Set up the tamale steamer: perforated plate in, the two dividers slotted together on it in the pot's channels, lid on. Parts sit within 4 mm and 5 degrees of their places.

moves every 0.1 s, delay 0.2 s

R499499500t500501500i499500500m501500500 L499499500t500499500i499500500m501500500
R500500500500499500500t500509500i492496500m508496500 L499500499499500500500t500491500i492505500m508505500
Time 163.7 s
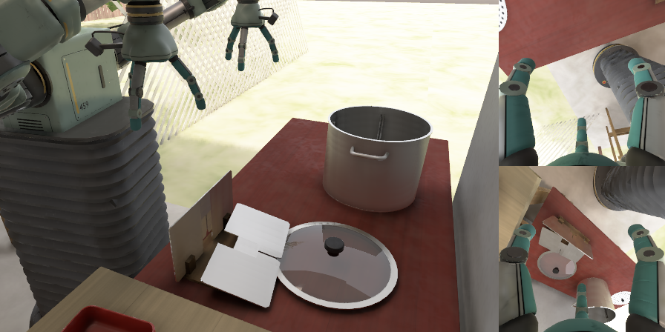C528 R455554415500600500524500597142t500418647i571541647m429541647e414521365 L499553515500600500476500403142t500582647i571459647m429459647e469513576

R502501499500498500500t500512500i490494500m510494500 L499503496498500501500t500488500i490506500m510506500
R505504498500494501500t500511500i491494500m509494500 L500509490495500502500t500489500i490506500m510506500
R508506496501491501500t500508499i491495499m509495499 L501515484493500503500t500492500i491505500m509505500
R511509495501488501500t500506500i491495500m509495500 L503520478490500504500t500494500i490506500m510506500
R513510494501487501500t500505500i491495500m509495500 L503523475489500505500t500495500i490506500m510506500
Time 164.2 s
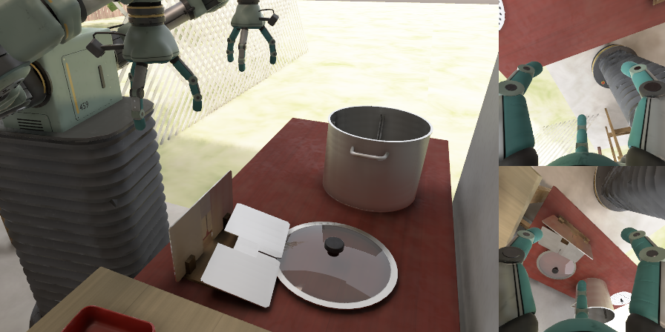C528 R456555415500600500522500598125t500430647i561535647m439535647e414521365 L499555514499600498476498403125t500571647i561465647m439465647e469514576

R514511493501486501500t500506500i490494500m510494500 L503524474488501505500t500495500i490505500m510505500
R515511493501486502500t500507500i490494500m510494500 L502524474488501505500t500493500i490506500m510506500
R515511493501485502500t500508500i490494500m510494500 L502524474488500505500t500492500i490506500m510506500
R514511493501485501500t500508500i490494500m510494500 L502524473488500505500t500492500i490506500m510506500
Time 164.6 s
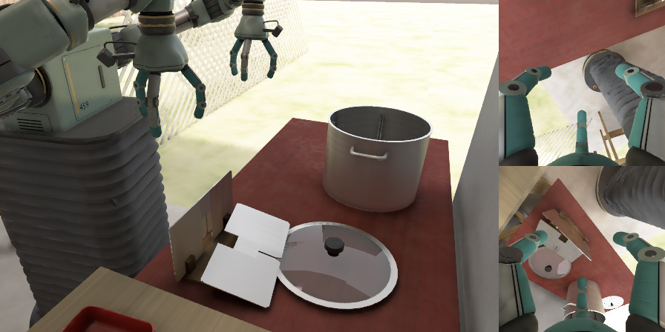C528 R461558413498600501508499600104t500437647i551529647m449529647e415522365 L500562506494599487476486404103t500563647i550471647m450471647e474523574

R514511493501485501500t500508500i490494500m510494500 L503525473488500505500t500492500i490506500m510506500
R514511494501486501500t500508500i490494500m510494500 L503525473488500504500t500491500i490506500m510506500
R514511494502486501500t500508500i489494500m511494500 L503525474488500504500t500491500i489506500m511506500
R514511494502486501500t500511500i489494500m511494500 L503525474488500505500t500489500i489506500m511506500
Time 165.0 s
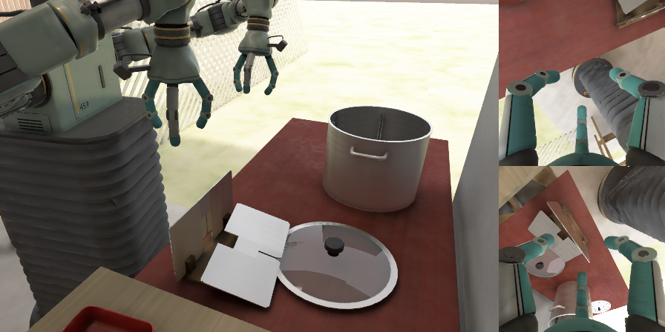C528 R466562410496600502491498600079t500447647i539522647m461522647e417524366 L501570496488596474477471407079t500554647i539478647m461478647e477533572

R514511493502486501500t500512500i489494500m511494500 L503525474487500505500t500488500i489506500m511506500
R514511493501486501500t500512500i489494500m511494500 L502525473487501505500t500488500i495503500m505503500
R515511493501485501500t500512500i493496500m507496500 L502524473488500505500t500487500i495503500m505503500
R514511493502485501500t500513500i495497500m505497500 L502524474488500505500t500487500
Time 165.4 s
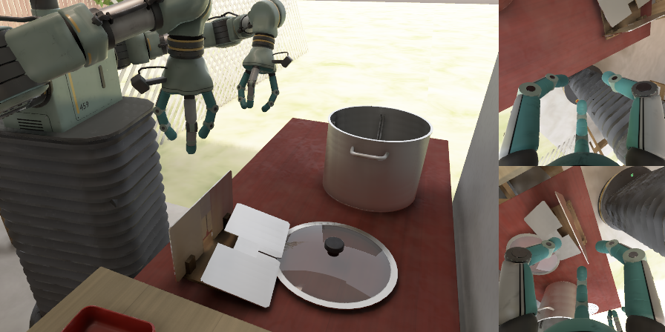C528 R471567408493600503475495597053t500459647i527515647m473515647e419525367 L502579487482590461479458412052t500541647i526485647m474485647e480543570

R514511493502485501500t500513500i496498500m504498500 L503525474488500505500t500493498i489506496m511506496
R514510493502486501500t500503499i495497498m505497498 L503525474488500504500t500496500i499501500m501501500
R514510494502486501500t500510495i484491492m516491492 L503525473488500504500t500498500
R515511494502486501500t500503499i496498498m504498498 L503525474488500504500
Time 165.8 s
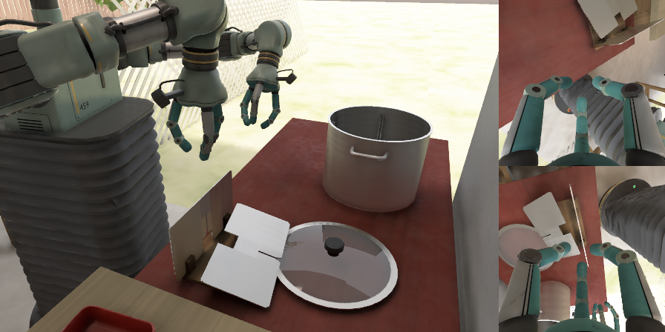C528 R476571405491600504459493591031t500474647i519511647m481511647e421526368 L503587478477583449482445419033t500526647i520488647m480488647e481554567

R515511494502486501500t500512497i489494495m511494495 L502525473488500505500
R514511493502486501500t500516494i485491490m515491490 L502525474488500505500
R514511493502486500500t500497502i505503503m495503503 L502525473487500505500
R514511493503485500500t500493504i511507505m489507505 L503525474487500504500
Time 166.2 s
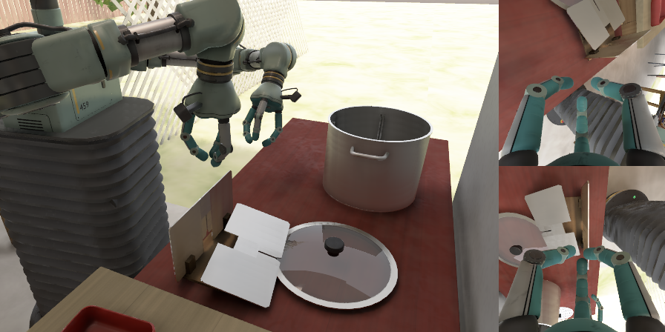C528 R481575403489599505445490583012t500482644i510506643m490506643e424527370 L504596468473574439484434427032t500525647i521488647m479488647e481565562

R514511494503485500500 L503525473487500504500
R514511493503486501500i507504503m493504503 L503525473488500504500
R514511494502486501500 L502525473488500505500
R515511494502486501500 L502525473488500505500
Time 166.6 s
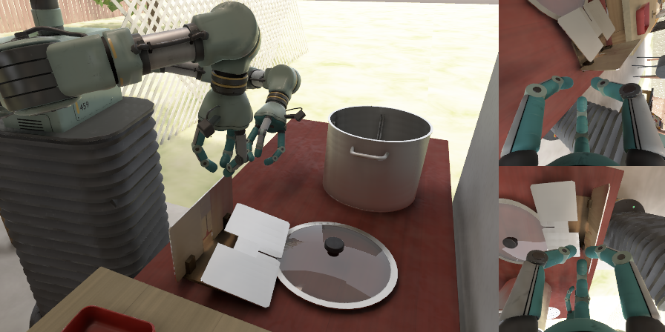C528 R486579401487599506432487572019t500481646i514508645m486508645e427528373 L505604459469563429488423437033t500524647i521488647m479488647e480575556

R514511494503486500500 L502525474488500505500
R514510494503486500500 L502526473488500504500
R514510493503486500500 L502525474488500504500
R513510494503486500500 L502524474489500504500
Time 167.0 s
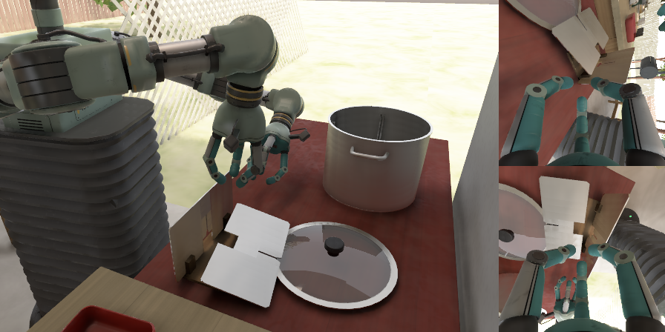C528 R491583398485599507421484560024t500480647i517510647m483510647e431529376 L506612450465551421493415448033t500524647i521488647m479488647e478584548

R511509495502488500500 L502520478490500504500
R508507497502491500500 L501515484493500503500
R505503498 L499509491495499501500
L498503496
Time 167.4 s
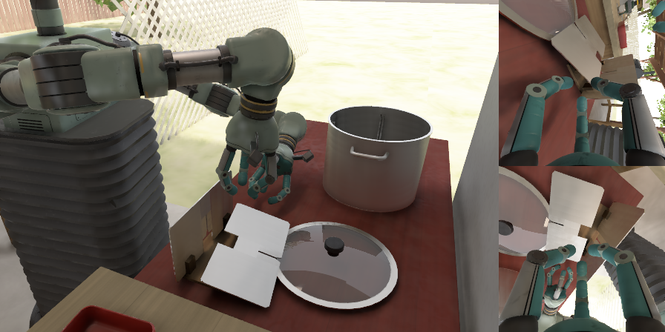C528 R496587396483598508413481546024t500480647i517510647m483510647e435531380 L507620441462538416497409460033t500524647i521488647m479488647e475591536

R499499501500499500500
L498498501500500500500
hold
hold
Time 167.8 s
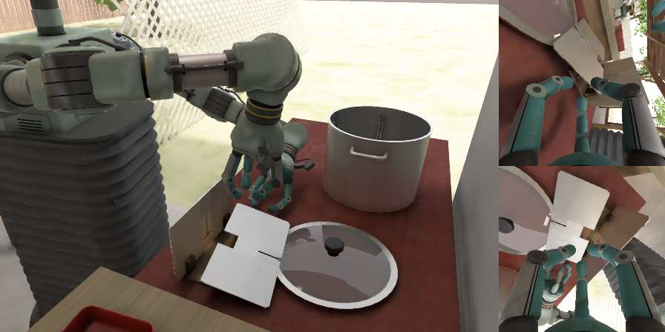C528 R497588395483598509411481542024t500480647i517510647m483510647e437532382 L508623438462534414499407464033t500524647i521488647m479488647e474592532

hold
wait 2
R498498501 L498497502
R497497502 L498496502
hold
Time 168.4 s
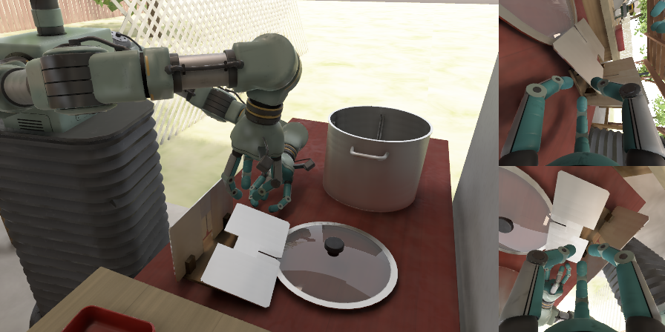C528 R497588395483598508411481541024t500480647i517510647m483510647e437532382 L508623438462534414499407463033t500524647i521488647m479488647e474592532

hold
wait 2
L497500499
L495502497
L493505492
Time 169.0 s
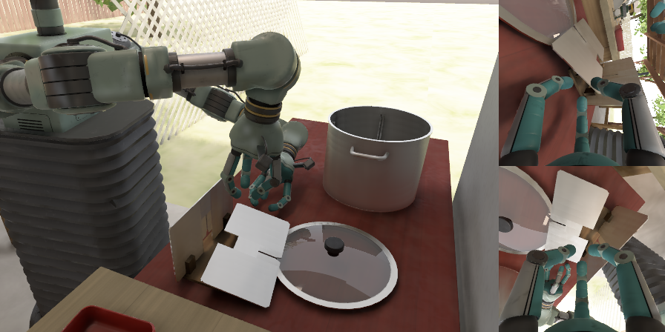C528 R497587395483598508411481541024t500480647i517510647m483510647e437532381 L508622438462534414499407463033t500524647i521488647m479488647e474592532

L491507489
L490506485
L490503484
L490499484
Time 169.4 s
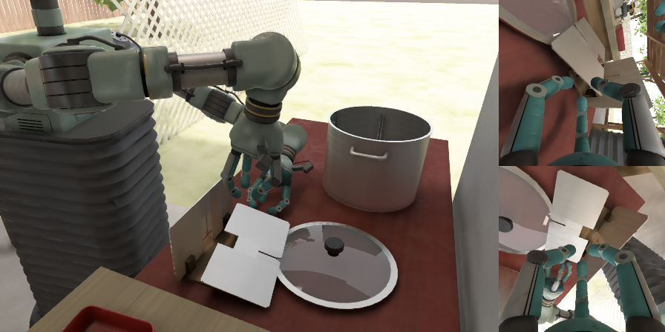C528 R497587395483598508411481541024t500480647i517510647m483510647e437532381 L506624436462534414499407463033t500524647i521488647m479488647e474593531

L491497486
L492496488
L494495492
hold
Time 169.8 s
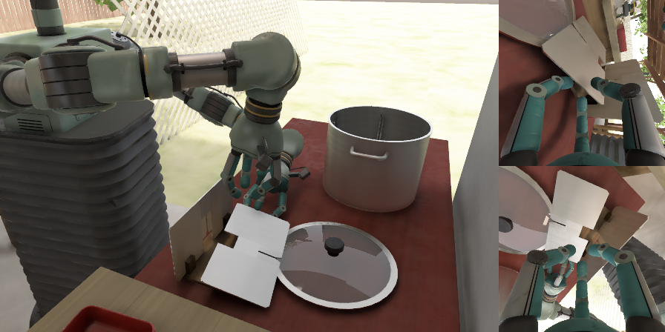C528 R497587395483598508411481541024t500480647i517510647m483510647e437532381 L504625431462534414499407463033t500524647i521488647m479488647e473594527

hold
hold
Lt500495500i496502500m504502500
Li495503500m505503500
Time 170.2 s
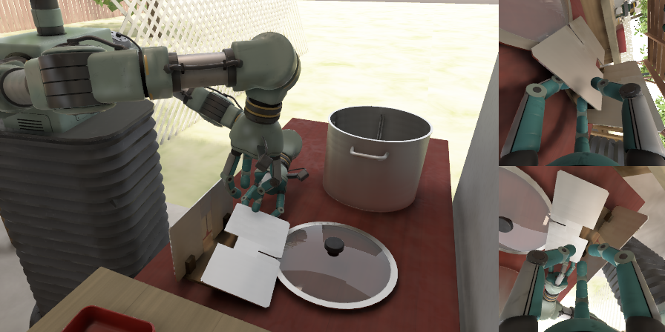C528 R497587395483598508411481541024t500480647i517510647m483510647e437532381 L502625428462534414499407463033t500524647i521488647m479488647e473594526

Lt500495500i495503500m505503500
Lt500495500i495503500m505503500
Lt500495500i494503500m505503500
Lt500495500i494503500m505503500
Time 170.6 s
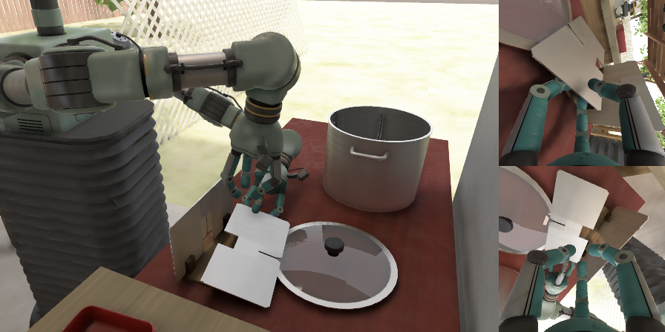C528 R497587395483598508411481541024t500480647i517510647m483510647e437532381 L502625428462534414499407463023t500519647i517490647m483491647e473594526

Lt500495500i494504499m506503499
Lt500495500i494504499m506503499
Lt500495500i494504499m505503500
Lt500499500i495504499m504503500
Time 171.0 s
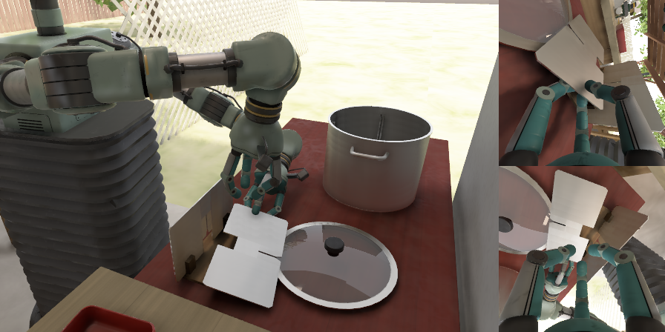C528 R497587395483598508411481541024t500480647i517510647m483510647e437532381 L502625428462534414499407463010t500513647i511493647m489494647e473594526

Li494505499m505503500
Lt500493497i493506496m507504496
Lt500482490i483512487m517510487
Lt500474484i474517476m527515476
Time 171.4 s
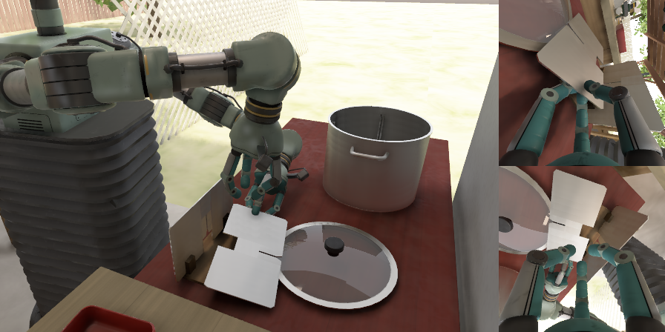C528 R497587395483598508411481541024t500480647i517510647m483510647e437532381 L502625428462534414499407463004t500513648i507494648m493496648e473594526

Lt500474482i472518474m528516474
L499498501499501498500t500474483
L499498501498502496500t500475484i474518476
L499497501496503491500
L498496502494505487500
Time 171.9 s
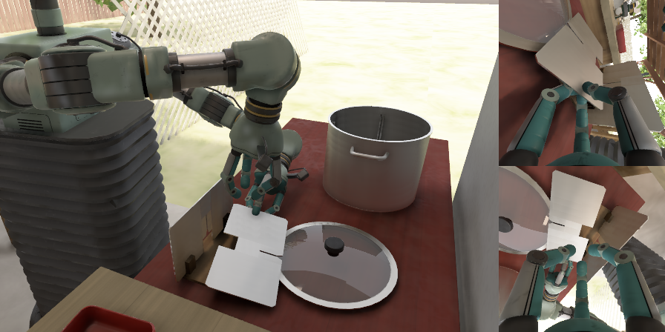C528 R497587395483598508411481541024t500480647i517510647m483510647e437532381 L502624428462534414499407464000t500509646i505495646m495497646e472594526

L498496502493506483500
L499496502492507481500
L499496502491507481500
L499496502491507480500i474519476
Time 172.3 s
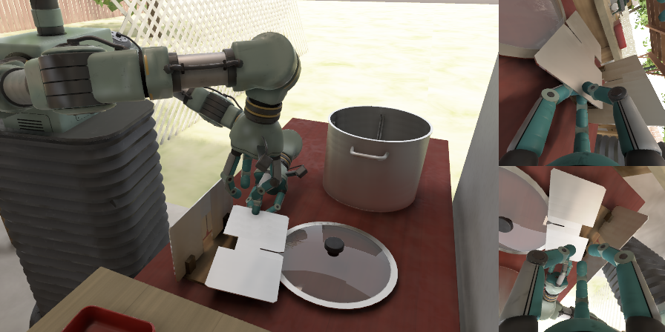C528 R497587395483598508411481541024t500480647i517510647m483510647e437532381 L503624428462533414486406470000t500509646i504495646m495497646e472594526

L498496502491506480500
L498496502491506480500
L498496502491506479500
L498495502491506479500i475519476
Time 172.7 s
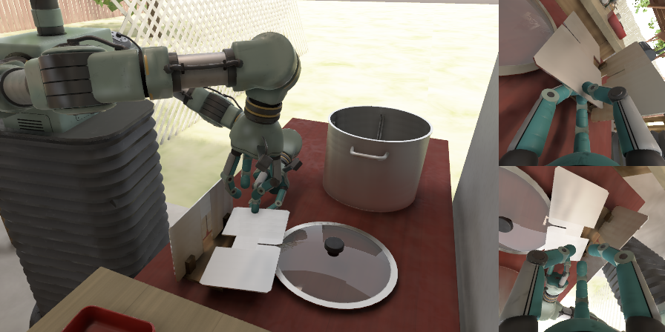C528 R497587395483598508411481541024t500480647i517510647m483510647e437532381 L503623428463533413463409481000t500509646i504495646m495497646e472594527

L498495502491505478500
L498495502491505479500
L498496502491505479500
L498496502491505479500
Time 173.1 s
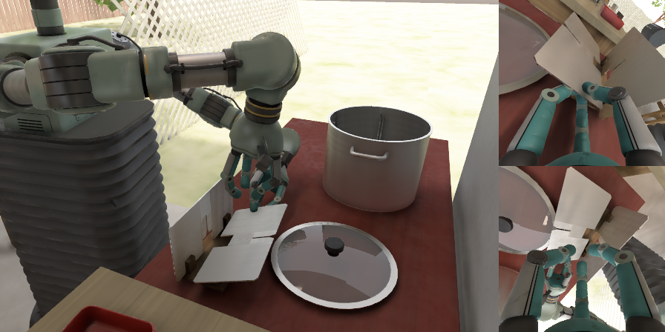C528 R497587395483598508411481541024t500480647i517510647m483510647e437532381 L503622428465532412442419494000t500509646i505495646m495497646e472596529

L497497502491505479500
L497496503492505479500
L497496503492505480500
L497496502492505481500i475519476
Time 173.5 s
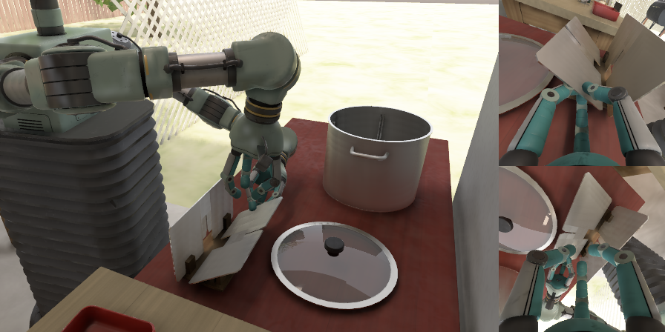C528 R497587395483598508411481541024t500480647i517510647m483510647e437532381 L502622429467530411424435505000t500509646i505495646m495497646e471598531

L497497502494504485500t499476484
L498497501496502489500t499476484
L498498501498501494500t499476484
L499498501t499476484
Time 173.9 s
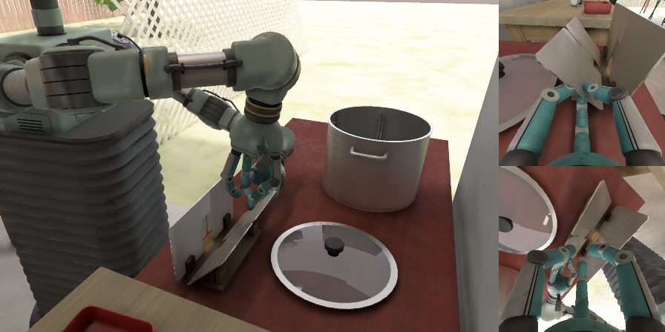C528 R497587395483598508411481541024t500480647i517510647m483510647e437532381 L502621429468529410413453515000t500509646i505495646m495497646e471599533

Lt499476484
Lt499476484
Lt499476484i475520476
Lt499476484
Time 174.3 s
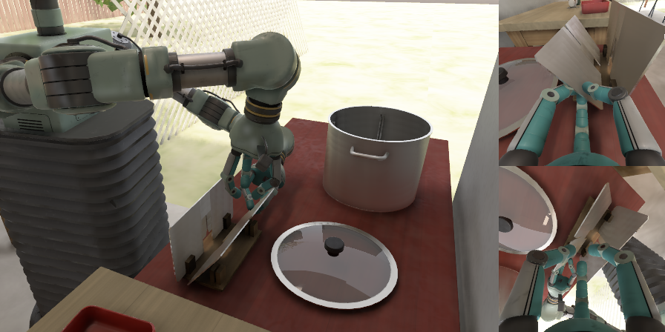C528 R497587395483598508411481541024t500480647i517510647m483510647e437532381 L502621429469529410411458517000t500509646i505495646m495497646e470599533

Lt499476484
Lt499476484
Lt499476484
Lt499476484
R499501501 Lt499476484
R499505500500500501500 Lt499476484
R500513499501501502500 Lt499476484
R502522498502501503500 Lt499476484
R502530497504502504500 Lt499476484
R502534497504502505500 Lt499476484i476520476
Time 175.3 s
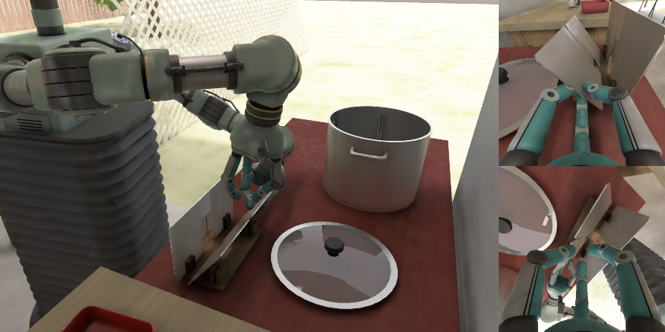C528 R497589395482598509411480541024t500480647i517510647m483510647e437533382 L502621429469529410411458517000t500509646i505495646m495497646e471599533

R498533499504502506500 Lt499476484
R494528502504501507500 Lt499476484i476520477
R491521504503501506500 Lt499476484
R491516505503500506500 Lt499476484
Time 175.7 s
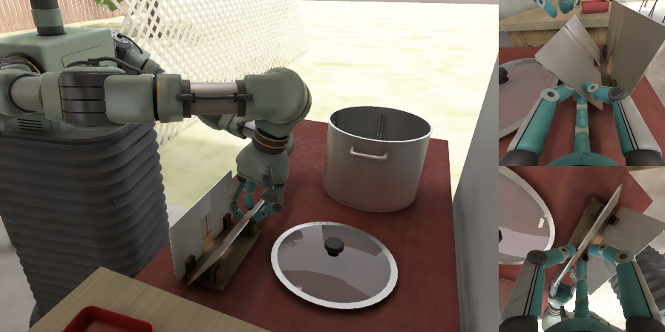C528 R498600394477596514413473542024t500480647i517510647m483510647e441540384 L502621429469529410411458517000t500509646i505495646m495497646e471599533

R493511505502500504500 Lt499475484
Lt499475484
R497501502501500501500 Lt499476484i476521477
Lt499476484
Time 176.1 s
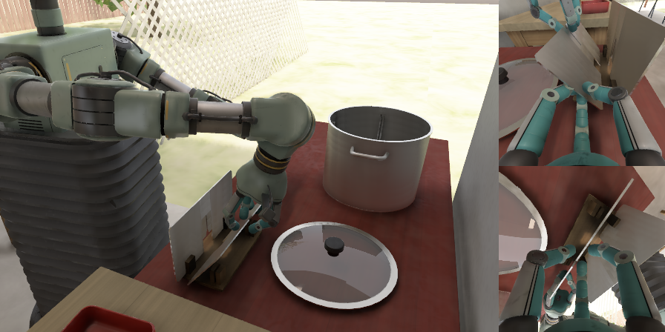C528 R496606395470594517416465541024t500480647i517510647m483510647e442544386 L502621429469529410411458517000t500509646i505495646m495497646e471599533

Rt500505500i495497500m505497500 Lt499475484
Lt499475484
Rt500505500 Lt499475484
Rt500505500i495497500m505497500 Lt499475484
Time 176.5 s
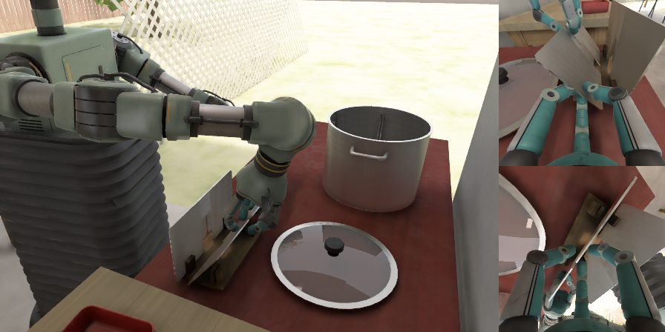C528 R495607395469593518416464541022t500481647i517510647m483510647e443545387 L502621429469529410411458517000t500509646i505496646m495497646e471599533

Rt500505500i495497500m505497500 Lt499475484
Rt500505500i495497500m505497500 Lt499475484
Rt500505500i495497500m505497500 Lt499475484
Rt500500499i494497499m506497499 Lt499475484
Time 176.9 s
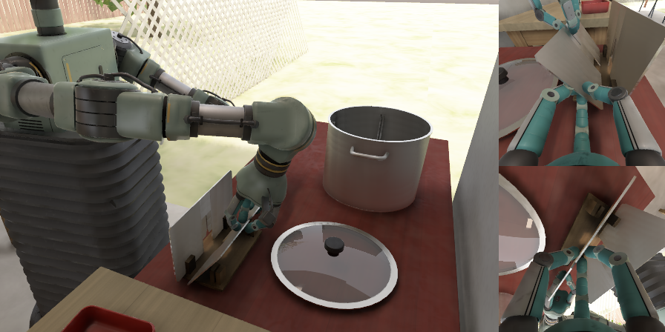C528 R495607395469593518416464541009t500488647i511506647m489506647e443545387 L502621429469529410411458517000t500509646i505496646m495497646e471599533

Rt500506497i493495496m507495496 Lt499475484
Rt500515491i482489487m518489487 Lt499475484i477521477
Rt500524485i473484476m527484476 Lt498475484
Rt500526483i472482474m528482474 Lt498475484
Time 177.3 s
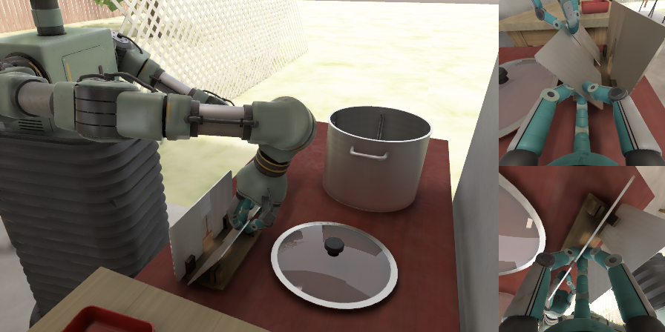C528 R495607395469593518416464541003t500488647i507505648m493505648e443545387 L502621429469529410411458517000t500509646i505496646m495497646e471599533

Rt500526483m528482474 Lt498475484
Lt498475484
Lt498475484
Lt498475484
Lt498475483
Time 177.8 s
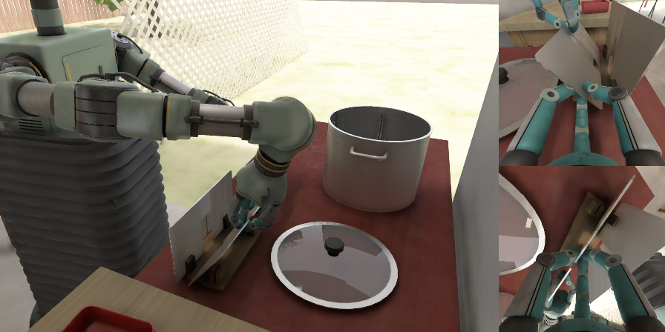C528 R495607395469593518416464541000t500490646i505505646m495505646e443545387 L502621429469529410411458517000t500509646i505496646m495497646e471599533

Lt498475483
Lt499481489i482517484m522512483
Lt500493497i493506496m508505495
Lt500501500i501500500m499500500
Lt500502500i502499500m498499500
Lt500503499i503499499m498499499
Lt500504499i503499499m497499499
Lt500511500i512495500m489494500
Lt500508500i513495500m487493500
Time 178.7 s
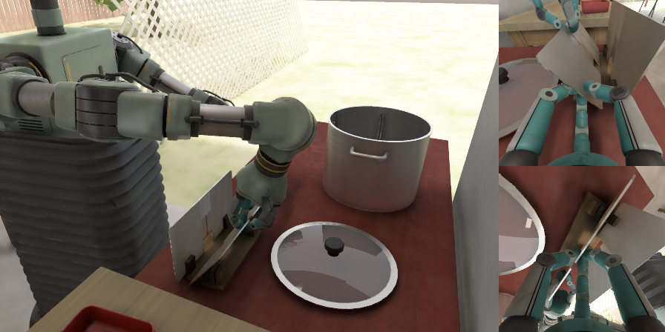C528 R495607395468593518416464541000t500490646i505505646m495505646e443545387 L502621429469529410411458517005t500512646i507493646m492495646e471599533

Li514496500m488493500
Lt500501501i510498500m496498501
Lt500500501m500500501
L500498504i503501501m502501501
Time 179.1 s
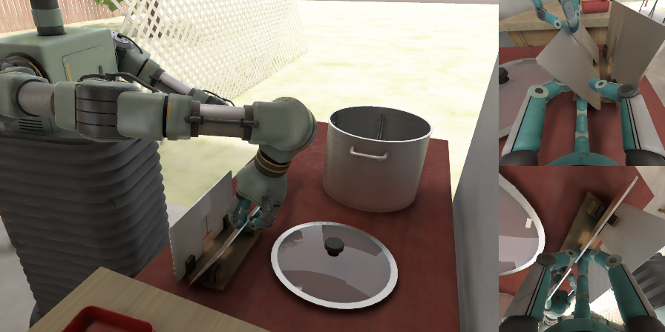C528 R495607395468593518416464541000t500490646i505505646m495504646e443545387 L502621429469529410411458517027t500521646i518488646m481489646e471599533

R498498501 L502498508
R498494501 L505497516i499502500
R498488501 L507495524501500501500i497503500
R499479501 L509491534504499503500i496503500
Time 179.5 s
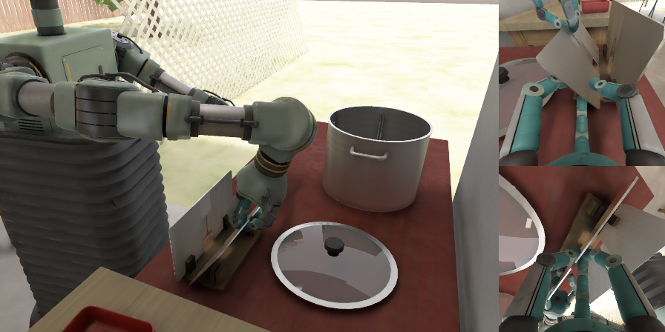C528 R495607395468593518416464541000t500491646i505505646m495504646e443545387 L502621430469530410411458517031t500521647i524487647m481489647e471599534

R499471501 L509487543508498505500t500505500i500499500m496498500
R499464501499500499500t500524484 L509483551513496507500t500507500i502497500m495497500e508484540
R497460501499500498500 L508479557517494509500e509479545
R496456499498500496500m527483475 L507477560520493510500
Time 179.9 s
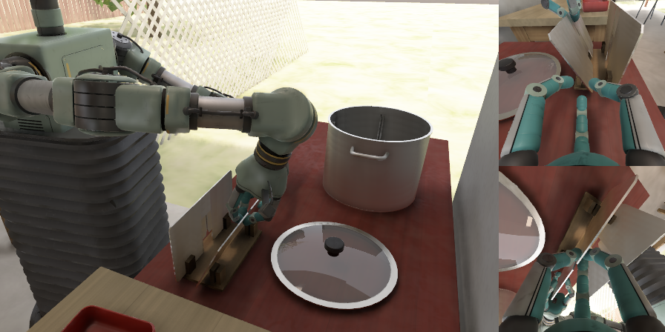C528 R495602395469593518416464541000t500492646i505504646m495504646e443542387 L505619439469532410412455514029t500522647i522489647m481489647e472597541

R494452497497500495500 L506476561520492510500
R493448494496501493500 L506476561520491510500
R492445493495501491500 L507477561520490510500
R492443492494501490500 L507477561520490510500
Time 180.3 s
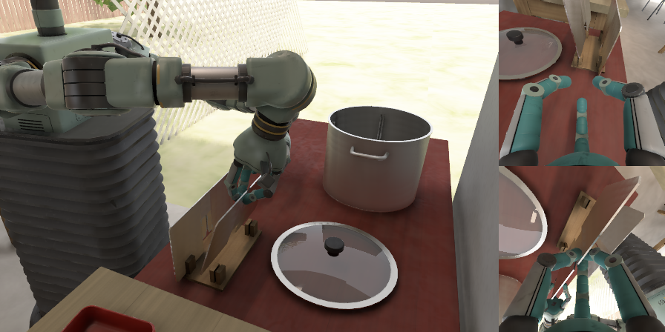C528 R495589394472595516415468542000t500492646i505504646m495504646e440533386 L509613458472547416417445497039t500528647i524486647m477486647e475590558

R491442491494500489500 L507477561520489509500
R491441491494500489500 L507476561520489509500
R492442491494500489500 L507477561520488508500
R492443492494501489500 L507477560519487507500
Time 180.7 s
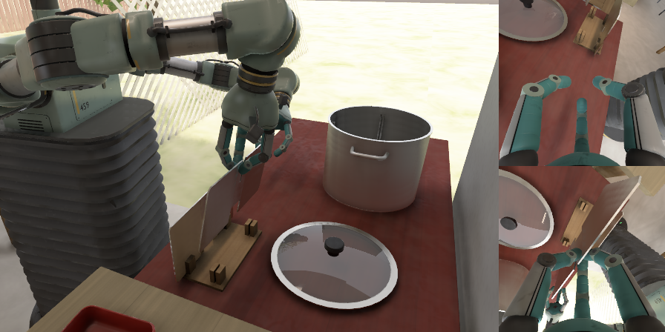C528 R493571392482598510413480544000t500492646i505504646m495504646e433521382 L512606479475562426425439475039t500528647i524486647m476486647e476578572

R493447492494501490500 L507477560519487507500
R493457494495501492500 L507477560519486506500
R495469495497500495500 L507477560519486506500
R496483497498500497500 L507477560519485505500
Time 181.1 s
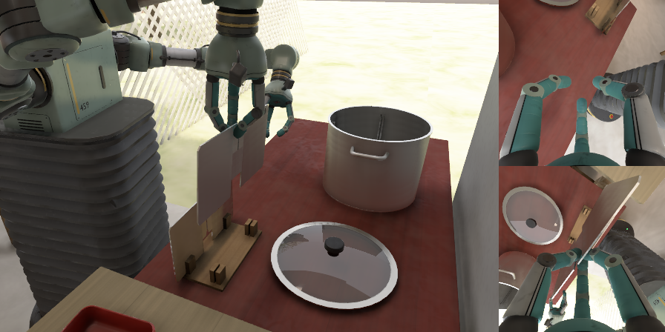C528 R492553388495600503411494546000t500492646i505504646m495504646e426511381 L515599499479575438435442451039t500528647i524486647m476486647e474566582

L507477560518484504500
L507477560518484503500
L506477560518484503500
L506477559518484502500
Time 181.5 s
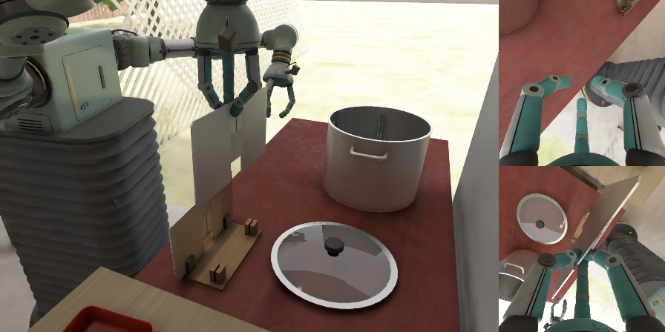C528 R491545387500600500411500546000t500492646i505504646m495504646e423506381 L518592520484586452449451429039t500528647i524486647m476486647e471555590

L506477559518483501500
L507478559517483500500
L507477560517482500500
L507477560517482499500
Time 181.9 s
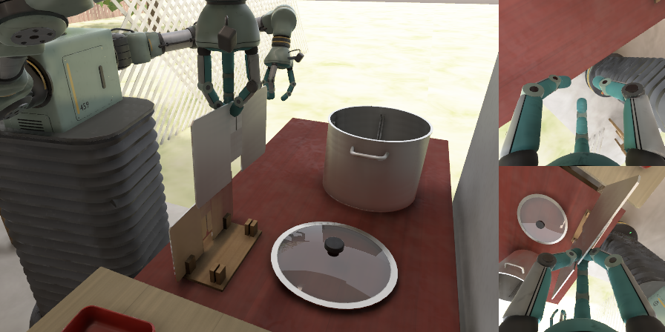C528 R491545387500600500411500546000t500492646i505504646m495504646e423506381 L520586540489594467465466413039t500528647i524486647m476486647e467545595

L507477559517482498500
L506478557516482497500
L505480554515483497500
L504484543512487497500
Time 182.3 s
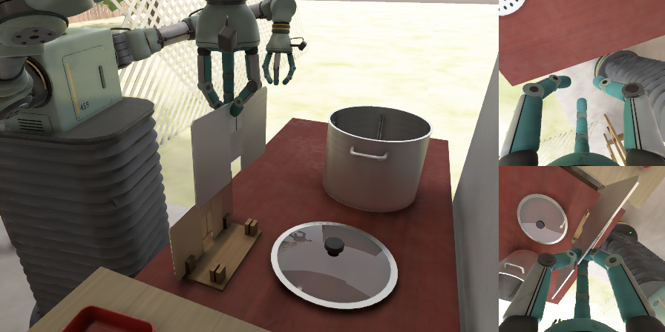C528 R491545387500600500411500546000t500492646i505504646m495504646e423506381 L524579560495599484484483403039t500528647i524486647m476486647e464537598

L503488531509491498500
L501492517505495499500
hold
hold
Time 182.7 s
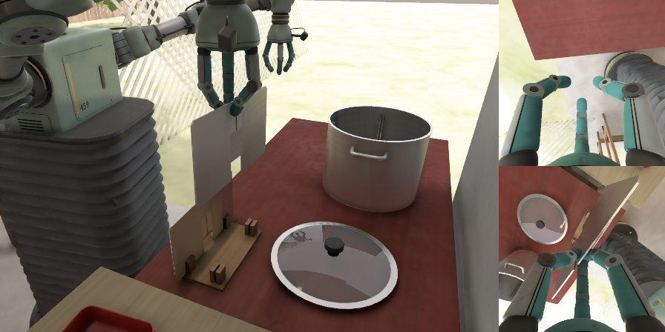C528 R491545387500600500411500546000t500492646i505504646m495504646e423506381 L526574576500600498500498400039t500528647i524486647m476486647e461532600

hold
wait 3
R498498499 L499499498
R498499498 L499499497
hold
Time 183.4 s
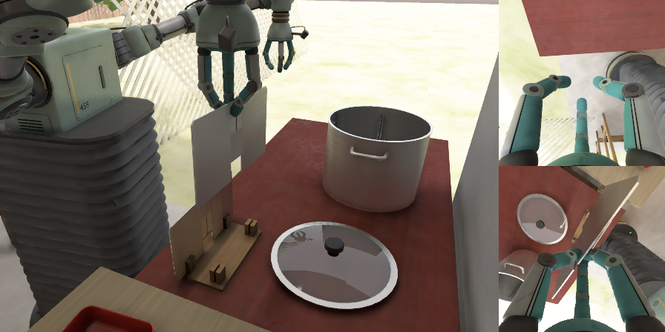C528 R491545387500600500411500546000t500492646i505504646m495504646e423506381 L526573578500600500502500400039t500528647i524486647m476486647e461531600

R498499499
hold
hold
B502502499
B508507493
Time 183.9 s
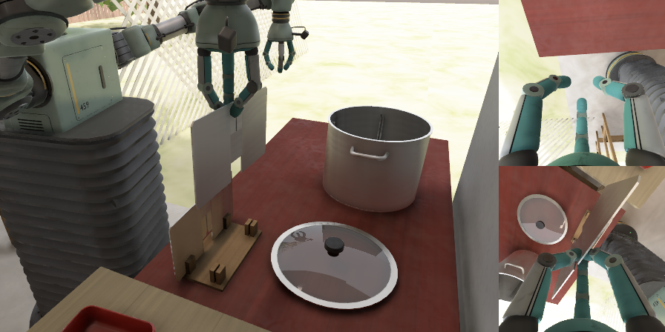C528 R491545387500600500411500546000t500492646i505504646m495504646e423506381 L526573578500600500502500400039t500528647i524486647m476486647e461531600

B518515485
B528524477
B538531471
B545537466
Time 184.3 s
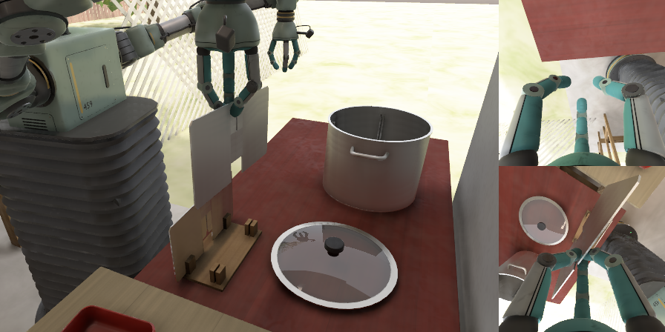C528 R492545385500600500413500548000t500492646i505504646m495504646e425506382 L533572575501600500500500400039t500528647i524486647m476486647e467531600

B550540462
B551542460
B551542460
B549540462
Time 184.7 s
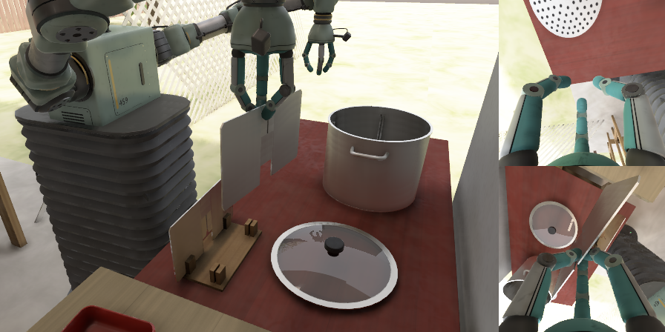C528 R505545384500600500418500557000t500492646i505504646m495504646e435507387 L564573569500600500490500401039t500528647i524486647m476486647e497531599

B544536465
B537530470
L496497499 B529524477
B519516485
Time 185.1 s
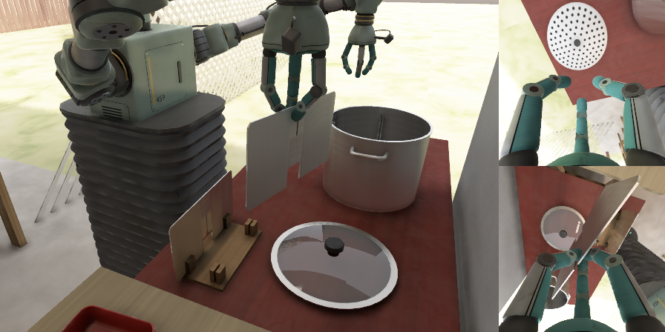C528 R516545381500600500424500565000t500492646i505504646m495504646e446506391 L594573559499600500479500402039t500528647i524486647m476486647e532531596

B509507493
hold
hold
hold
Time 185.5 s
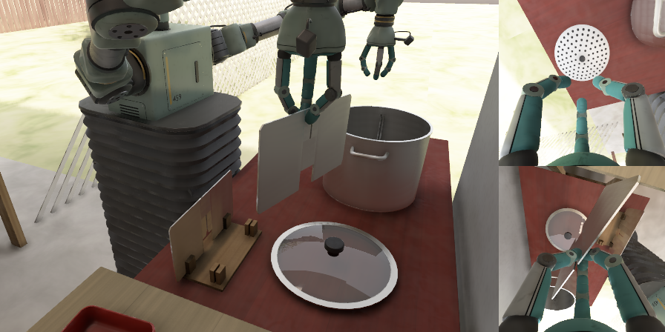C528 R519545379500600500427500568000t500492646i505504646m495504646e451506392 L604573554500600500475500403039t500528647i524486647m476486647e547531593

hold
R503500501
hold
hold
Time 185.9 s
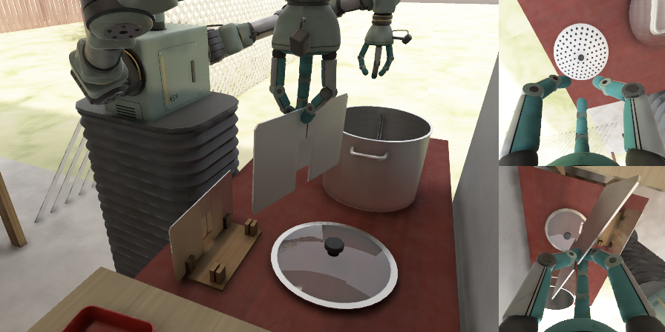C528 R518545379500600500427500568000t500492646i505504646m495504646e451506392 L603573554500600500475500403039t500528647i524486647m476486647e547531593

hold
hold
hold
hold
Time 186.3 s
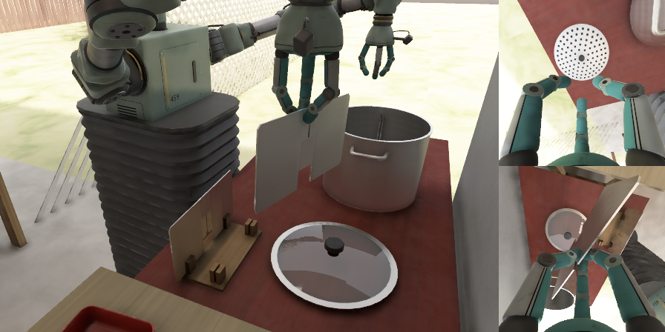C528 R518545379500600500427500568000t500492646i505504646m495504646e452506392 L604573554500600500475500403039t500528647i524486647m476486647e547531593

hold
L498506500
L497515501
L497532502
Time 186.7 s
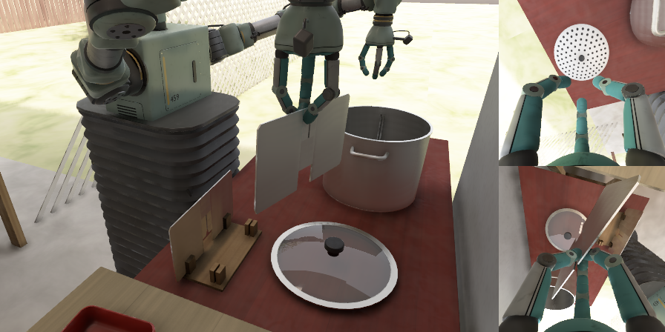C528 R519545379500600500427500568000t500492646i505504646m495504646e452506392 L604573554500600500475500403039t500528647i524486647m476486647e547531593

L497548502
L497560502
L496567502
L495569502
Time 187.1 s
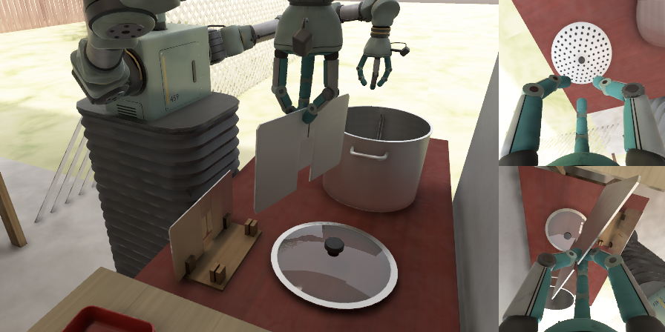C528 R518545379500600500427500568000t500492646i505504646m495504646e452506392 L603584554500600500475500403039t500528647i524486647m476486647e547536595

L495569503
L496564502
L497557501
L498538501
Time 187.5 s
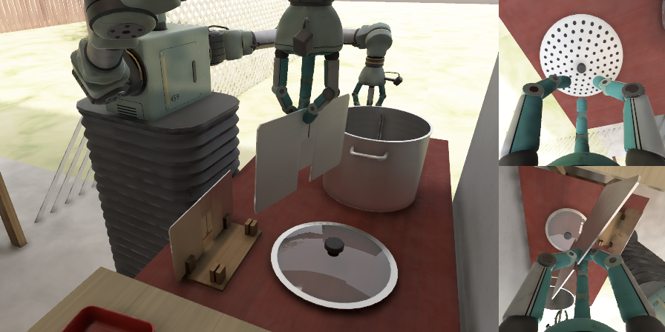C528 R519545379500600500427500568000t500492646i505504646m495504646e452506392 L602608555500600500475500403039t500528647i524486647m476486647e547548598

L498519500
hold
hold
hold
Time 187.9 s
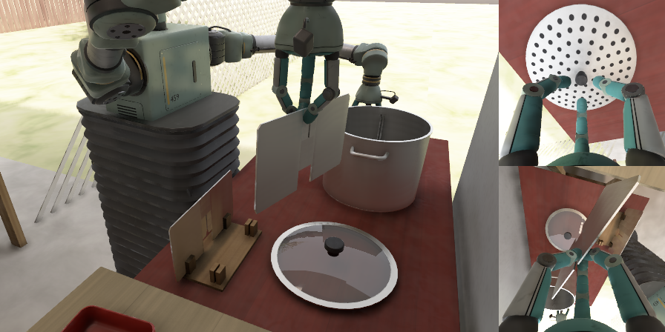C528 R519545379500600500427500568000t500492646i505504646m495504646e452506392 L602620555500600500475500403039t500528647i524486647m476486647e547555599

hold
hold
L500498500
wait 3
L499504500500499499500
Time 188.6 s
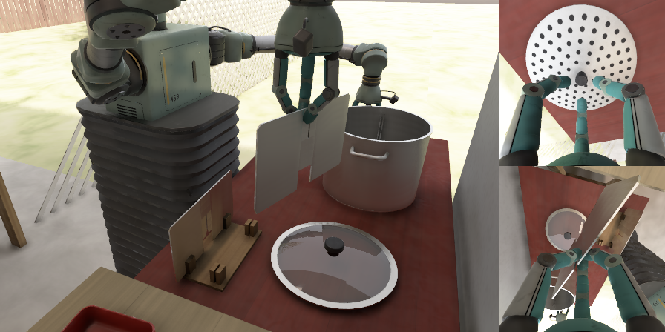C528 R518545379500600500427500568000t500492646i505504646m495504646e452506392 L602620555500600500475500403039t500528647i524486647m476486647e547555599

L499510501
L499517501
L499520501
L498518500
L498514500
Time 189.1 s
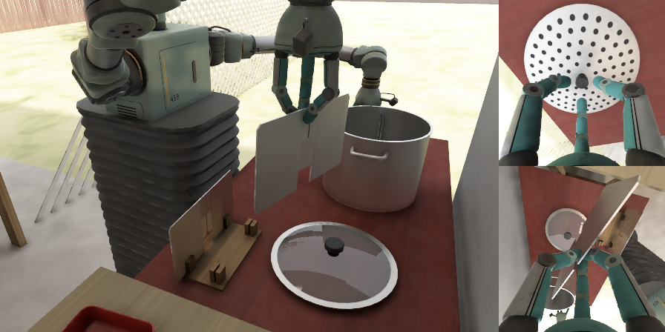C528 R518545379500600500427500568000t500492646i505504646m495504646e452506392 L603623555500600500476500403039t500528647i524486647m476486647e546557599

hold
hold
L499499499
Lt500495500i496502500m504502500
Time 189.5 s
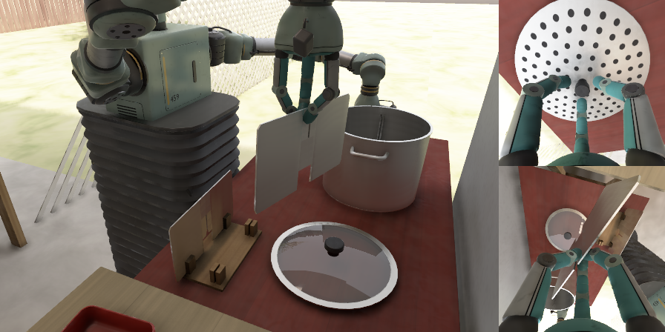C528 R519545379500600500427500568000t500492646i505504646m495504646e452506392 L602629556500600500476500403039t500528647i524486647m476486647e546559598

Lt500494500i495503500m505503500
Lt500494500
Lt500494500i495503500m505503500
Lt500494500i495503500m505503500
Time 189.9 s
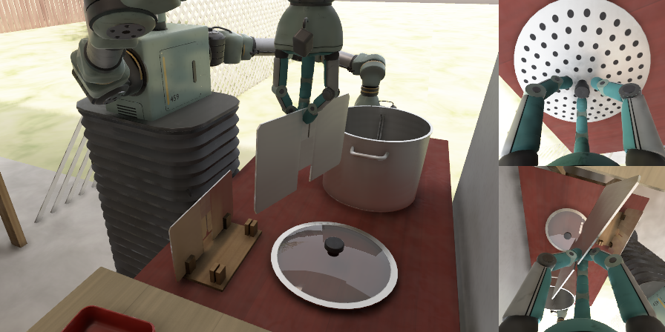C528 R518545379500600500427500568000t500492646i505504646m495504646e452506392 L603629555501600500476500403031t500523647i521488647m480488647e547559598

Lt500494500i495503500m505503500
Lt500499500i495503500m505503500
Lt500498499i498501499m502502499
Lt500489494i486508492m514508492
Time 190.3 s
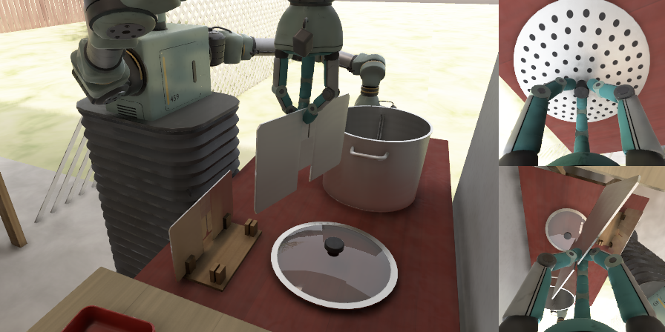C528 R518545379500600500427500568000t500492646i505504646m495504646e452506392 L603629555501600500476500403021t500518648i516491648m484491648e547559598

Lt500479488i476514483m524514483
L498497500t500473484i469517476m531518476
L498491500i470517477
L498481500t500475486i471517478
L499465500
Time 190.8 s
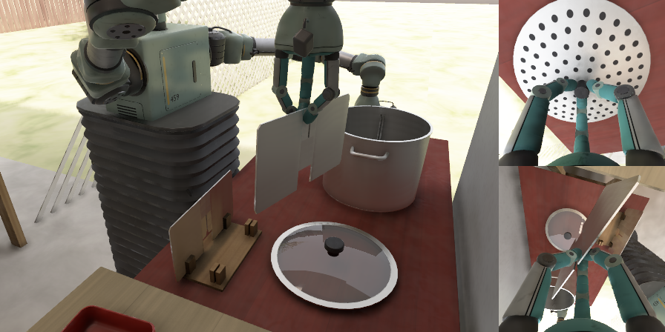C528 R519545379500600500427500568000t500492646i505504646m495504646e452506392 L603629555500600500476500403017t500516646i514492646m486492646e547559598

L499449500t500476486i471518478
L499436500
L499430500
L498428499
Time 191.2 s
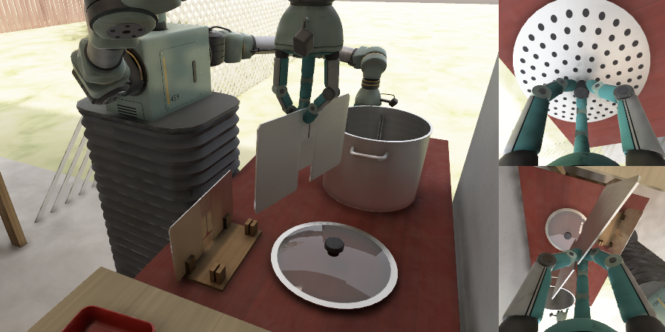C528 R519545379500600500427500568000t500492646i505504646m495504646e452506392 L603621555501600500476500403017t500516646i514491646m486491646e546555599

L498428498
L497431492
L495434484
L492441472
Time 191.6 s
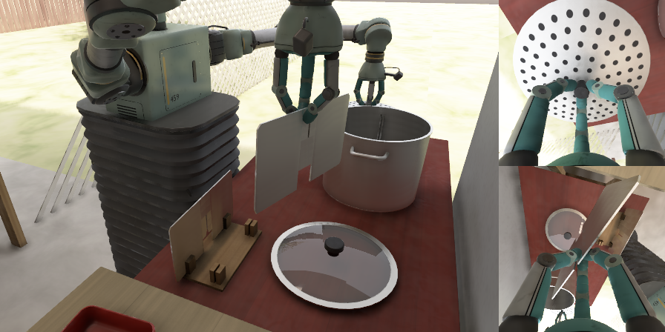C528 R518545379500600500427500568000t500492646i505504646m495504646e452506392 L603598555501600500476500403017t500516646i514491646m486491646e546545599

L489448461
L487462450
L485474442
L484486436
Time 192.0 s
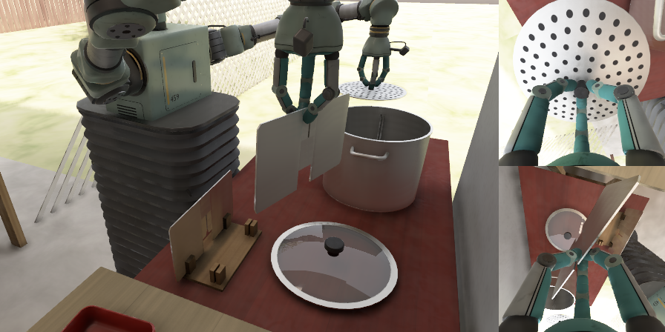C528 R519545379500600500427500568000t500492646i505504646m495504646e452506392 L601579548501600500476500403017t500516646i514491646m486491646e547534593

L483492433
L483497432
L483498432e513503446
L483499432
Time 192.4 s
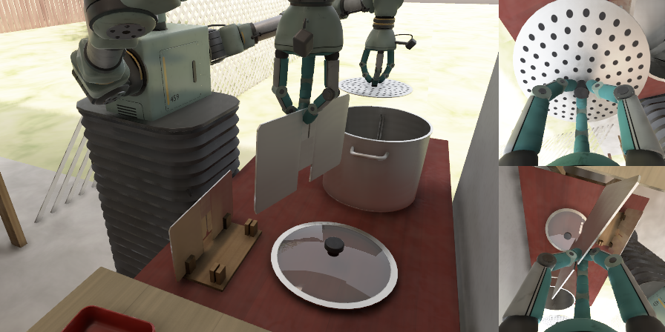C528 R519545379500600500427500568000t500492646i505504646m495504646e452506392 L596572528501600500476500403017t500516646i514491646m486491646e551530580

L483500432
L483502432
L483503433
L484504435
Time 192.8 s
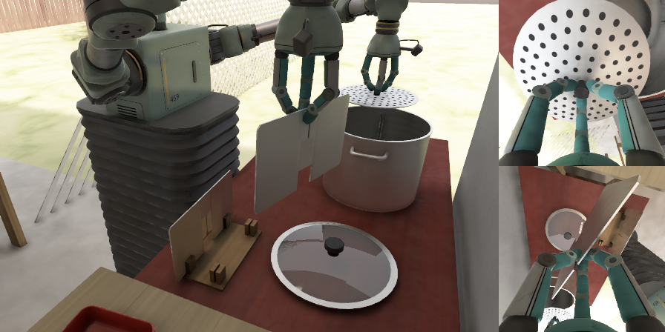C528 R518545379500600500427500568000t500492646i505504646m495504646e452506392 L591572505500600500476500403017t500516646i514491646m486491646e554530564

L484504440
L487504452
L491502467
L495500483
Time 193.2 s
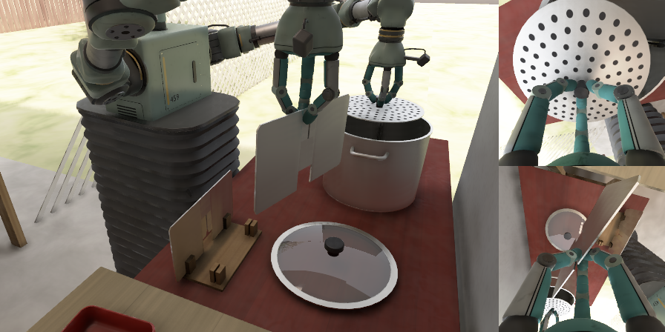C528 R518545379500600500427500568000t500492646i505504646m495504646e452506392 L586574483500600500476500403017t500516646i514491646m486491646e554530545

L497499493
hold
hold
hold
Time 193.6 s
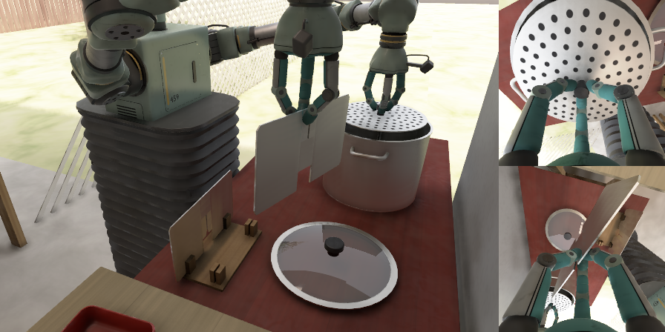C528 R518545379500600500427500568000t500492646i505504646m495504646e451506392 L584575474500600500476500403017t500516646i514491646m486491646e553531537

hold
Lm529519477
L499498503
L499499503
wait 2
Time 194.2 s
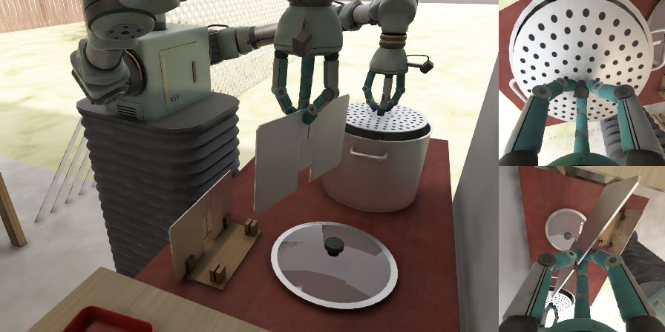C528 R518545379500600500427500568000t500492646i505504646m495504646e451506392 L584575474501600500476500403017t500516646i514491646m486492646e553531537

hold
L498504502
L497510503500500501500
L498516503
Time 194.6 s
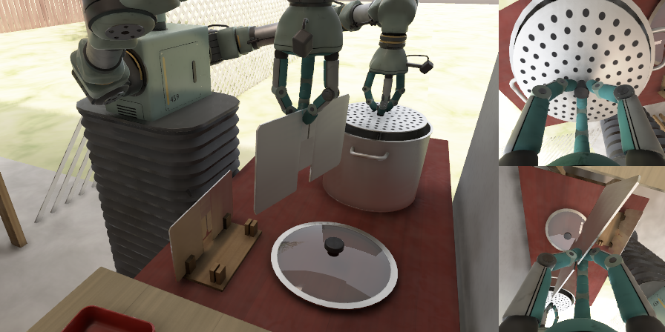C528 R518545379500600500427500568000t500492646i505504646m495504646e451506392 L584576475501600500476500403017t500516646i514491646m486492646e553531537

L498520502
L499523501
L499527501
L499535501e504531500
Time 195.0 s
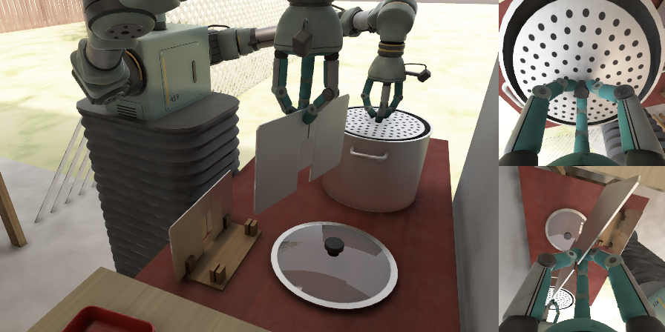C528 R518545379500600500427500568000t500492646i505504646m495504646e451506392 L584581475500600500476500403017t500516646i514491646m486492646e554534538

L499544502e504535501
L499552502e504540499
L499555502
L498553501i472519478
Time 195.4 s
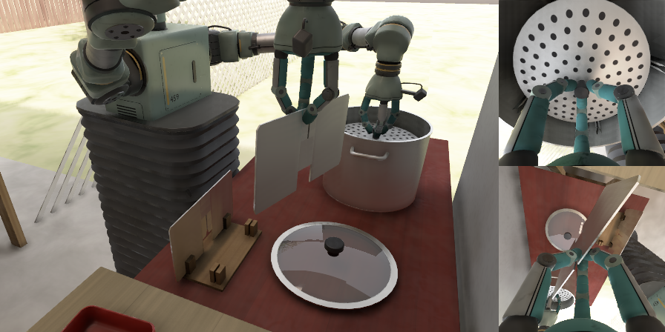C528 R518545379500600500427500568000t500492646i505504646m495504646e451506392 L584594475500600500476500403017t500516646i514491646m486492646e555542539

L498549501
L499539501
L499528501
L499516501
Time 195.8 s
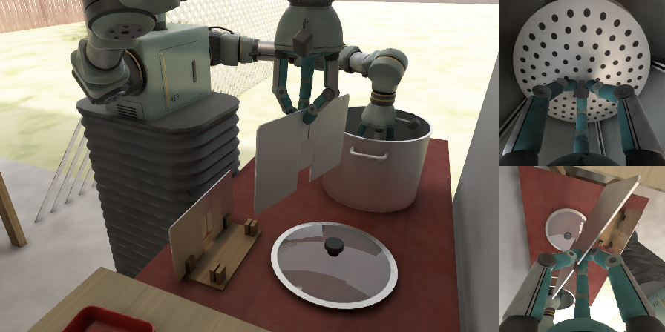C528 R518545379500600500427500568000t500492646i505504646m495504646e451506392 L584612475499600500476500403017t500516646i515492646m486492646e556555540

L498509501
hold
L499500501
hold
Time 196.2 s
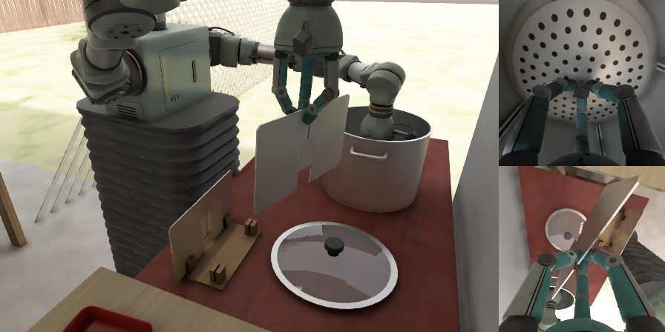C528 R518545379500600500427500568000t500492646i505504646m495504646e451506392 L584618475500600500476500403017t500516646i515492646m486492646e556560540

hold
hold
L499498501
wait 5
Ri473483475
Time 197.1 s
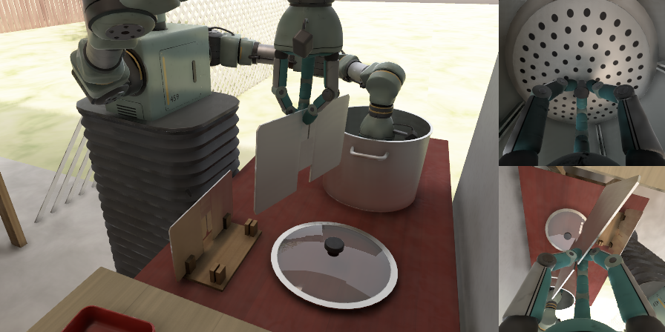C528 R518545379500600500427500568000t500492646i505504646m495504646e452506392 L584618475500600500476500403017t500516646i515492646m486492646e556560540

Ri474483475m526483475
Lt500483491i479514486m522514485
Ri473483475 Lt500495498i493504497m507505497
Lt500501500i501500500m499500500
Lt500502500i502499500m498499500
Rm527483475 Lt500503500i503498500m497498500
Lt500504500i503498500m496498500
Lt500505500i504497500m495497500
L499499501i503498500
hold
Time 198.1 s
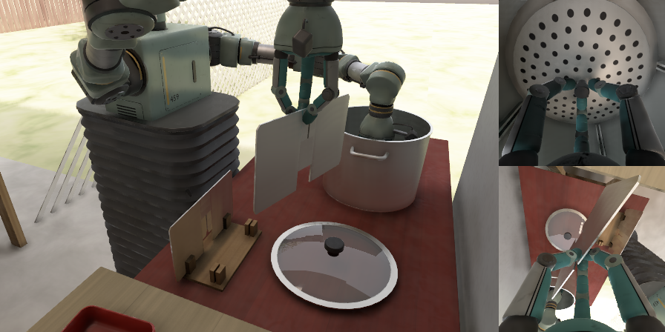C528 R518545379500600500427500568000t500492646i505504646m495504646e451506392 L584618475500600500476500403025t500521647i518490647m482490647e556559540

hold
L499497501t500505500i504497500m496498500
L499492501t500513500i512493500m489494500
L499483501t500513500m489494500
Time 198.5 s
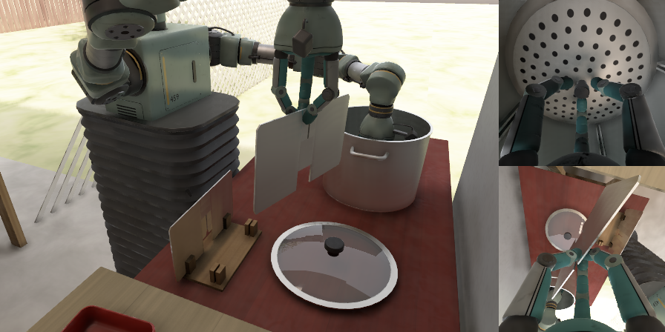C528 R518545379500600500427500568000t500492646i505504646m495504646e451506392 L584618475500600500476500403033t500524647i521488647m479488647e556560540

L499467501
L499452501
L499439501
L498433502
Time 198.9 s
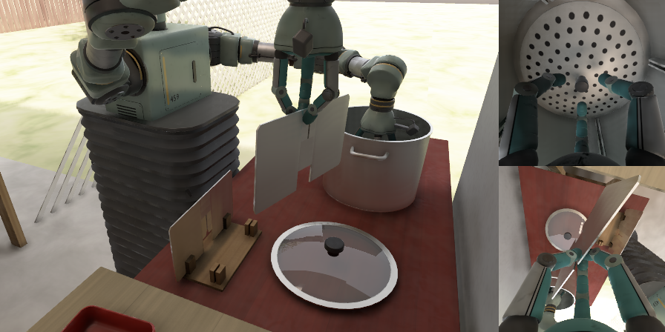C528 R518545379500600500427500568000t500492646i505504646m495504646e451506392 L584612475500600500476500403058t500538647i532481647m468482647e556557540

L498431501
L499430501
L499433501
L499438501
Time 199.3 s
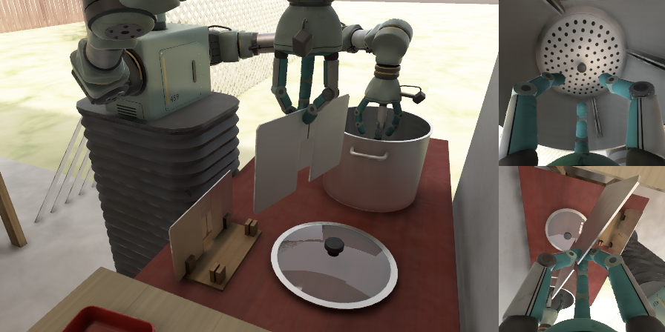C528 R518545379500600500427500568000t500492646i505504646m495504646e451506392 L584591475500600500476500403060t500538647i533481647m467481647e556543540

L498451501e490471488
L498465501e492481490
L499481501e495492492
L500491502500500499500
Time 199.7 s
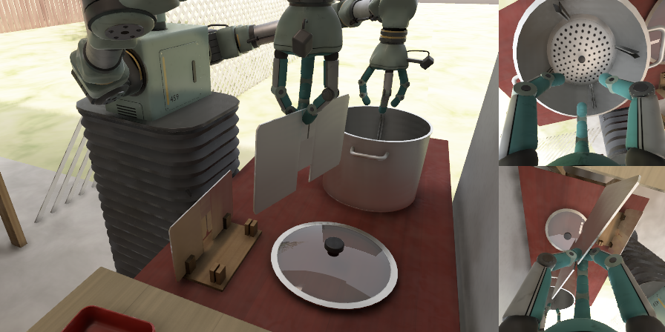C528 R518545379500600500427500568000t500492646i505504646m495504646e451506392 L584572475500600500476500403060t500538647i533481647m467481647e552529537

hold
hold
hold
hold
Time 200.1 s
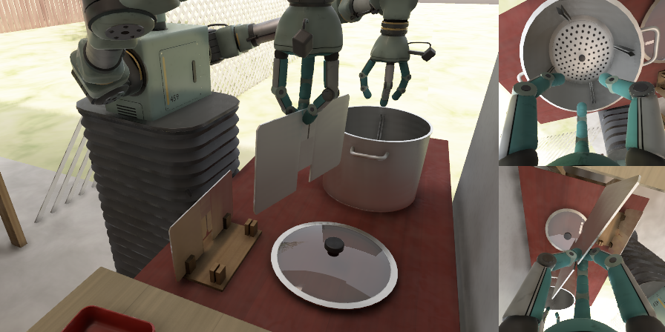C528 R518545379500600500427500568000t500492646i505504646m495504646e452506392 L584568475500600500476500403060t500538647i533481647m467481647e552526536

B500504503
B500513510
B501526519
B501539529
B500551537
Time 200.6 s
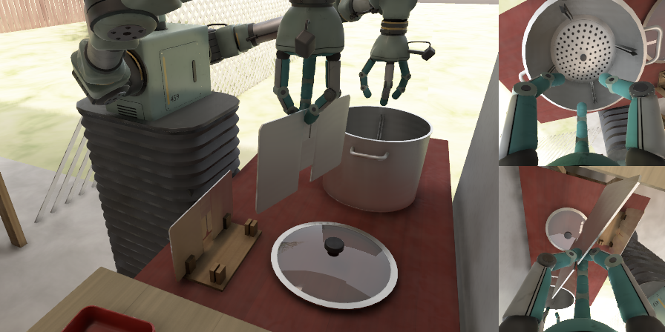C528 R520545380500600500426500567000t500492646i505504646m495504646e454506394 L584568477501600501477501403060t500538647i533481647m467481647e552526539

L501500506 B500560543
B500565547
B499567549
B499566549
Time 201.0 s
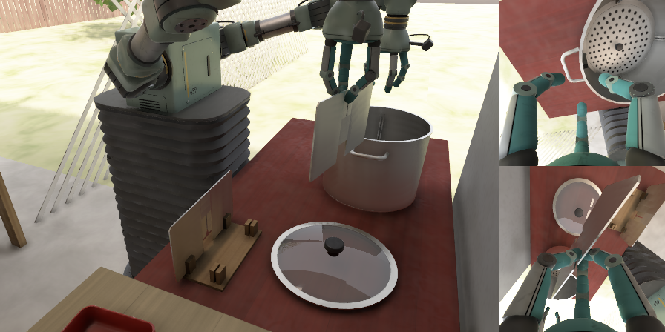C528 R543545408500600500420500560000t500492646i505504646m495504646e475506414 L598569511500600500487500401060t500538647i533481647m467481647e559527569

B499562546
B500555541
B500546535
B500535526
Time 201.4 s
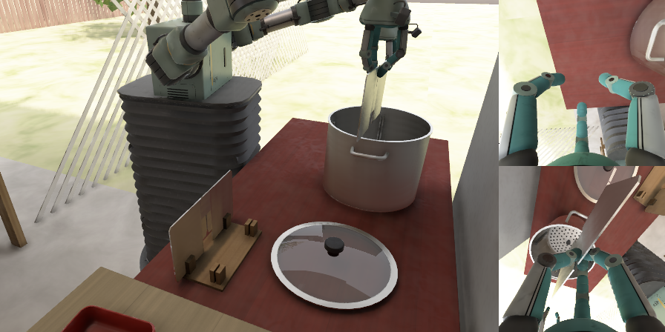C528 R569545449500600500412500548000t500492646i505504646m495504646e500506445 L608568558500600500501500400060t500538647i533481647m467481647e562526609

B500522517
B500509507
hold
hold
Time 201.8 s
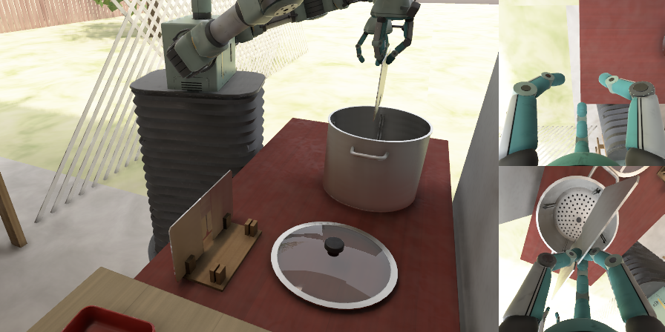C528 R581545475500600499409500541000t500492646i505504646m495504646e513506464 L612569587500600499509499400060t500538647i533481647m467481647e562526633

hold
hold
hold
hold
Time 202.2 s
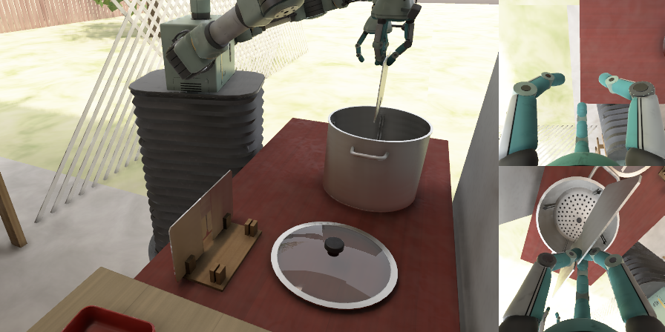C528 R581545473500600500409500541000t500492646i505504646m495504646e514506464 L611568585500600501509500400060t500538647i533481647m467481647e562526633

hold
hold
R499500498502501499500
R500502497504502498500
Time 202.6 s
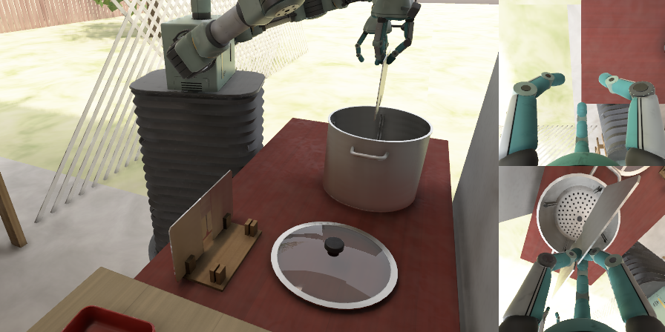C528 R581545474500600500409500541000t500492646i505504646m495504646e514506465 L612569586500600500509500400060t500538647i533481647m467481647e562526634

R501507496505503498500
R501513496505503498500
R500519499
R499523500
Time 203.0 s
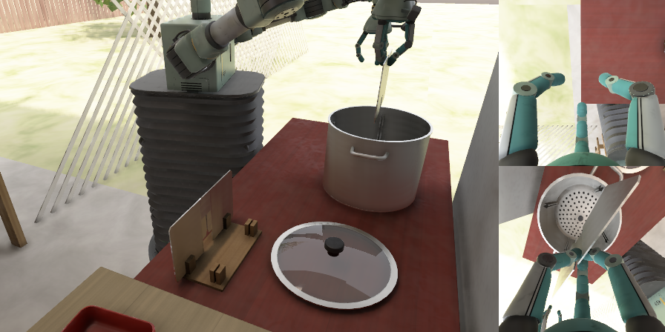C528 R582546473501600503409500542000t500492646i505504646m495504646e513508463 L612568586500600500509500400060t500538647i533481647m467481647e562526633

R498525501
R498525501
R498525501
R499527503i472483475
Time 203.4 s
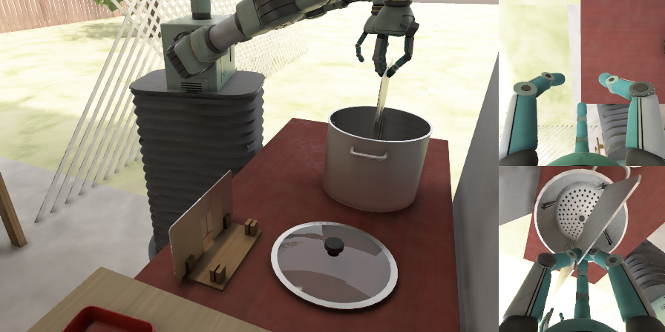C528 R582554473502600506410499544000t500492646i505504646m495504646e513513459 L612568586500600500509500400060t500538647i533481647m467481647e562526633

R500535504
R500541505t500523485
R500546503
R498547500
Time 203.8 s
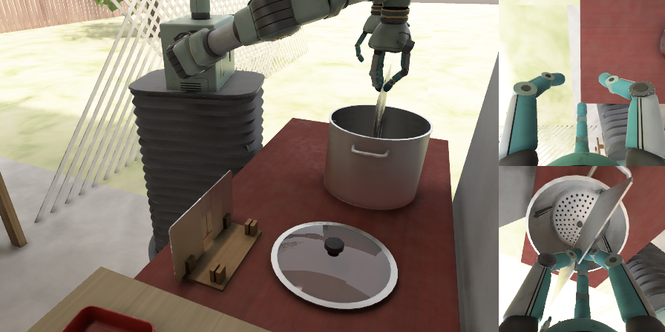C528 R582563472503600506410500544000t500492646i505504646m496504645e512519455 L611568585500600500509500400060t500538647i533481647m467481647e562526633

R497548499
R497547499
R498541499
R498532499
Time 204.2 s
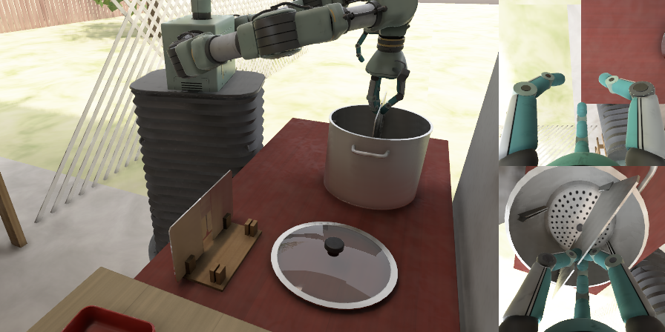C528 R582578473502600506410500543000t500492646i505504646m495504646e513528451 L612569586500600500509500400060t500538647i533481647m467481647e562526634

R498520499
R498512499
R498505500
hold
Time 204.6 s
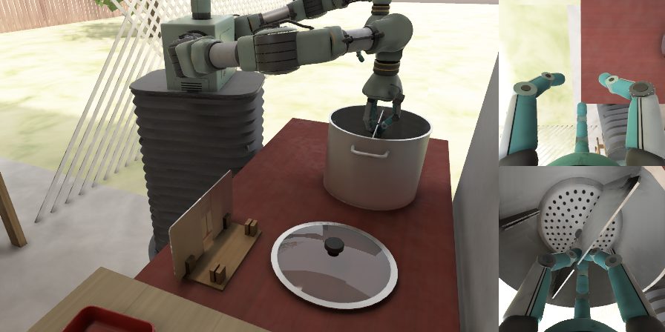C528 R582591473502600506410499544000t500492646i505504646m495504646e513535449 L612568586500600500509500400060t500538647i533481647m467481647e562526634

hold
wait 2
R499498501
hold
hold
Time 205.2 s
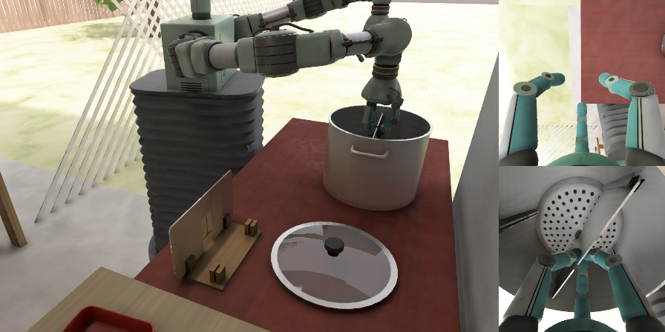C528 R582592473502600506410500544000t500492646i505504646m495504645e513536449 L612568586500600500509500400060t500538647i533481647m467481647e562526633

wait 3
Ri473483475m526483475
Ri474483475
Rt500517490i481487484m518487484
Rt500505497i496496496m504496496
Rt500499500i504500500m496500500
Rt500498500i505501500m495501500
Rt500497500i506501500m494501500
Rt500497499i505501500m495501500
Ri503501500m497501500
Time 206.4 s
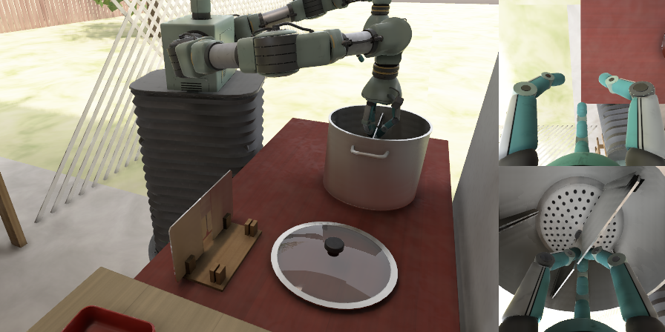C528 R582592473502600506410500544005t500489646i509506646m492506645e513536449 L612568586500600500509500400060t500538647i533481647m467481647e562526633

Rt500499500i500501500m500501500
R499496501i501501501m499501501
R498485500t500499501
R495473498m498500501
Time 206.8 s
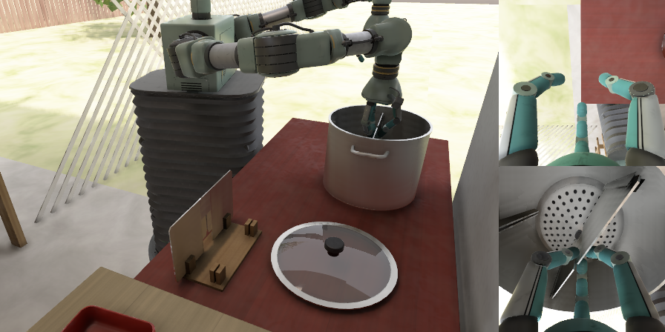C528 R582592473502600506410500544011t500487645i512507646m489507645e513536449 L612568586500600500509500400060t500538647i533481647m467481647e562526633

R482464490
R467464481501500499500t500494500i505503500m494503500
R453468472502500499500m495503500
R445475467503500499500
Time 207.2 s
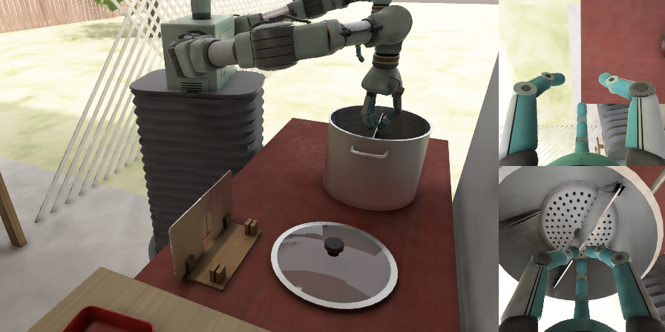C528 R579584471502600506410500544013t500486646i513507646m487507646e511532448 L612569586500600500509500400060t500538647i533481647m467481647e562526633

R442483464503499499500m499501500
R440490463503499499500 L499499501
R440496463503499499500
R439500463503500499500
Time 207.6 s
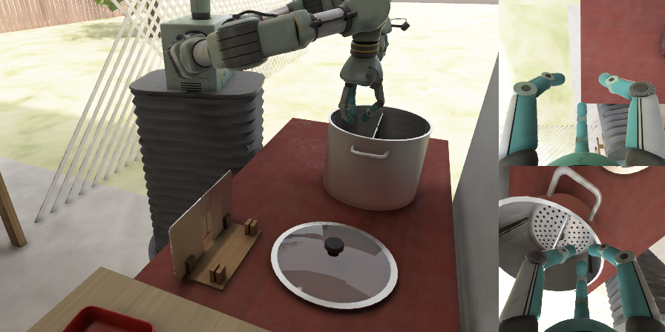C528 R562576460505600509410500543024t500480646i518510646m483510646e494529438 L611568586500600500509500400060t500538647i533481647m467481647e562526633

R439503464503500499500
R439506464503500499500
R439507464503500499500
R439508463503500499500
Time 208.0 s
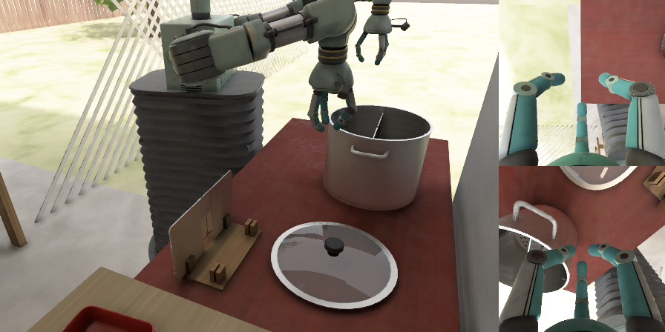C528 R542577448506599512410500543024t500480646i518510646m483510646e473534430 L612568586500600500509500400060t500538647i533481647m467481647e562526633

R439508463503500499500
R439508463503499499500
R439508463503499499500
R440508463503500499500
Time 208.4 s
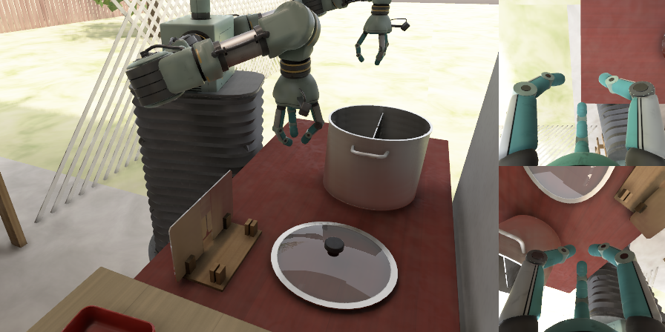C528 R522580435508598516410500543024t500480646i518510646m483510646e453543426 L612568586500600500509500400060t500538647i533481647m467481647e562526633

R440509464503500499500
R440509464503500499500
R439508464503499499500e459508510
R439507463503499499500e458497512
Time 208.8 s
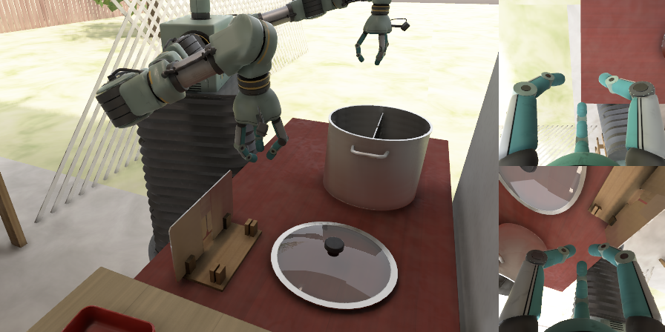C528 R502583423510597520410500543024t500480646i518510646m483510646e437554428 L612568586500600500509500400060t500538647i533481647m467481647e562526633

R439507463e460486512
R442509465502500499500e464483512
R452516471e472487511
R466521480e482495508
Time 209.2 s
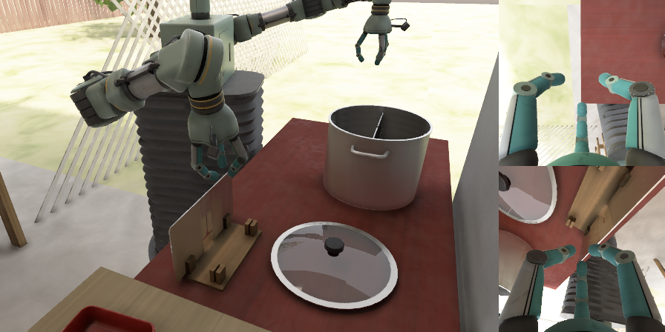C528 R482586411511596524409500542024t500480646i518510646m483510646e422556432 L612568586500600500509500400060t500538647i533481647m467481647e562526633

R481517489500500500500e492501504
hold
hold
hold
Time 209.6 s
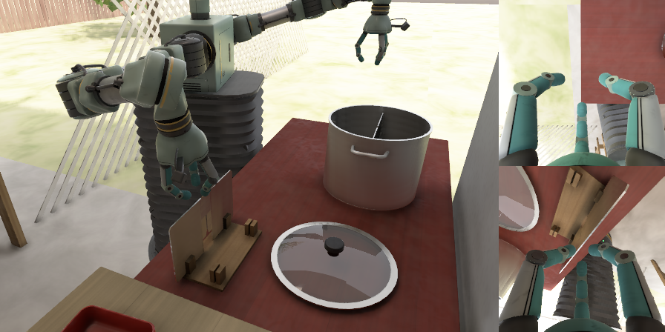C528 R471592404512596525409500542024t500480646i518510646m483510646e414553435 L612568586500600500509500400060t500538647i533481647m467481647e562527633

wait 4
R500498502
R501498503
hold
R500498502
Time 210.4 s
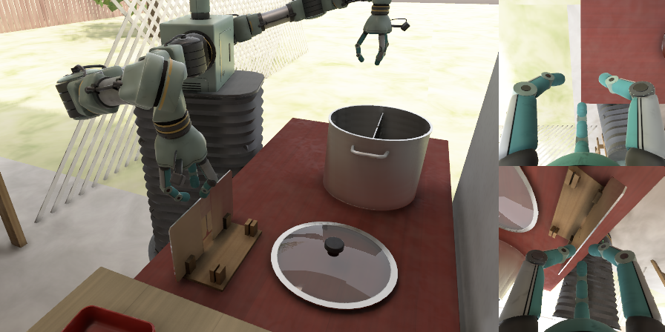C528 R471593404512596525409500542024t500480646i518510646m483510646e414553435 L612568586500600500509500400060t500538647i533481647m467481647e562526633

hold
hold
R499505501
R498511501
R498517501500499500500
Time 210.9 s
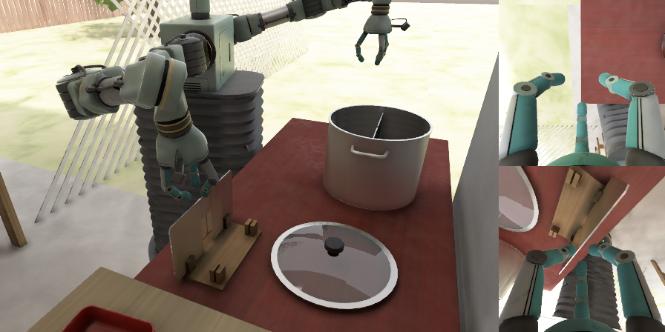C528 R472593404512596525409500542024t500480646i518510646m483510646e414553435 L612568586500600500509500400060t500538647i533481647m467481647e562526633

R498519501
R499517501
R499513501
hold
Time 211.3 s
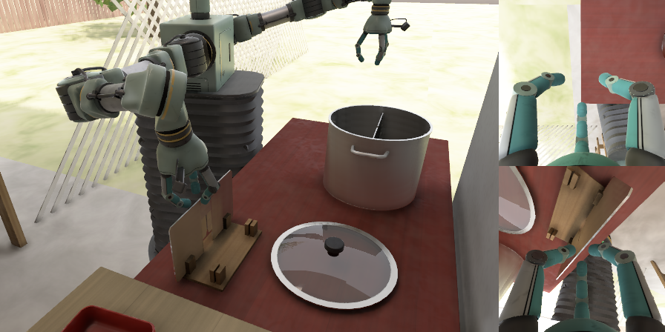C528 R471598404511596525409500542024t500480646i518510646m483510646e413555436 L612568586500600500509500400060t500538647i533481647m467481647e562526633

hold
hold
Rt500503500i497498500m503498500
Rt500504500i496498500m504498500
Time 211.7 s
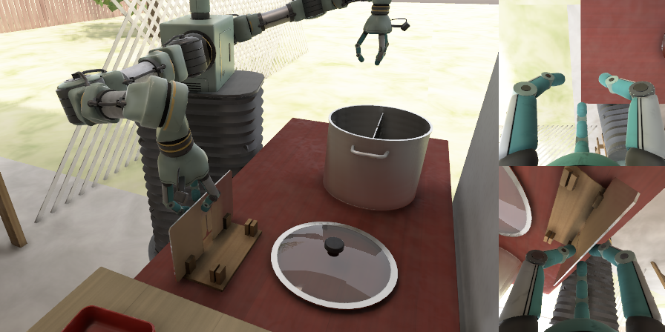C528 R471601404511596525409500542024t500480646i518510646m483510646e413556436 L612568586500600500509500400060t500538647i533481647m467481647e562526633

Ri496498500m504498500
Rt500504500i496498500m504498500
Rt500504500i496498500m504498500
Ri496498500m504498500
Rt500504500i496497500m504497500
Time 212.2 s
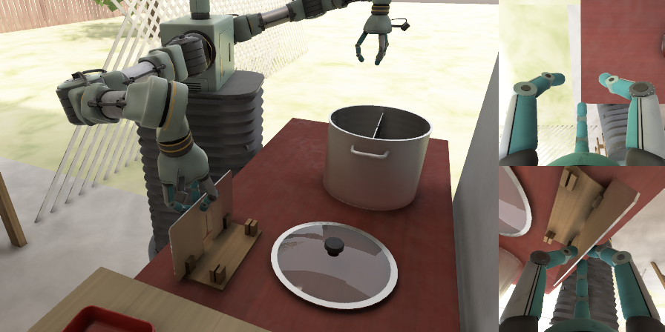C528 R471601404511596525409500542015t500485646i514508646m487508646e413556436 L612568586500600500509500400060t500538647i533481647m467481647e562526633

Rt500504500i496497500m504497500
Rt500504500i496497500m504497500
Rt500499500i495497500m501500500
Ri495497500
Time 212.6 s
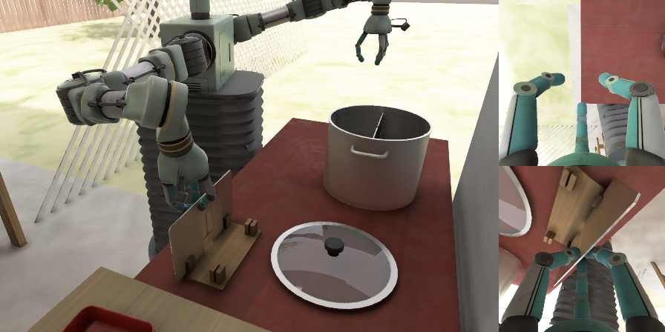C528 R471601404511596525409500542006t500489646i510506647m491505647e413556436 L612568586500600500509500400060t500538647i533481647m467481647e562526633

Rt500510495i489493492m512493492
Rt500520489i479487482m523486483
Rt500526484i472483473m530482474
R499496501m528483475
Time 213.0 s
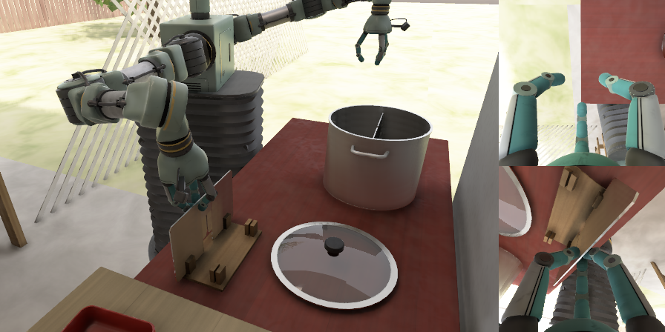C528 R471601404511596525409500542002t500488646i506504647m493504646e413556436 L612568586500600500509500400060t500538647i533481647m467481647e562526633

R499488501
R500476502500501500500i473484475
R505461505500503500500e507488496
R512450511500506501500e511483495 Le500500497
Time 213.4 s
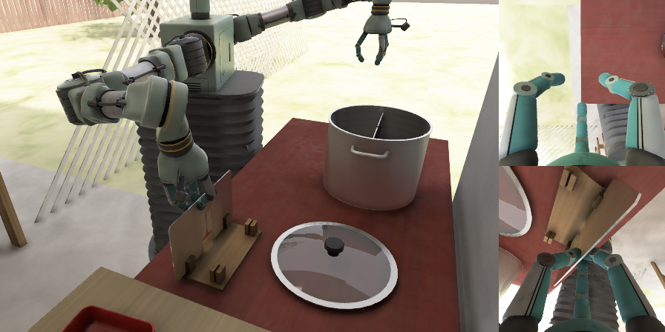C528 R471601404511596525409500542000t500491646i505503646m495504645e413556436 L612568586500600500509500400060t500538647i533481647m467481647e562526633

R524447520499511501500e516483493
R535450528498516502500e520482492
R542455533498519502500e525484490
R545457535498521503500e530487489
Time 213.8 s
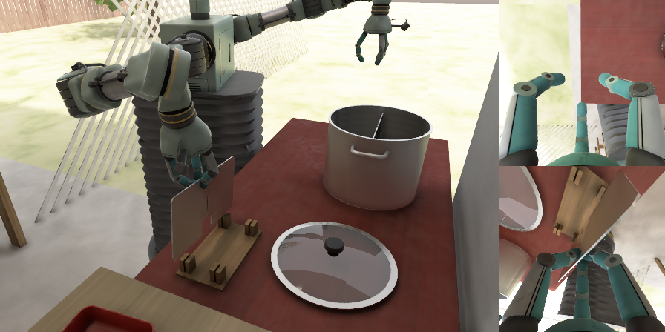C528 R475587406512596524412499547000t500491646i505503646m495504645e415551435 L612568586500600500509500400060t500538647i533481647m467481647e562526633

R545457535499522502500e536487488
R543459534499521502500e537490489
R533469527499516501500e532493491
R522479519499511500500e523497494
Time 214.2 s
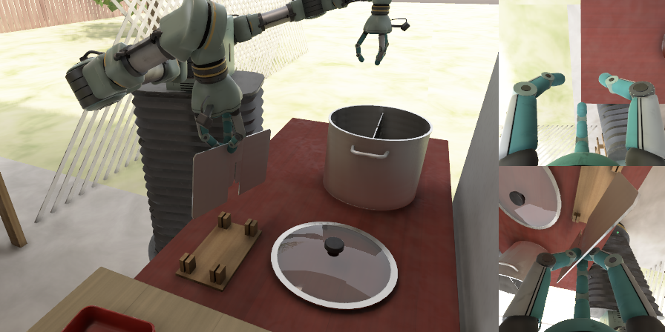C528 R489573417514597518425498566000t500491646i505503646m495504645e423546431 L612568586500600500509500400060t500538647i533481647m467481647e562526633

R513486512500507500500
R509489509500505499500
R508490508500504500500
R508490508500504500500
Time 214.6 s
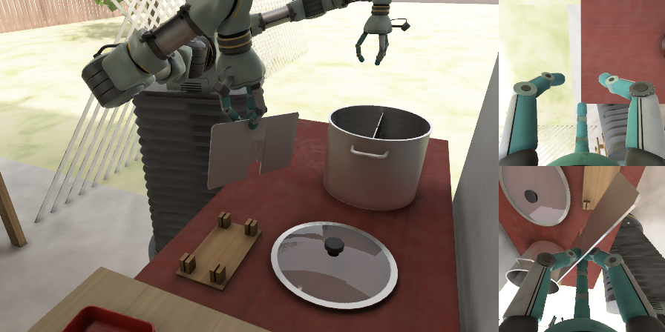C528 R499565424515598515436498577000t500491646i505503646m495504645e432544429 L612569586500600500509500400060t500538647i533481647m467481647e562526633

R509490508500504500500
R509489508500504500500
R509490508499504500500
R507491508500504500500
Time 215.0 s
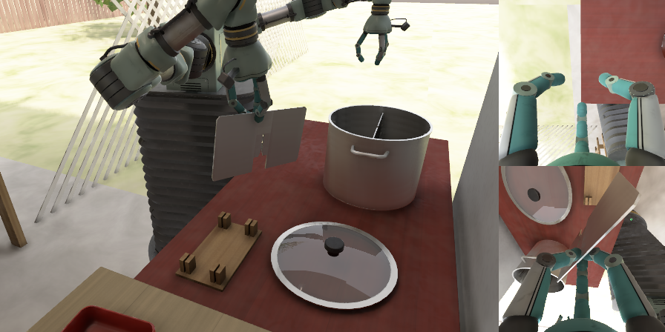C528 R502562426516598514440498580000t500491646i505503646m495504645e436545428 L612568586500600500509500400060t500538647i533481647m467481647e562526633

R505492507500504500500
R504492506500504500500e505493500 Le501500496
R505493506500504500500e505492500 Le500501496
R506494506e505489501
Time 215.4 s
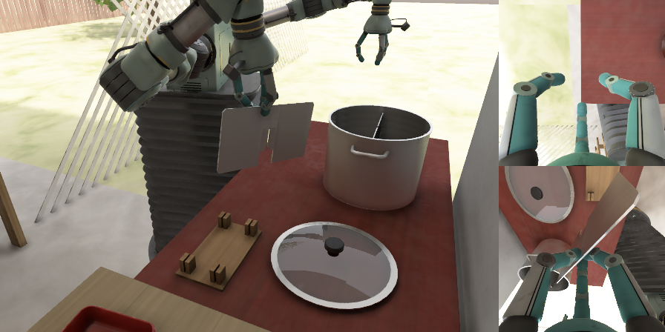C528 R505559428516598513444499583000t500491646i505503646m495504645e440545427 L612568586500600500509500400060t500538647i533481647m467481647e562526633

R506493506500503500500
R507491507499503500500
R507490508499503500500
R506491508500503500500
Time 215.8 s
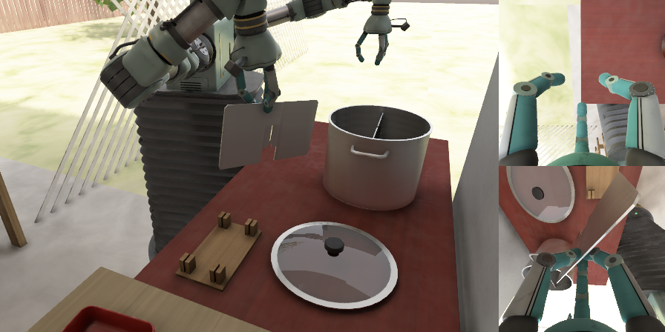C528 R507558429517598512447498585000t500491646i505503646m495504645e441543427 L612569586500600500509500400060t500538647i533481647m467481647e562526633

R505492507500503499500
R504492506500503499500
R504493506
R504493505500502500500
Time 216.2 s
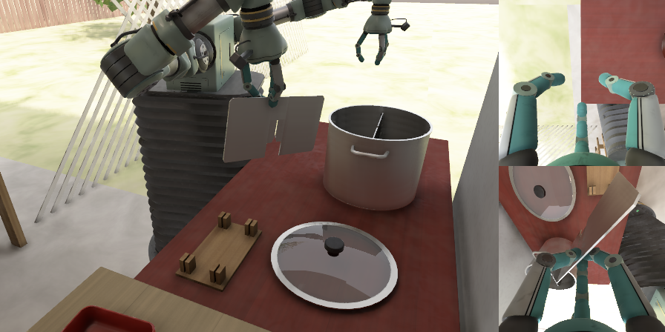C528 R509556431517598511450499586000t500491646i505503646m495504645e442538428 L612568586500600500509500400060t500538647i533481647m467481647e562526633

R504493505500503500500
R504493505500503500500
R505492507500504499500e502485503
R515485514499508499500
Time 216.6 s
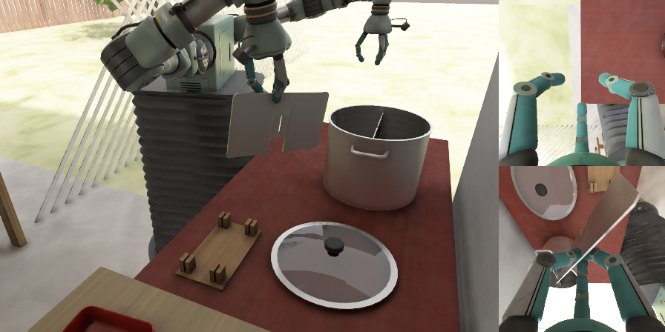C528 R511554432517598511452499588000t500491646i505503646m495504645e443535428 L612568586500600500509500400060t500538647i533481647m467481647e562526633

R528476523499514499500
R541472533499519500500
R548475538499521499500
R552483541499521499500
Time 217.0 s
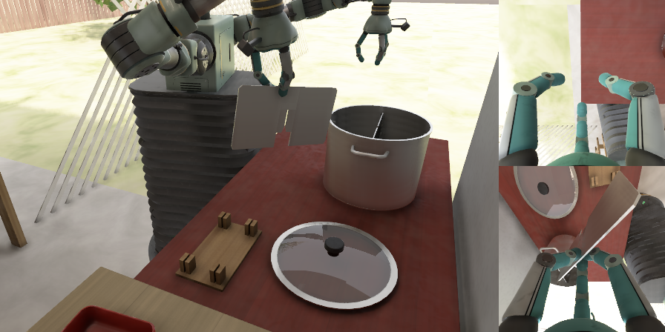C528 R516550435518598508460500591000t500491646i505503646m495504645e444527430 L612568586500600500509500400060t500538647i533481647m467481647e562526633

R553489541500521498500
R554496542500522498500
R555500542500522497500
R556503543500522497500e556481520
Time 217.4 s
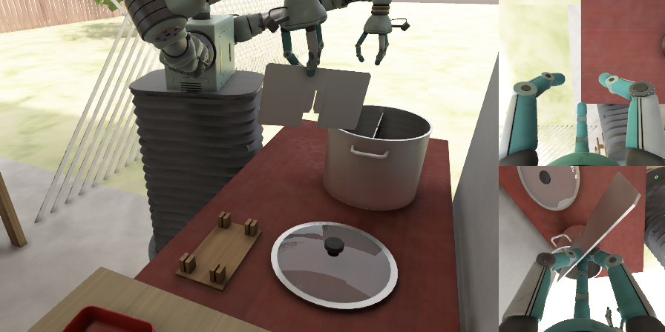C528 R533544448519598502482501598000t500491646i505503646m495504645e457513435 L612569586500600500509500400060t500538647i533481647m467481647e562526633

R556504543500522496500e558485523
R556505543500522496500e559488526
R555505543500522496500e560491529
R554504542500521496500e559494531
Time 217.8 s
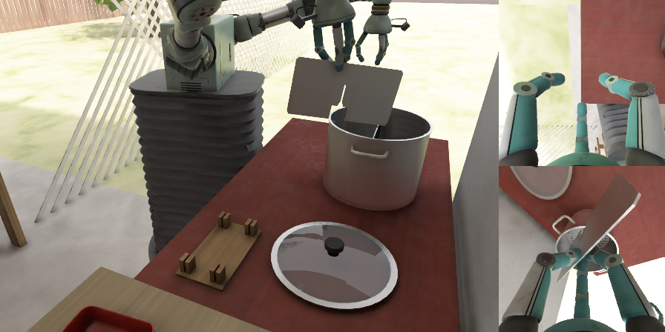C528 R552545461522598497507502600000t500491646i505503646m495504645e474505441 L612568586500600500509500400060t500538647i533481647m467481647e562526633

R551504540500520496500
R542503533500517496500
R530502525500512497500
R517500515500507497500
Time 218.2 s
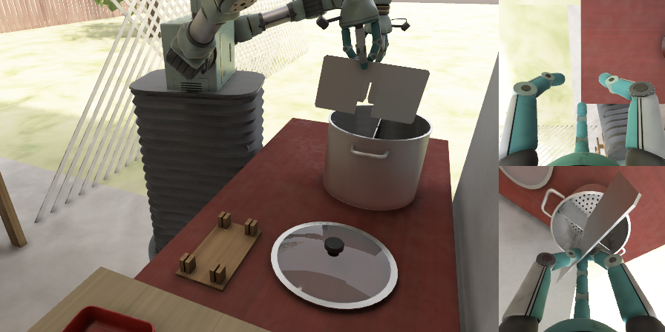C528 R570547474524597491531501595000t500491646i505503646m495504645e493502451 L612568586500600500509500400060t500538647i533481647m467481647e562526633

hold
hold
hold
hold
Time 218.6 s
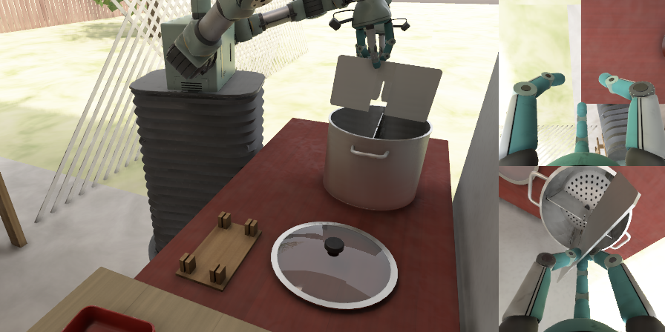C528 R579548480525596488542500591000t500491646i505503646m495504645e500501457 L612569586500600500509500400060t500538647i533481647m467481647e562526633

R499498501500500500500
hold
hold
hold
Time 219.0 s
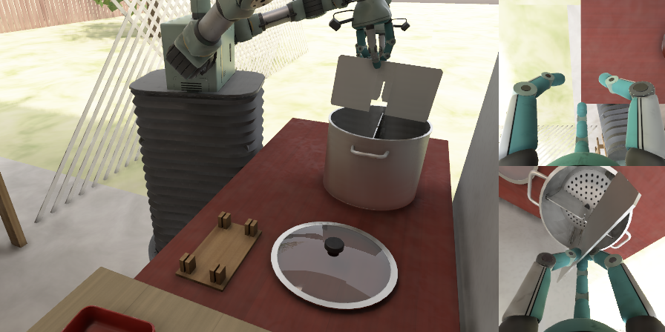C528 R579548480525596489542500591000t500491646i505503646m495504645e500501457 L612568586500600500509500400060t500538647i533481647m467481647e562526633

hold
hold
R498498500
hold
hold
R498498501
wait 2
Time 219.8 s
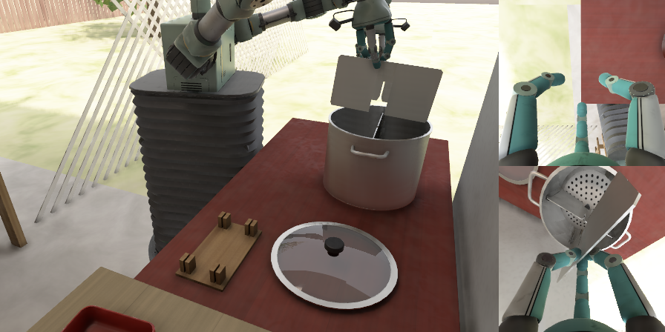C528 R579548480525596489542500591000t500491646i505503646m495504645e500501457 L612568586500600500509500400060t500538647i533481647m467481647e562526633

hold
R498498501499501498500
R498499501498501497500
R498502501497502494500
R498506501496502493500
R498512501
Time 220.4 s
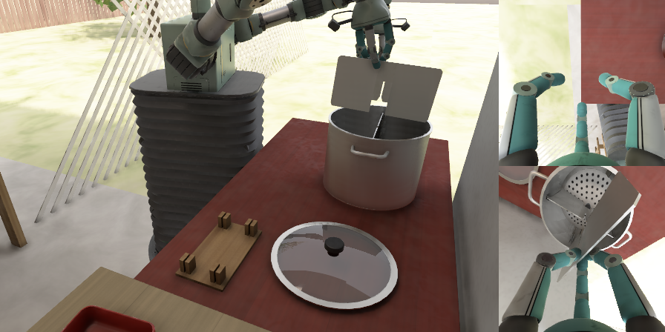C528 R579549480527595487543500590000t500491646i505503646m495504645e500501456 L612568586500600500509500400060t500538647i533481647m467481647e562526633

R498517501498501497500
R499521501
R499523501
R499523501e507516494
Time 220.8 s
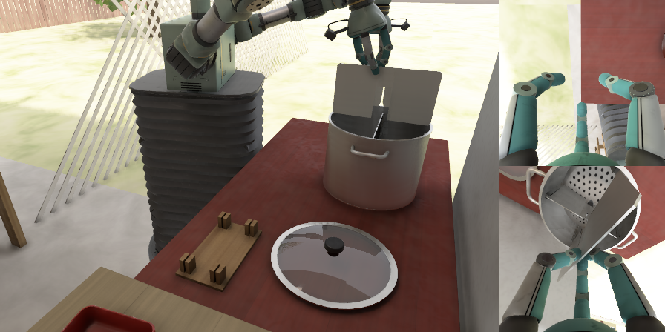C528 R578553480532593484544501590000t500491646i505503646m495504645e499503454 L612568586500600500509500400060t500538647i533481647m467481647e562526633

R498524501
R498523501
R499523501
R499525502
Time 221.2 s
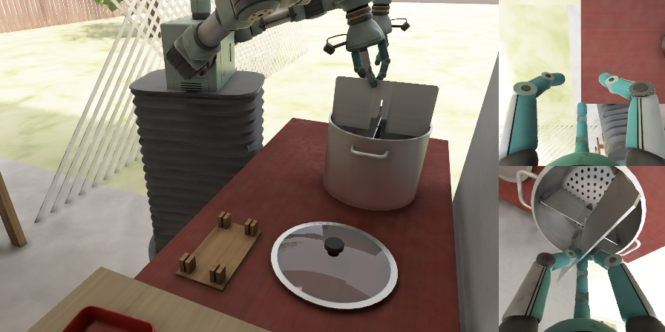C528 R579562480532593484544501590000t500491646i505503646m495504645e500507452 L612569586500600500509500400060t500538647i533481647m467481647e562526633

R499528501
R499534501
R498539501
R498542501e510525494
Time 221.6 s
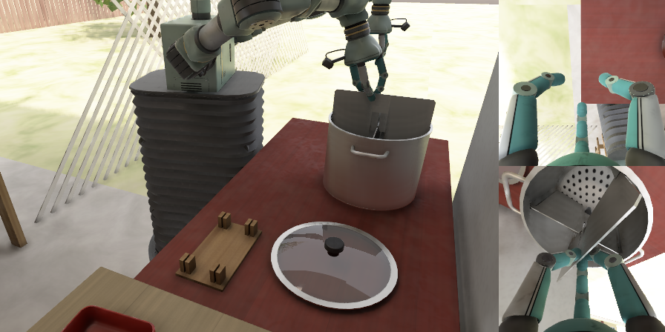C528 R579571480532593484544501590000t500491646i505503646m495504645e501511450 L612568586500600500509500400060t500538647i533481647m467481647e561526633

R498541501e510521496
R499535501e509514499
R499527501e508508502
R499517501
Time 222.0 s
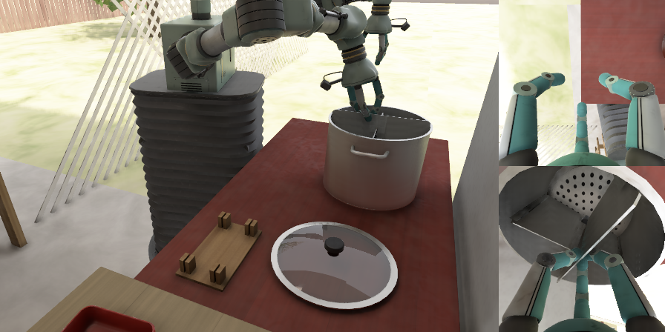C528 R578585480532593484544501590000t500491646i505503646m495504645e503518448 L612568586500600500509500400060t500538647i533481647m467481647e561526633

R498510501
hold
hold
hold
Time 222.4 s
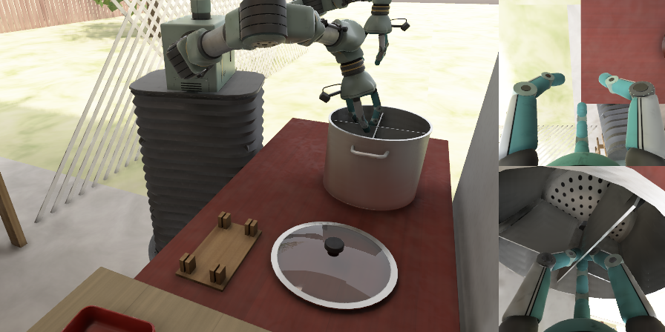C528 R579592480532593484544501590000t500491646i505503646m495504645e505520448 L612568586500600500509500400060t500538647i533481647m467481647e561526633

R499499501
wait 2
R499500501t500512493i485491489m515491489
Rt500499500i499500500m501500500
Rt500498500i501501500m499501500
Rt500498500i502501500m498501500
Rt500498499i502501499m498501499
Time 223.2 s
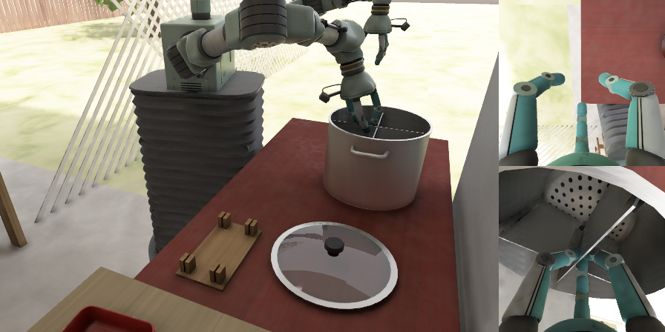C528 R578591480532593484544501590001t500489646i506504646m494504646e505520448 L612568586500600500509500400060t500538647i533481647m467481647e562526633

hold
hold
Ri501501500m498501500
R499490500t500500501i503501501m497501501
R498477499
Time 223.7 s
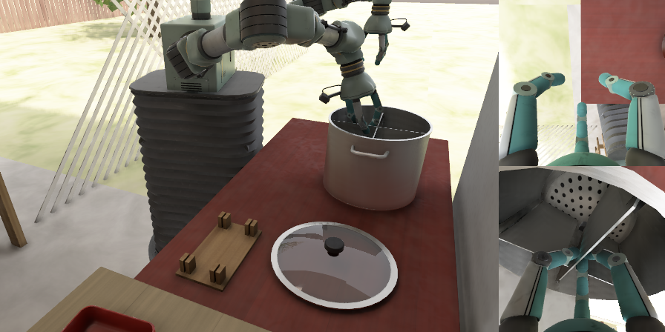C528 R578592480532593484544501590006t500487645i508505645m492506645e505520448 L612568586500600500509500400060t500538647i533481647m467481647e561526633

R494467489500500501500t500499501i503501501m497501501
R487467472501500503500
R479473454502500505500t500491500i509505500m491504501
R473480441503500506500t500483500i516508499m485508500e462504476
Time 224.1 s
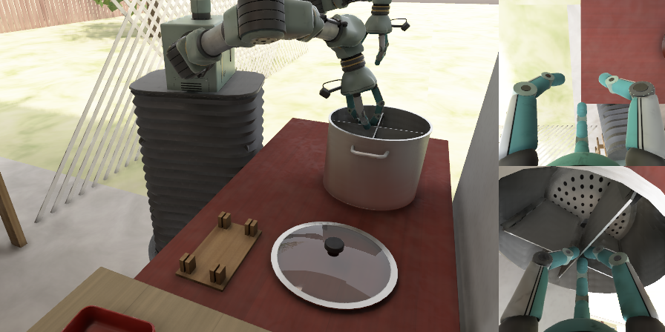C528 R578587479532593484544501590010t500487646i511507646m489507646e503517448 L612568586500600500509500400060t500538647i533481647m467481647e561526633

R471485435504500506500t500481500i517509500m483509500e462508476
R470488433504500507500t500487500m488507500e464510478
R471492434503500507500e470509483
R471498436503500507500e475510486
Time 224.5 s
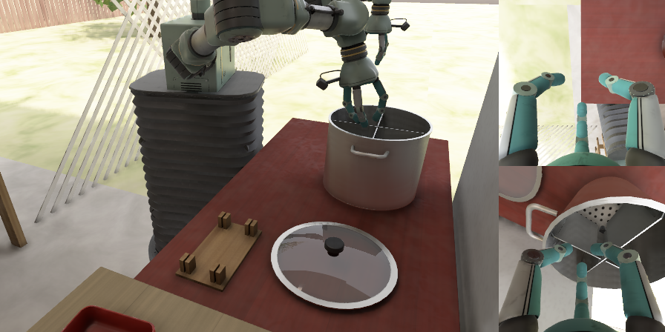C528 R571579462526596487544500590038t500472647i523513646m477513646e491517441 L612568586500600500509500400060t500538647i533481647m467481647e561526633

R472507439503500507500e479513488
R473517440503500507500e484516489
R474526442503500507500e489519490
R475534443503500507500e494520492
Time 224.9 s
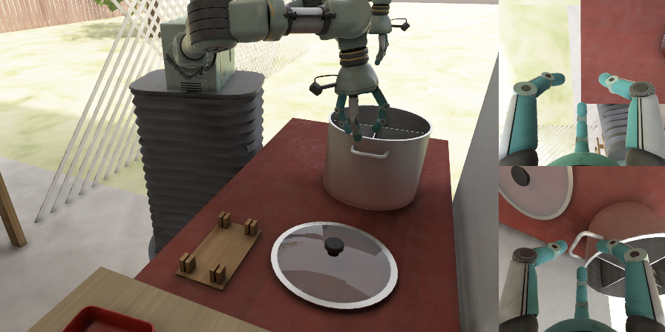C528 R561579441519598491544500590052t500466646i530517647m471517646e480520435 L612568586500600500509500400060t500538647i533481647m467481647e562526633

R475539445503500507500e498521493
R475541446502500507500
R475542446502500507500
R475543446502500507500e516513501
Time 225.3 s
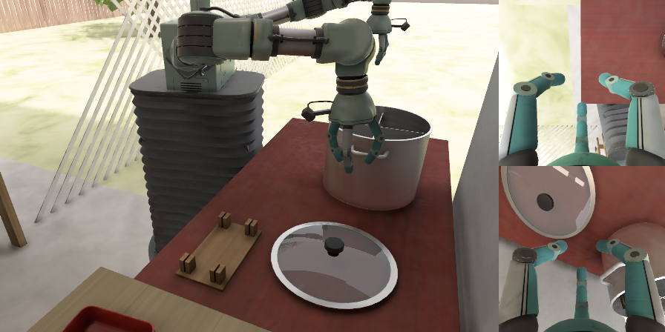C528 R553589421511599495544499590052t500466646i530517647m471517646e476527432 L612568586500600500509500400060t500538647i533481647m467481647e562526633

R478543452503500506500e523512504
R483543462502500504500e527511505
R489536475501500503500e522512506
R494521487
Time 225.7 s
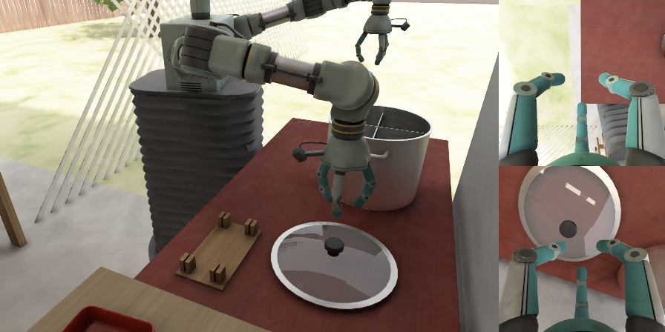C528 R544604404502600499544500590052t500466646i530517647m471517646e478532431 L612568586500600500509500400060t500538647i533481647m467481647e562526633

R497508496
hold
hold
hold
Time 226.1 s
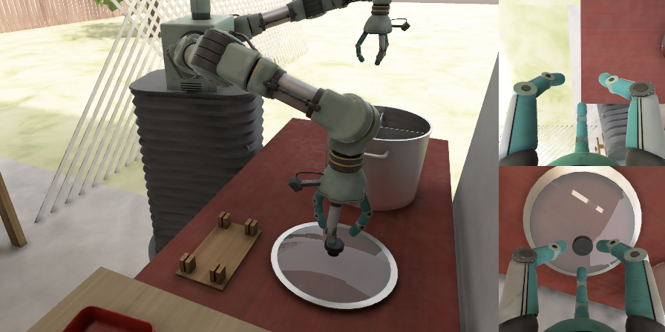C528 R542614397500600501544500590052t500466646i530517647m471517646e483535432 L612568586500600500509500400060t500538647i533481647m467481647e562526633

hold
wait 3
R499497503
hold
hold
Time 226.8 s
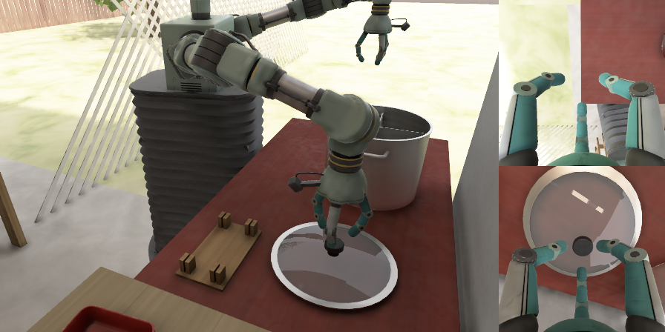C528 R542614397500600500544500590052t500466646i530517647m471517646e483535432 L612568586500600500509500400060t500538647i533481647m467481647e562526633

hold
R499505501
R499511501e509504503
R499518501e511507503
R499520501499500499500e511505503
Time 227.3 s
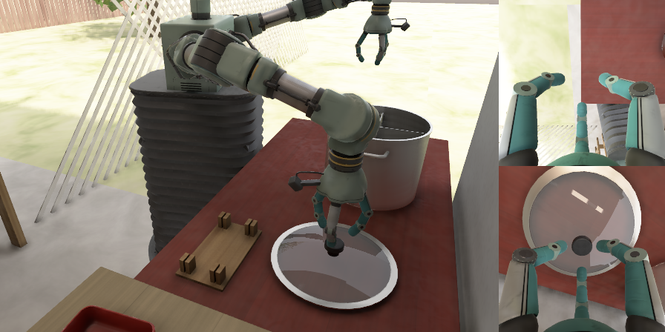C528 R542614397500600500544500590052t500466646i530517647m471517646e483535432 L612568586500600500509500400060t500538647i533481647m467481647e562526633

R498518501e511506502
R499513502
R499506502
hold
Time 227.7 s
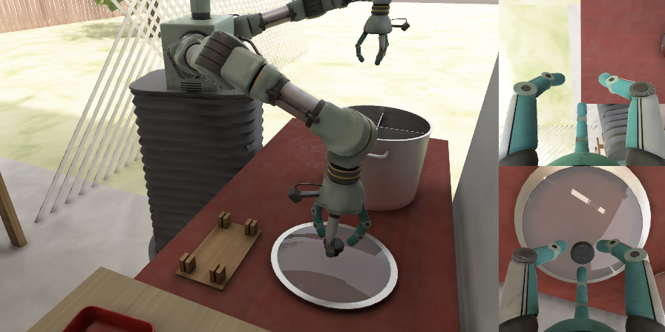C528 R542621397500600500544500590052t500466646i530517647m471517646e485536433 L612568586500600500509500400060t500538647i533481647m467481647e562526633

hold
Rt500504500i496498500m503498500
Rt500505500m504498500
Ri495498500
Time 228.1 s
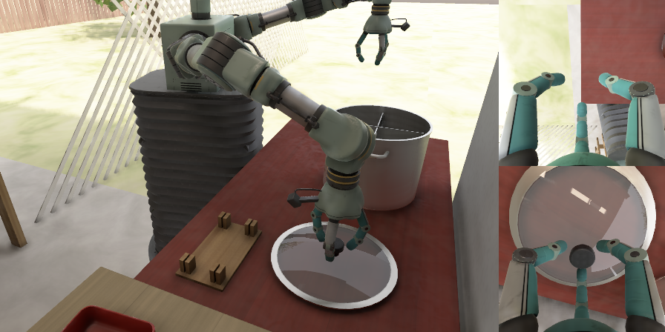C528 R542623397500600500544500590052t500466646i530517647m471517646e486537433 L612568586500600500509500400060t500538647i533481647m467481647e562526634

R499498501t500505500i496498500m504498500
Rt500505500i496498500m504498500
Rt500505500i496497500m504498500
Rt500505500i498499500m504498500
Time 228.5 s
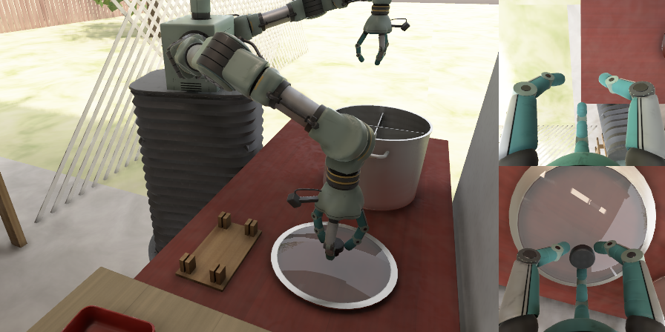C528 R542623397500600500544500590042t500471646i525515647m475515646e486537433 L612568586500600500509500400060t500538647i533481647m467481647e562526633

Rt500504499i494497498m505497498
Rt500513494i482490491m517490492
Rt500518491i476486486m523487487
R499497502i477487488m522487488
R499490502
R499481502m521488489
R499463501t500518492i476486487m523487488
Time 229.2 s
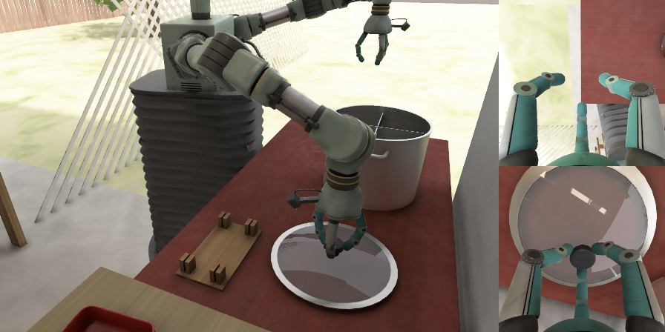C528 R542623397500600500544500590034t500476646i522513646m478512646e486537433 L612568586500600500509500400060t500538647i533481647m467481647e562526633

R499445502t500520490i473484484m526485485
R499431503t500522489i471483482m528484483
R499425504t500523488i470482481m530483481
R501425507
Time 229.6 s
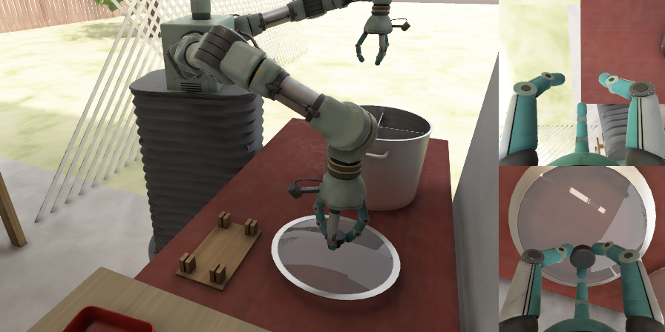C528 R542615397500600500544500590033t500477646i522513646m478512646e484532433 L612568586500600500509500400060t500538647i533481647m467481647e562526634

R504427512
R508430519
R511433526e511471516
R515440533e513473518
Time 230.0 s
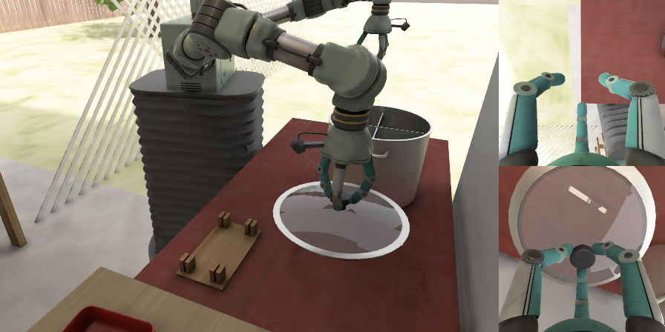C528 R543592398501600500544500590033t500477646i522513646m479512646e483520436 L612568586500600500509500400060t500538647i533481647m467481647e561526634

R518449540
R522462547
R525473553
R528484559
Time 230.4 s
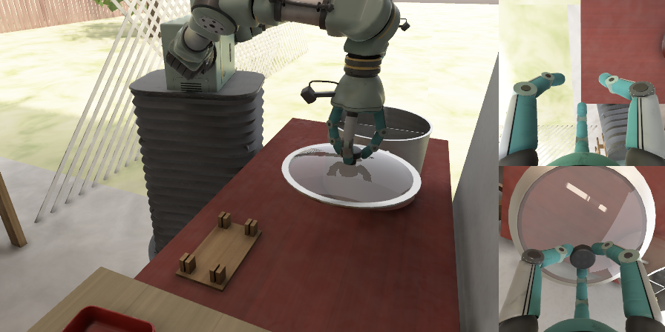C528 R548572407501600500544500590033t500477646i522513646m479512646e484510442 L612568586500600500509500400060t500538647i533481647m467481647e561526634

R530491562
R531495564
R532497565e529495520
R531497565e531500518
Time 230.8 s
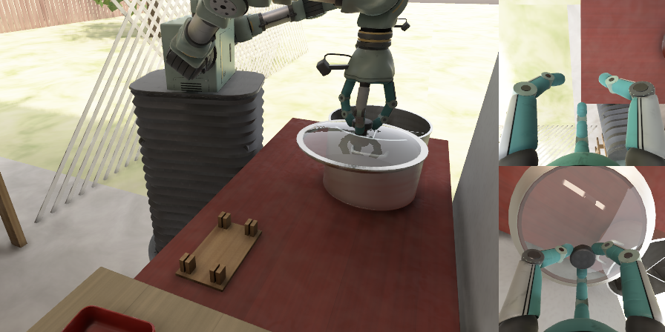C528 R557566425500600499544500590033t500477646i522513646m479512646e489503448 L612568586500600500509500400060t500538647i533481647m467481647e562526634

R531497565501500500500e532506517
R531497564e534508519
R531497564e537507523
R531500563e538513521
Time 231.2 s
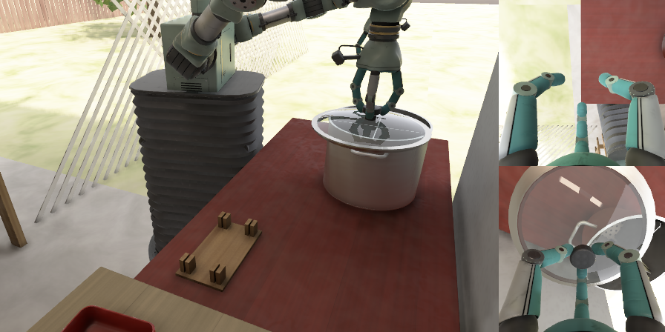C528 R568566446500600499544501590033t500477646i522513646m479512646e497502454 L612568586500600500509500400060t500538647i533481647m467481647e562526633

R530503561e539525515
R524505551e536534508
R518505538e530538503
R510501523e521528502 L498499501
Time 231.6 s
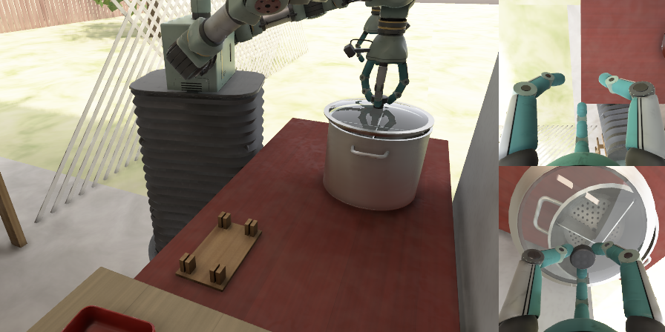C528 R579567466500600500544500590033t500477646i522513646m479512646e508505460 L612568586500600500509500400060t500538647i533481647m467481647e562526633

hold
hold
hold
hold
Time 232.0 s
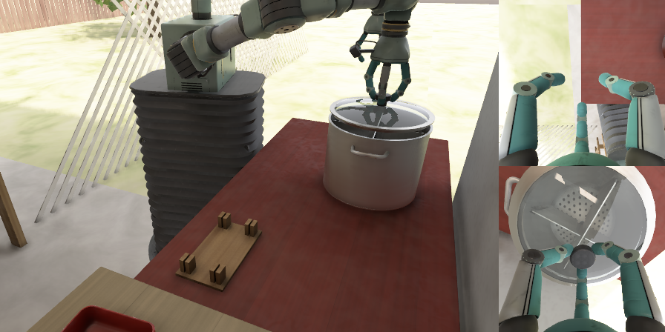C528 R585569476500600500544500590033t500477646i522513646m479512646e515515460 L612569586500600500509500400060t500538647i533481647m467481647e561526634

hold
R499502501
R499506501
R498510501
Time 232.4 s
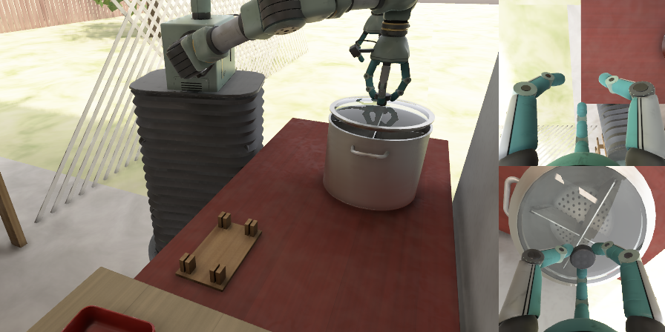C528 R584569476500600500544500590033t500477646i522513646m479512646e515515460 L612568586500600500509500400060t500538647i533481647m467481647e562526634

R498510501
R498509501i469483481
R499507501
R499504502
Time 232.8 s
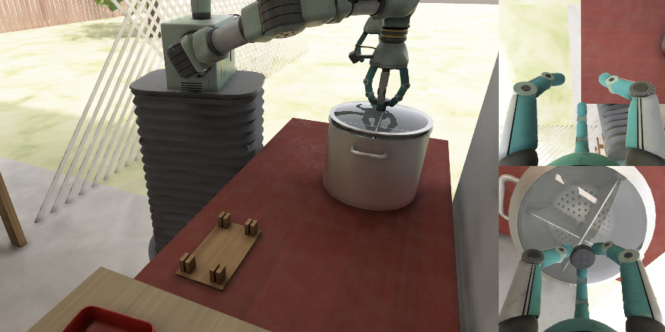C528 R584573476500600500544500590033t500477646i522513646m479512646e515517459 L612569586500600500509500400060t500538647i533481647m467481647e562526634

R498502502
R498500502
hold
hold
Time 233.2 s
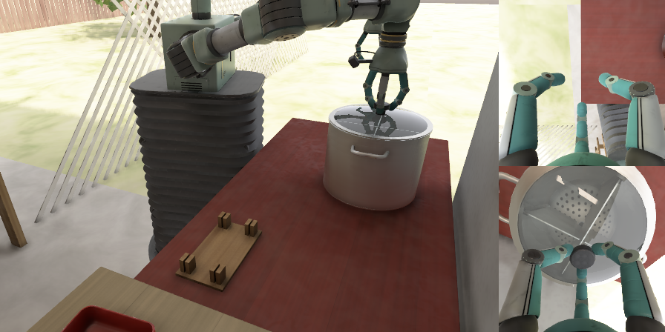C528 R585575476500600500544500590033t500477646i522513646m478512646e515518458 L612568586500600500509500400060t500538647i533481647m467481647e562526634

hold
hold
R499497501
hold
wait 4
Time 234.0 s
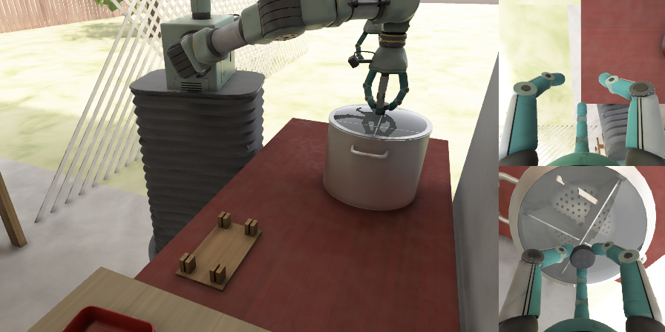C528 R585575476500600500544500590033t500477646i522513646m478512646e515518458 L612569586500600500509500400060t500538647i533481647m467481647e562526634

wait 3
Rm530484481
hold
hold
R498498501t500519491i475485486m525487486
Rt500507497i490494496m510495496
Rt500499500i501500500m499500500
Rt500498500i501501500m498501500
R499499501t500497500i502502500m498501500
Rt500497500i503502500m498502500
hold
Rt500498500
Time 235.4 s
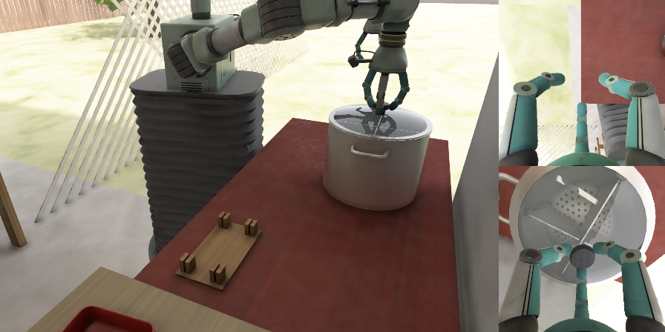C528 R584575476500600500544500590039t500473646i524515647m476514646e515518458 L612568586500600500509500400060t500538647i533481647m467481647e562526634

Rt500496500i502501500m497501500
R498495501t500488500i509505500m490505500
R498489501t500484500i513507500m487508500
R498477501m489507500
R497465501t500493500e500488509
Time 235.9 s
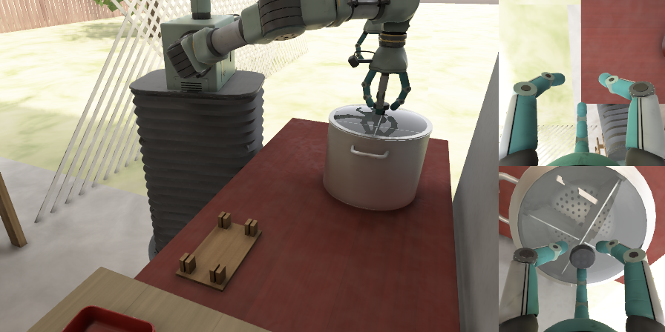C528 R584575476500600500544500590054t500464646i530518647m470517646e516518458 L612569586500600500509500400060t500538647i533481647m467481647e562526634

R490458503e495485506
R482458506
R470462509
R461468512
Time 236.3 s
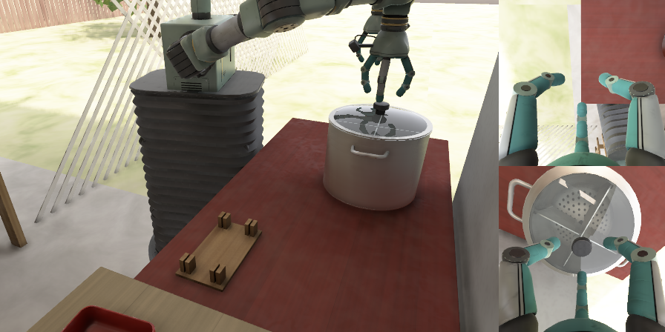C528 R583564477500600500544500590074t500455646i539523647m461523646e515514460 L612569586500600500509500400060t500538647i533481647m467481647e562526634

R456472514
R456476514501500500500
R464481511
R474486508e488497493
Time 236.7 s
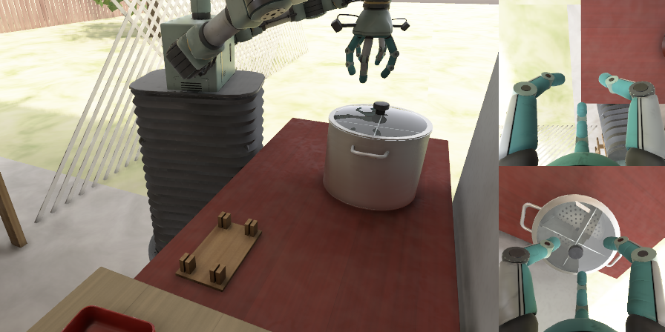C528 R571554481501600500544500590074t500455646i539523647m461523646e506507457 L612568586500600500509500400060t500538647i533481647m467481647e562526634

R485492505
hold
hold
hold
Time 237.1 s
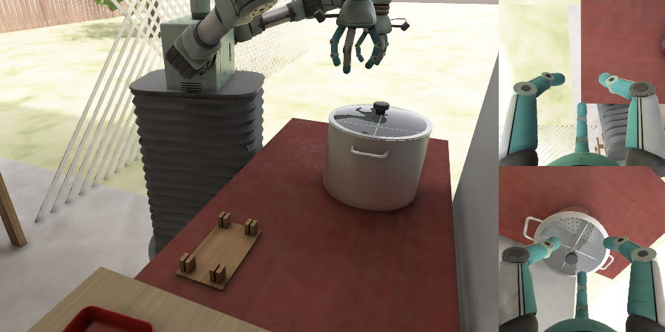C528 R563550483501600501544499590074t500455646i539523647m461523646e500505453 L612568586500600500509500400060t500538647i533481647m467481647e562526633

hold
hold
hold
hold
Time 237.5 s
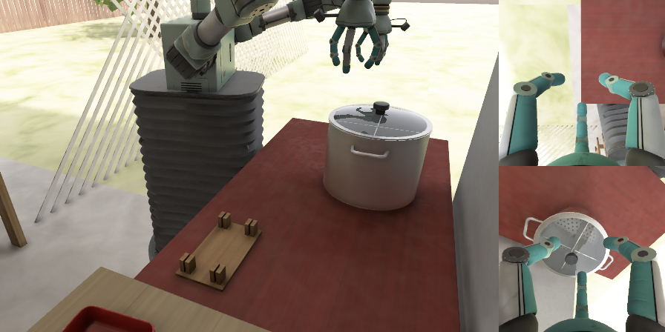C528 R563550483501600501544499590074t500455646i539523647m461523646e500505453 L612569586500600500509500400060t500538647i533481647m467481647e562526633

hold
hold
hold
hold
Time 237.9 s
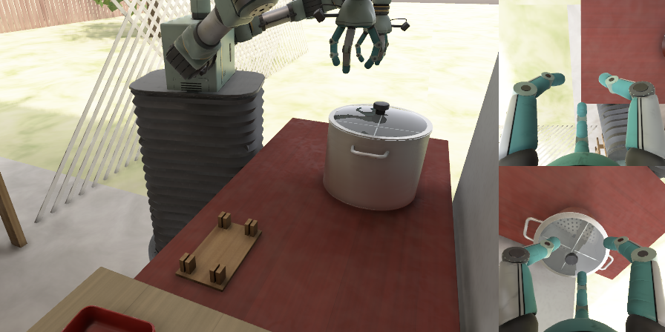C528 R563550483500600501544499590074t500455646i539523647m461523646e500505453 L612568586500600500509500400060t500538647i533481647m467481647e562526633

done
